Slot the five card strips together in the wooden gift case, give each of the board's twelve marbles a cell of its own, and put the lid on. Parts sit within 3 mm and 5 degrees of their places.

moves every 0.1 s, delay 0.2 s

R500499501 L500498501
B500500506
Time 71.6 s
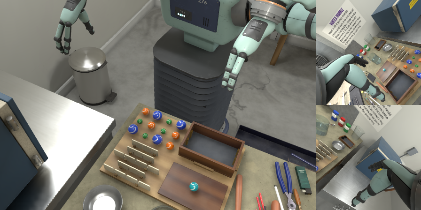C550 R448613397500600500444500417081t513490603i518589604m503590605e422576481 L542602356500600500555500583081t513510603i518411604m503410605e623591375

L500499502 B500500520
B500500537
B500500551
R502498501 B500500558
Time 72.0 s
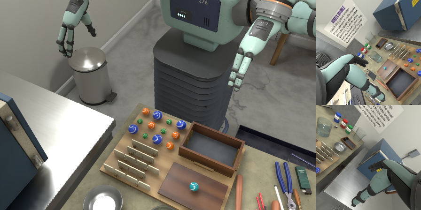C550 R451613393500600500448500415081t513490603i518589604m503590605e423576477 L547602357500600500552500585081t513510603i518411604m503410605e625590377

B500500558
B500500550
B500500536
B500500517
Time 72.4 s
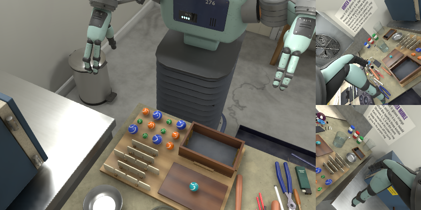C550 R469613378500600500463500407081t513490603i518589604m503590605e426576457 L570602358500600500537500593081t513510603i518411604m503410605e642590392

hold
hold
hold
hold
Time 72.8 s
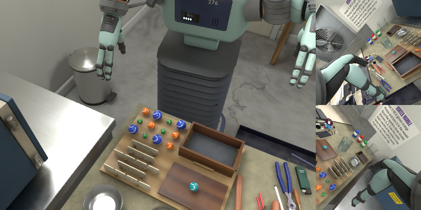C550 R474613375500600500467500405081t513490603i518589604m503590605e428576449 L575602360500600500532500595081t513510603i518411604m503410605e648591398

hold
hold
Li499500500m500511500
Li497500500m500533492
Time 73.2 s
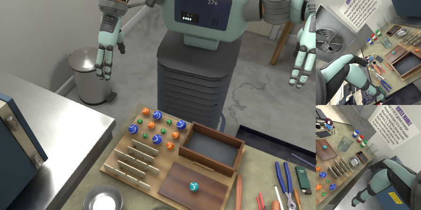C550 R474613375500600500467500405081t513490603i518589604m503590605e428576449 L575602360500600500532500595081t513510603i518411604m503410605e648591398

Li496500500m501548473
Li496500500m502539461
Lm502520466
hold
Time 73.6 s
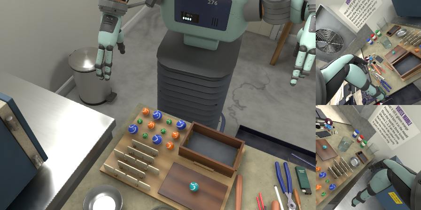C550 R474613375500600500467500405081t513490603i518589604m503590605e428576449 L575602360500600500532500595071t513510603i515411604m504444596e648591398

hold
hold
R495494503 L494502500t500496501i500505501
R490488505 L487506497t500490501i500510501
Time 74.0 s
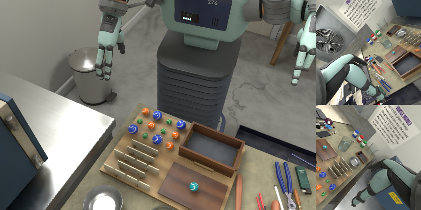C550 R474613375500600500467500405081t513490603i518589604m503590605e428576449 L575602360500600500532500595060t513510603i513412604m505464563e648591398

R483481507 L475511493500501500500t500488501i500512501
R476474509 L465516490500502500500t500487500i500509499
R472471511 L459520488500502500500t500489500i500508499
R471469511 L456522488499502500500t500488500i500510500
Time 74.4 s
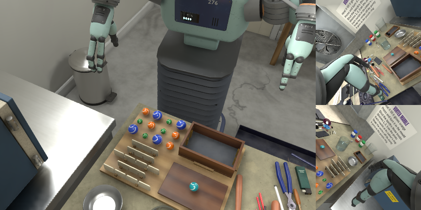C550 R468607377500600500467500405081t513490603i518589604m503590605e426575453 L567606357500600501533499594043t513500605i513424606m505464563e644592393

R472468511 L455522488499502500500t500488500i500512500
R473469512 L456522487499502501500t500489500i500512500
R473470511 L456523487499502501500t500491500i500512500
R475472510 L456523487499502501500t500491500i500506500e458521482
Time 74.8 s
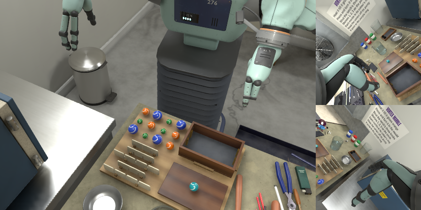C550 R456594381501600500467500405081t513490603i518589604m503590605e424573462 L548617351501600501536499593023t513486605i513437606m505464563e629597381

R481478508 L456523487499502501500t500492500i500506500e458523485
R489485506 L456523486499502500500t500493498i501510497m500500499e459522489
R495492503 L456523486499502500500t500499500i500503500m499500500e457521492
L457522486499502501500t500497499i500504499
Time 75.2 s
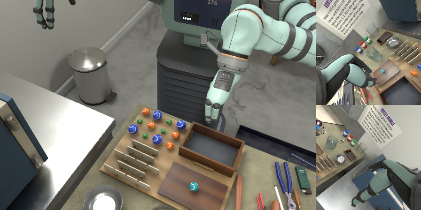C550 R446584384501600500468500405081t513490603i518589604m503590605e423571467 L529627345500600501539499592009t513476605i513446606m506464563e611605373

L457523486499502501500t501487496i502512496m500500498
L457522487499502501500t500499500i500501500m500499500
L457522487499502501500i499494501m500500501
L457523486499502501500t499506502m500500501
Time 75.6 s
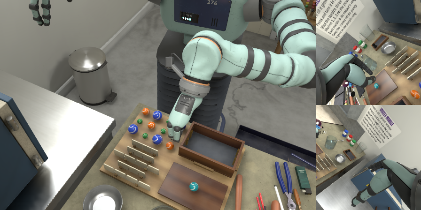C550 R445583385500600500467500405081t513490603i518589604m503590605e423570468 L509638338501600501542499591000t513468602i514457603m505464561e592613371

L459523487499502501500i499495501
L462524488499502501500
L471528490
L482530494
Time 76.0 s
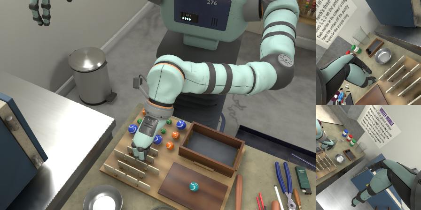C550 R445583385500600500467500405081t513490603i518589604m503590605e423570468 L490649332501600501544499590005t513473604i513448605m505463562e573618374

L493525497
L500517499
L502508500
L501501501
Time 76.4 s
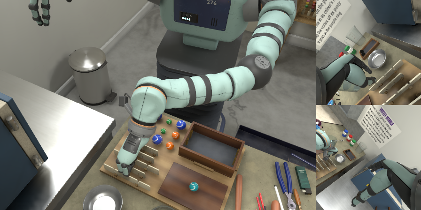C550 R445583385500600500467500405081t513490603i518589604m503590605e423570468 L483660329501600501545499589005t513474604i513448605m505463562e562622379

hold
hold
hold
hold
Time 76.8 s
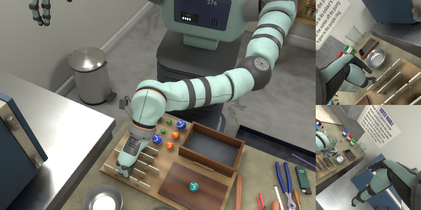C550 R445583385500600500467500405081t513490603i518589604m503590605e423570468 L482662329500600500545500589006t513474604i513448605m505463562e562624379

hold
hold
L502498501
R503497501 L503497502
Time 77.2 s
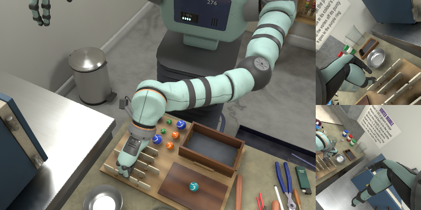C550 R445583385500600500467500405081t513490603i518589604m503590605e423570468 L482662329500600500545500589006t513474604i513448605m505463562e562624379

L504497502
R503497501
L502498501
hold
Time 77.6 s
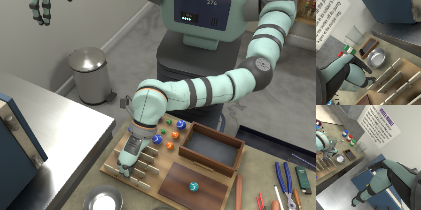C550 R445582385500600500467500405081t513490603i518589604m503590605e423570467 L483662329500600500545500589006t513474604i513448605m505463562e563624379

hold
L501501501
L500506501500501500500
L499514501
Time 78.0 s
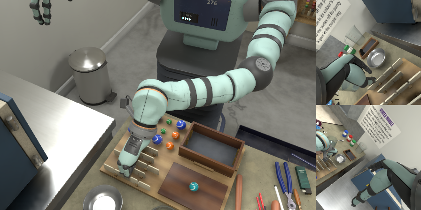C550 R445582385500600500467500405081t513490603i518589604m503590605e423570467 L483662329500600500545500589006t513474604i513448605m505463562e563624379

L499520501
L500519501
L501514501
L501508501
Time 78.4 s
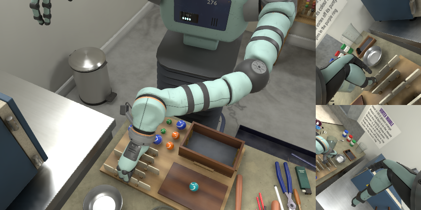C550 R445582385500600500467500405081t513490603i518589604m503590605e423570467 L482669329500600500546500589006t513474604i513448605m505463562e562627380

hold
L502499502
Lt500499500
Lt500495500i500504500
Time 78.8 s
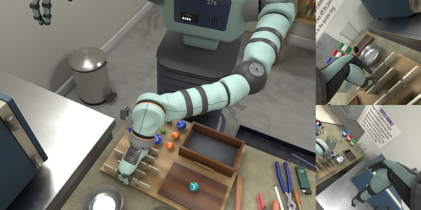C550 R445582385500600500467500405081t513490603i518589604m503590605e423570467 L482673329500600500546500589006t513474604i513448605m505463562e561629380

hold
Lt500495500i500504500
Lt500496500i501505500
Lt500496500
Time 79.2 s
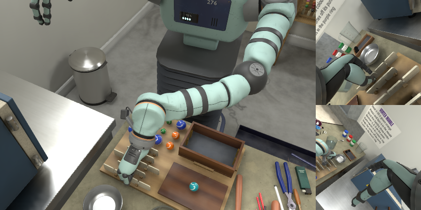C550 R445582385500600500467500405081t513490603i518589604m503590605e423570467 L482673329500600500546500589000t513470604i513451605m505464562e562629380

Lt500496500i501505500
L502494501t500498499i500502499
L502487501t501495498i501506498m500500498
L504479502500500501500i501506497m500500497
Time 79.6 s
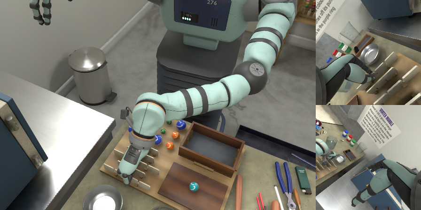C550 R445582385500600500467500405081t513490603i518589604m503590605e423570467 L482673329500600500546500589000t513467605i514454606m505464562e562629380

L508472504t501491498i501506498
L518473508500499501500t500491498i500504499m500500497e521491489
L529481513500499501500
R502498501 L540489516500499501500m500500497
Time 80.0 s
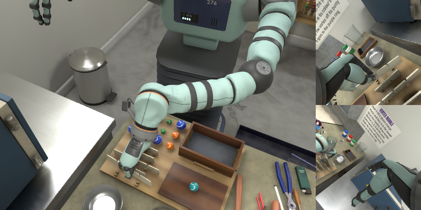C550 R445582385500600500467500405081t513490603i518589604m503590605e423570467 L484663330499600500545500589000t513468605i514458605m505463560e564626378

L548493519500498502500
L552496521500498502500
L551496522500498502500
L551496522500498501500
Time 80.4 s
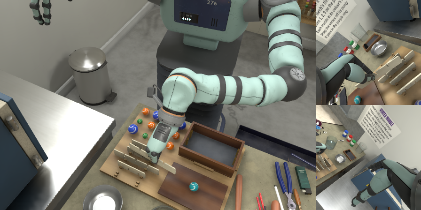C550 R445582385500600500467500405081t513490603i518589604m503590605e423570467 L502659337496600498543503590000t512466605i514456606m505463556e584627373

L551497521501498501500
L551497521501498501500
L551496521500498501500
L547497520500498501500
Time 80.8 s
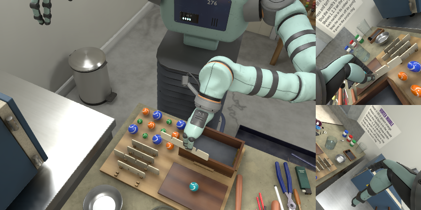C550 R445582385500600500467500405081t513490603i518589604m503590605e423570467 L521658345494600497541505591000t512466605i514456606m505463556e607628373

L542499518501498501500
L530502513501499501500
L516506507
L507505503
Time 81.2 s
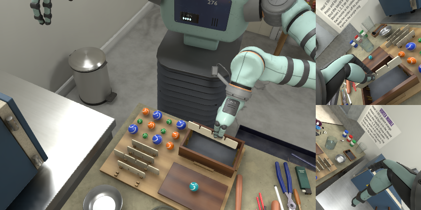C550 R446582385500600500467500405081t513490603i518589604m503590605e423570467 L542658355491600497538507592000t512466605i514456606m505463556e628625379

Lt502493498i501506498
hold
hold
hold
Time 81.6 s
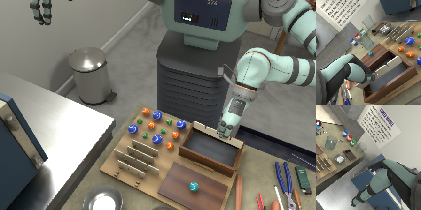C550 R446582385500600500467500405081t513490603i518589604m503590605e423570467 L545659355491600497538506592000t512466605i514455606m505463556e633625382

hold
L500499501
L499499501
L499499501
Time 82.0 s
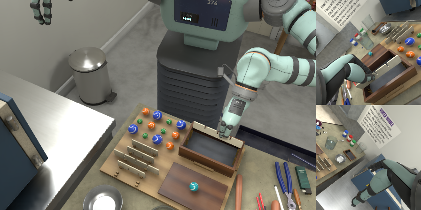C550 R446582385500600500467500405081t513490603i518589604m503590605e423570467 L545659356491600497538506592000t513466605i514455606m505463556e633625382

hold
hold
L501499501501499501500
L501499501501498503500
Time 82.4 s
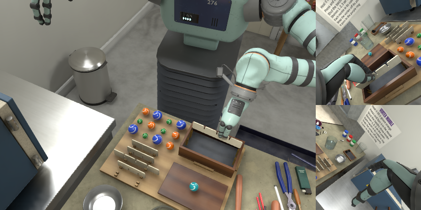C550 R446582385500600500467500405081t513490603i518589604m503590605e423570467 L545660356491600497538506592000t513466605i514455606m505463556e632625382

L501499502502498504500
L500500502503498504500
L500503501502499503500
L501506501
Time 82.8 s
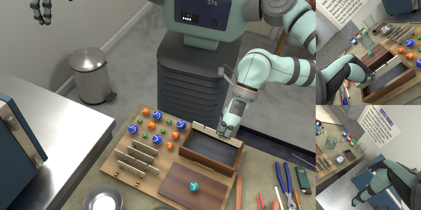C550 R446582385500600500467500405081t513490603i518589604m503590605e423570467 L545660356487599500535505593000t513466605i514455606m505463556e633626382

L502504501
L502501500
L501500501499500499500
L500500501498500497500
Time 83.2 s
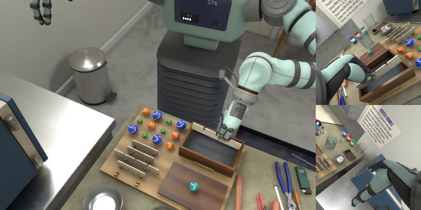C550 R446582385500600500467500405081t513490603i518589604m503590605e423570467 L545662356485599501535505594000t513466605i514455606m505463556e634627383

L499501501497500496500
L499501502498500496500
L500500502499499497500
L500499501
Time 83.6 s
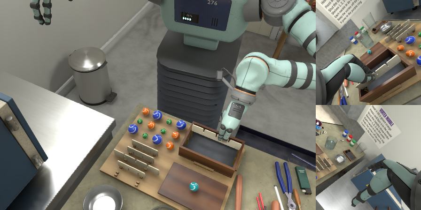C550 R446582385500600500467500405081t513490603i518589604m503590605e423570467 L545663356489599498535506593000t513466605i514455606m505463556e633628383

hold
hold
L500499501500501500500
L500500501499502500500
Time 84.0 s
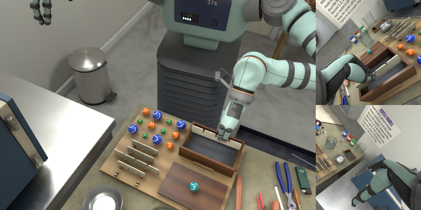C550 R446582385500600500467500405081t513490603i518589604m503590605e423570467 L545663356491600497534505594000t513466605i514455606m505463556e632628382

L500502502
L501504502
L501507501
L500508501
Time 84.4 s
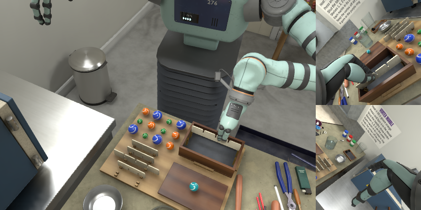C550 R446582385500600500467500405081t513490603i518589604m503590605e423570467 L545664356491600497536506593000t513466605i514455606m505463556e632628382

L500507501
L500506501
L501503501
L501500501
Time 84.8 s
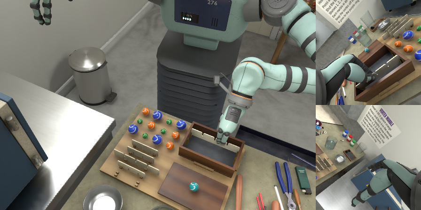C550 R446582385500600500467500405081t513490603i518589604m503590605e423570467 L545668356491600497536506593000t513466605i514455606m505463556e632631383

hold
hold
Lt501496499i501504499
Lt500499500i500501500
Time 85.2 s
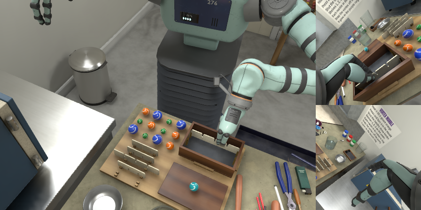C550 R446582385500600500467500405081t513490603i518589604m503590605e423570467 L545669356491600497536506593000t513466605i514455606m505463556e632631383

Lt500501500i500499500
Lt500502500i500499500
Lt500502500i499497500
Lt500502500i499496500
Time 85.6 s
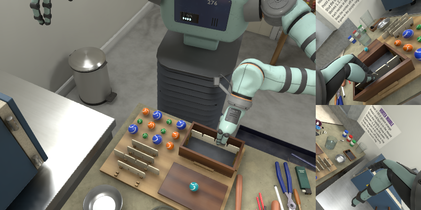C550 R446582385500600500467500405081t513490603i518589604m503590605e423570467 L545669356491600497536506593000t513467605i514454606m505463556e632631383

Lt500503499i499493499
Li499492499
Lt501501500i500496499m500500502
Li500499500m500500504
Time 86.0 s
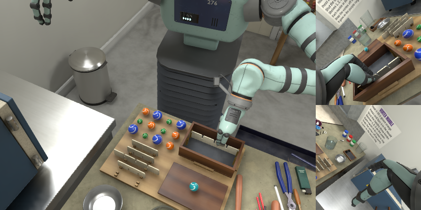C550 R446582385500600500467500405081t513490603i518589604m503590605e423570467 L545669356491600497536506593000t512470605i513453606m505463556e632631383

L500495501t500499500m500500504
L500490501i500502500m500500504
L496487500t500503500i500498500m500500502
L488488498t500503500m500500502
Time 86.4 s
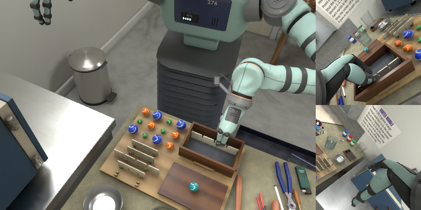C550 R446582385500600500467500405081t513490603i518589604m503590605e423570467 L545668356491600497536506593002t513471605i513450605m505464560e632631383

L475491495501501499500
L461495491501502498500
L453497488500503498500
L449497488500503498500
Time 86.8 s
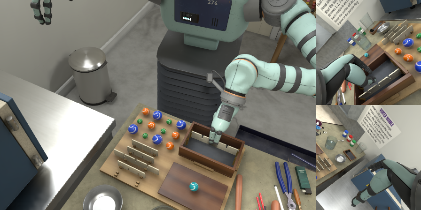C550 R446582385500600500467500405081t513490603i518589604m503590605e423570467 L537664354492600498537505593005t513473605i513448605m505464562e626630379

L448497488500503498500
L448497488500503498500
L448498489500503499500
L449498489500502499500
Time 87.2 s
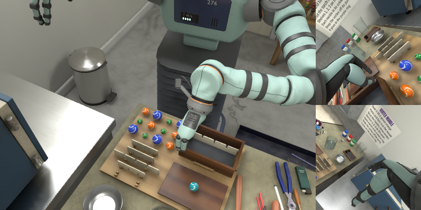C550 R445582385500600500467500405081t513490603i518589604m503590605e423570467 L514664348496600499541502591005t513473605i513448605m505464562e603631373

L454499489500502499500
L461501491499502499500
L474504494499502500500
L488506497
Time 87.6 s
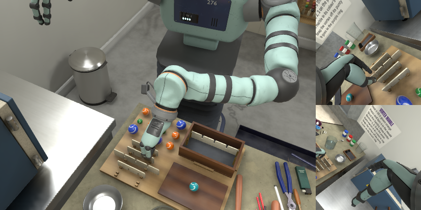C550 R445582385500600500467500405081t513490603i518589604m503590605e423570467 L493664343500600501544499590005t513473605i513448605m505464562e580629374

L498506499
hold
hold
L501499501
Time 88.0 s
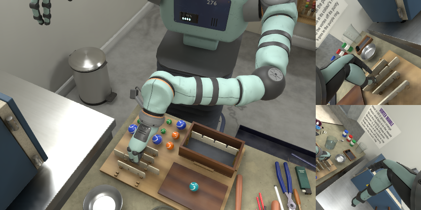C550 R445582385500600500467500405081t513490603i518589604m503590605e423570467 L488667341500600500546500589005t513473605i513448605m505464562e572630376

hold
L501502501
L501507500
L502511500
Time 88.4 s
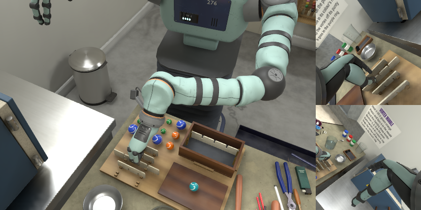C550 R445582385500600500467500405081t513490603i518589604m503590605e423570467 L488667341500600500546500589005t513473605i513448605m505464562e572630376

L502512500
L501509501500500499500
L501503501
hold
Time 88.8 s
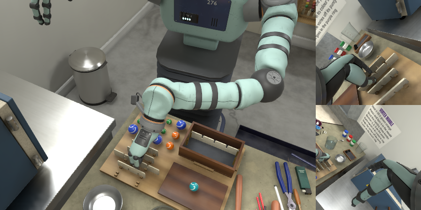C550 R445582385500600500467500405081t513490603i518589604m503590605e423570467 L488672341500600500546500589005t513473605i513448605m505464562e572632377

Lt500496500i500503500
Lt500494500i500505500
Lt500494500i500505500
Lt500494500i500506500
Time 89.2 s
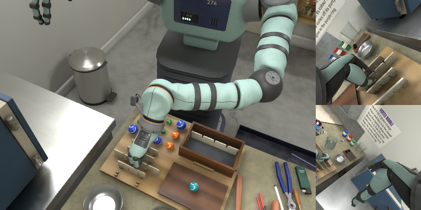C550 R445582385500600500467500405081t513490603i518589604m503590605e423570467 L488673341501600500546500589004t513473605i513448605m505464562e572633377

Lt500494500i501505500
L501492501t500497499i500503499
L502485501t501494497i501506497m500500498
L506478501500499501500i501506497m500500497
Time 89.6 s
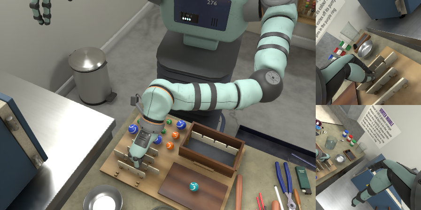C550 R445582385500600500467500405081t513490603i518589604m503590605e423570467 L488673341500600500546500589000t513466605i513454606m505464562e572633377

L513475503i501504498
L526479504500499501500i501502499m500500497e525492492
L539484506499498502500t501493498m500500497e539495491
L548488508499498502500
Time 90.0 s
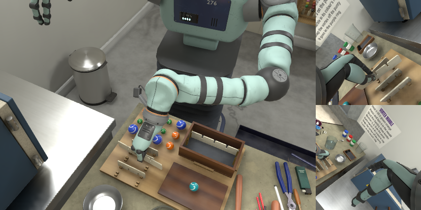C550 R445582385500600500467500405081t513490603i518589604m503590605e423570467 L491664342499600500545500589000t513468605i514457605m505464560e575630375

L552490508500498502500
L553492508500498502500i500502499m500499498
L553492509500497502500
L553492509500497502500
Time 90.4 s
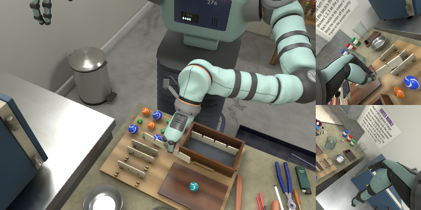C550 R446582385500600500467500405081t513490603i518589604m503590605e423570468 L512659344495600498542504591000t513468605i515457605m505463557e595628372

L551492508501498502500
L544497507501498501500
L535502506500498501500
L522506504
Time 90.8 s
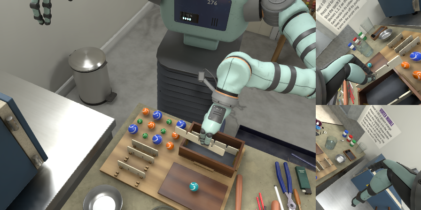C550 R446582385500600500467500405081t513490603i518589604m503590605e423570467 L531656347492600497539506592000t513468605i514457605m505462556e618627376

L510508502
L503505501
hold
hold
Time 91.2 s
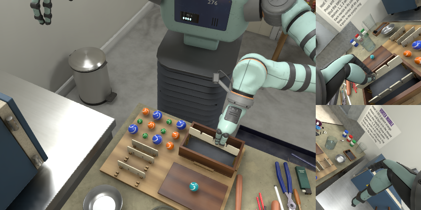C550 R446582385500600500467500405081t513490603i518589604m503590605e423570467 L541659349491600497537506593000t513468605i514457605m505462555e628627380

hold
L500499501501499501500
L500499500502498502500
L500500499502497503500t502492498i500501499
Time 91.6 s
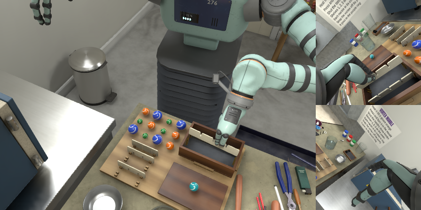C550 R446582385500600500467500405081t513490603i518589604m503590605e423570467 L541660349491600497537506593000t513468605i514457605m505462555e628627380

L501501500502496503500
L501503501502497502500
L501505501
L501504500
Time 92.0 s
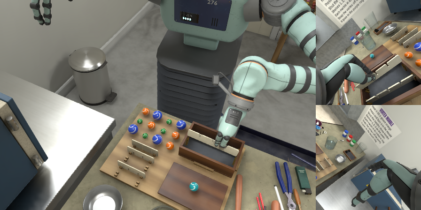C550 R446582385500600500467500405081t513490603i518589604m503590605e423570467 L541660349487599500533504594000t513467605i514457605m505462555e628628380

L502501500
L501500501499500498500
L500501501498500496500
L499501501497500496500
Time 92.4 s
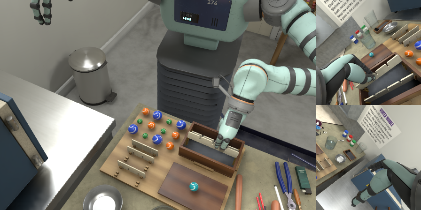C550 R446582385500600500467500405081t513490603i518589604m503590605e423570467 L541662348487599501532504595000t513467605i514457605m505462555e629629381

L499501502498500497500
L500500502499500498500
hold
hold
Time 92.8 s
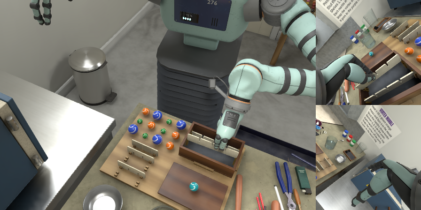C550 R445582385500600500467500405081t513490603i518589604m503590605e423570467 L541664349493600498532505595000t513467605i514457606m505462555e627629380

L500499501500502500500
L500499501500503499500
L501499501499503499500
L501499502499503500500
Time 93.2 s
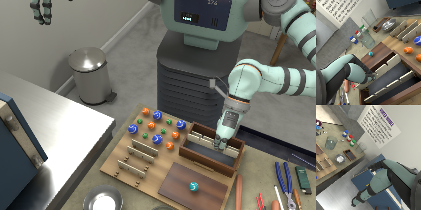C550 R446582385500600500467500405081t513490603i518589604m503590605e423570467 L541664349493600498534505594000t513467605i514456606m505462555e627629380

L501503502
L500507501
L500510501
L500511501
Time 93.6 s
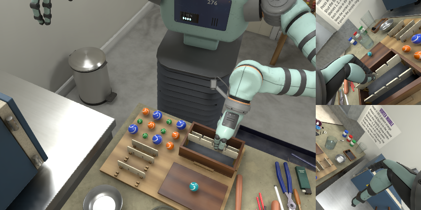C550 R446582385500600500467500405081t513490603i518589604m503590605e423570467 L541665349494600497537505593000t513467605i514456606m505462555e627629380

L501511501
L501509501
L500504501
L500500501
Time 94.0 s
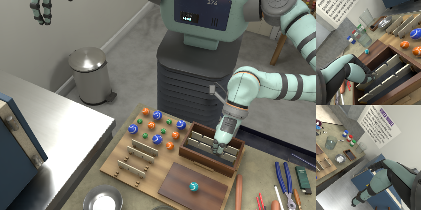C550 R446582385500600500467500405081t513490603i518589604m503590605e423570467 L541670349494600497537505593000t513467605i514456606m505462555e627633381

hold
hold
Lt501496499i500501500
Lt500501500i500499500
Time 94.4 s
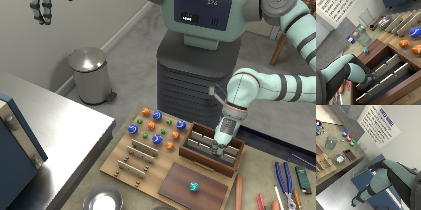C550 R446582385500600500467500405081t513490603i518589604m503590605e423570467 L541671349494600497537505593000t513467605i514456606m505462555e627634381

hold
Lt500502500i500499500
Lt500502500i499497501
Lt500502500i499495501
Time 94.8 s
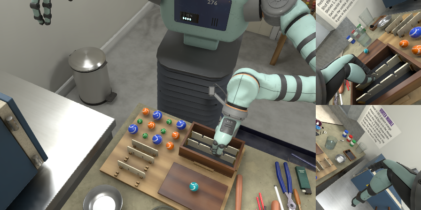C550 R446582385500600500467500405081t513490603i518589604m503590605e423570467 L541671349494600497537505593000t513469605i514456606m505462555e627634381

Lt500507499i498486500m500501503
Lt500505499i499491499m500501504
Lt500503500i500495499m500500505
Lm500500504
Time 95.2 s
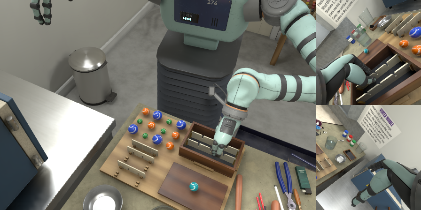C550 R446582385500600500467500405081t513490603i518589604m503590605e423570467 L541671349494600497537505593004t513473605i513449607m505463557e627634381

L501495501m500500502
L501489501t500499500i500501500m500500501
L496485501m500500501
L489483501
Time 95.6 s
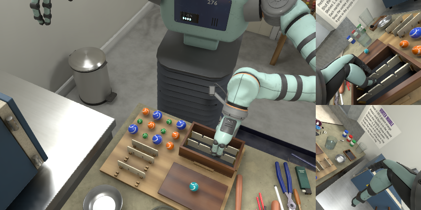C550 R446582385500600500467500405081t513490603i518589604m503590605e423570467 L541670349494600497537505593007t513475605i513447606m505463561e627633381

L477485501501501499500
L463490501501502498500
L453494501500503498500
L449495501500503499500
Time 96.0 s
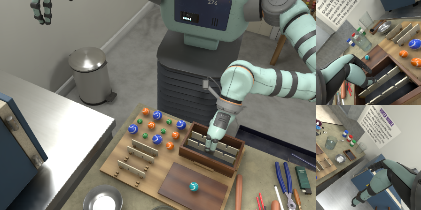C550 R446582385500600500467500405081t513490603i518589604m503590605e423570467 L534664349495600498538504593006t513474605i513447606m505463562e622630378

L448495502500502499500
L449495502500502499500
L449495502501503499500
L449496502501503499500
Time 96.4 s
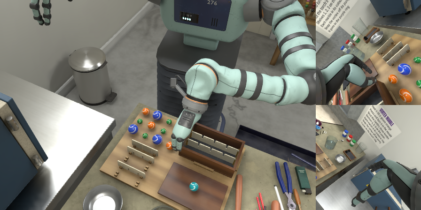C550 R445582385500600500467500405081t513490603i518589604m503590605e423570467 L512663349498600499541502591006t513474605i513447606m505463562e600630373

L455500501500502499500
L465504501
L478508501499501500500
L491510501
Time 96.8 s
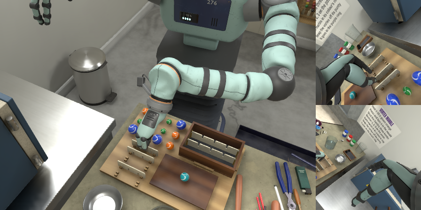C550 R445582385500600500467500405081t513490603i518589604m503590605e423570467 L491663349501600501544499590006t513474605i513447606m505463562e577628374

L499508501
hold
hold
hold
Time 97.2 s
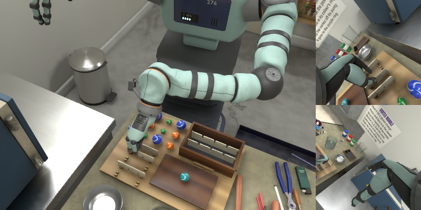C550 R445582385500600500467500405081t513490603i518589604m503590605e423570467 L486667349501600500545500589006t513474605i513447606m505463562e571630376

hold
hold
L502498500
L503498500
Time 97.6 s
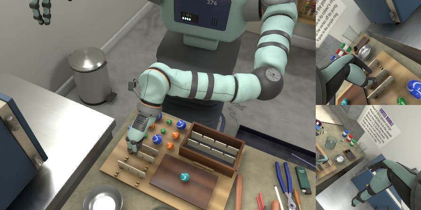C550 R445582385500600500467500405081t513490603i518589604m503590605e423570468 L486667349501600500545500589006t513474605i513447606m505463562e571630376

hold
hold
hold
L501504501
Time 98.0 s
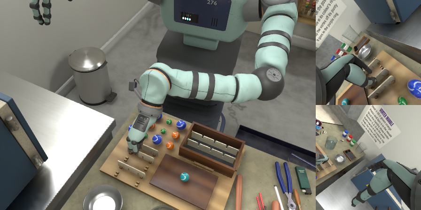C550 R445582385500600500467500405081t513490603i518589604m503590605e423570467 L487667349500600500545500589006t513474605i513447606m505463562e572630376

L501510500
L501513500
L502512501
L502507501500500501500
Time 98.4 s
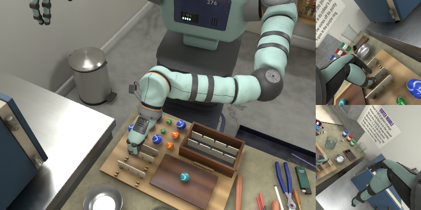C550 R445582385500600500467500405081t513490603i518589604m503590605e423570467 L486670349501600500545500589006t513474605i513447606m505463562e572632377

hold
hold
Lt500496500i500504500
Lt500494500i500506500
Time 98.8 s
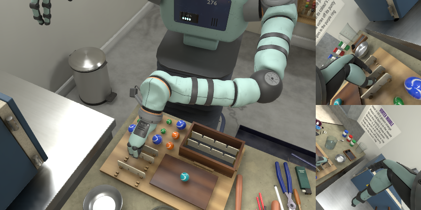C550 R445582385500600500467500405081t513490603i518589604m503590605e423570467 L487673349500600500545500589006t513474605i513447606m505463562e572634377

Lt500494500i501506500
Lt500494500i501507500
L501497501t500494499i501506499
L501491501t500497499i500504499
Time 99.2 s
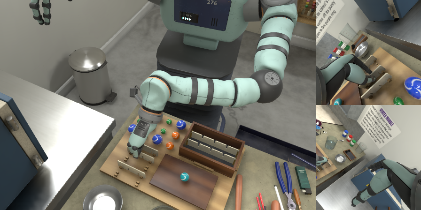C550 R445582385500600500467500405081t513490603i518589604m503590605e423570468 L487673349500600500545500589000t513469605i514453606m505463562e572634377

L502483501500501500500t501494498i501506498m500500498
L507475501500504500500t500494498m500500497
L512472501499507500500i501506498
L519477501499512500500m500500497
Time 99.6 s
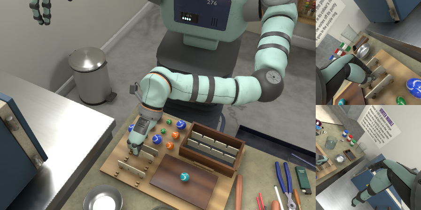C550 R445582385500600500467500405081t513490603i518589604m503590605e423570467 L487668349500600500546500589000t513467605i514455606m505463561e572632377

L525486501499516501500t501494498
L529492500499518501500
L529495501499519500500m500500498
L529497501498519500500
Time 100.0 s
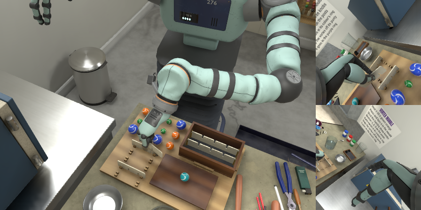C550 R445582385500600500467500405081t513490603i518589604m503590605e423570467 L495660349499600498563502578000t513466605i514455606m505463558e582630374

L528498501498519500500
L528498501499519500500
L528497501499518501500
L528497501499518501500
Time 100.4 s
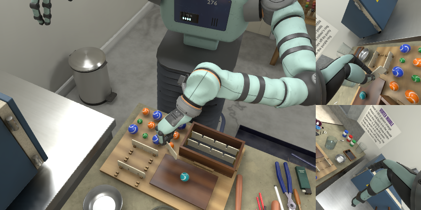C550 R445582385500600500467500405081t513490603i518589604m503590605e423570468 L507660349498600495583504556000t513466604i514455606m505463556e598632373

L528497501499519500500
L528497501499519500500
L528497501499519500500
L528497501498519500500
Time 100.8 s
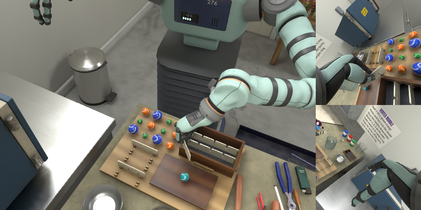C550 R446582385500600500467500405081t513490603i518589604m503590605e423570467 L520659349495600494595506531000t513466604i514455606m505463556e612633375

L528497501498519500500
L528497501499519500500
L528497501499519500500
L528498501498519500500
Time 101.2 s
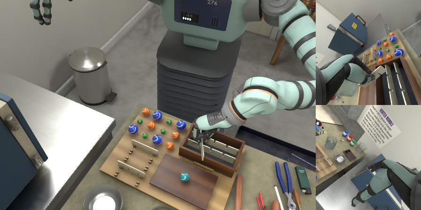C550 R446582385500600500467500405081t513490603i518589604m503590605e423570467 L532658349493600493600507503000t513466604i514455606m505463556e622633378

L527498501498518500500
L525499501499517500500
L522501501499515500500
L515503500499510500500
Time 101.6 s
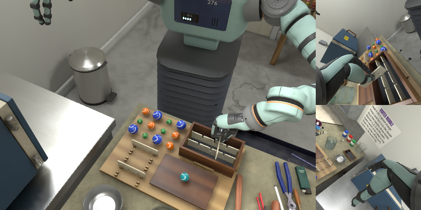C550 R446582385500600500467500405081t513490603i518589604m503590605e423570467 L543658350490599493596508475000t513466604i514455606m505463556e629633382

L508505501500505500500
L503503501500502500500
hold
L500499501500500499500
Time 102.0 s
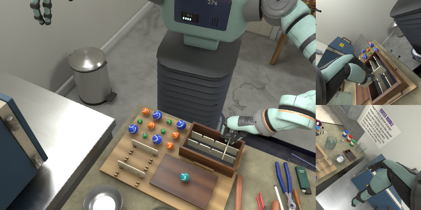C550 R446582385500600500467500405081t513490603i518589604m503590605e423570467 L549660350489599494592508462000t513466604i514455606m505463556e631634383

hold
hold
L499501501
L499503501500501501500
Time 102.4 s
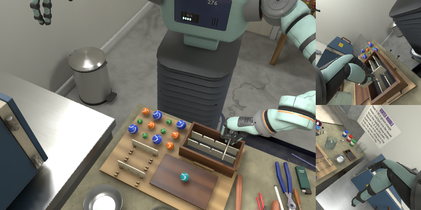C550 R446582385500600500467500405081t513490603i518589604m503590605e423570467 L549660349490599494592507462000t513466604i514455606m505463556e631634383

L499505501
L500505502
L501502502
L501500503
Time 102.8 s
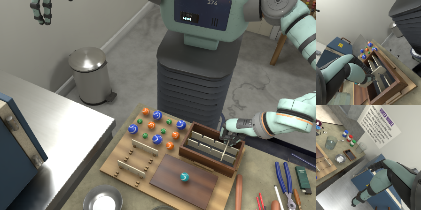C550 R446582385500600500467500405081t513490603i518589604m503590605e423570467 L549662349489599494592508461000t513466604i514455606m505463556e631635383

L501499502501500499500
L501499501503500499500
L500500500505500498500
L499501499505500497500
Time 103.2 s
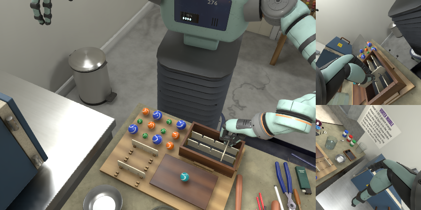C550 R446582385500600500467500405081t513490603i518589604m503590605e423570467 L549663350489599494592508461000t513466604i514455606m505463556e631635383

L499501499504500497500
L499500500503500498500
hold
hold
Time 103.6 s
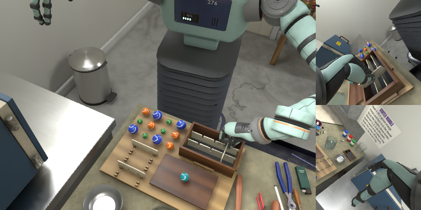C550 R446582385500600500467500405081t513490603i518589604m503590605e423570467 L549664349493600502592507462000t513466604i514455606m505463556e628634382

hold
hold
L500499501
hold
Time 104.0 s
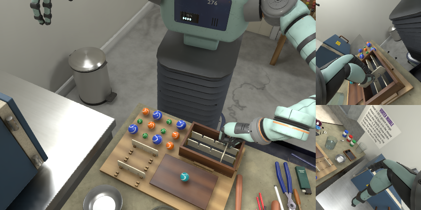C550 R446582385500600500467500405081t513490603i518589604m503590605e423570467 L549664349494600503592507462000t513466604i514455606m505463556e628634381

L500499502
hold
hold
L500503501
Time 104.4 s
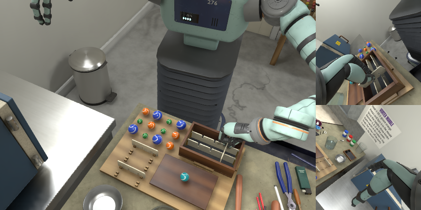C550 R446582385500600500467500405081t513490603i518589604m503590605e423570467 L548664350494600503592507462000t513466604i514455606m505463556e628634381

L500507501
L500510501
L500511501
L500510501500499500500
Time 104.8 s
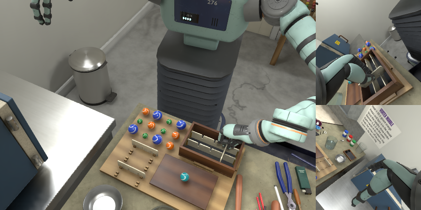C550 R446582385500600500467500405081t513490603i518589604m503590605e423570467 L548667350494600503592507462000t513466604i514455606m505463556e628635382

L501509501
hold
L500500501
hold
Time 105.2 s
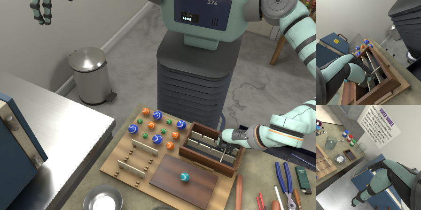C550 R446582385500600500467500405081t513490603i518589604m503590605e423570467 L549671350494600503593507463000t513466604i514455606m505463556e628638383

hold
Lt501496499i501505499
Lt500499500i500502500
Lt500501500i500499500
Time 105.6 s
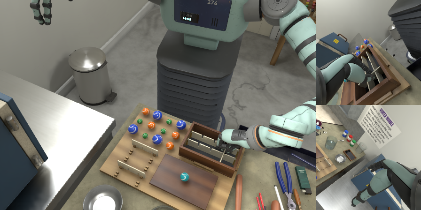C550 R446582385500600500467500405081t513490603i518589604m503590605e423570467 L548672350494600503593507463000t513466604i514455606m505463556e627638383

Lt500501500
Lt500501500i500497500
Lt500502500i499496500
Lt500505499i498489500m500500501
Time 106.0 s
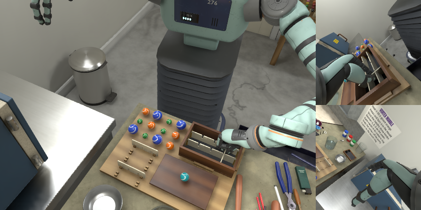C550 R446582385500600500467500405081t513490603i518589604m503590605e423570467 L548671350494600503593507463000t512469605i514456606m505463556e628638383

Lt500506499i498485500m500500503
Lt500504500i499492499m500500505
Li500498499
L500497501i500502499m500500502
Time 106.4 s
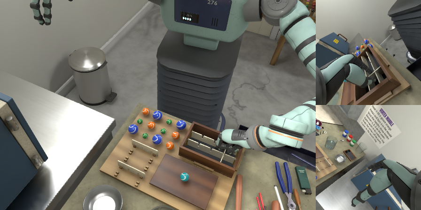C550 R446582385500600500467500405081t513490603i518589604m503590605e423570467 L548671349494600503593507463004t512472604i513448606m505463557e628638383

L500493501i500502500m500500502
L500486501
L500476502
L499469503500498500500i500501500
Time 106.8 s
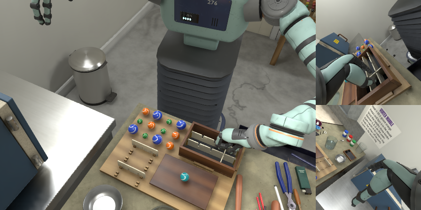C550 R446582385500600500467500405081t513490603i518589604m503590605e423570467 L548670349494600503593507463007t512475605i513446605m505464562e628638382

L494468505500492500500
L489473508500487500500
L487479510500485500500
L487483511500484500500
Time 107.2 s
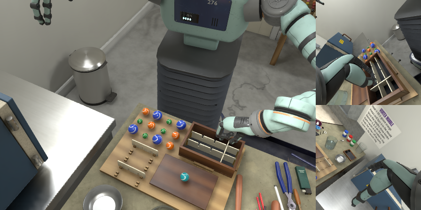C550 R446582385500600500467500405081t513490603i518589604m503590605e423570467 L546658351494600502595507470007t512475605i513447605m505463562e628632381

L487486511500483501500
L487487510500483501500
L488488509500485500500
L489489509500487500500
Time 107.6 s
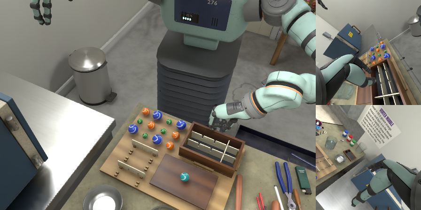C550 R446582385500600500467500405081t513490603i518589604m503590605e423570467 L540651355493600500600507495007t512475605i513447605m505463562e630627381

L492491507500490501500
L496494504500494501500
L499497502
hold
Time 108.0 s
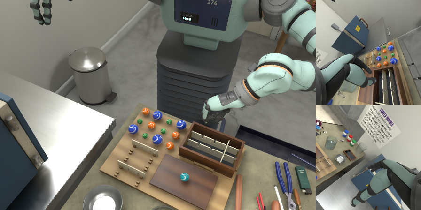C550 R446582385500600500467500405081t513490603i518589604m503590605e423570467 L536647358493600499599507513007t512475605i513447605m505463562e630623380

hold
hold
L498498498498500500500
L494498493494501501500
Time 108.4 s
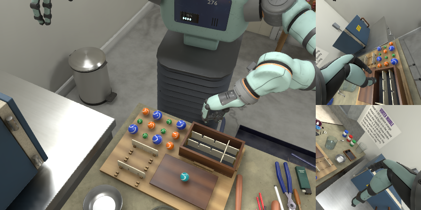C550 R446582385500600500467500405081t513490603i518589604m503590605e423570467 L536647358493600499599507514007t512475605i513447605m505463562e630623380

L491498487490502502500e493501497
L488497481485502502500e492498496
L485495475480503503500e489498495
L481492471475505503500e487499494
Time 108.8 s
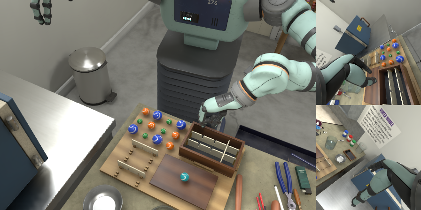C550 R446582385500600500467500405081t513490603i518589604m503590605e423570467 L533647353491599488599510511007t512475605i513447605m505463562e628623379

L478489467470507502500e484498493
L475484465465508502500e483498493
L472478465460510501500e481498493
L468473468456512498500e477496492
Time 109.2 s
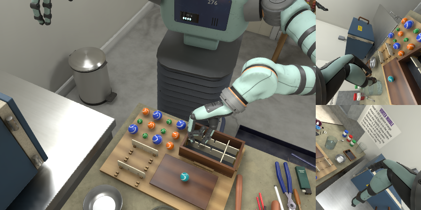C550 R446582385500600500467500405081t513490603i518589604m503590605e423570467 L524643338485587452599515497007t512475605i513447605m505463562e623622377

L465468473451514496500e477494493
L462463481446517494500e474493493
L458459492442519491500e474492494
L455460504439521489500e472491495
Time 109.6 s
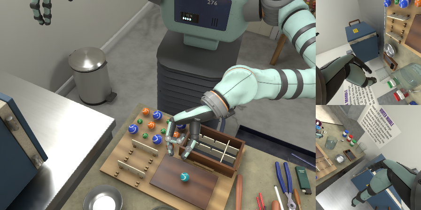C550 R446582385500600500467500405081t513490603i518589604m503590605e423570467 L509630323474539412596500471007t512475605i513447605m505463562e613619374

L453464517436523486500e471489496
L452472531434524483500
L452483542433526481500
L455496549432527479500
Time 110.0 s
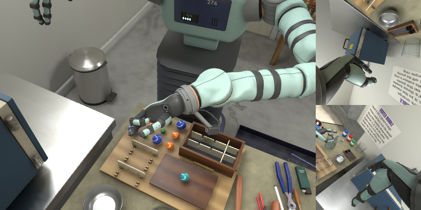C550 R445582385500600500467500405081t513490603i518589604m503590605e423570467 L488612326445465424579449466007t512475605i513447605m505463562e602614371

L461512551433528477500
L470527548434528475500e472483504
L480538540436528473500e473484505
L489546529439528471500e473486506
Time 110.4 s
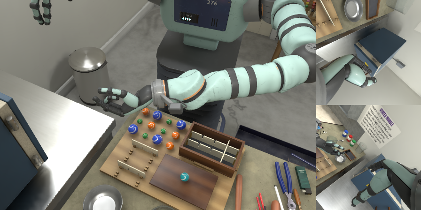C550 R445582385500600500467500405081t513490603i518589604m503590605e423570467 L467613349413452505548414514007t512475605i513447605m505463562e589608371

L499550516443527470500e474486507
L508547502446525470500e477485508
L515541490450523469500e477487508
L519532480455520469500e479489509
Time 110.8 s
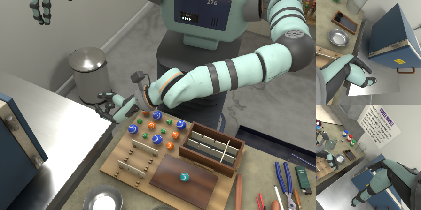C550 R445582385500600500467500405081t513490603i518589604m503590605e423570468 L464637361421523557532436570007t512475605i513447605m505463562e578601374

L522522474460517471500e480488509
L522512472464514473500e483491508
L521505472469512476500e484493507
L519499473474509479500e485493507
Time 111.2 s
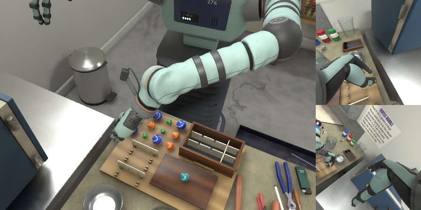C550 R445582385500600500467500405081t513490603i518589604m503590605e423570468 L473652351462584539536475590007t512475605i513447605m505463562e570595377

L516495477479506482500e487496506
L512493483484504487500e491497505
L509494490489503491500e493499503
L506495495494501495500
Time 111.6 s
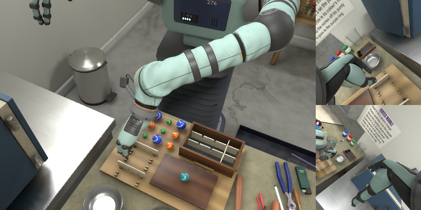C550 R445582385500600500467500405081t513490603i518589604m503590605e423570467 L482653338494600508544496590007t512475605i513447605m505463562e565592380

hold
hold
L501500501t500499500
L501505501
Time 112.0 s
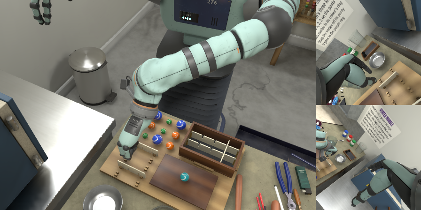C550 R445582385500600500467500405081t513490603i518589604m503590605e423570468 L484652336500600500545500589007t512475605i513447605m505463562e564591381

L501512501
L502523501
L502531501
L501527501
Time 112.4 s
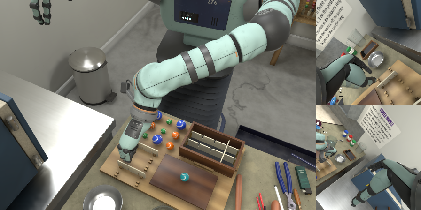C550 R445582385500600500467500405081t513490603i518589604m503590605e423570468 L483655336500600500545500589006t512474605i513447605m505463562e563592381

L501518501
L502508501
hold
hold
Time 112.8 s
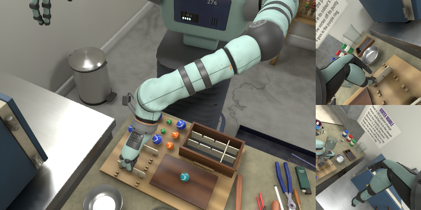C550 R445582385500600500467500405081t513490603i518589604m503590605e423570468 L483667336500600500545500589006t512474605i513447605m505463562e562599380

hold
hold
hold
hold
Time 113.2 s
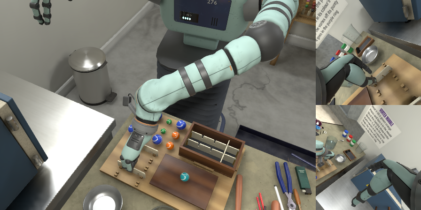C550 R445582385500600500467500405081t513490603i518589604m503590605e423570468 L484667336500600500545500589006t512474605i513447605m505463562e562599380

L502498501
hold
hold
L502504501
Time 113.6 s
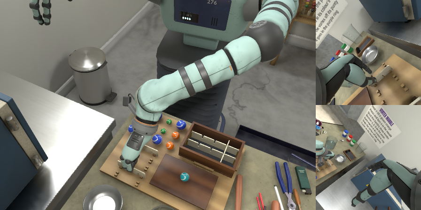C550 R445582385500600500467500405081t513490603i518589604m503590605e423570468 L484667336500600500545500589006t512474605i513447605m505463562e562599380

L502510501
L501512501
L501511501
L502506501
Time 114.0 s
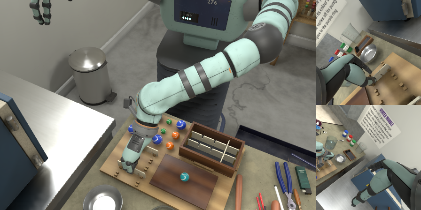C550 R445582385500600500467500405081t513490603i518589604m503590605e423570468 L484669336500600500545500589006t512474605i513447605m505463562e562600380

L502501501500501500500
hold
Lt500496500i500503500
Lt500494500i500505500
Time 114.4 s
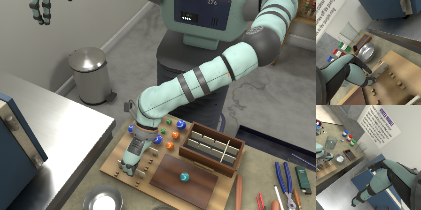C550 R445582385500600500467500405081t513490603i518589604m503590605e423570468 L484673336500600500546500589006t512474605i513447605m505463562e561603379

Lt500494500i501506500
Lt500494500i501506500
Lt500494500i501506500
Lt500497499i500503499
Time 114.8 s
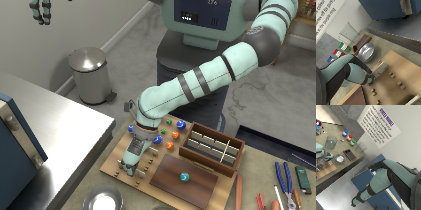C550 R445582385500600500467500405081t513490603i518589604m503590605e423570468 L484673336500600500546500589000t513468605i513452606m505463562e561603379

Lt501494497i501506497m500500498
Lm500500497
L502497501t501493498i501507498
L502491501m500500497
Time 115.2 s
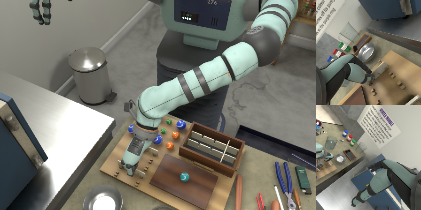C550 R445582385500600500467500405081t513490603i518589604m503590605e423570468 L484673336500600500546500589000t513466605i514455605m505463561e561603379

L502485501500499500500m500500497
L505482502500496500500
L510482504499493501500
L515484506499489501500m500500498
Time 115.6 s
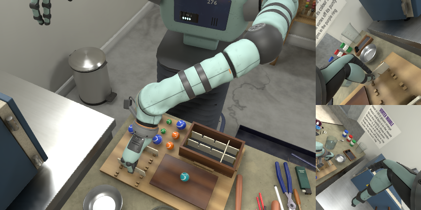C550 R445582385500600500467500405081t513490603i518589604m503590605e423570468 L484669336500600500544500590000t513466605i514455606m505463558e562601379

L520487507499485501500
L522490507499483501500
L523492507499482500500
L523493508499482500500
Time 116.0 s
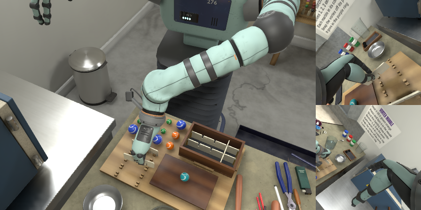C550 R445582385500600500467500405081t513490603i518589604m503590605e423570468 L491663338498600498527502596000t513466605i514455606m505463556e565593380

L523494508499482501500
L522494508500482501500
L523493507500482500500
L523493508499482500500
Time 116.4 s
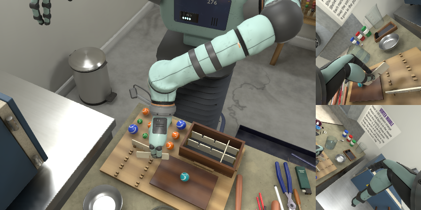C550 R445582385500600500467500405081t513490603i518589604m503590605e423570468 L499661341498600496503504600000t513466605i514455606m505463556e568586381

L522494508499482501500
L522494508499482501500
L523493508499482500500
L523493508500482500500
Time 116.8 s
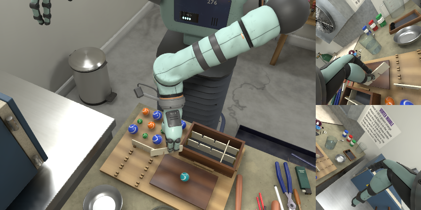C550 R445582385500600500467500405081t513490603i518589604m503590605e423570468 L509659344497600494473505596000t513466605i514455606m505463556e570581382

L522494507500482500500
L522494507499482501500
L522494508499482501500
L522493508499482500500
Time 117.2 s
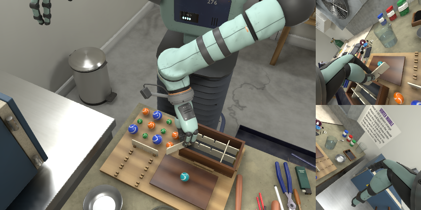C550 R445582385500600500467500405081t513490603i518589604m503590605e423570468 L519656347498600492448505585000t513466605i514455606m505463556e571577383

L522493508499482500500
L522494507499482501500
L523495507500482501500
L523496507500482501500
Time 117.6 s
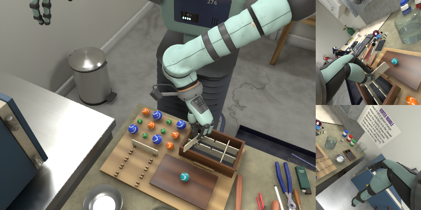C550 R445582385500600500467500405081t513490603i518589604m503590605e423570468 L527654350499599490429506570000t513466605i514455606m505463556e574574384

L522499507499483500500
L519506507499485500500
L515511506499487501500
L510513503500492500500
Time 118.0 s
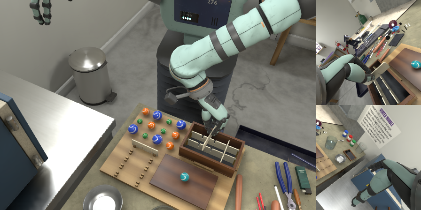C550 R445582385500600500467500405081t513490603i518589604m503590605e423570468 L537654353500599488412506546000t513466605i514455606m505463556e578573384

L505512501
L502507501
hold
hold
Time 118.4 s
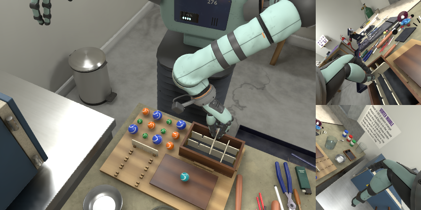C550 R445582385500600500467500405081t513490603i518589604m503590605e423570468 L541659354501599488407505537000t513466605i514455606m505463556e579577382

hold
L501499501499501500500
L500500501
L500501501498502499500
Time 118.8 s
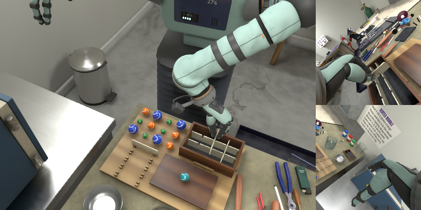C550 R445582385500600500467500405081t513490603i518589604m503590605e423570468 L541660354501599488408506538000t513466605i514455606m505463556e578577381

L500503501498503499500
L501504502
L501505502499501500500
L502503501
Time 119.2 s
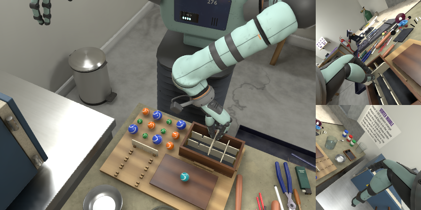C550 R445582385500600500467500405081t513490603i518589604m503590605e423570468 L540661354502599486409507540000t513466605i514455606m505463556e577577382

L502501502
L502500502502500500500
L501500501503500499500
L500500499504500498500
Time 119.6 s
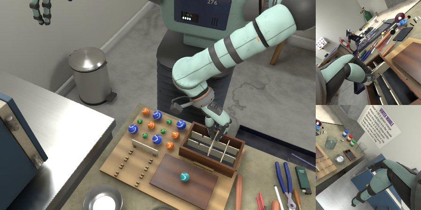C550 R445582385500600500467500405081t513490603i518589604m503590605e423570468 L540663354502599485409508541000t513466605i514455606m505463556e577578381

L500501499506500497500
L500501499505500497500
L501500500503500498500
hold
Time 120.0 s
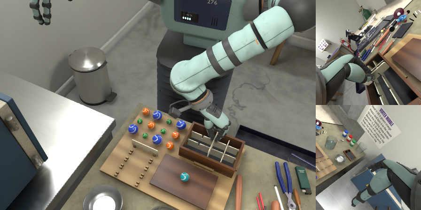C550 R445582385500600500467500405081t513490603i518589604m503590605e423570468 L540664354506600493409508541000t513466605i514455606m505463556e576579381

hold
L501503501500500501500
L501508500501500501500
L502511500501500501500
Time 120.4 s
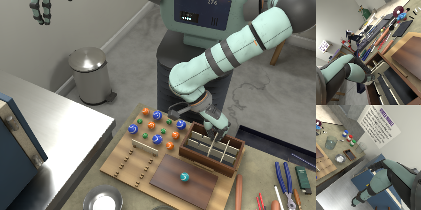C550 R445582385500600500467500405081t513490603i518589604m503590605e423570468 L540664354507600495409508542000t513466605i514455606m505463556e575580381

L502512501501500502500
L501510501501500502500
L501508501
L501505501e500508496
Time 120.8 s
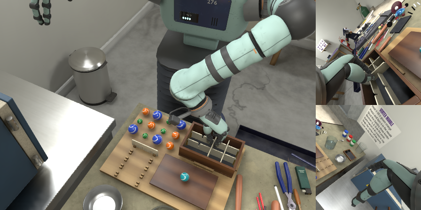C550 R445582385500600500467500405081t513490603i518589604m503590605e423570468 L540669354505600496409506542000t513466605i514455606m505463556e575583379

Le502506498
hold
hold
Lt500495498i501505498
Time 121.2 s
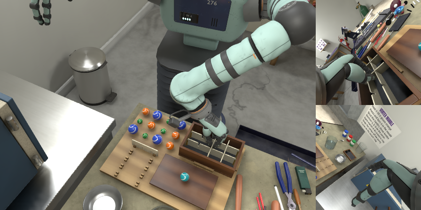C550 R445582385500600500467500405081t513490603i518589604m503590605e423570467 L540671354504600497409505542000t513466605i514455606m505463556e575586378

Lt500498500i500502500
Lt500501500i500499500
Lt500501500i500499500
Lt500502499i500499499
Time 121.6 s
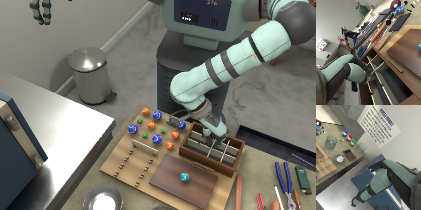C550 R445582385500600500467500405081t513490603i518589604m503590605e423570467 L540671354504600497409505542000t513466605i513454606m505463556e576586378

Lt500502499i499495500
Lt500506500i499491500m500500501
Lt500507500i498486500m500500504
Lt500505500i499493498m500500505
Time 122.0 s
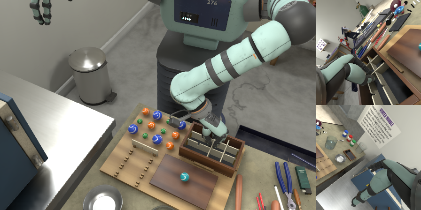C550 R445582385500600500467500405081t513490603i518589604m503590605e423570467 L540671354504600497409505542000t513469605i514455606m505463556e576586378

Lt500502500i500498499m500500502
L502497500i500502500m500500502
L502492500m500500502
L500486501t500499500i500502500m500500503
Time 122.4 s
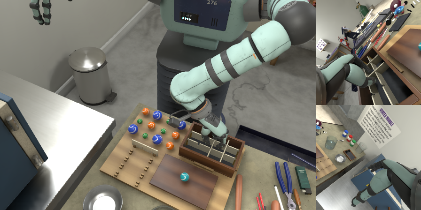C550 R445582385500600500467500405081t513490603i518589604m503590605e423570467 L540671354504600497409505542008t512475605i513446605m506463560e576586378

L496484501500505500500
L491486501501510500500
L486489501501514501500
L484493501501517501500
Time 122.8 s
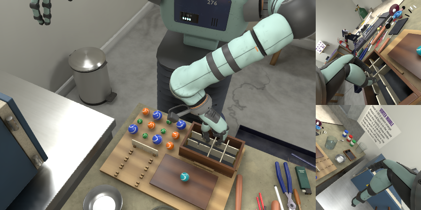C550 R445582385500600500467500405081t513490603i518589604m503590605e423570467 L539666354504600497411505546006t512474605i513448605m506464562e576583379

L483495500500518500500
L482496500500518500500
L482497500501518500500
L482497500501519501500
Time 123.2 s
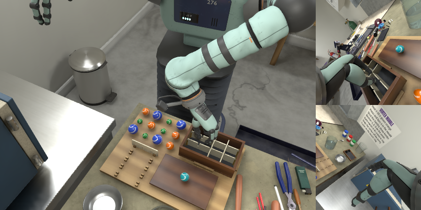C550 R445582385500600500467500405081t513490603i518589604m503590605e423570467 L531664354503600497426504567006t512474605i513448605m506463562e574580381

L483497501500519501500
L483497501500518501500
L483498500500518501500
L483498500500519501500
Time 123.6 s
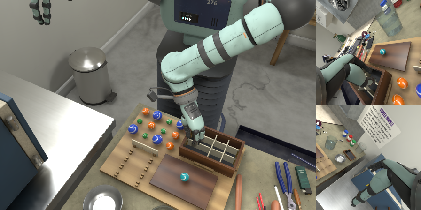C550 R445582385500600500467500405081t513490603i518589604m503590605e423570467 L524663354502600497445504583006t512474605i513448605m506463563e572579382

L483497500501519500500
L482497500501518500500
L482497500501518501500
L483497500500518501500
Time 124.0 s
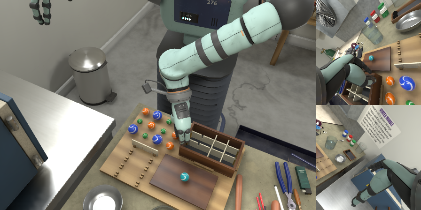C550 R445582385500600500467500405081t513490603i518589604m503590605e423570467 L514663353502600498474502596006t512474605i513448605m506463563e571579382

L483497500500519501500
L483498501501519501500
L483498500501518501500
L483498500500518501500
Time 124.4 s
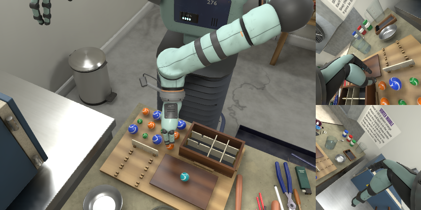C550 R445582385500600500467500405081t513490603i518589604m503590605e423570467 L506662353501600499502501600006t512474605i513448605m506463563e571580382

L483499501500518500500
L483500500501518500500
L485502500501516501500
L488505500500513501500
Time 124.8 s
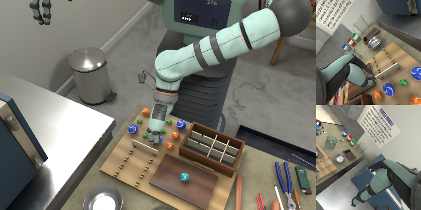C550 R445582385500600500467500405081t513490603i518589604m503590605e423570467 L498662353501600499529500596006t512474605i513448605m506463563e571583381

L493509501500508501500
L497509501500504501500
L500505501
L502501501
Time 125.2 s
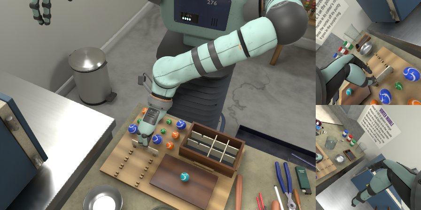C550 R445582385500600500467500405081t513490603i518589604m503590605e423570467 L493666353500600500545500590006t512474605i513448605m506463563e570587380

hold
hold
L501504500
L501510500
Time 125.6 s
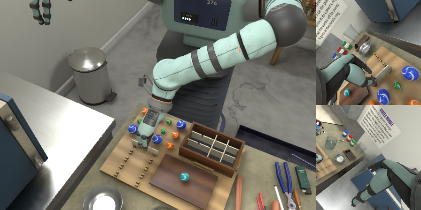C550 R445582385500600500467500405081t513490603i518589604m503590605e423570467 L493667353500600500545500589006t512474605i513448605m506463563e570588379

L501513501
L502512501
L502506501500500500500
L501501501
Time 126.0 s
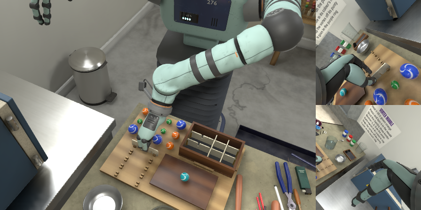C550 R445582385500600500467500405081t513490603i518589604m503590605e423570467 L493672353500600500545500589006t512474605i513448605m506463563e569591379

hold
Lt500497500i500503500
Lt500494500i500505500
Li501505500
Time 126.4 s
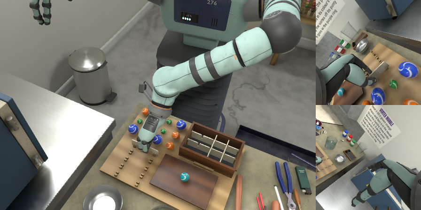C550 R445582385500600500467500405081t513490603i518589604m503590605e423570467 L493673353500600500545500589006t512474605i513448605m506463563e569592378

Lt500494500i501506500
Lt500494500i501506500
Lt500497500
Lt501495498i501506498m500500499
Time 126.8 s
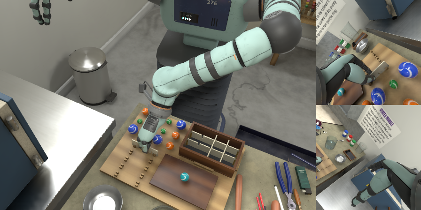C550 R445582385500600500467500405081t513490603i518589604m503590605e423570467 L493673353500600500545500589000t513467605i514454606m506463563e569592378

Lt501494497i501506497m500500497
L501497501t501493497i501504498
L501491501i500502499m500500497
L502484501t500493498i500502499m500500497
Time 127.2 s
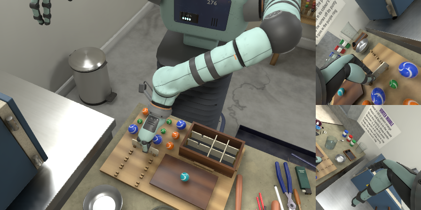C550 R445582385500600500467500405081t513490603i518589604m503590605e423570467 L493673353500600500545500589000t513468605i514457605m506463561e569592378

L506479501500495500500
L510477502499490500500
L513480503499486501500t501493498m500500498
L516486503499483501500
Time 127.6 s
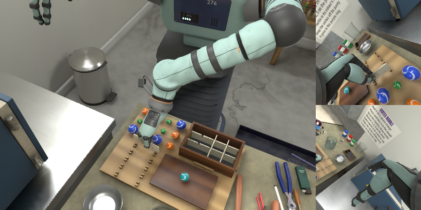C550 R445582385500600500467500405081t513490603i518589604m503590605e423570467 L494666353500600500540500591000t512468605i514457605m506463557e570588379

L517491503499481501500
L516493503499481501500
L517494502499481501500
L517495503499481500500
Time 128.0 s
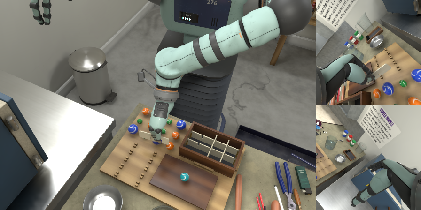C550 R445582385500600500467500405081t513490603i518589604m503590605e423570467 L499661354498600498519502598000t512468605i514457605m506463556e571582381

L516495503499482500500
L516495503499482501500
L517495503499481501500
L517495503499481501500
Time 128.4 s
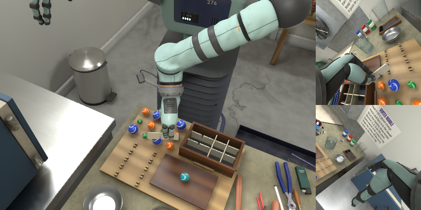C550 R445582385500600500467500405081t513490603i518589604m503590605e423570467 L507659355498600496487504599000t512468605i514457605m506463556e570579383

L516495503499482500500
L516495503499482500500
L516494503499481501500e501501499
L517495503499481501500
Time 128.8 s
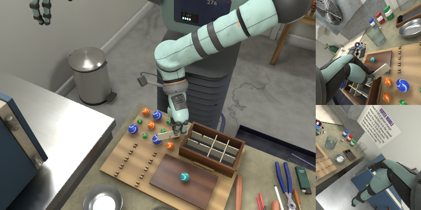C550 R445582385500600500467500405081t513490603i518589604m503590605e423570467 L513658356498600494463505593000t512468605i514457605m506463556e569576385

L517495502499481501500
L516495502499482501500t502492498i500501499
L516496503499482500500
L516496503499481500500
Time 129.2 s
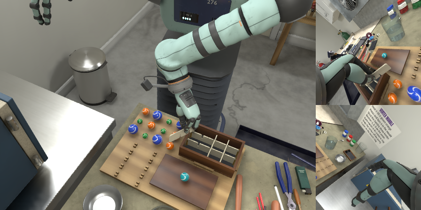C550 R445582385500600500467500405081t513490603i518589604m503590605e423570467 L520656357498600492438505578000t512468605i514457605m506463556e570576385

L516497503499481501500
L517499503499482501500
L516503503499483501500
L514506502499485501500
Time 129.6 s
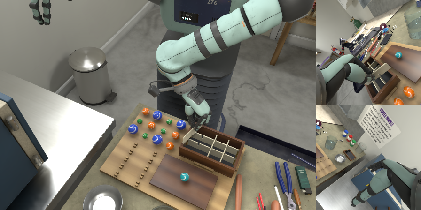C550 R445582385500600500467500405081t513490603i518589604m503590605e423570467 L527655358499599489417505555000t513468605i514457605m506463556e571575385

L509509502500490500500
L505510501500495500500
L503506501500498500500
hold
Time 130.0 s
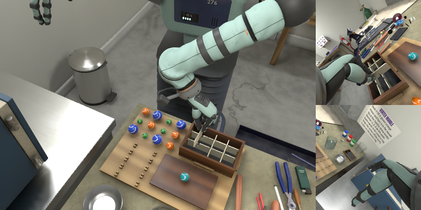C550 R445582385500600500467500405081t513490603i518589604m503590605e423570467 L531658358500599489408505539000t513467605i514457605m506463556e572578383

hold
L502499501500500501500
L502499501500499503500
L502500500500498504500
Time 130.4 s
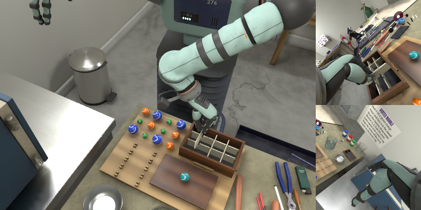C550 R445582385500600500467500405081t513490603i518589604m503590605e423570468 L532660359501599489407505537000t513467605i514457605m506463556e572579382

L503502500500498504500
L502504501500499503500
L502505501
L502503502
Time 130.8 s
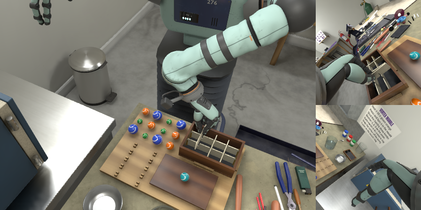C550 R445582385500600500467500405081t513490603i518589604m503590605e423570467 L532661358496599489406501535000t513467605i514457605m506463556e574580381

L502501503
L502500502502500500500
L501500500503500499500
L500500499504500498500
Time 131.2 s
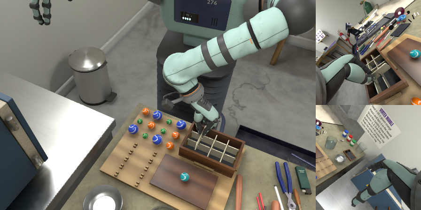C550 R445582385500600500467500405081t513490603i518589604m503590605e423570468 L532663359495599488406500535000t513467605i514457605m506463556e575581381

L500501499506500497500
L501501499505500498500
L501500500503500499500
hold
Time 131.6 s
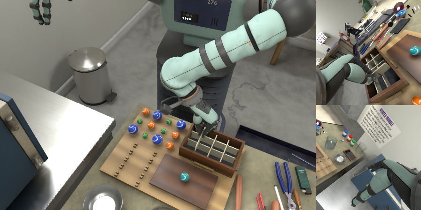C550 R445582385500600500467500405081t513490603i518589604m503590605e423570468 L532664359499600496406500535000t513467605i514456606m506463556e573582380

hold
L501498501500501499500
hold
L501499500501501499500
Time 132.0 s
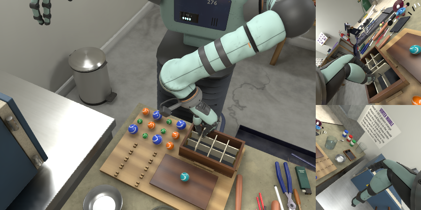C550 R445582385500600500467500405081t513490603i518589604m503590605e423570468 L532664358499600498406500535000t513467605i514456606m506463556e573583380

L501500500501501499500
L501503501
L501507501
L501510501
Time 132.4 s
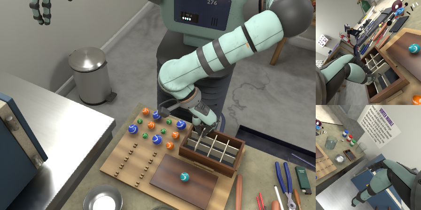C550 R445582385500600500467500405081t513490603i518589604m503590605e423570468 L532664358501600499407501536000t513467605i514456606m506463556e572583381

L502511501
L502511501
L501509501
L501504501
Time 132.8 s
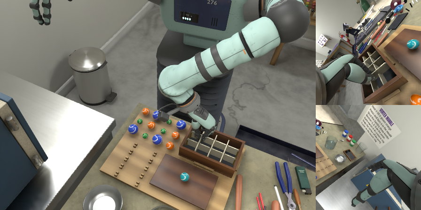C550 R445582385500600500467500405081t513490603i518589604m503590605e423570468 L532669358501600499407502536000t513467605i514456606m506463556e571586380

hold
hold
Lt501495498
Lt500498500i500501500
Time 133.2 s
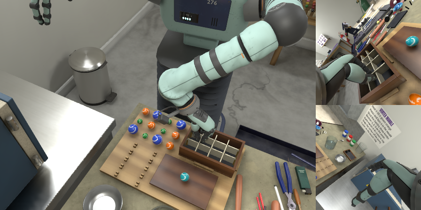C550 R445582385500600500467500405081t513490603i518589604m503590605e423570468 L532671359501600499407502536000t513467605i514456606m506463556e570588379

Lt500501500i500499500
Lt500501500i500498500
Lt500502499
Lt500502500i499496501
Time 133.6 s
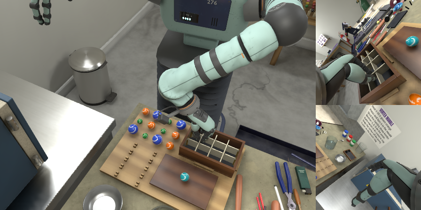C550 R445582385500600500467500405081t513490603i518589604m503590605e423570468 L532671359501600499407501536000t512468605i514456606m506463556e570588379

Lt500505500i498489501m500500501
Lt500507500i498486500m500500504
Lt500504499i499492499m500500505
Lt501501500i500497499m500500502
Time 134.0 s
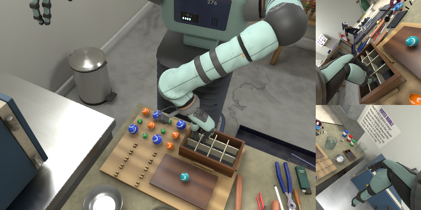C550 R445582385500600500467500405081t513490603i518589604m503590605e423570468 L532671359501600499407501536002t512472605i513451607m506463556e570588379

Li500501499m500500502
Lt500499500m500500502
hold
L502493500
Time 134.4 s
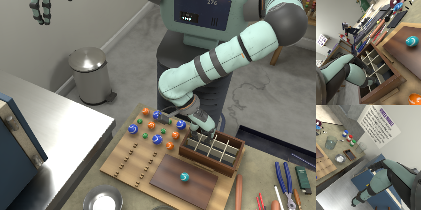C550 R445582385500600500467500405081t513490603i518589604m503590605e423570468 L532671359501600499407501536007t513475605i513446606m506463560e570588379

L501487500500501500500
L498486501500505500500
L495486501500509500500t500503500i500498500
L492489500500513500500t500508500i500492500
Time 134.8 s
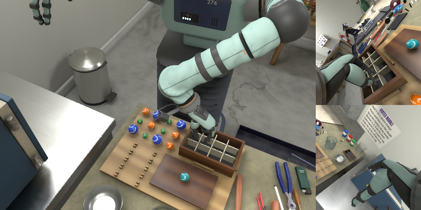C550 R445582385500600500467500405081t513490603i518589604m503590605e423570468 L532669358501600499407501537006t513474605i513447605m506463562e571586380

L490493499500516500500t500509500i500492500
L490495499500517500500
L490496500500517501500i500497500
L490497500500517501500
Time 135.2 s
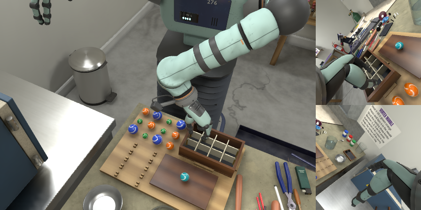C550 R445582385500600500467500405081t513490603i518589604m503590605e423570468 L528665358501600499417502556017t512481605i513440605m506463562e570582382

L490497500500517500500
L489497499500517500500
L489498500500517500500
L490498500500517501500
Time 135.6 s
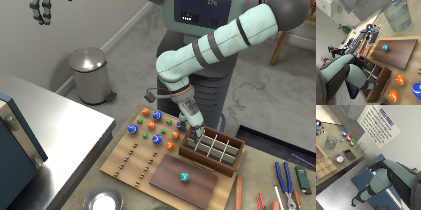C550 R445582385500600500467500405081t513490603i518589604m503590605e423570467 L523664358501600499435501576020t512483605i513438605m506463562e569580383

L490498499500517501500
L490499499500518501500
L490500500501518500500e503506496
L490501500501517500500
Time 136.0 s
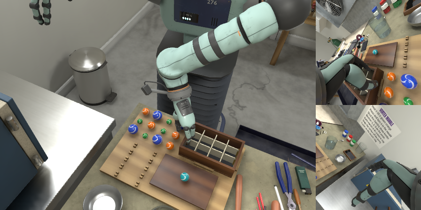C550 R445582385500600500467500405081t513490603i518589604m503590605e423570467 L517664357501600499457501590020t512483605i513438605m506463562e570579383

L490502499500517501500
L490504499500516501500
L492506500500514500500
L495508500500510501500
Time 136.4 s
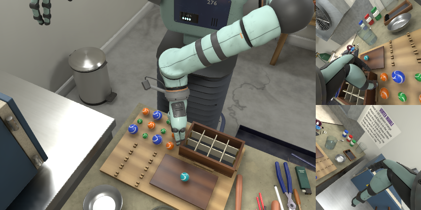C550 R445582385500600500467500405081t513490603i518589604m503590605e423570467 L513665356500600500479500598020t512483605i513438605m506463562e571581382

L498509501500505501500
L500505501
hold
hold
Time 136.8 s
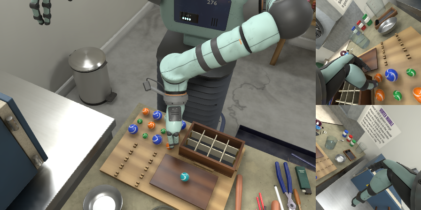C550 R445582385500600500467500405081t513490603i518589604m503590605e423570467 L510669356500600500495500600020t512483605i513438605m506463562e572584380

L501505501500501500500
L501511500
L501513500
L500512501
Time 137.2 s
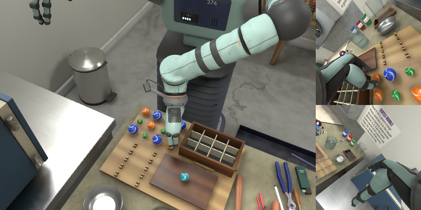C550 R445582385500600500467500405081t513490603i518589604m503590605e423570467 L510671356500600500495500600020t512483605i513438605m506463562e571585380

L501507501
hold
hold
Lt500496500i500503500
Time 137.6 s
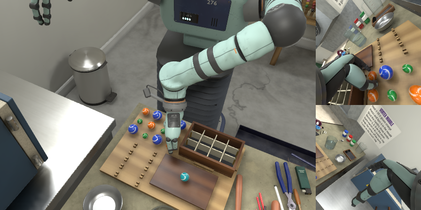C550 R445582385500600500467500405081t513490603i518589604m503590605e423570467 L509676356500600500495500600020t512483605i513438605m506463562e570588379

Lt500494500i500505500
Lt500494500i500505500
Lt500495500i500506500
Lt500496500i500506500
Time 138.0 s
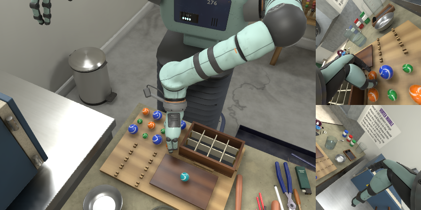C550 R445582385500600500467500405081t513490603i518589604m503590605e423570467 L510675356500600500495500600014t512479605i513442606m506463562e570588379

Lt500498499i500503499
Lt501495498i501506498m500500499
Li501505498m500500497
L501498501t501493499i501506499
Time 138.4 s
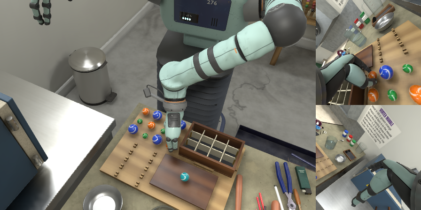C550 R445582385500600500467500405081t513490603i518589604m503590605e423570467 L510675356500600500495500600012t512478605i513444606m506463562e570588379

L501492501m500500497
L502485500m500500497
L505475500t500494499
L509468499500501500500
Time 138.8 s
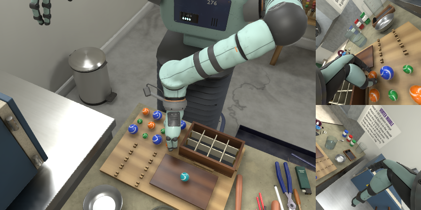C550 R445582385500600500467500405081t513490603i518589604m503590605e423570467 L509674356500600500495500600011t513477604i513444606m506463559e570587379

L518470498500502500500
L526477496500503500500
L536487493500504500500
L544496491500505500500
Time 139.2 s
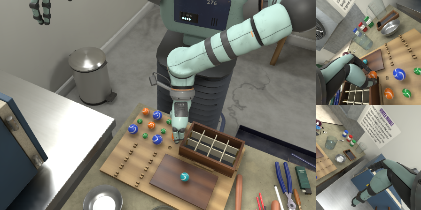C550 R445582385500600500467500405081t513490603i518589604m503590605e423570467 L515662355500600500498500600011t513477605i513444606m506463557e577579381

L548502491500505500500
L548505491501505500500
L547506491501505499500
L544506492500505499500
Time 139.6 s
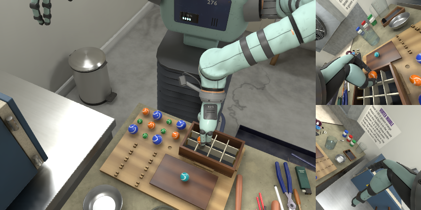C550 R445582385500600500467500405081t513490603i518589604m503590605e423570467 L531661352499600499504501600011t513477605i513444606m506463557e595576380

L535507494500504500500
L525508496500503500500
L513509498
L504509499
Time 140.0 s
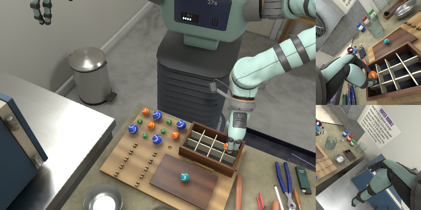C550 R446582385500600500467500405081t513490603i518589604m503590605e423570467 L551665348499600500512500599011t513477605i513444606m506463557e614578382

L500505500
L500500501
hold
hold
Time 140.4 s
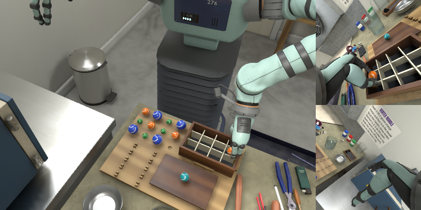C550 R445582385500600500467500405081t513490603i518589604m503590605e423570467 L553668347500600500513500599011t513477605i513444606m506463557e616580382

L501498502
Lt500495499i500505499m500500499
L500499502t500498500i500502500
Lt500501500i500499500m500500501
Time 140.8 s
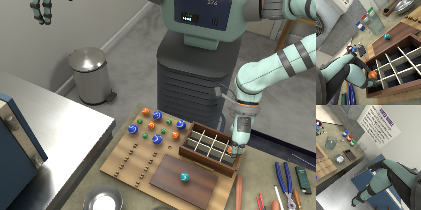C550 R446582385500600500467500405081t513490603i518589604m503590605e423570467 L553668348500600500513500599011t513477605i513444606m506463557e616580382

Lt500501500i500499500m500500501
L501498501t500502500i500498500
Lt500503500i500498500
Lt500503500i500496500m500500501
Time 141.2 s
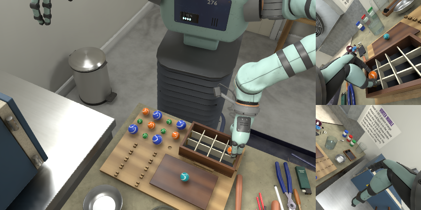C550 R446582385500600500467500405081t513490603i518589604m503590605e423570467 L553668348500600500513500599013t512478605i513443606m506463557e616580382

Li500498500m500500503
Lm500500504
hold
Lm499500502
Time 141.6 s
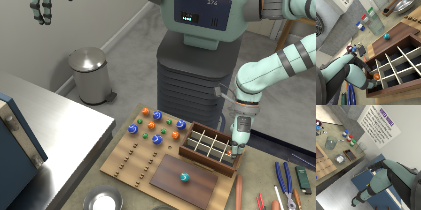C550 R446582385500600500467500405081t513490603i518589604m503590605e423570467 L553668348500600500513500599017t512481605i513440606m506463559e616580382

Lm499500502
hold
Lm500500501
L500498501
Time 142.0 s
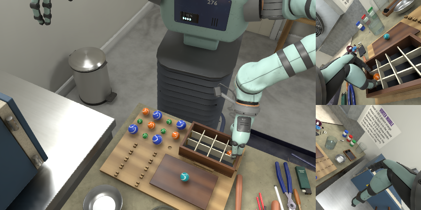C550 R446582385500600500467500405081t513490603i518589604m503590605e423570467 L553668348500600500513500599017t512481605i513440606m505464561e616580382

L500494502
L498489503500499500500t501501500i500499500
L491486509500498500500t501505500i500495500
L482487516500497500500
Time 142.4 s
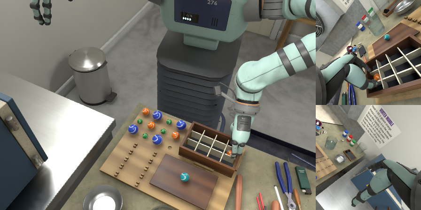C550 R446582385500600500467500405081t513490603i518589604m503590605e423570467 L553667348500600500513500599017t512481605i513440606m505464562e616580382

L472491523500496500500
L465495529500495500500i500499499
L462496531500495500500t500501500
L462496531500494500500
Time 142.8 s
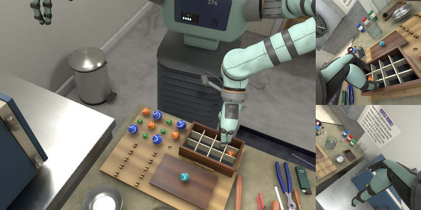C550 R446582385500600500467500405081t513490603i518589604m503590605e423570467 L545662354500600500508500600024t513486605i513435606m505464562e609576382

L464497531500494500500
L466500529500495500500
L474507523500496500500
L482513516500497501500
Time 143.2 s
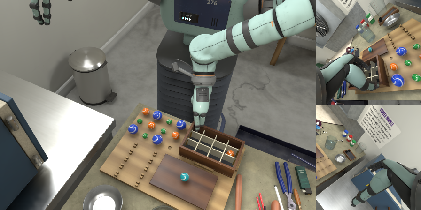C550 R445582385500600500467500405081t513490603i518589604m503590605e423570467 L528662367500600500499500600025t513486605i513435605m505464562e588574381

L491515509
L497513504
L501506501
hold
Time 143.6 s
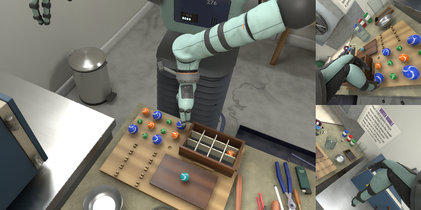C550 R445582385500600500467500405081t513490603i518589604m503590605e423570467 L519667375500600500495500600025t513486605i513435605m505464562e575578382

hold
hold
L501504500
L501510500
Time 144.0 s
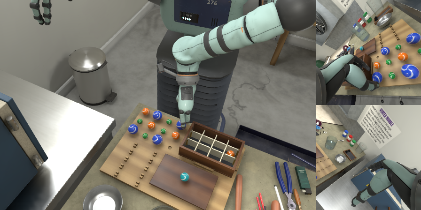C550 R445582385500600500467500405081t513490603i518589604m503590605e423570467 L519669375500600500495500600025t513486605i513435605m505464562e574579381

L501511500
L501510500
hold
L501501501
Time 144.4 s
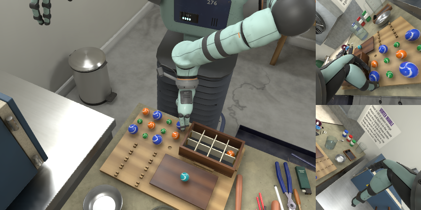C550 R445582385500600500467500405081t513490603i518589604m503590605e423570467 L519673374500600500495500600025t513486605i513435605m505464562e573582381

hold
Lt500494499i500504500
L502498500
Lt500495500i500504500
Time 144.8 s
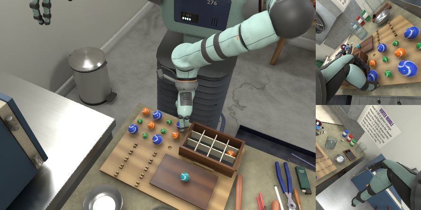C550 R445582385500600500467500405081t513490603i518589604m503590605e423570467 L519674375500600500495500600025t513486605i513435605m505464562e572583380

Lt500497500i500504500
Lt500497500i500504500
Lt500502500i500504500
Lt500497500i500502500
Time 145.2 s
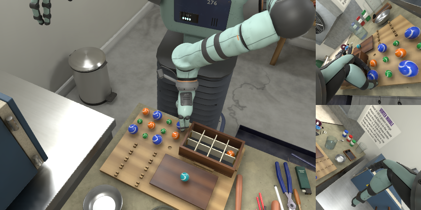C550 R445582385500600500467500405081t513490603i518589604m503590605e423570467 L519674374500600500495500600017t513481604i513440605m505464562e573583380

Lt500495499i500504499m500500497
L501496501t500494499i500503499
L501490501t500493499i500505499
L503480499500499500500m500500497
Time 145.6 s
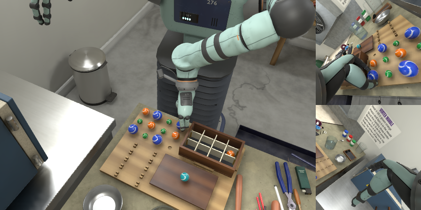C550 R445582385500600500467500405081t513490603i518589604m503590605e423570467 L519674374500600500495500600017t513481605i513441605m505464562e573583380

L506471496499497499500i501505499
L510469490498493499500t500495499m500500497
L515474484497490499500
L520483478495487498500
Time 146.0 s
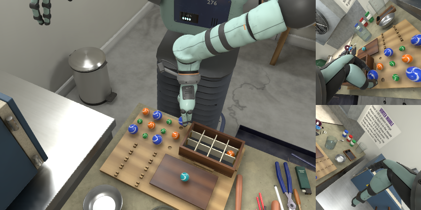C550 R445582385500600500467500405081t513490603i518589604m503590605e423570467 L520665373501600499492501600015t513480604i513440605m505463558e575578382

L523492475495485497500
L524497474494484497500
L524499473494483498500
L524501474494483498500
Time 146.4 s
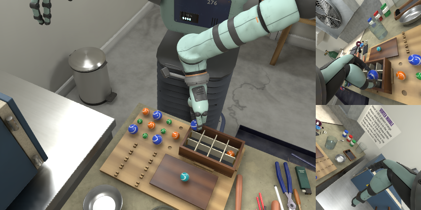C550 R445582385500600500467500405081t513490603i518589604m503590605e423570467 L529659363504600493472508596016t513480604i513441605m505463556e580573383

L525501474494484497500
L524501474494484497500
L523503475494484498500
L520506478495487498500
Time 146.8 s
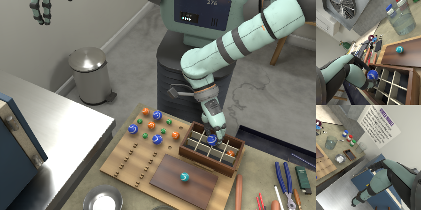C550 R445582385500600500467500405081t513490603i518589604m503590605e423570467 L538660352510599487452516586016t513480604i513441605m505463556e581574383

L516509484496490498500
L510511491497494499500
L505511497499497500500
L502507500
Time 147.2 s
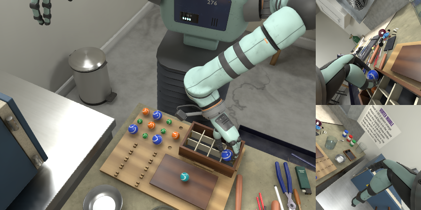C550 R445582385500600500467500405081t513490603i518589604m503590605e423570467 L547664342516597483435524572016t513480604i513441605m505463556e580578381

L501503501
hold
hold
hold
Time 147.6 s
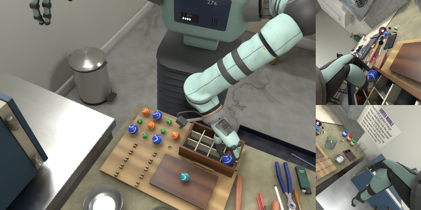C550 R445582385500600500467500405081t513490603i518589604m503590605e423570467 L548667341516597483434524571016t513480604i513441605m505463556e579581379

Lt500497500i500503500
Lt501500500i500501500
Lt500501500i500499500
Lt500502500i500498500
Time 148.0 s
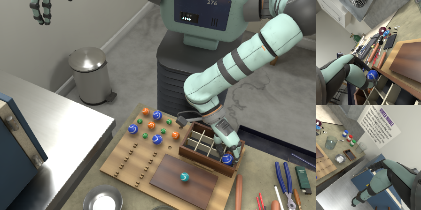C550 R445582385500600500467500405081t513490603i518589604m503590605e423570467 L548667341516597483434524571016t513480605i513440605m505463556e579581379

Lt500502500i500497500
Lt500503500m500500502
Lt500503500m500500504
Lm500500505
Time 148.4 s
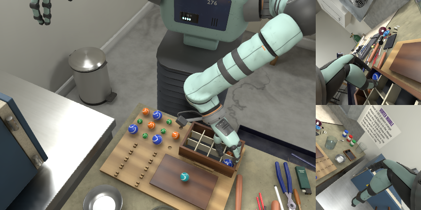C550 R445582385500600500467500405081t513490603i518589604m503590605e423570467 L548667341516597483434524571019t513482605i513438605m505463556e579581379

L501496501m500500504
L500493502500501500500
L496491505501505500500t500496500i500502500
L490492509502509501500t500493499i500506499m500500499
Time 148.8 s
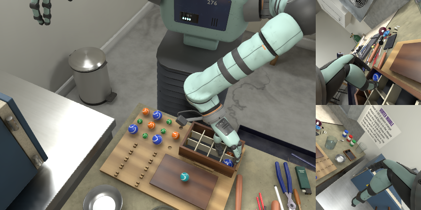C550 R445582385500600500467500405081t513490603i518589604m503590605e423570467 L548666341516597483434524571022t513485605i513437605m505464561e579580380

L485494512503512501500t500497500i500502500m500500501
L481496515504515501500t500501500i500499500
L479497517505516502500
L479498517505516502500
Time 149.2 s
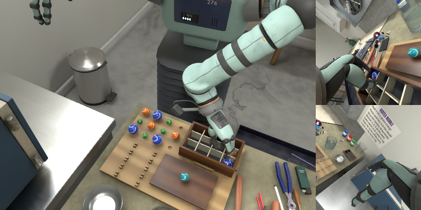C550 R445582385500600500467500405081t513490603i518589604m503590605e423570467 L543664344514598483443521579016t513480604i513441605m505464561e580578381

L479498517505517502500
L479498517505517502500
L479497517504517502500
L479498517505517502500e502505497
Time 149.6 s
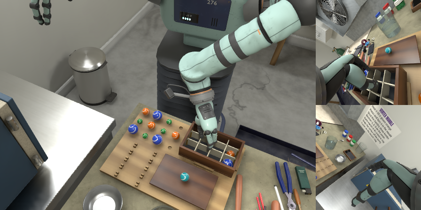C550 R445582385500600500467500405081t513490603i518589604m503590605e423570467 L532663352507599489468513594019t513483605i513438605m505464563e579576382

L479498517505517502500
L479499516505517502500
L480503515505515502500
L482507514504514502500
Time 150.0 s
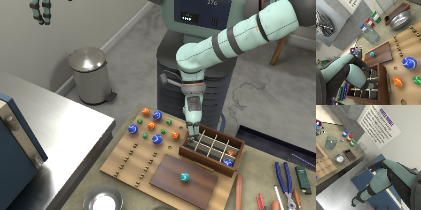C550 R445582385500600500467500405081t513490603i518589604m503590605e423570467 L522663360503600494493506600019t513483605i513438605m505464563e580576381

L487509511503511502500
L494511506502506501500
L498508503
L500503502
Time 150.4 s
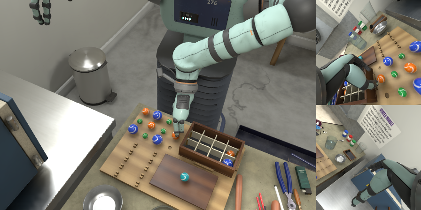C550 R445582385500600500467500405081t513490603i518589604m503590605e423570467 L515666365500600499510501599019t513483605i513438605m505464563e578579380

hold
hold
L502505500
L502512500500501500500
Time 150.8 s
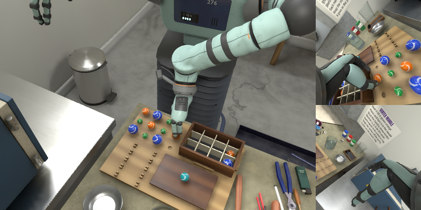C550 R445582385500600500467500405081t513490603i518589604m503590605e423570467 L514669366500600500512500599019t513483605i513438605m505464563e577581380

L501514500
L501513500
L501508501
hold
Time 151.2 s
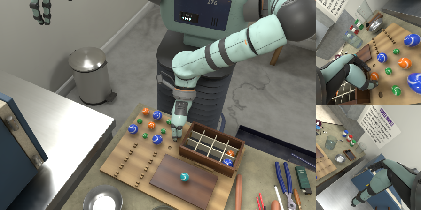C550 R445582385500600500467500405081t513490603i518589604m503590605e423570467 L514674365500600500513500599019t513483605i513438605m505464563e576584379

hold
Lt500497500i500502500
Lt500495500i500504500
Lt500495500i500504500
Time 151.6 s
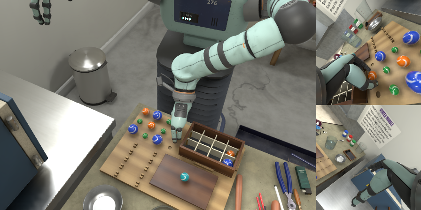C550 R445582385500600500467500405081t513490603i518589604m503590605e423570467 L514676365500600500513500599019t513483605i513438605m505464563e575586378

Lt500495500i500504500
Lt500496500i500504500
Lt500501500i500504500
Lt500498500i500502500
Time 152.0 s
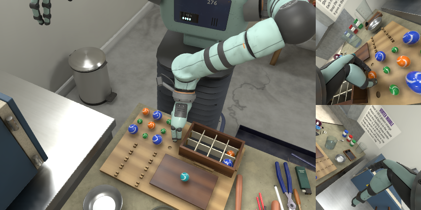C550 R445582385500600500467500405081t513490603i518589604m503590605e423570467 L514676365500600500513500599012t513478605i513442605m505464563e575586378

Lt500494499i500505499m500500498
L502498500t500493498i500504499m500500497
L502493500t500492498i500506498
L502485500i501506499m500500497
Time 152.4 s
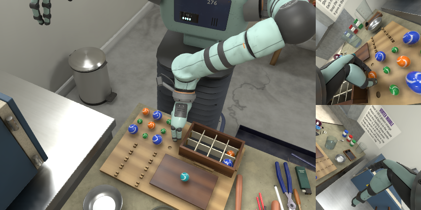C550 R445582385500600500467500405081t513490603i518589604m503590605e423570467 L514675365500600500513500599011t513477605i513444605m505464562e575586378

L504475500500499501500t500494499m500500497
L509468498500497500500
L516471494500495500500
L524478491500492500500m500499498
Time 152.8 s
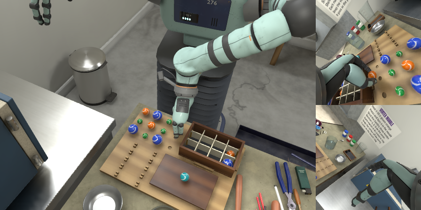C550 R445582385500600500467500405081t513490603i518589604m503590605e423570467 L515668365500600500512500599010t512476605i513443606m505464558e578582379

L533489486500489500500
L540498483500487500500
L542505482500486500500
L540508483500487499500
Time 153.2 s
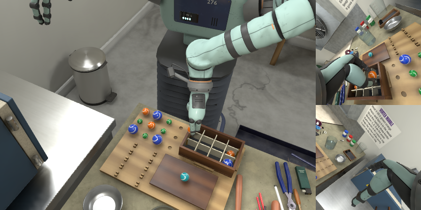C550 R445582385500600500467500405081t513490603i518589604m503590605e423570467 L525661361499600500500500600011t512476605i513443606m505463556e587575381

L533509487500490499500
L523509491500492500500
L512509496
L504508499
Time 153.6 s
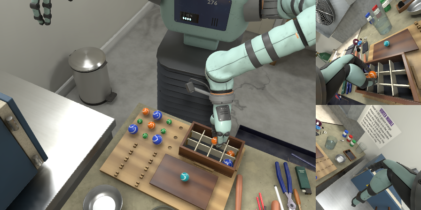C550 R446582385500600500467500405081t513490603i518589604m503590605e423570467 L542665353500600500481500598011t512476605i513443606m505463556e598577380

L501505500
hold
hold
hold
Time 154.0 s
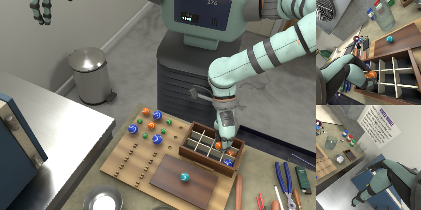C550 R445582385500600500467500405081t513490603i518589604m503590605e423570467 L544668352500600500479500598011t512476605i513443606m505463556e599579379

Lt500497499i500503499
Lt500499500i500501500
Lt500501500i500499500
Lt500502500i500498500
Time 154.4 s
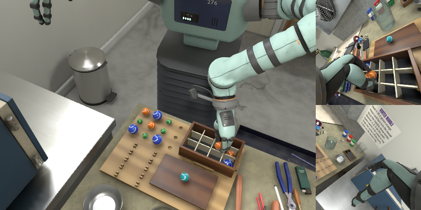C550 R446582385500600500467500405081t513490603i518589604m503590605e423570467 L544668352500600500479500598011t512477605i513443606m505463556e599579379

Lt500502500i500498500
Lt500503500i500497500
Lt500503500m500501503
Li500499500m500501504
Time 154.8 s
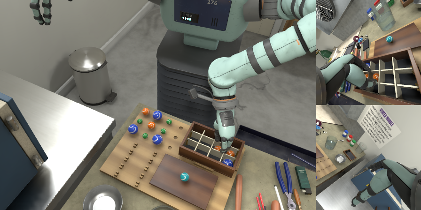C550 R445582385500600500467500405081t513490603i518589604m503590605e423570467 L544668352500600500479500598015t512479605i513441606m505463556e599579379

Lm500500505
Lm500500504
L500496501m500500502
L499493501m500500502
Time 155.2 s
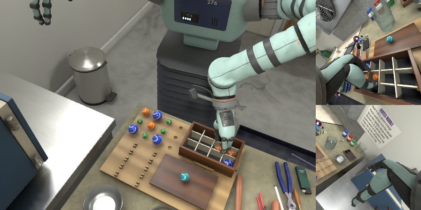C550 R445582385500600500467500405081t513490603i518589604m503590605e423570467 L544668352500600500479500598017t512481605i513439606m505464559e599579379

L493491503t501505500i500496500
L482491505
L470493507500499500500
L460495509t500502500
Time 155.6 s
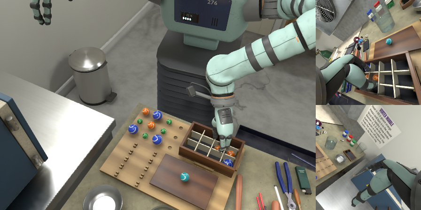C550 R446582385500600500467500405081t513490603i518589604m503590605e423570467 L542666353500600500479500598020t513483605i513437606m505463562e598578379

L455496511
L454496511
L454496511
L455497511
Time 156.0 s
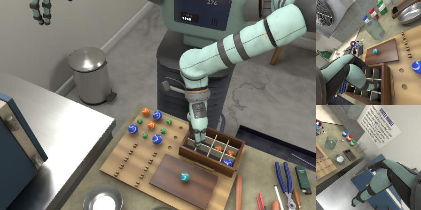C550 R445582385500600500467500405081t513490603i518589604m503590605e423570467 L526664356500600500478500597024t513486605i513435606m505463563e583578380

L461501510
L469506508
L479509505
L490510502
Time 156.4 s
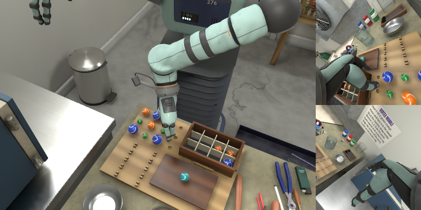C550 R445582385500600500467500405081t513490603i518589604m503590605e423570467 L505664360501600500478500597024t513486605i513435606m505463563e566582383

L498508501
hold
L502499501499500500500
hold
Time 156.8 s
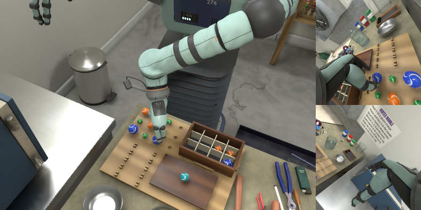C550 R445582385500600500467500405081t513490603i518589604m503590605e423570467 L500669361500600500478500597024t513486605i513435606m505463563e560586384

hold
L501504500
L501509500
L502511500
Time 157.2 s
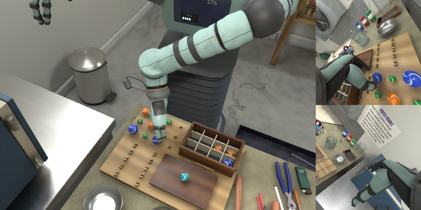C550 R445582385500600500467500405081t513490603i518589604m503590605e423570467 L500669361500600500478501597024t513486605i513435606m505463563e559586385

L502511500
L501506501
hold
hold
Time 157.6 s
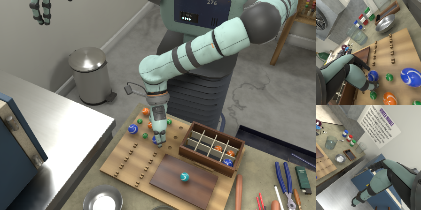C550 R445582385500600500467500405081t513490603i518589604m503590605e423570467 L500674361500600500478500597024t513486605i513435606m505463563e558590384

Lt500496500i500505500
Lt500494500i500507500
Lt500494500i500507500
Lt500495500i500507500
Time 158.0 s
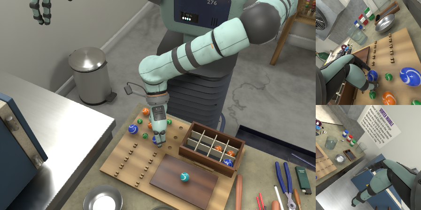C550 R445582385500600500467500405081t513490603i518589604m503590605e423570467 L500674361500600500478501597022t513484605i513438606m505463563e558590384

Lt500498499i500505499
Lt500494499i501508498m500500498
L502498501m500500497
L502492501t500492499
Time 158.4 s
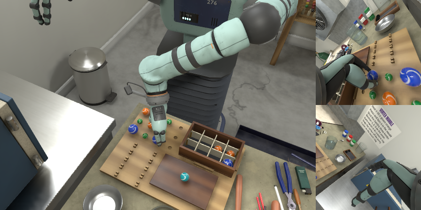C550 R445582385500600500467500405081t513490603i518589604m503590605e423570467 L500674361500600500478500597017t513482605i512442606m505463563e558590384

L502485500500499500500m500500497
L506476498500497500500
L513471496500496500500
L523475492500492500500i501507499m500500498
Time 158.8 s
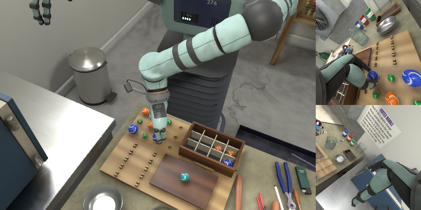C550 R445582385500600500467500405081t513490603i518589604m503590605e423570467 L501670361500600500477500597017t513482605i513442606m506463559e559588384

L532483488500488500500
L541489484500485500500
L546492482500483500500e529496491
L548493481500483500500
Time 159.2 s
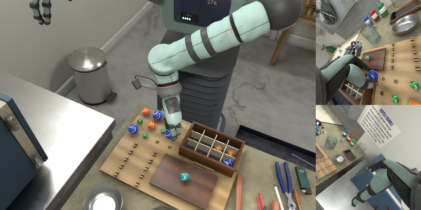C550 R445582385500600500467500405081t513490603i518589604m503590605e423570467 L511661357500600500463500593016t512481605i513442606m506463557e566580384

L548495482500483500500
L542500484500484499500
L534506487500487499500
L522512492500492500500
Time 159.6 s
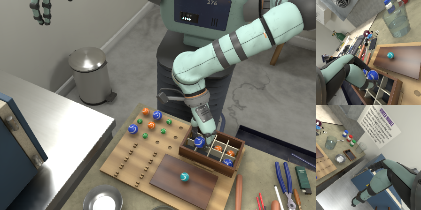C550 R445582385500600500467500405081t513490603i518589604m503590605e423570467 L532659348499600500441500581016t512481605i513442606m506463557e580578381

L513516496500496500500
L506515499500498499500
L502511500
L500505501
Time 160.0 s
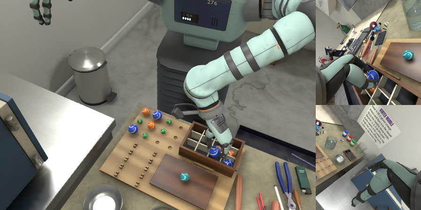C550 R445582385500600500467500405081t513490603i518589604m503590605e423570467 L540665345500600500433500574016t512481605i513442606m506463557e585581378

hold
Lt501493498m500500499
hold
hold
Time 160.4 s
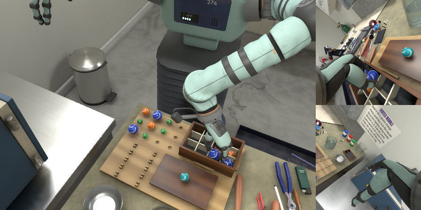C550 R445582385500600500467500405081t513490603i518589604m503590605e423570467 L540668345501600500432500573016t512481605i513442606m506463557e584583378

L502499500500500501500
L503499499t501495500i500506499
Lt500498500i500502500
Lt500501500i500499500
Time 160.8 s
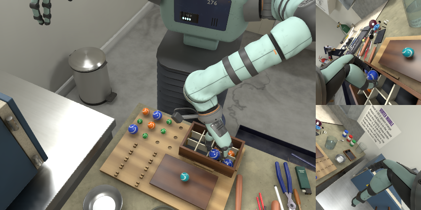C550 R445582385500600500467500405081t513490603i518589604m503590605e423570467 L540668345500600500432500573016t513481604i513442606m506463556e585583378

Li501498500
Lt500502500i501498500
Lt500502500i500497500
Lt500504500i500494500m500500502
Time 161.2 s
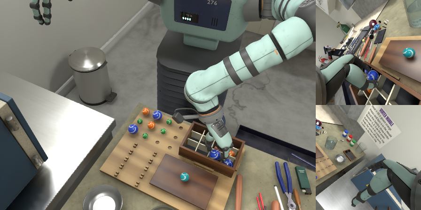C550 R445582385500600500467500405081t513490603i518589604m503590605e423570467 L540668344500600500432500573019t513483605i513440606m506463556e585583378

Lt500502500i500495499m500500504
Li500497499m500500505
Lt500499500i500500499m500500504
L501498501
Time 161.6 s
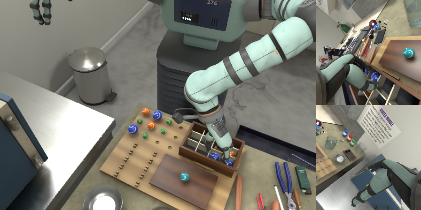C550 R445582385500600500467500405081t513490603i518589604m503590605e423570467 L540668344500600500432500573024t513486605i513436606m506463558e585583378

L500495502i499501500m500500502
L498492503t500497500i499502500
L490491509t500495500i500504500
L481492516t500495500i500505500
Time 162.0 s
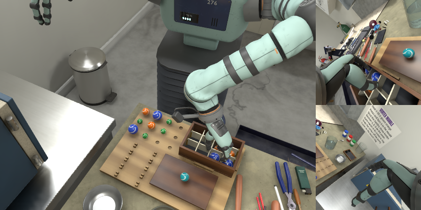C550 R445582385500600500467500405081t513490603i518589604m503590605e423570467 L540667345500600500432500573023t513485605i513436605m506463562e585583378

L472493522i500504500
L466495526i500502500
L463496528t500495499i501504499m500500498
L463496528t500499500i500501500m499500500
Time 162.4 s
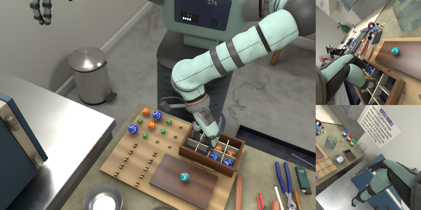C550 R445582385500600500467500405081t513490603i518589604m503590605e423570467 L530664352500600500432500573016t513480605i513441605m506464562e578581380

L464496528t500495499i500504499m500500499
L465498527t500501500i500499500m500500501
L471504523t500502500
L480509517i500499501
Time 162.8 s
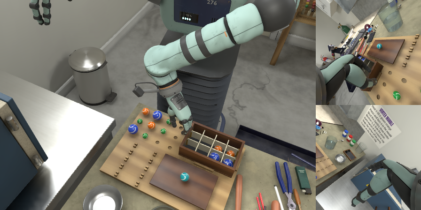C550 R445582385500600500467500405081t513490603i518589604m503590605e423570467 L513663364500600500432500573011t513477604i513443604m505464561e563582384

L489510510
L496510505
hold
L501501501
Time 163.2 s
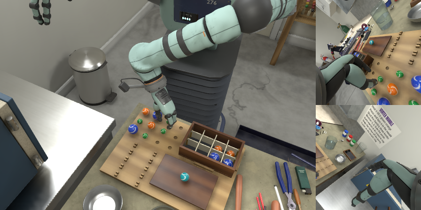C550 R445582385500600500467500405081t513490603i518589604m503590605e423570467 L505667370500600500432500573014t513479604i513442605m505464562e554586388

hold
hold
L501502500
L502506500
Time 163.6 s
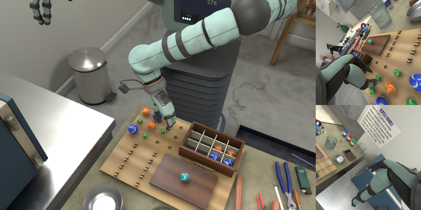C550 R445582385500600500467500405081t513490603i518589604m503590605e423570467 L505669370500600500432500573014t513479604i513442605m505464562e553587388

L502511500
L501514500
L501512500
L501509501e499512497
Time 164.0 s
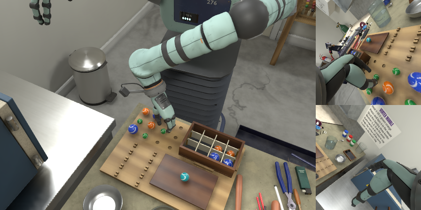C550 R445582385500600500467500405081t513490603i518589604m503590605e423570467 L505673370500600500432500573014t513479604i513442605m505464562e552589388

L501504501
hold
hold
Lt500498500i500503500
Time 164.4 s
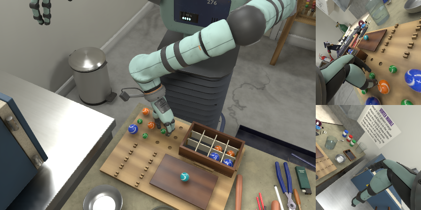C550 R445582385500600500467500405081t513490603i518589604m503590605e423570467 L505677370500600500432500573014t513479604i513442605m505464562e552593387

Lt500495500i500505500
Li500505500
Lt500496500i500505500
Lt500497500i500505500
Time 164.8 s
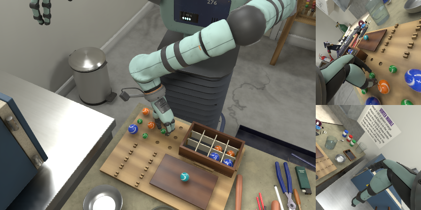C550 R445582385500600500467500405081t513490603i518589604m503590605e423570467 L505677370500600500432500573010t513477604i513445605m505464562e552593387

Lt500501500i500502499
Lt500497499i501505498m500500499
Lt500495499i501505498m500500497
L501497501
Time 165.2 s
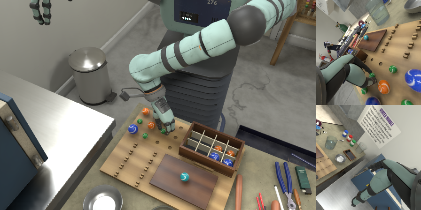C550 R445582385500600500467500405081t513490603i518589604m503590605e423570467 L505676370500600500432500573007t513476604i513448605m505464562e552593387

L501491501m500500497
L503484500499499500500m500500497
L508475499
L514469497499499499500m500500498
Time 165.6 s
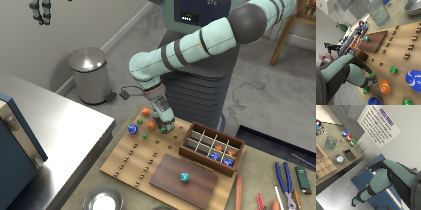C550 R445582385500600500467500405081t513490603i518589604m503590605e423570467 L505675370500600500432500573006t513475604i513449605m505463559e552592387

L524474493499498499500
L535483490499496498500
L544491487498495497500
L550496485498495497500
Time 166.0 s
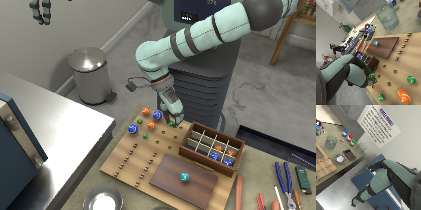C550 R445582385500600500467500405081t513490603i518589604m503590605e423570467 L512664368501600498430502571006t513475604i513449605m506463557e558583387

L552498484498495497500
L552498484498495497500
L551498485498495497500
L548500486498495497500e533498494
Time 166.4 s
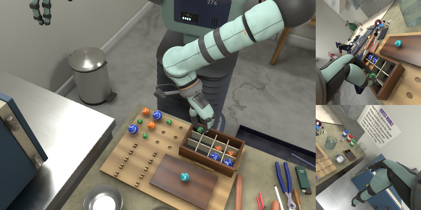C550 R445582385500600500467500405081t513490603i518589604m503590605e423570467 L534662361505600495425507566006t513475604i513449605m506463557e572578383

L540502488498496497500
L531504491498497498500
L517507496
L506508499t501494498m500500499
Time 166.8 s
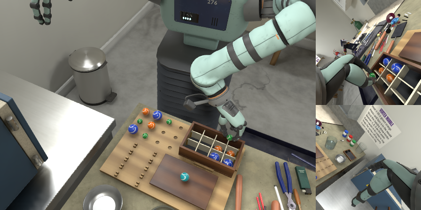C550 R446582385500600500467500405081t513490603i518589604m503590605e423570468 L553663355509599493421511561006t513475604i513449605m506463557e587576381

L501505501500500499500
hold
hold
hold
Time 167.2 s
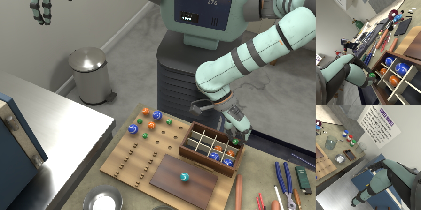C550 R445582385500600500467500405081t513490603i518589604m503590605e423570467 L556666354510599493421512560006t513474604i513448605m506463556e589578380

Lt500497499i500504499
Lt500499500i500501500
Lt500501500i500499500
Lt500501500i500499500
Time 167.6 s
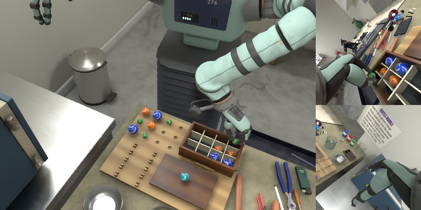C550 R445582385500600500467500405081t513490603i518589604m503590605e423570468 L556666354510599493421512560006t513474604i513448605m506463556e588578380

Lt500502500i500498500
hold
Li500498500
Lt500501500i500498500m500501503
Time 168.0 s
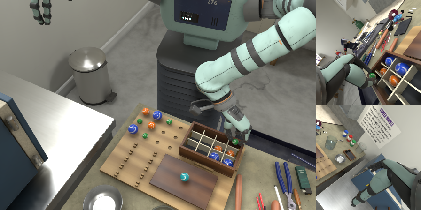C550 R445582385500600500467500405081t513490603i518589604m503590605e423570467 L555666354510599493421512560009t513476604i513446605m506463556e588578380

Lm500500504
L499495501m500500504
L496491503500501501500t500502500i500498500m500499504
L485491510501505501500m500500502
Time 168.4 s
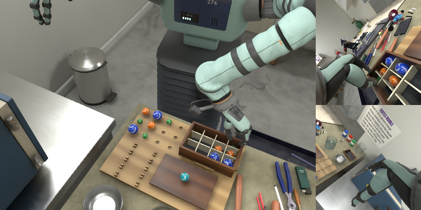C550 R445582385500600500467500405081t513490603i518589604m503590605e423570467 L555666354510599493421512560011t513477604i513444605m506464559e588578380

L473493516502509501500m500500502
L463496521502512502500
L457497525502514502500
L455498526503515502500
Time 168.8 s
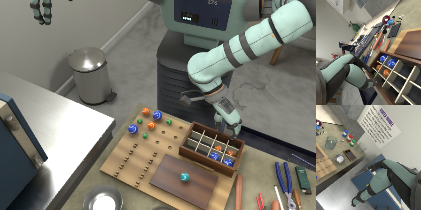C550 R446582385500600500467500405081t513490603i518589604m503590605e423570468 L546663359508600494427510567013t513479604i513442605m506464562e585576381

L455498526503515503500
L456498526503515503500
L457499525503515503500
L462504522503513503500
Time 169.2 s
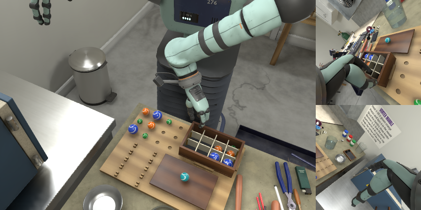C550 R445582385500600500467500405081t513490603i518589604m503590605e423570467 L529663368504600496441506581013t513479604i513442605m506464562e572576384

L470509518502510502500e482513502
L483512511501506502500
L493511504501503501500
L499506501
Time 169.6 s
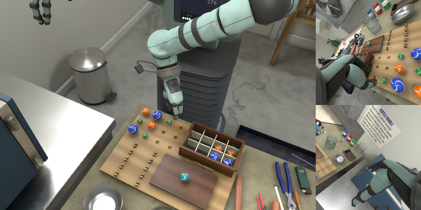C550 R445582385500600500467500405081t513490603i518589604m503590605e423570467 L510666379501600499459501591013t513479604i513442605m506464562e561579387

L501501501
hold
hold
L501502500
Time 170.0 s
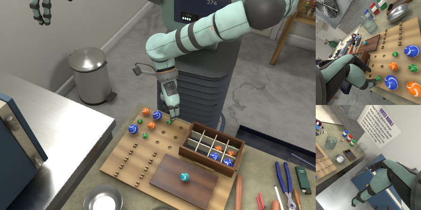C550 R445582385500600500467500405081t513490603i518589604m503590605e423570467 L509669379500600500460500592013t513479604i513442605m506464562e559582387

L501507500
L501512501
L502515501
L502512501
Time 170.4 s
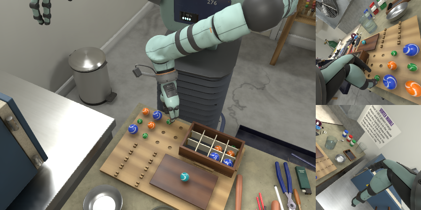C550 R445582385500600500467500405081t513490603i518589604m503590605e423570467 L509670379500600500460500592013t513479604i513442605m506464562e558583386

L502508501
L501503501500501501500
L501500501
hold
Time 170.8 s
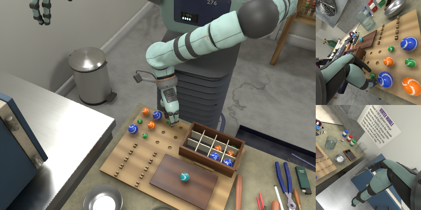C550 R445582385500600500467500405081t513490603i518589604m503590605e423570467 L509676379500600500460500592013t513479604i513442605m506464562e557587386

Lt500498500i499503500
Lt500496500i500505500
Li500505500
Lt500496500i500505500
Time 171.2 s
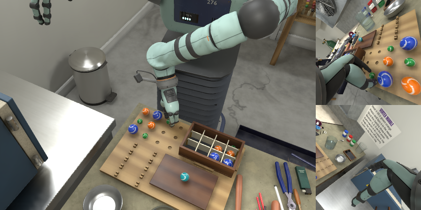C550 R445582385500600500467500405081t513490603i518589604m503590605e423570467 L509676379500600500461500592013t513478604i513443605m506464562e557588385

Li500505500
Lt500497501i500501500
Lt500499500i501504499
Lt500496499i501507498m500500498
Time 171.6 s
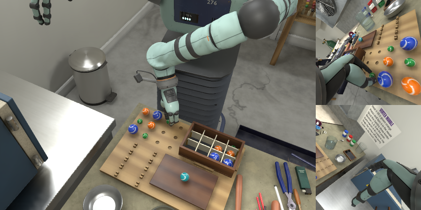C550 R445582385500600500467500405081t513490603i518589604m503590605e423570467 L509676379500600500461500592007t513475604i513447606m506464562e557588385

L501498500m500500497
L501493500t500494498i501508498
L502486501499499500500m500500497
L506478499499497500500t501493498
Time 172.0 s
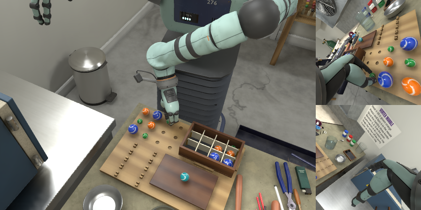C550 R445582385500600500467500405081t513490603i518589604m503590605e423570467 L509676379500600500461500592006t513475605i513449606m506463560e557587385

L511472495500495500500t501494499m500500497
L519475491500491500500
L526482487500487500500
L531489484500485500500
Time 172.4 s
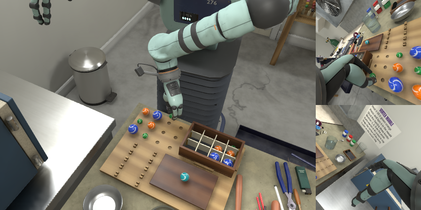C550 R445582385500600500467500405081t513490603i518589604m503590605e423570467 L512666378499600499456500590006t513475605i513450606m506463557e561581386

L533493482500484500500
L533495482500483499500
L533495483500483499500
L533495483500483500500
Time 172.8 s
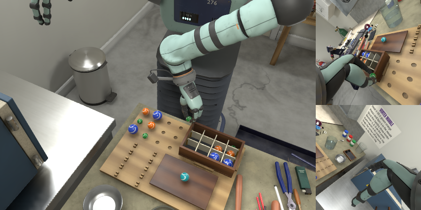C550 R445582385500600500467500405081t513490603i518589604m503590605e423570467 L525662370499600499436500577006t513475605i513450606m506463556e571577384

L533495483500483500500
L532498484500484500500e522505493
L529502485500485500500
L521508489500489500500
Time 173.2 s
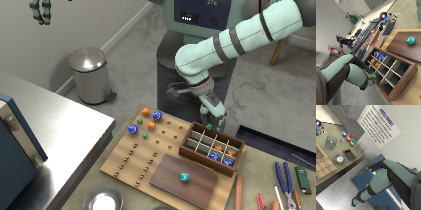C550 R445582385500600500467500405081t513490603i518589604m503590605e423570467 L539661363499600500419500558006t513475605i513450606m506463556e581576381

L513512494500493499500
L506512497
L502510500
L501505501
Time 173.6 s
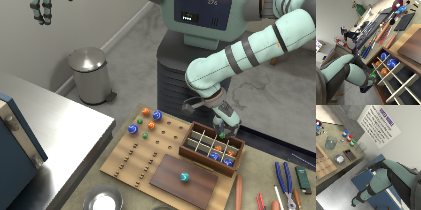C550 R446582385500600500467500405081t513490603i518589604m503590605e423570468 L547665358500600500411500546006t513475605i513450606m506463556e587580379

L501501501
hold
hold
Lt501495499i501504499
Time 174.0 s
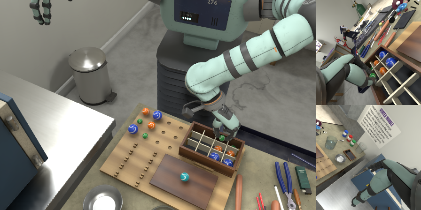C550 R445582385500600500467500405081t513490603i518589604m503590605e423570468 L547668358500600500411500546006t513475605i513450606m506463556e586582378

Lt500498500i500501500
Lt500501500i500499500
Lt500501500i500499500
Lt500502500i500498500
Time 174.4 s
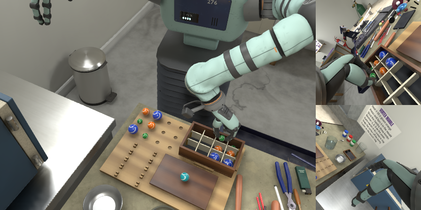C550 R445582385500600500467500405081t513490603i518589604m503590605e423570468 L547668358500600500411500546007t513475605i513449606m506463556e586582378

Lt500503500i500498500
Lt500504500i499496500
Lt500501500m500500502
Lm500500504
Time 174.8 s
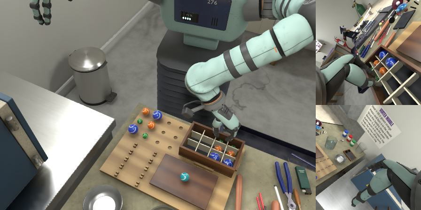C550 R445582385500600500467500405081t513490603i518589604m503590605e423570468 L547668358500600500411500546011t513478605i513447606m506463556e586582378

hold
Lm499500504
Lm499500502
Lm500500502
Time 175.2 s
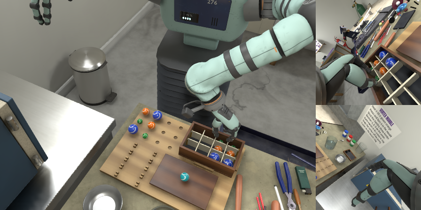C550 R445582385500600500467500405081t513490603i518589604m503590605e423570468 L547668358500600500411500546013t513479605i512444606m506464560e586582378

hold
hold
hold
hold
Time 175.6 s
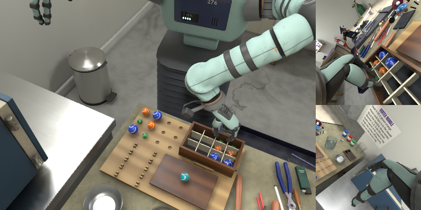C550 R445582385500600500467500405081t513490603i518589604m503590605e423570468 L547668358500600500411500546012t513479605i512444606m505464562e586582378

hold
L501498501
L501494501
L498489502500501500500i500499499
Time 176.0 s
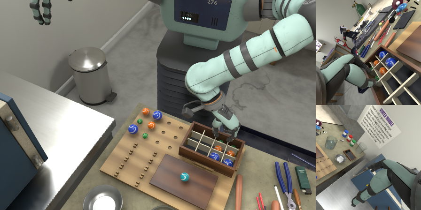C550 R445582385500600500467500405081t513490603i518589604m503590605e423570468 L547668358500600500411500546012t513479605i512444606m506464562e586582378

L490488504500504500500t500505499i500495499
L481489507500508500500
L470493511500512500500
L462498514500515501500
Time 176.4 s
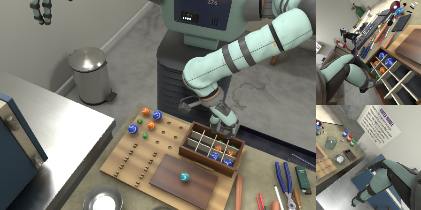C550 R446582385500600500467500405081t513490603i518589604m503590605e423570468 L545665359500600500412500548014t513479605i512442605m506464562e585580379

L458500515500516501500
L458499515500516500500
L458500515500517500500
L458500515500517501500
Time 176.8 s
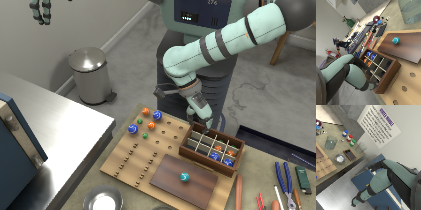C550 R445582385500600500467500405081t513490603i518589604m503590605e423570468 L527663365500600500426500568020t513483604i512439605m506464562e574579382

L458500515500517501500
L459500515500517501500
L463503513500515501500
L469506511499513501500
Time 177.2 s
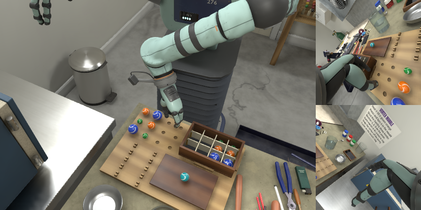C550 R445582385500600500467500405081t513490603i518589604m503590605e423570468 L508664371500600500446500584020t513483604i512439605m506464562e560581387

L480508507499509501500
L491508504500504501500
hold
L501500500
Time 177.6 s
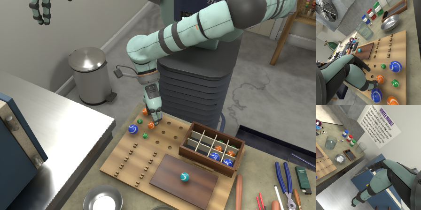C550 R445582385500600500467500405081t513490603i518589604m503590605e423570467 L496667375500600500460501592020t513483604i512439605m506464562e551585391

L502499500
hold
L501500501
L501505501e499509497
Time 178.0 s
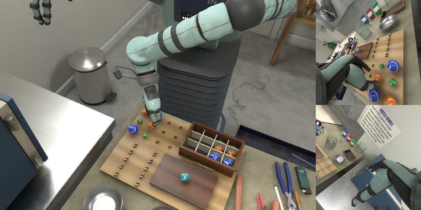C550 R445582385500600500467500405081t513490603i518589604m503590605e423570467 L495668375500600500461500592020t513483604i512439605m506464562e550586391

L502511500
L502514500
L501513501
L501507501
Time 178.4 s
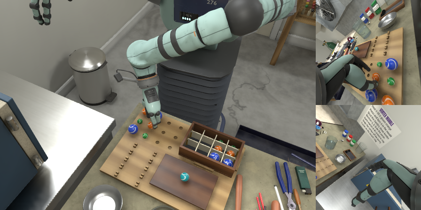C550 R445582385500600500467500405081t513490603i518589604m503590605e423570467 L495671375500600500461500592020t513483604i512439605m506464562e550589390

hold
L502499501
Lt500498500i500502500
Lt500495500i500504500
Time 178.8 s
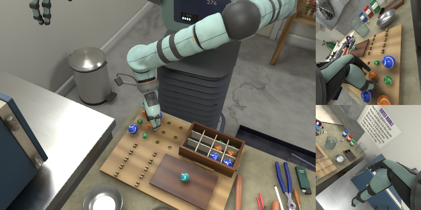C550 R445582385500600500467500405081t513490603i518589604m503590605e423570467 L495675375500600500461500592020t513483604i512439605m506464562e549591390

hold
Li500504500
Lt500497500i500504500
Lt500497500i500504500
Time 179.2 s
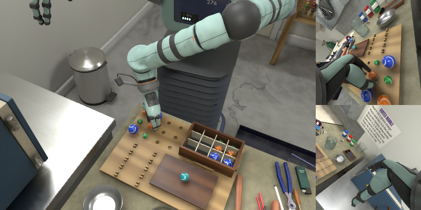C550 R445582385500600500467500405081t513490603i518589604m503590605e423570467 L496675375500600500461500592014t513479604i512442605m506464562e549591390

Lt500502500i500502500
Lt500498499i501503499
L501497500t500496499i501504499m500500498
L501492501t501495499i501505499m500500497
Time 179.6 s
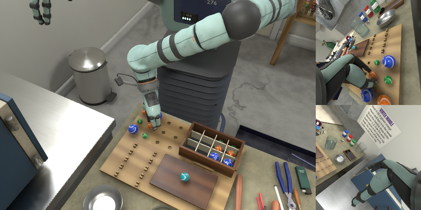C550 R445582385500600500467500405081t513490603i518589604m503590605e423570467 L496675375500600500461500592012t513479604i512444605m506464562e549591390

L502486501
L507479498500501500500m500500497
L513475495500502500500m500500497
L523479491500503500500
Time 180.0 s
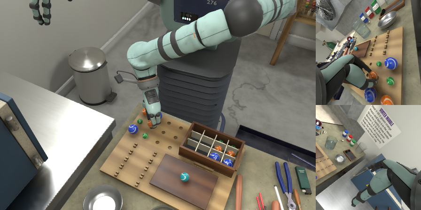C550 R445582385500600500467500405081t513490603i518589604m503590605e423570467 L496672375500600500461500592012t513478604i513445605m506464559e550589390

L532485486500504500500t500495499m500500498
L539489482500504500500
L544492481500505500500
L546493480500505499500
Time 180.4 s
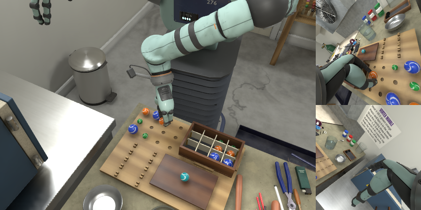C550 R445582385500600500467500405081t513490603i518589604m503590605e423570467 L507664370499600500466500594011t513478604i513445605m506464556e560581387

L546493480500505499500
L542496482500505500500e542498492
L536500485500504500500e538502493
L526507489500503499500
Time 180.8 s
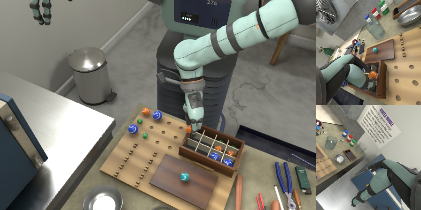C550 R445582385500600500467500405081t513490603i518589604m503590605e423570467 L526661361499600500473500596011t513478604i513445605m506464556e579576382

R501499501 L516512494500502499500
L507513497
L502511500
hold
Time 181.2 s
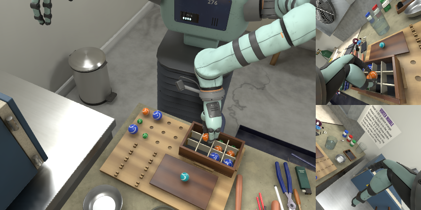C550 R446582385500600500467500405081t513490603i518589604m503590605e423570468 L536666356500600500478500597011t513478604i513445605m506464556e591577380

L501500501
hold
hold
L502498500
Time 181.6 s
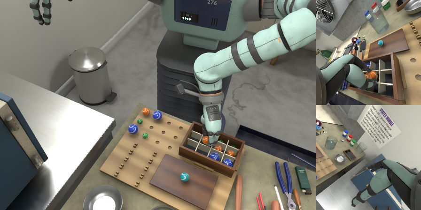C550 R445582385500600500467500405081t513490603i518589604m503590605e423570468 L536668356500600500478500597011t513478604i513445605m506464556e591579379

Lt500497499i500503499
Lt500499500i500501500
Lt500501500i500499500
Lt500501500i500499500
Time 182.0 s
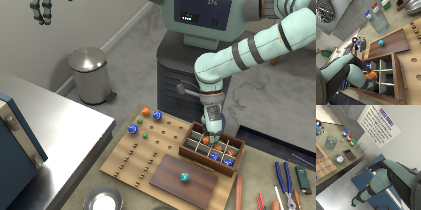C550 R445582385500600500467500405081t513490603i518589604m503590605e423570468 L536668356500600500477500597012t513478604i513445605m506464556e591579379

Lt500502500i500498500
hold
Li500497500m500500502
Lm500500504
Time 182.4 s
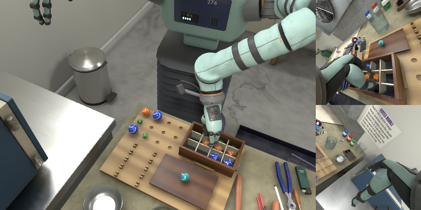C550 R445582385500600500467500405081t513490603i518589604m503590605e423570468 L536668356500600500477500597014t513480604i513443605m506464556e591579379

L501498501i500498500m500500505
L501494501
L499489502t500503500i500497500m499500503
L492488508500499500500t500506500i500495500
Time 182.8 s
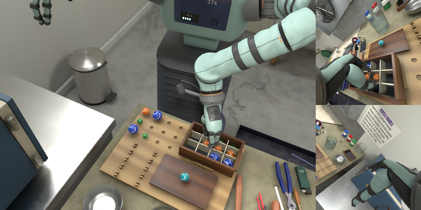C550 R445582385500600500467500405081t513490603i518589604m503590605e423570468 L536667356500600500477500597016t513481604i513441605m506464560e591579379

L484489514500498500500i500495500
L475494521500496500500
L467498526500495500500
L463500529500495500500
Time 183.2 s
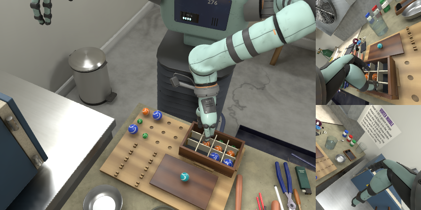C550 R446582385500600500467500405081t513490603i518589604m503590605e423570468 L531663360500600500475500597023t512486604i513436605m505464562e588576380

L463500530500495501500
L464501530500495501500
L465501530500495500500
L469504527500495500500
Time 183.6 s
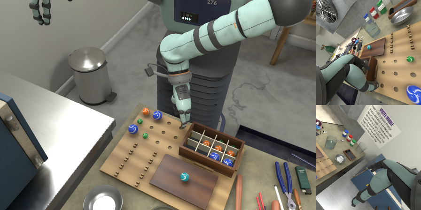C550 R445582385500600500467500405081t513490603i518589604m503590605e423570467 L517664371500600500469500595025t512486604i513435605m505464562e570578384

L474507522500496501500
L484508513500498501500
L494508507
L499505503
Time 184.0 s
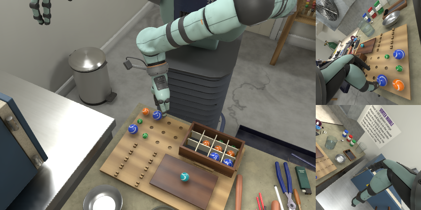C550 R445582385500600500467500405081t513490603i518589604m503590605e423570467 L501667383500600500461500592025t513486604i513435605m505464562e554582390

hold
hold
hold
L501503500
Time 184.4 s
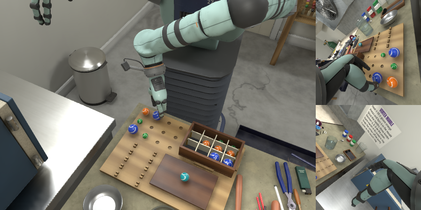C550 R445582385500600500467500405081t513490603i518589604m503590605e423570467 L500669384500600500461500592025t513486604i513435605m505464562e551584391

L501508500
L501511500500499500500
L501510501
L502505501
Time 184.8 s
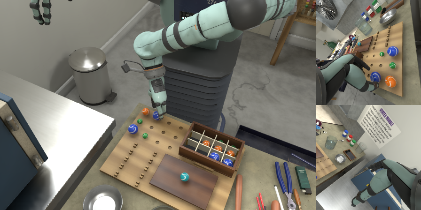C550 R445582385500600500467500405081t513490603i518589604m503590605e423570467 L500671384500600500461500592025t513486604i513435605m505464562e551585391

L502501501
hold
Lt500497500i500502500
L501498500t500495500i500505500
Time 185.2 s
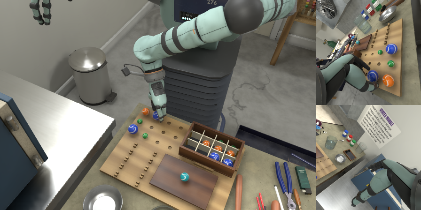C550 R445582385500600500467500405081t513490603i518589604m503590605e423570467 L500674384500600500460500592025t513486604i513435605m505464562e550588390

hold
Lt500496500i500505500
Lt500497500i500505500
Lt500500501
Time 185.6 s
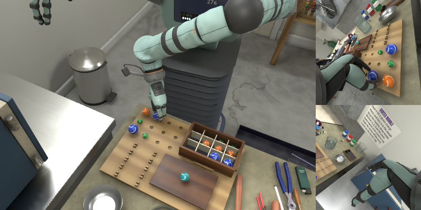C550 R445582385500600500467500405081t513490603i518589604m503590605e423570467 L500674384500600500460500592019t513483604i513438605m505464562e550588390

Li500501500
Lt500495499i500504499m500500498
L501498501m501500497
L501492501t500493499i500506499
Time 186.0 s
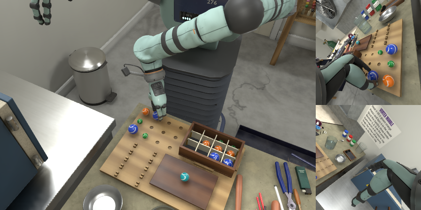C550 R445582385500600500467500405081t513490603i518589604m503590605e423570467 L500674384500600500460500592018t512483605i513441605m505464562e550588390

L502485500m500500497
L507478495500498500500t501494499m500500497
L512474489500495500500i501506499
L520478479500491500500
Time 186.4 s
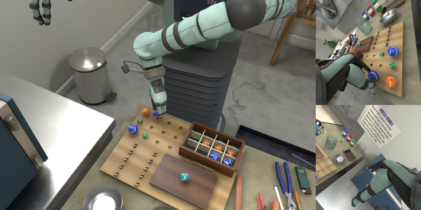C550 R445582385500600500467500405081t513490603i518589604m503590605e423570467 L500670383500600500460500592016t512481605i512442605m505464559e551586391

L528485471500487500500t500495499m500499499
L534489465500485500500e527497486
L536491462500484500500e528499486
L536492461499483500500e525501488
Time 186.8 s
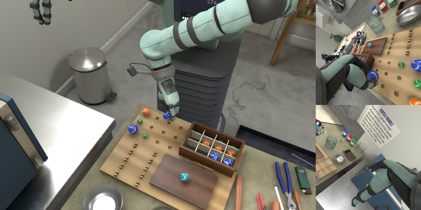C550 R445582385500600500467500405081t513490603i518589604m503590605e423570467 L508662375500600500449500586016t513481604i513442605m506463557e559579388

L535492463499483500500
L532497467500485499500
L527502473500488499500
L519510482499492500500
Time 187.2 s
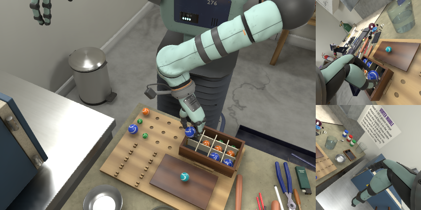C550 R445582385500600500467500405081t513490603i518589604m503590605e423570467 L525659356499600500427499568016t513481604i513442605m505463556e571579383

L511516489499496500500
L505516496
L502512500500499500500
L501505501
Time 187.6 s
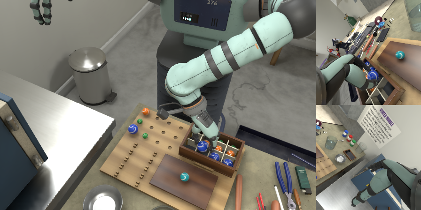C550 R445582385500600500467500405081t513490603i518589604m503590605e423570468 L532664349500600500420500561016t513481604i513442605m505463556e575583380

hold
L501499501
hold
hold
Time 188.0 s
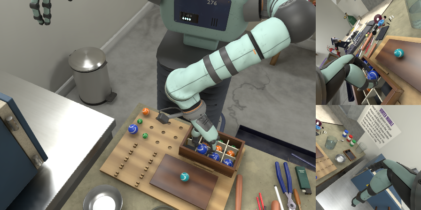C550 R445582385500600500467500405081t513490603i518589604m503590605e423570468 L532667349500600500420500560016t513481604i513442605m505463556e575585379

L501498501
Lt500497500i500503500
Lt501500500i500501500
Lt500501500i500499500
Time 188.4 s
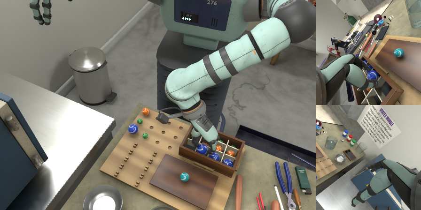C550 R445582385500600500467500405081t513490603i518589604m503590605e423570468 L532668349500600500420500560016t513481604i513442605m505463556e575585379

Lt500502500i500498500
Lt500502500i500497500
Lt500503500i500496500m500500502
Lm500501504
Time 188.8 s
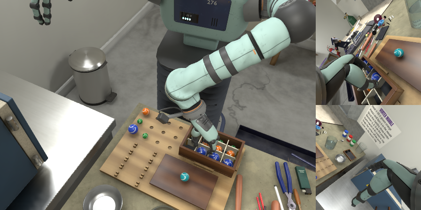C550 R445582385500600500467500405081t513490603i518589604m503590605e423570468 L532668349500600500420500560019t513482605i513440606m505463556e575585379

Lm500500504
Lm500500504
hold
L501496501
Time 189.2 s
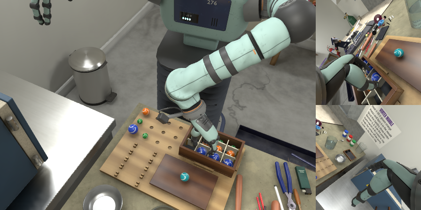C550 R445582385500600500467500405081t513490603i518589604m503590605e423570468 L532668349500600500420500560022t513485605i513437606m505463560e575585379

L500491501
L495489503500503500500t500495500i500505500
L487489507500506500500t500495499i500506499
L477491511500509500500t500498500i500503500
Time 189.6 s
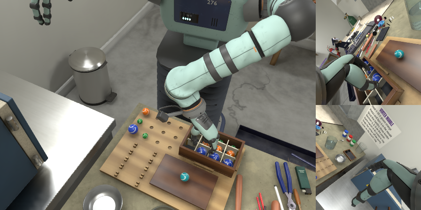C550 R445582385500600500467500405081t513490603i518589604m503590605e423570468 L531665349500600500420500560022t513485605i513437606m505463562e575584379

L467495515500512500500t500498500i500503500
L461499518500514500500t500496499i501506499m500500499
L458501519500516501500t499500500i500502500m500500501
L457501519499516501500t500499500i500499500
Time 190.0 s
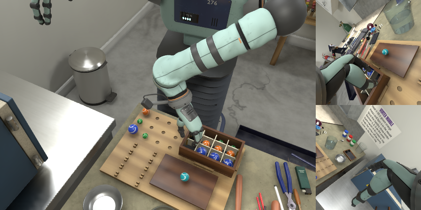C550 R445582385500600500467500405081t513490603i518589604m503590605e423570468 L519663354500600500430500572016t513481604i513442606m506463562e568582382

L458501519499516501500
L462502518500515501500
L467505515500513501500
L476508511500510501500
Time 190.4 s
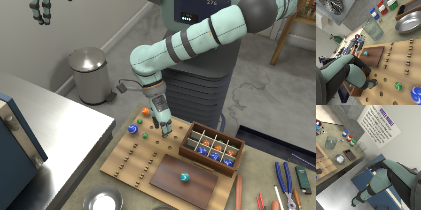C550 R445582385500600500467500405081t513490603i518589604m503590605e423570467 L500664362500600500450501586014t513479604i513442605m506463563e556585387

L487509506500506500500
L496506503
hold
L502499501500500501500
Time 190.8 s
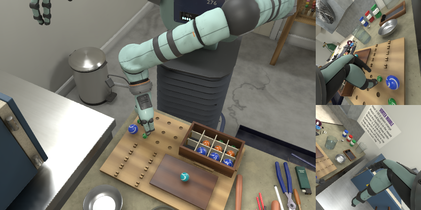C550 R445582385500600500467500405081t513490603i518589604m503590605e423570467 L491668366500600500460500592014t513479604i513442605m506463563e548589391

hold
hold
L501502500
L501507500
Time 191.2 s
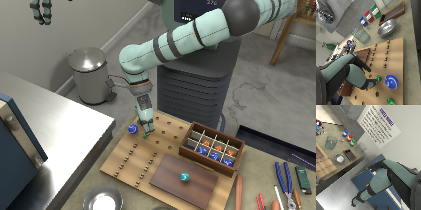C550 R445582385500600500467500405081t513490603i518589604m503590605e423570467 L491668366500600500461500592014t513479604i513442605m506463563e548590391

L501512501e498514497
L501514501
L502513500
L502509500
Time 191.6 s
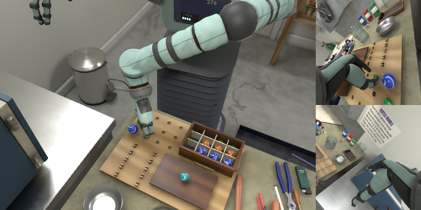C550 R445582385500600500467500405081t513490603i518589604m503590605e423570467 L491673366500600500461500592014t513479604i513442605m506463563e548593390

hold
hold
Lt500498500i500503500
Lt500496500i500505500
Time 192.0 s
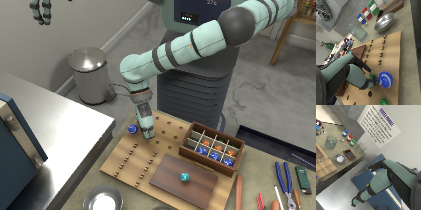C550 R445582385500600500467500405081t513490603i518589604m503590605e423570467 L491676366500600500461500592014t513479604i513442605m506463563e547596390

Li500505500
Lt500496500i500505500
Lt500497500i500505500
Lt500496500
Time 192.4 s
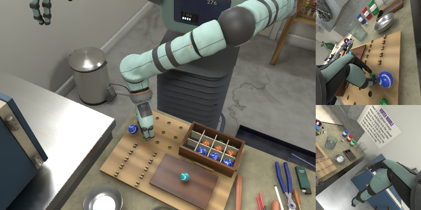C550 R445582385500600500467500405081t513490603i518589604m503590605e423570467 L491676366500600500461500592009t513476604i513446605m506463563e547596390

Lt500498499i501504498m500500499
Lt500496499i501506498m500500497
Li501505498
L502493501t501493499i501506499m500500497
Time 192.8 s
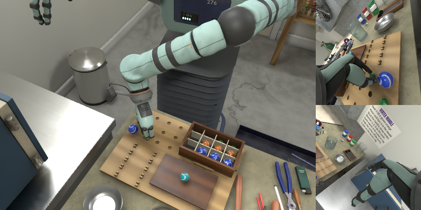C550 R445582385500600500467500405081t513490603i518589604m503590605e423570467 L491676366500600500461500592006t513475605i513448606m506463563e547596390

L503487501m500500497
L508481500500497500500
L515479500500494500500
L526482499500490500500t500494498m500500498
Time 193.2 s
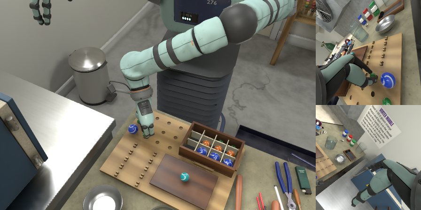C550 R445582385500600500467500405081t513490603i518589604m503590605e423570467 L491673366500600500460500592006t513474605i513449606m506463558e548594390

L535486498500486500500
L540489497500484500500
L542491497501483499500
L542491498501482499500
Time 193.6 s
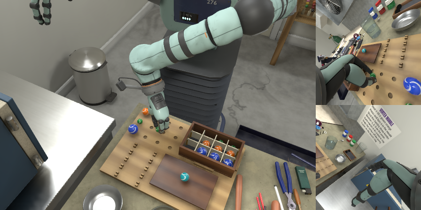C550 R445582385500600500467500405081t513490603i518589604m503590605e423570467 L503666365499600499446500584006t513474604i513449606m506463556e554586388

L542491498500482500500
L543492498500483500500
L542493497500483499500
L539495498500484499500e525499492
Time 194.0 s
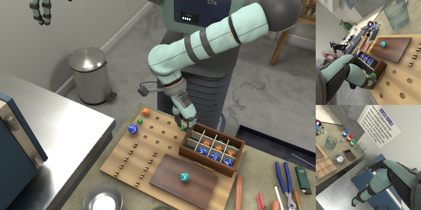C550 R445582385500600500467500405081t513490603i518589604m503590605e423570467 L521663364499600500426499567006t513474604i513449606m506463556e566581384

L535499498501486499500
L525507498501490499500
L515512499500493500500
L508512500
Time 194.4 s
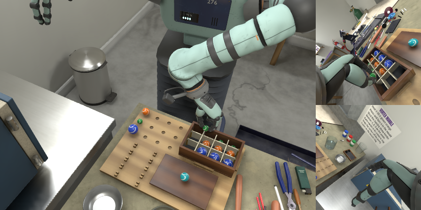C550 R445582385500600500467500405081t513490603i518589604m503590605e423570468 L536662362499600500413499549006t513474604i513449606m506463556e578579380

L503510501500499499500
hold
L501501501
hold
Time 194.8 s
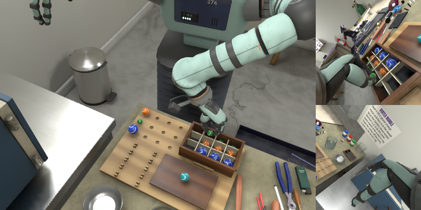C550 R445582385500600500467500405081t513490603i518589604m503590605e423570468 L539668362500600500411500545006t513474604i513449606m506463556e579583379

hold
Lt501496499i500505499
Lt500499500i500502500
L501498501t500501500i500499500
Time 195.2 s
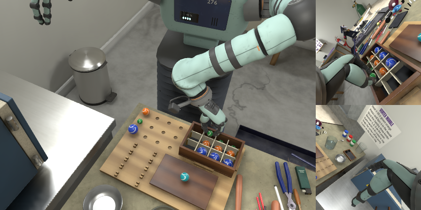C550 R445582385500600500467500405081t513490603i518589604m503590605e423570468 L539668362500600500411500545006t513474604i513449606m506463556e579583378

Lt500501500
Lt500502500i500498500
Lt500502500i500497500
Lt500503500i500496500
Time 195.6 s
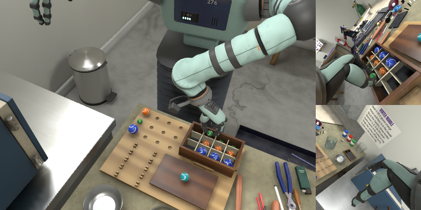C550 R445582385500600500467500405081t513490603i518589604m503590605e423570468 L539668362500600500411500545008t513476605i513448606m506463556e579583379

Lt500502500i500496500m500500502
hold
Li499499499
L501498501m500500502
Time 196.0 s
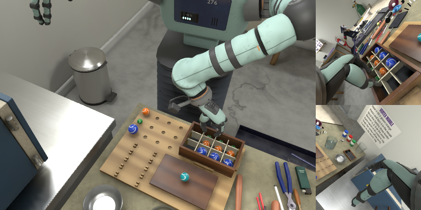C550 R445582385500600500467500405081t513490603i518589604m503590605e423570468 L539668362500600500411500545013t513478605i513444606m506463557e579583379

L500494501
L498489501500501501500t500501500i500498500m500500502
L491488504500503501500
L482489508500506500500i500499500m499500502
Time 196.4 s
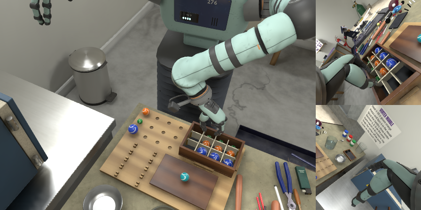C550 R445582385500600500467500405081t513490603i518589604m503590605e423570468 L539667362500600500411500545013t512479605i512443605m506463559e579583379

L470493511500509500500
L461498514500511500500m500500502
L456500516499513500500
L456500516499513500500
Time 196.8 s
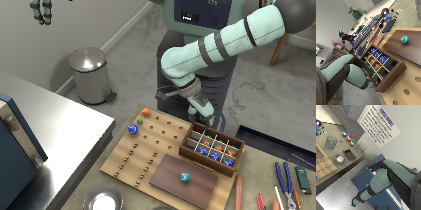C550 R446582385500600500467500405081t513490603i518589604m503590605e423570468 L528663366500600500416500555014t512479605i513442605m505463561e573580381

L456500516500513501500
L456500516500513501500
L457500515500513501500
L458500515500513501500
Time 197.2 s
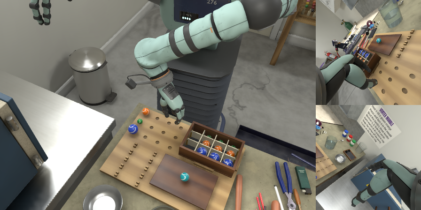C550 R445582385500600500467500405081t513490603i518589604m503590605e423570468 L508664372500600500429500570014t512479604i513442605m506463562e557583387

L462503514500511501500
L469506512500509501500e480519511
L481508507500506501500e489520503
L492508503500503501500e495516499
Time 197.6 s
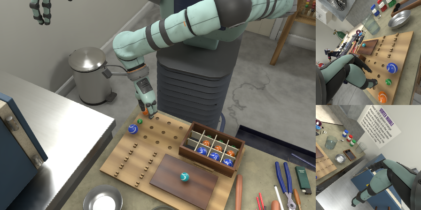C550 R445582385500600500467500405081t513490603i518589604m503590605e423570467 L490665379501600500442500581014t512479604i513442605m506463562e544587396

L499505501
L501501501
hold
hold
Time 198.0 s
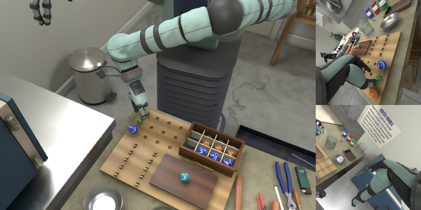C550 R445582385500600500467500405081t513490603i518589604m503590605e423570467 L486668380500600500445500584014t512479604i513442605m506463562e541593397

L501502501
L502507500
L502512500
L501515501
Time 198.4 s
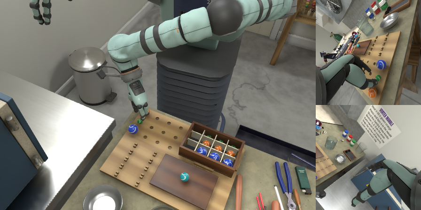C550 R445582385500600500467500405081t513490603i518589604m503590605e423570467 L486670380500600500445500584014t512479604i513442605m506463562e541593397

L501513501
L502508500
L502503500
hold
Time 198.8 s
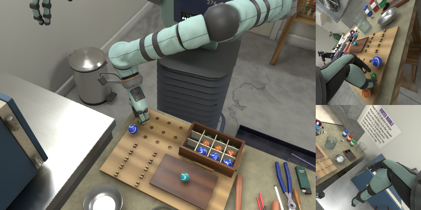C550 R445582385500600500467500405081t513490603i518589604m503590605e423570467 L486676380500600500445500584014t512479604i513442605m506463562e540598396

L501499501
Lt500497500i500502500
Lt500495500i500505500
Lt500495500
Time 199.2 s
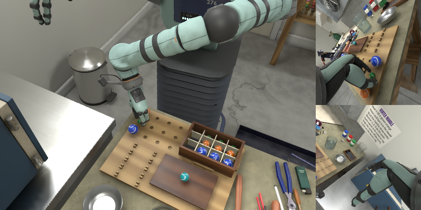C550 R445582385500600500467500405081t513490603i518589604m503590605e423570467 L486677380500600500445500584014t512479605i513442605m506463562e539599396

Lt500495500i500505500
Lt500496500i500505500
Lt500499500i500501500
Lt501496498i501505498m500500499
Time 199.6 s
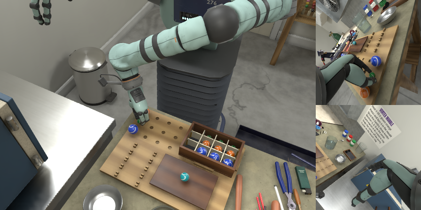C550 R445582385500600500467500405081t513490603i518589604m503590605e423570467 L486677380500600500445500584007t513474605i513446606m506463562e539599396

Lt501495498m500500497
L502498501t501493498i501506498
L502493501m500500497
L503488500t500494499m500500497
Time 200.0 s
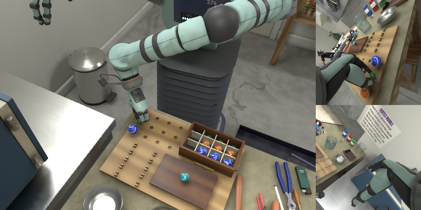C550 R445582385500600500467500405081t513490603i518589604m503590605e423570467 L486677380500600500445500584006t513474604i513448605m506463560e539599396

L509484498500500501500
L518482496m500500497
L530484492502500501500
L540486488503500501500
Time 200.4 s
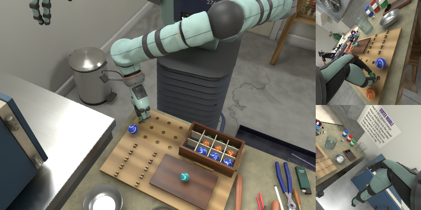C550 R445582385500600500467500405081t513490603i518589604m503590605e423570467 L488672379499600500445499584006t513473604i513448605m506463557e541595395

L544487486503500502500e542487475
L546488486503500502500
L547488487503500501500
L546489487503500501500
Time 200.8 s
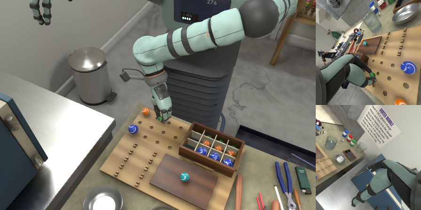C550 R445582385500600500467500405081t513490603i518589604m503590605e423570467 L505666374496600504446495584006t513473604i513448605m506463556e557587386

L543491487503500501500
L539494489503500501500
L530500492
L519506494501500500500
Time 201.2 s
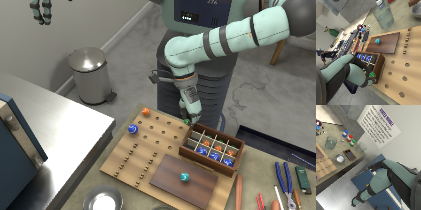C550 R445582385500600500467500405081t513490603i518589604m503590605e423570468 L524662368493599508446490584006t513473604i513448605m506463556e577581380

L509509497501500500500
L503508500
L501505501
hold
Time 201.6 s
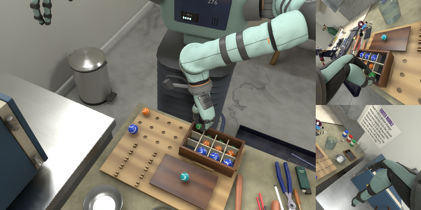C550 R446582385500600500467500405081t513490603i518589604m503590605e423570468 L531665366493599510447488584006t513473604i513448605m506463556e586582378

hold
hold
Lt500497499i500503499
Lt500499500i500501500
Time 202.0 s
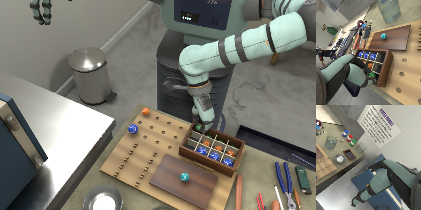C550 R445582385500600500467500405081t513490603i518589604m503590605e423570468 L531666366493599510446488584006t513473604i513448605m506463556e586583377

Lt500501500i500499500
Lt500502500i500498500
Lt500503500i500498500
Li500498500
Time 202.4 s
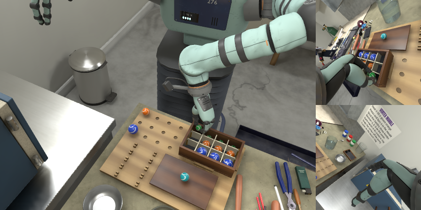C550 R445582385500600500467500405081t513490603i518589604m503590605e423570468 L531666366493599510446488584007t512474605i513446605m506463556e586583377

Lt500503500i500499500m500500502
hold
L501496501
L500493502m500500502
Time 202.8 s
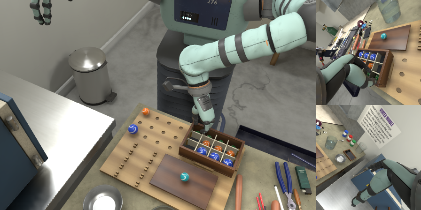C550 R445582385500600500467500405081t513490603i518589604m503590605e423570468 L531666366493599510446488584011t512477605i513444605m506463556e586583377

L493491505499503500500t501505500i500494500
L483492511498507500500m500500502
L473494517498510499500t500504500
L464496522497513499500m499500503
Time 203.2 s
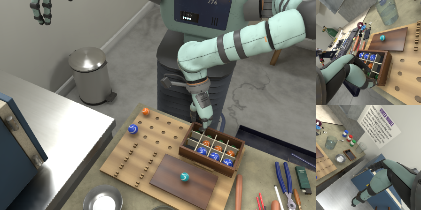C550 R446582385500600500467500405081t513490603i518589604m503590605e423570468 L529664367493599510448488585014t512479605i513443605m506463558e585582378

L459498525496515499500
L458498525496516499500
L459498525497516499500m500500501
L460498525497516500500e466506515
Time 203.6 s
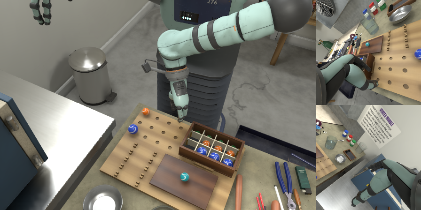C550 R445582385500600500467500405081t513490603i518589604m503590605e423570468 L512663377497600505467494594020t513483605i513438605m505463561e571581382

L465502522497514500500e471509513
L472507518497511500500e476510511
L481510512498508500500
L491511507
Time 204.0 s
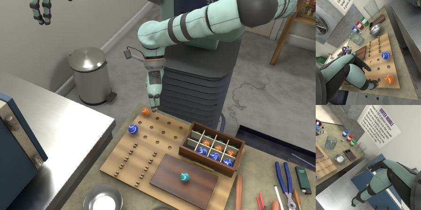C550 R445582385500600500467500405081t513490603i518589604m503590605e423570467 L495664386500600501489499599020t513483605i513438605m505463562e555582389

L498509503500502501500
hold
hold
hold
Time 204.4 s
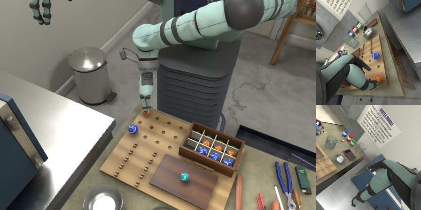C550 R445582385500600500467500405081t513490603i518589604m503590605e423570467 L491669389500600500495500600020t513483605i513438605m505463562e550586391

hold
L501505501
L501511500
L501513500
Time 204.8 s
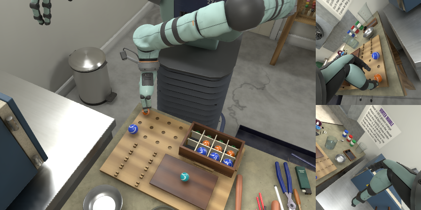C550 R445582385500600500467500405081t513490603i518589604m503590605e423570467 L491669389500600500495500600020t513483605i513438605m505463562e550586391

L501513501
L501507501
L501501501500499500500
hold
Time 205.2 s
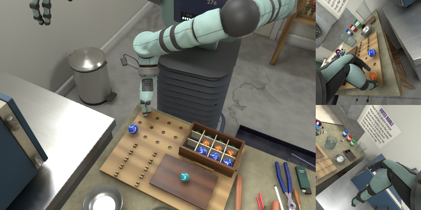C550 R445582385500600500467500405081t513490603i518589604m503590605e423570467 L491675389500600500495500600020t513483605i513438605m505463562e548590391

Lt500495500i500504500
hold
Lt500495500i500504500
Lt500495500i500504500
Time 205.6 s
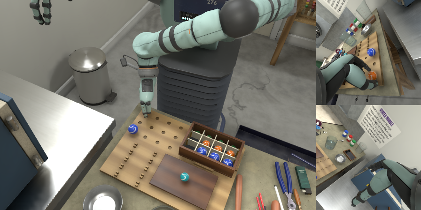C550 R445582385500600500467500405081t513490603i518589604m503590605e423570467 L491675389500600500494500600017t513481605i513440605m505463562e548591391

Lt500495500i500504500
Lt500501500i500504500
Lt500497499i500503499
Lt500495498i500505498m500500498
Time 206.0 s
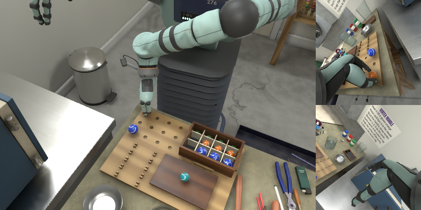C550 R445582385500600500467500405081t513490603i518589604m503590605e423570467 L491675389500600500494500600011t513477605i513443605m505463562e548591391

L502495500i500504499m500500497
L502489500t501493498i501505499
L504484498500502500500t501494499m500500497
L510480495500504500500
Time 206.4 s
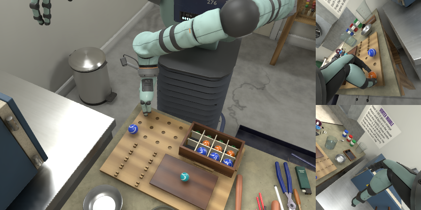C550 R445582385500600500467500405081t513490603i518589604m503590605e423570467 L491674389500600500494500600011t513477604i513444605m505463560e548590391

L519480488500507500500m500500497
L528484479500511500500
L536488473500514500500
L539490472500515500500e552494480
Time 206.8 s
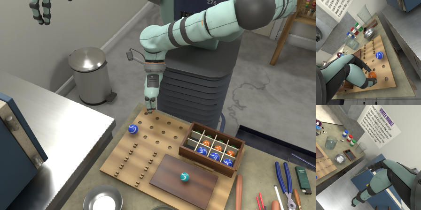C550 R445582385500600500467500405081t513490603i518589604m503590605e423570467 L496667385500600500503500600011t513476604i513443605m505463557e555584388

L540491471500515500500
L540491471500516500500
L538493473500515499500
L535496476500513499500
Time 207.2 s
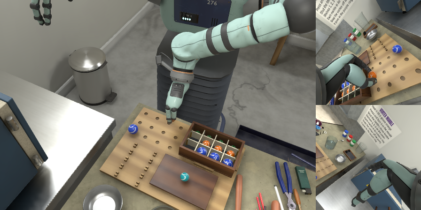C550 R445582385500600500467500405081t513490603i518589604m503590605e423570467 L513663372499600500526500597010t513476604i513443605m505463556e578580380

L528502480500510500500
L518509487500507500500
L509513493500504500500
L503512498
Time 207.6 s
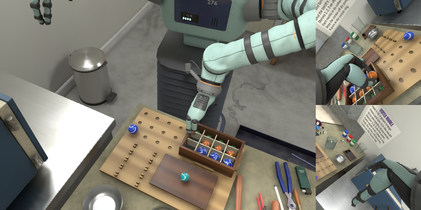C550 R446582385500600500467500405081t513490603i518589604m503590605e423570468 L526663362500600500543500590010t513476604i513443605m505463556e600580378

L501508501
hold
hold
hold
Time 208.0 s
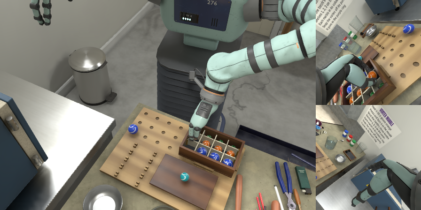C550 R445582385500600500467500405081t513490603i518589604m503590605e423570467 L528668361500600500545500589010t513476604i513443605m505463556e602584377

hold
Lt500497500i500503500
Lt500501500i500501500
Li500499500
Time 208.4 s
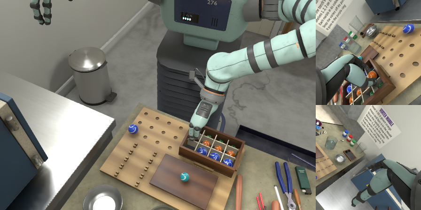C550 R446582385500600500467500405081t513490603i518589604m503590605e423570467 L528668361500600500545500589010t513476604i513443605m505463556e602584377

Lt500502500i500498500
Lt500502500i500497500
Lt500503500m500500501
Lt500503500i500499500m500500503
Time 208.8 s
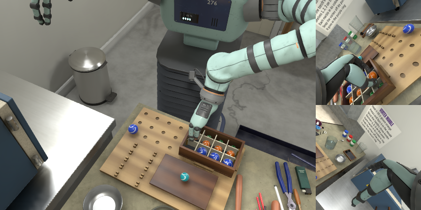C550 R445582385500600500467500405081t513490603i518589604m503590605e423570467 L528668361500600500545500589013t513478605i513442605m505463556e602584377

Lm500500505
L500496501m500500505
L499492501m500501503
L495489502500498500500t500505500i500495500m500500502
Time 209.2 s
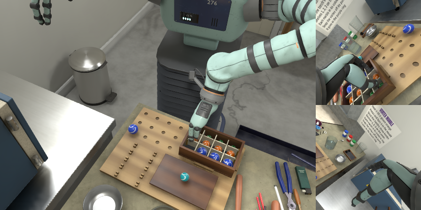C550 R445582385500600500467500405081t513490603i518589604m503590605e423570467 L528668361500600500545500589017t513481605i513440606m505463559e602584377

L487488504499494500500
L477491506499490500500t500505500
L469495507500486500500
L464498508500484500500
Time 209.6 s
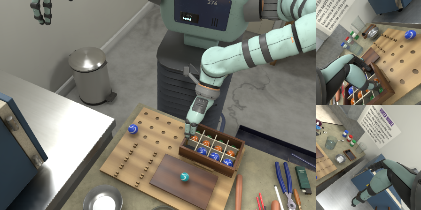C550 R446582385500600500467500405081t513490603i518589604m503590605e423570467 L523664362500600500539500592023t512485605i513436606m505464562e598581378

L462500509500483500500
L463500510500483500500
L463500510499484500500
L463500509499484501500
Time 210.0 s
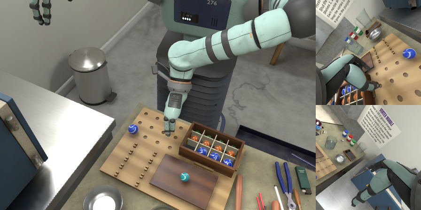C550 R445582385500600500467500405081t513490603i518589604m503590605e423570467 L509664364500600500519500598025t512487605i513435606m505464562e578582379

L463500509500484501500
L466502509500484501500
L470504508499486501500
L478507506499490501500
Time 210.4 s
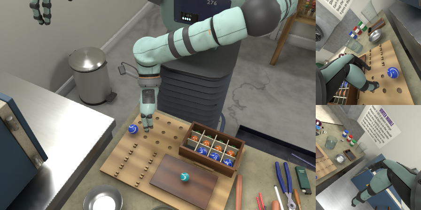C550 R445582385500600500467500405081t513490603i518589604m503590605e423570467 L492664368501600500494500600025t512487605i513435606m505464562e557586386

L488508504500495500500
L496506502500498500500
L500502500
hold
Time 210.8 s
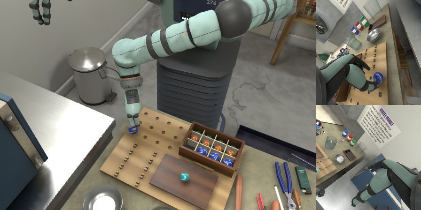C550 R445582385500600500467500405081t513490603i518589604m503590605e423570467 L481668371501600500478500597025t512487605i513435606m505464562e545592393

hold
hold
L501504501
L502509501
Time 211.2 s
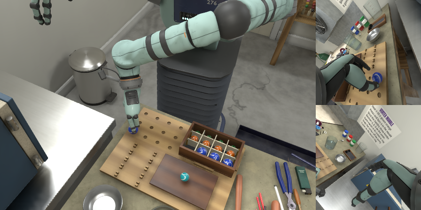C550 R445582385500600500467500405081t513490603i518589604m503590605e423570467 L481669371500600500478500597025t512487605i513435606m505464562e544593393

L502511500
L502510500500500501500
L501505501
L501501501
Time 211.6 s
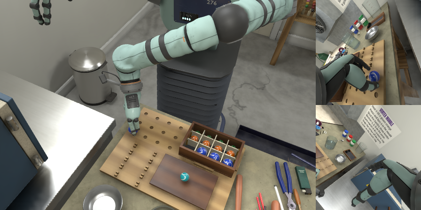C550 R445582385500600500467500405081t513490603i518589604m503590605e423570467 L481673370500600500478500597025t512487605i513435606m505464562e544596393

hold
Lt500496500i499503500
Lt500494500i499505500
Li500505500
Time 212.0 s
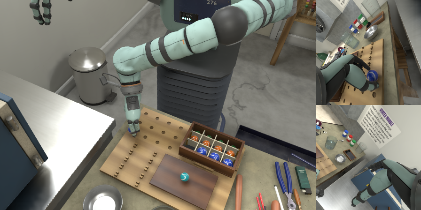C550 R445582385500600500467500405081t513490603i518589604m503590605e423570467 L481674371500600500478500597025t512487605i513435606m505464562e544597392

Lt500495500i500506500
Lt500495500i500506500
Lt500498499i500503499
Lt501495499i501506499m500500498
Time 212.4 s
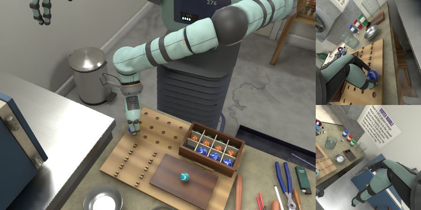C550 R445582385500600500467500405081t513490603i518589604m503590605e423570467 L481674370500600500478500597018t513482605i513440606m505464562e544597392

Lm500500497
L502497501t501493499i501507499
L502492501t500493499m500500497
L503486500500499500500
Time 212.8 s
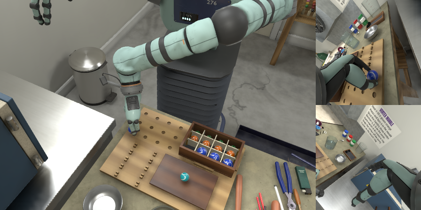C550 R445582385500600500467500405081t513490603i518589604m503590605e423570467 L481674370500600500478500597017t513481605i513441606m505463560e544597392

L508481498501497501500m500500497
L515479495502494501500
L525482490503489502500
L532487487504486503500
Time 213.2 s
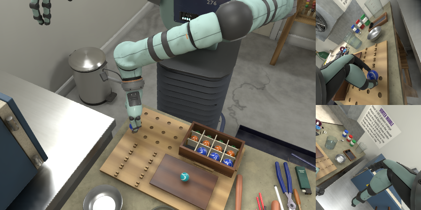C550 R445582385500600500467500405081t513490603i518589604m503590605e423570467 L483668370499600501474499597016t513481605i513441606m505463557e546593392

L535490486505485503500
L536492486505484503500
L536492486505483502500
L537492486505483502500e530499486
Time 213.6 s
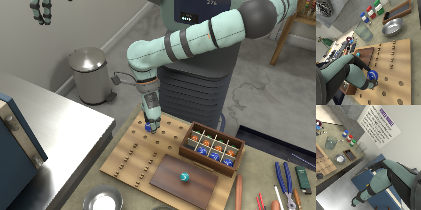C550 R445582385500600500467500405081t513490603i518589604m503590605e423570467 L497663364493600507455491589016t512481605i513441606m505463556e556588386

L537493486505484503500
L536494485505484503500
L534496486505485502500
L531500488504487502500
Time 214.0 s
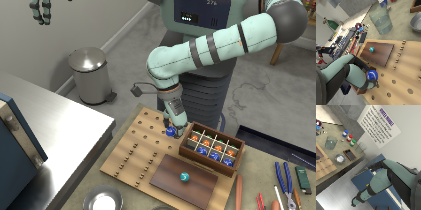C550 R445582385500600500467500405081t513490603i518589604m503590605e423570467 L512661358486598511435482574016t512481605i513441606m505463556e570586380

L523506491503490502500
L515511495502493501500
L508512498
L503510500
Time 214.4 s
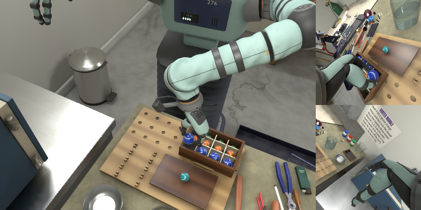C550 R446582385500600500467500405081t513490603i518589604m503590605e423570468 L523663353481597514424476560016t512481605i513441606m505463556e581587377

L501505501
hold
hold
Lt501495499i501505499
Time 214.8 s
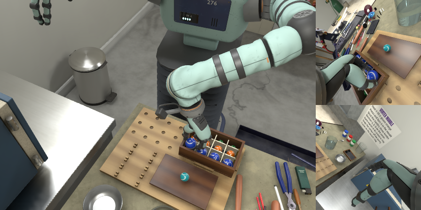C550 R445582385500600500467500405081t513490603i518589604m503590605e423570468 L524667352481597514423476559016t512481605i513441606m505463556e582590376

L501499501t500498500i500502500
Lt500501500i500499500
Lt500501500i500499500
Lt500502500i500498500
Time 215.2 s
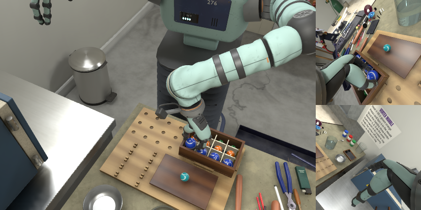C550 R445582385500600500467500405081t513490603i518589604m503590605e423570468 L524667353481597514423476559017t513481605i513441606m505463556e582590376

L501498501t500503500i500498500
Li500496500m500500503
Lm500500504
Lm500500505
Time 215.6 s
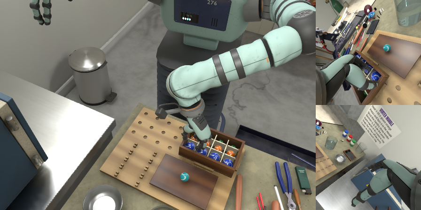C550 R445582385500600500467500405081t513490603i518589604m503590605e423570468 L524667353481597514423476559021t512484605i513438606m505464556e582590376

hold
L501498501m500500502
L501494500i500501500
L500490498t500499500m500500501
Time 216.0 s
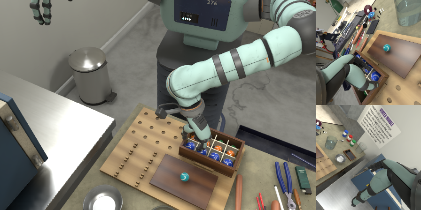C550 R445582385500600500467500405081t513490603i518589604m503590605e423570467 L524667353481597514423476559023t512485605i513436606m505464561e582590376

L499489492498499498500
L497490484497499496500
L492495473495500493500
L490500465493500491500
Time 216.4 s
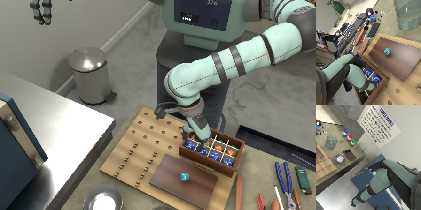C550 R446582385500600500467500405081t513490603i518589604m503590605e423570468 L524663350483598513422479559022t512484605i513436606m505464562e581588376

L490503464492500491500
L491504468493500492500
L495505478495500494500
L498505489496500497500
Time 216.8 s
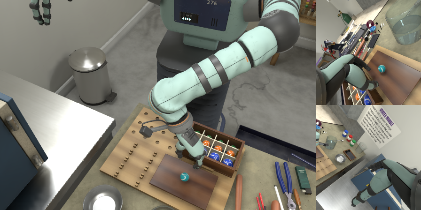C550 R445582385500600500467500405081t513490603i518589604m503590605e423570467 L520664335495600504420494560022t512484605i513436606m505464562e568592379

L500502496
hold
hold
hold
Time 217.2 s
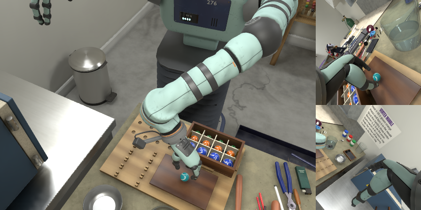C550 R445582385500600500467500405081t513490603i518589604m503590605e423570468 L518666330500600500420500560022t512484605i513436606m505464562e560597381

hold
Lt500503500i500497500m500500503
Lt500511501i502488501m499496519
Lt500520500i504481500m499476537
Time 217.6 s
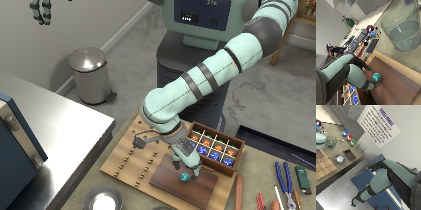C550 R445582385500600500467500405081t513490603i518589604m503590605e423570468 L518666330500600500420500560022t512484605i513436606m505464562e560597381

Lt500522498i505482499m500456537
Lt500516498i505486498m501455523
Lt500509498i504492498m501467507
Lm501484500
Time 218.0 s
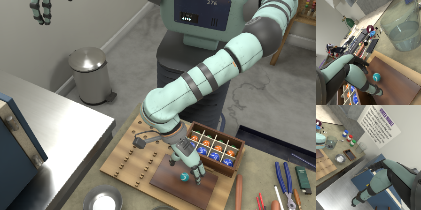C550 R445582385500600500467500405081t513490603i518589604m503590605e423570468 L518666330500600500420500560058t512501605i516419606m504444599e560597381

hold
hold
Lt500493501i500503501m500503500
Lt500487501i500508501m500509500
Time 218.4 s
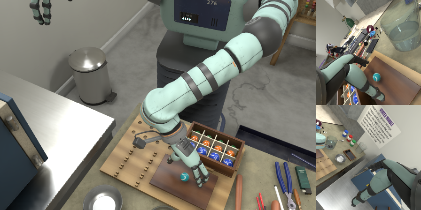C550 R445582385500600500467500405081t513490603i518589604m503590605e423570468 L518666330500600500420500560081t512510603i520411604m505411605e560597381

Lt500485501i500512501m500512500
Lt500487500i500511500m500512500
Lt500488500i500510499m500512500
Lt500493500i500510500m500512500
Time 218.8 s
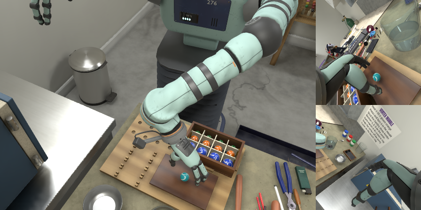C550 R445582385500600500467500405081t513490603i518589604m503590605e423570468 L518666330500600500420500560063t512497605i520422606m505421605e560597381

Lt500492500i500512500m500511500
Lt500494500i500501500m500500499
Lt500499500i500501500m500501500
Li500501500m500501500
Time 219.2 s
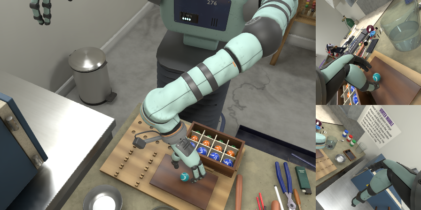C550 R445582385500600500467500405081t513490603i518589604m503590605e423570468 L518666330500600500420500560040t512487605i520434606m505435605e560597381

Lt501497500i500506500m500505500
Lt500498500i500502500m500501500
Lt500498500i500501500m500501500
Li500501500m500501500
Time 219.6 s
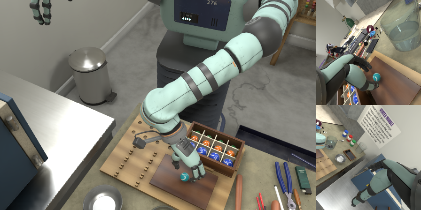C550 R445582385500600500467500405081t513490603i518589604m503590605e423570468 L518666330500600500420500560036t513485605i520436606m505436605e560597381

L502500501
L502505500
L502511500500501500500
L502513501
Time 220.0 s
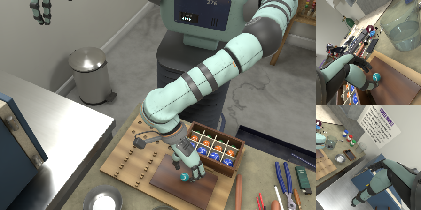C550 R445582385500600500467500405081t513490603i518589604m503590605e423570468 L518666330500600500420500560034t513484605i520437605m505437605e560597381

L502512501
L502507501
hold
hold
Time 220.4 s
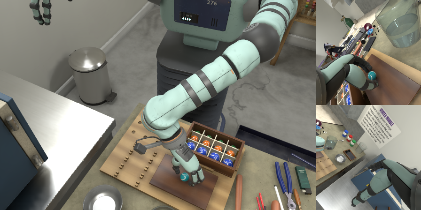C550 R445582385500600500467500405081t513490603i518589604m503590605e423570468 L518672329500600500420500560034t513484605i520438605m505437605e560601380

Lt500497500i500503500m500502500
Lt500495500i500506500m500504500
Lm500504500
Lt500495500i500506500m500505500
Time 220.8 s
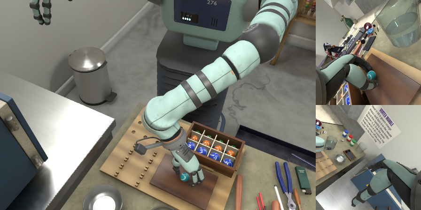C550 R445582385500600500467500405081t513490603i518589604m503590605e423570468 L519672329500600500420500560032t513483605i520439606m505438605e560601380

Lt500496500i500506500m500504500
Lt500495500i500506500m500504500
Lt500501500i500501500m500504501
Lm500504500
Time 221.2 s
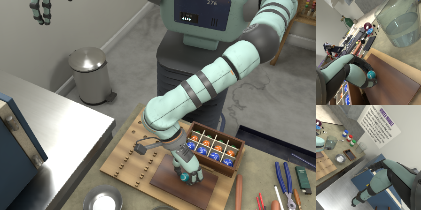C550 R445582385500600500467500405081t513490603i518589604m503590605e423570468 L519672329500600500420500560021t513478605i520446606m505444605e560601380

Lm500505500
Lt500496499i499504499m500501499
Lt501490498i499506499m500502499
Lt501487497i499507498m500503498
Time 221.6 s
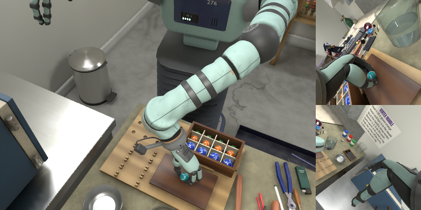C550 R445582385500600500467500405081t513490603i518589604m503590605e423570468 L519672329500600500420500560021t512480605i520446606m505447606e560601380

hold
Lm500504498
hold
L501493501
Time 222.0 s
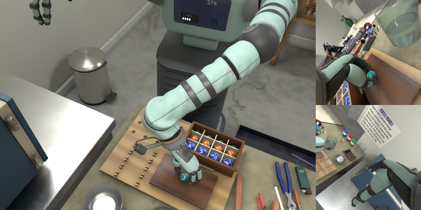C550 R445582385500600500467500405081t513490603i518589604m503590605e423570468 L519673329500600500420500560018t512478604i520447606m505447605e560601380

L501486501
L502476501
L502468501
L505470504t501488497i499507498
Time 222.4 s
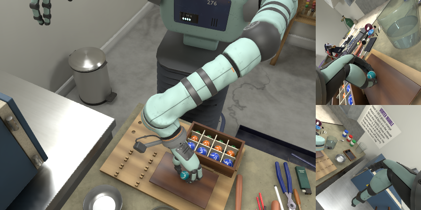C550 R445582385500600500467500405081t513490603i518589604m503590605e423570468 L518669329500600500420500560018t512478604i520447606m506447605e560599380

L509476509t502486497m499505499
L517484517t502485496i499508498m499506498
L524491525e527482494
L529495530501500500500i498509497
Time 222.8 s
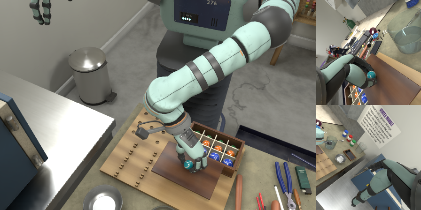C550 R445582385500600500467500405081t513490603i518589604m503590605e423570468 L521658332500600500420500560017t512477605i520447606m505447605e564590381

L532498533
L531501533
L526501529
L518503520
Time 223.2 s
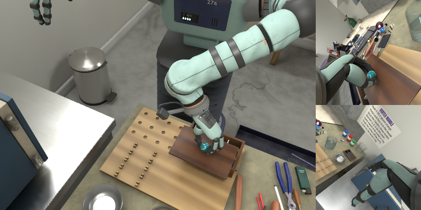C550 R446582385500600500467500405081t513490603i518589604m503590605e423570468 L533657345499600500421500561017t512477605i520447606m505447605e578582379

L511504511
L505503505
hold
L501499501501500500500
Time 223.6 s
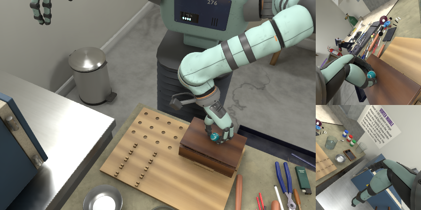C550 R445582385500600500467500405081t513490603i518589604m503590605e423570468 L539658352499600500421500561017t513477605i520447606m505448605e585579379

hold
hold
L501501502
L501503502499500500500
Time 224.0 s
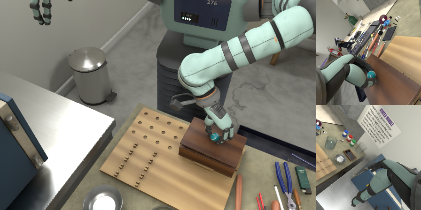C550 R445582385500600500467500405081t513490603i518589604m503590605e423570468 L540659352500600501421499561017t513477605i520447606m505448605e585579379

L501504501
L501504501
L501504501
L501503501
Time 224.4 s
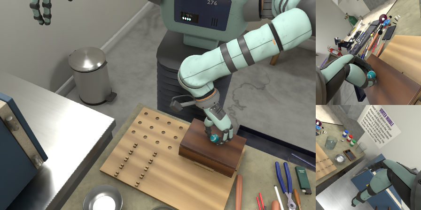C550 R445582385500600500467500405081t513490603i518589604m503590605e423570468 L540661353500600500420500561017t513477605i520447606m505448605e585580379

hold
hold
hold
L501499501t500493498i499505499m500503499
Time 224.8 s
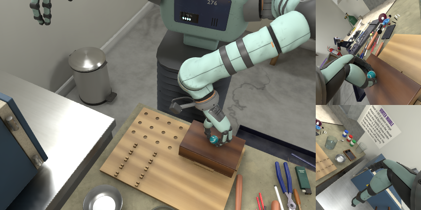C550 R445582385500600500467500405081t513490603i518589604m503590605e423570468 L540663353500600500421500561017t513477605i520447606m505448605e584581378

Lt500499500i500501500m500501500
Lt500501500i500499500m500499500
Lt500501500i500498500m500498500
Lt500502500i500498500m500497500
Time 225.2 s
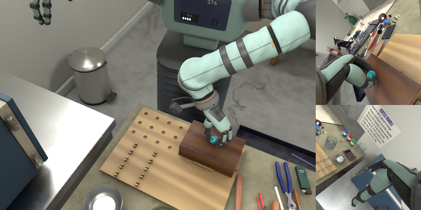C550 R445582385500600500467500405081t513490603i518589604m503590605e423570468 L540663353500600500420500561018t512478605i520447606m505447605e584581378

Lt500503500i500497500m500497500
Lt500508500i500491500m500492500
Lt500506500m500492500
Lt500503500i500494499
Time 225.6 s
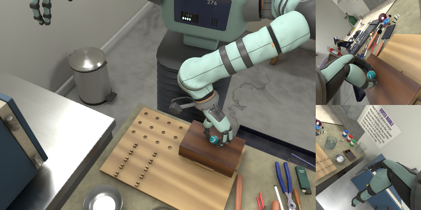C550 R445582385500600500467500405081t513490603i518589604m503590605e423570467 L540663353500600500420500561025t512481605i520443606m505444605e584581378

Li500498499m501497500
hold
hold
L501495500
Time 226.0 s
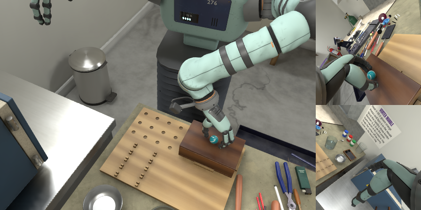C550 R445582385500600500467500405081t513490603i518589604m503590605e423570468 L540663353500600500421500561036t512485605i520436605m505436605e584581378

L501489500
L502479502
L503466505
L506458511
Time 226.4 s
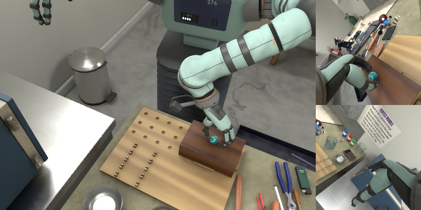C550 R445582385500600500467500405081t513490603i518589604m503590605e423570468 L540660352500600500420500561036t512485605i520436605m506436605e585580379

L511457520
L514461526
L516466529
L514474525
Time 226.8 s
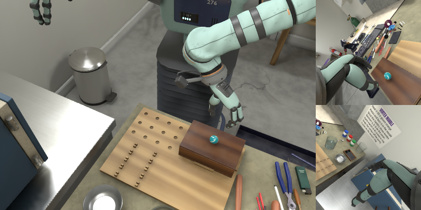C550 R445582385500600500467500405081t513490603i518589604m503590605e423570468 L542645357499600500421500561036t512485605i520436605m506436605e590569384

L510483517
L506490510
hold
hold
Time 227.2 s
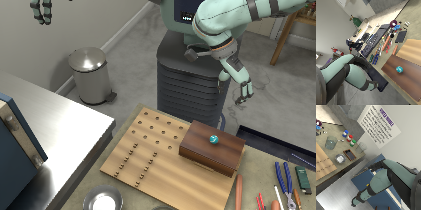C550 R446582385500600500467500405081t513490603i518589604m503590605e423570467 L547633368499600500421499561036t512485605i520436605m506436605e597561390

hold
hold
hold
hold
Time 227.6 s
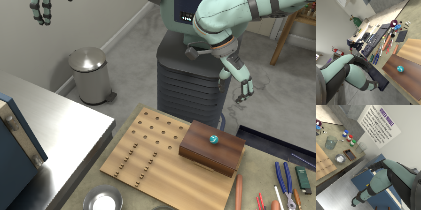C550 R445582385500600500467500405081t513490603i518589604m503590605e423570467 L548633368500600500421500561036t512485605i520436605m506436605e597561391

hold
hold
hold
hold
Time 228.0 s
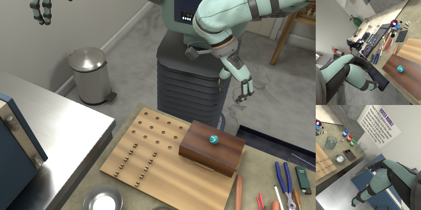C550 R445582385500600500467500405081t513490603i518589604m503590605e423570467 L548633368500600500420500561036t512485605i520436605m506436605e597561391

hold
hold
hold
hold
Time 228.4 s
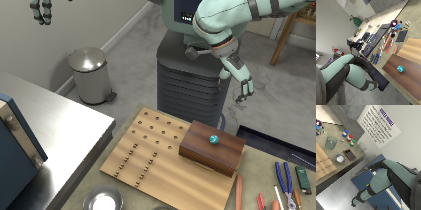C550 R445582385500600500467500405081t513490603i518589604m503590605e423570467 L548633368500600500420500561036t512485605i520436605m506436605e597561391

hold
hold
hold
hold
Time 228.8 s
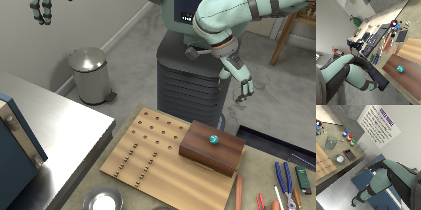C550 R445582385500600500467500405081t513490603i518589604m503590605e423570467 L548633368500600500421500561036t512485605i520436605m506436605e597561391

done
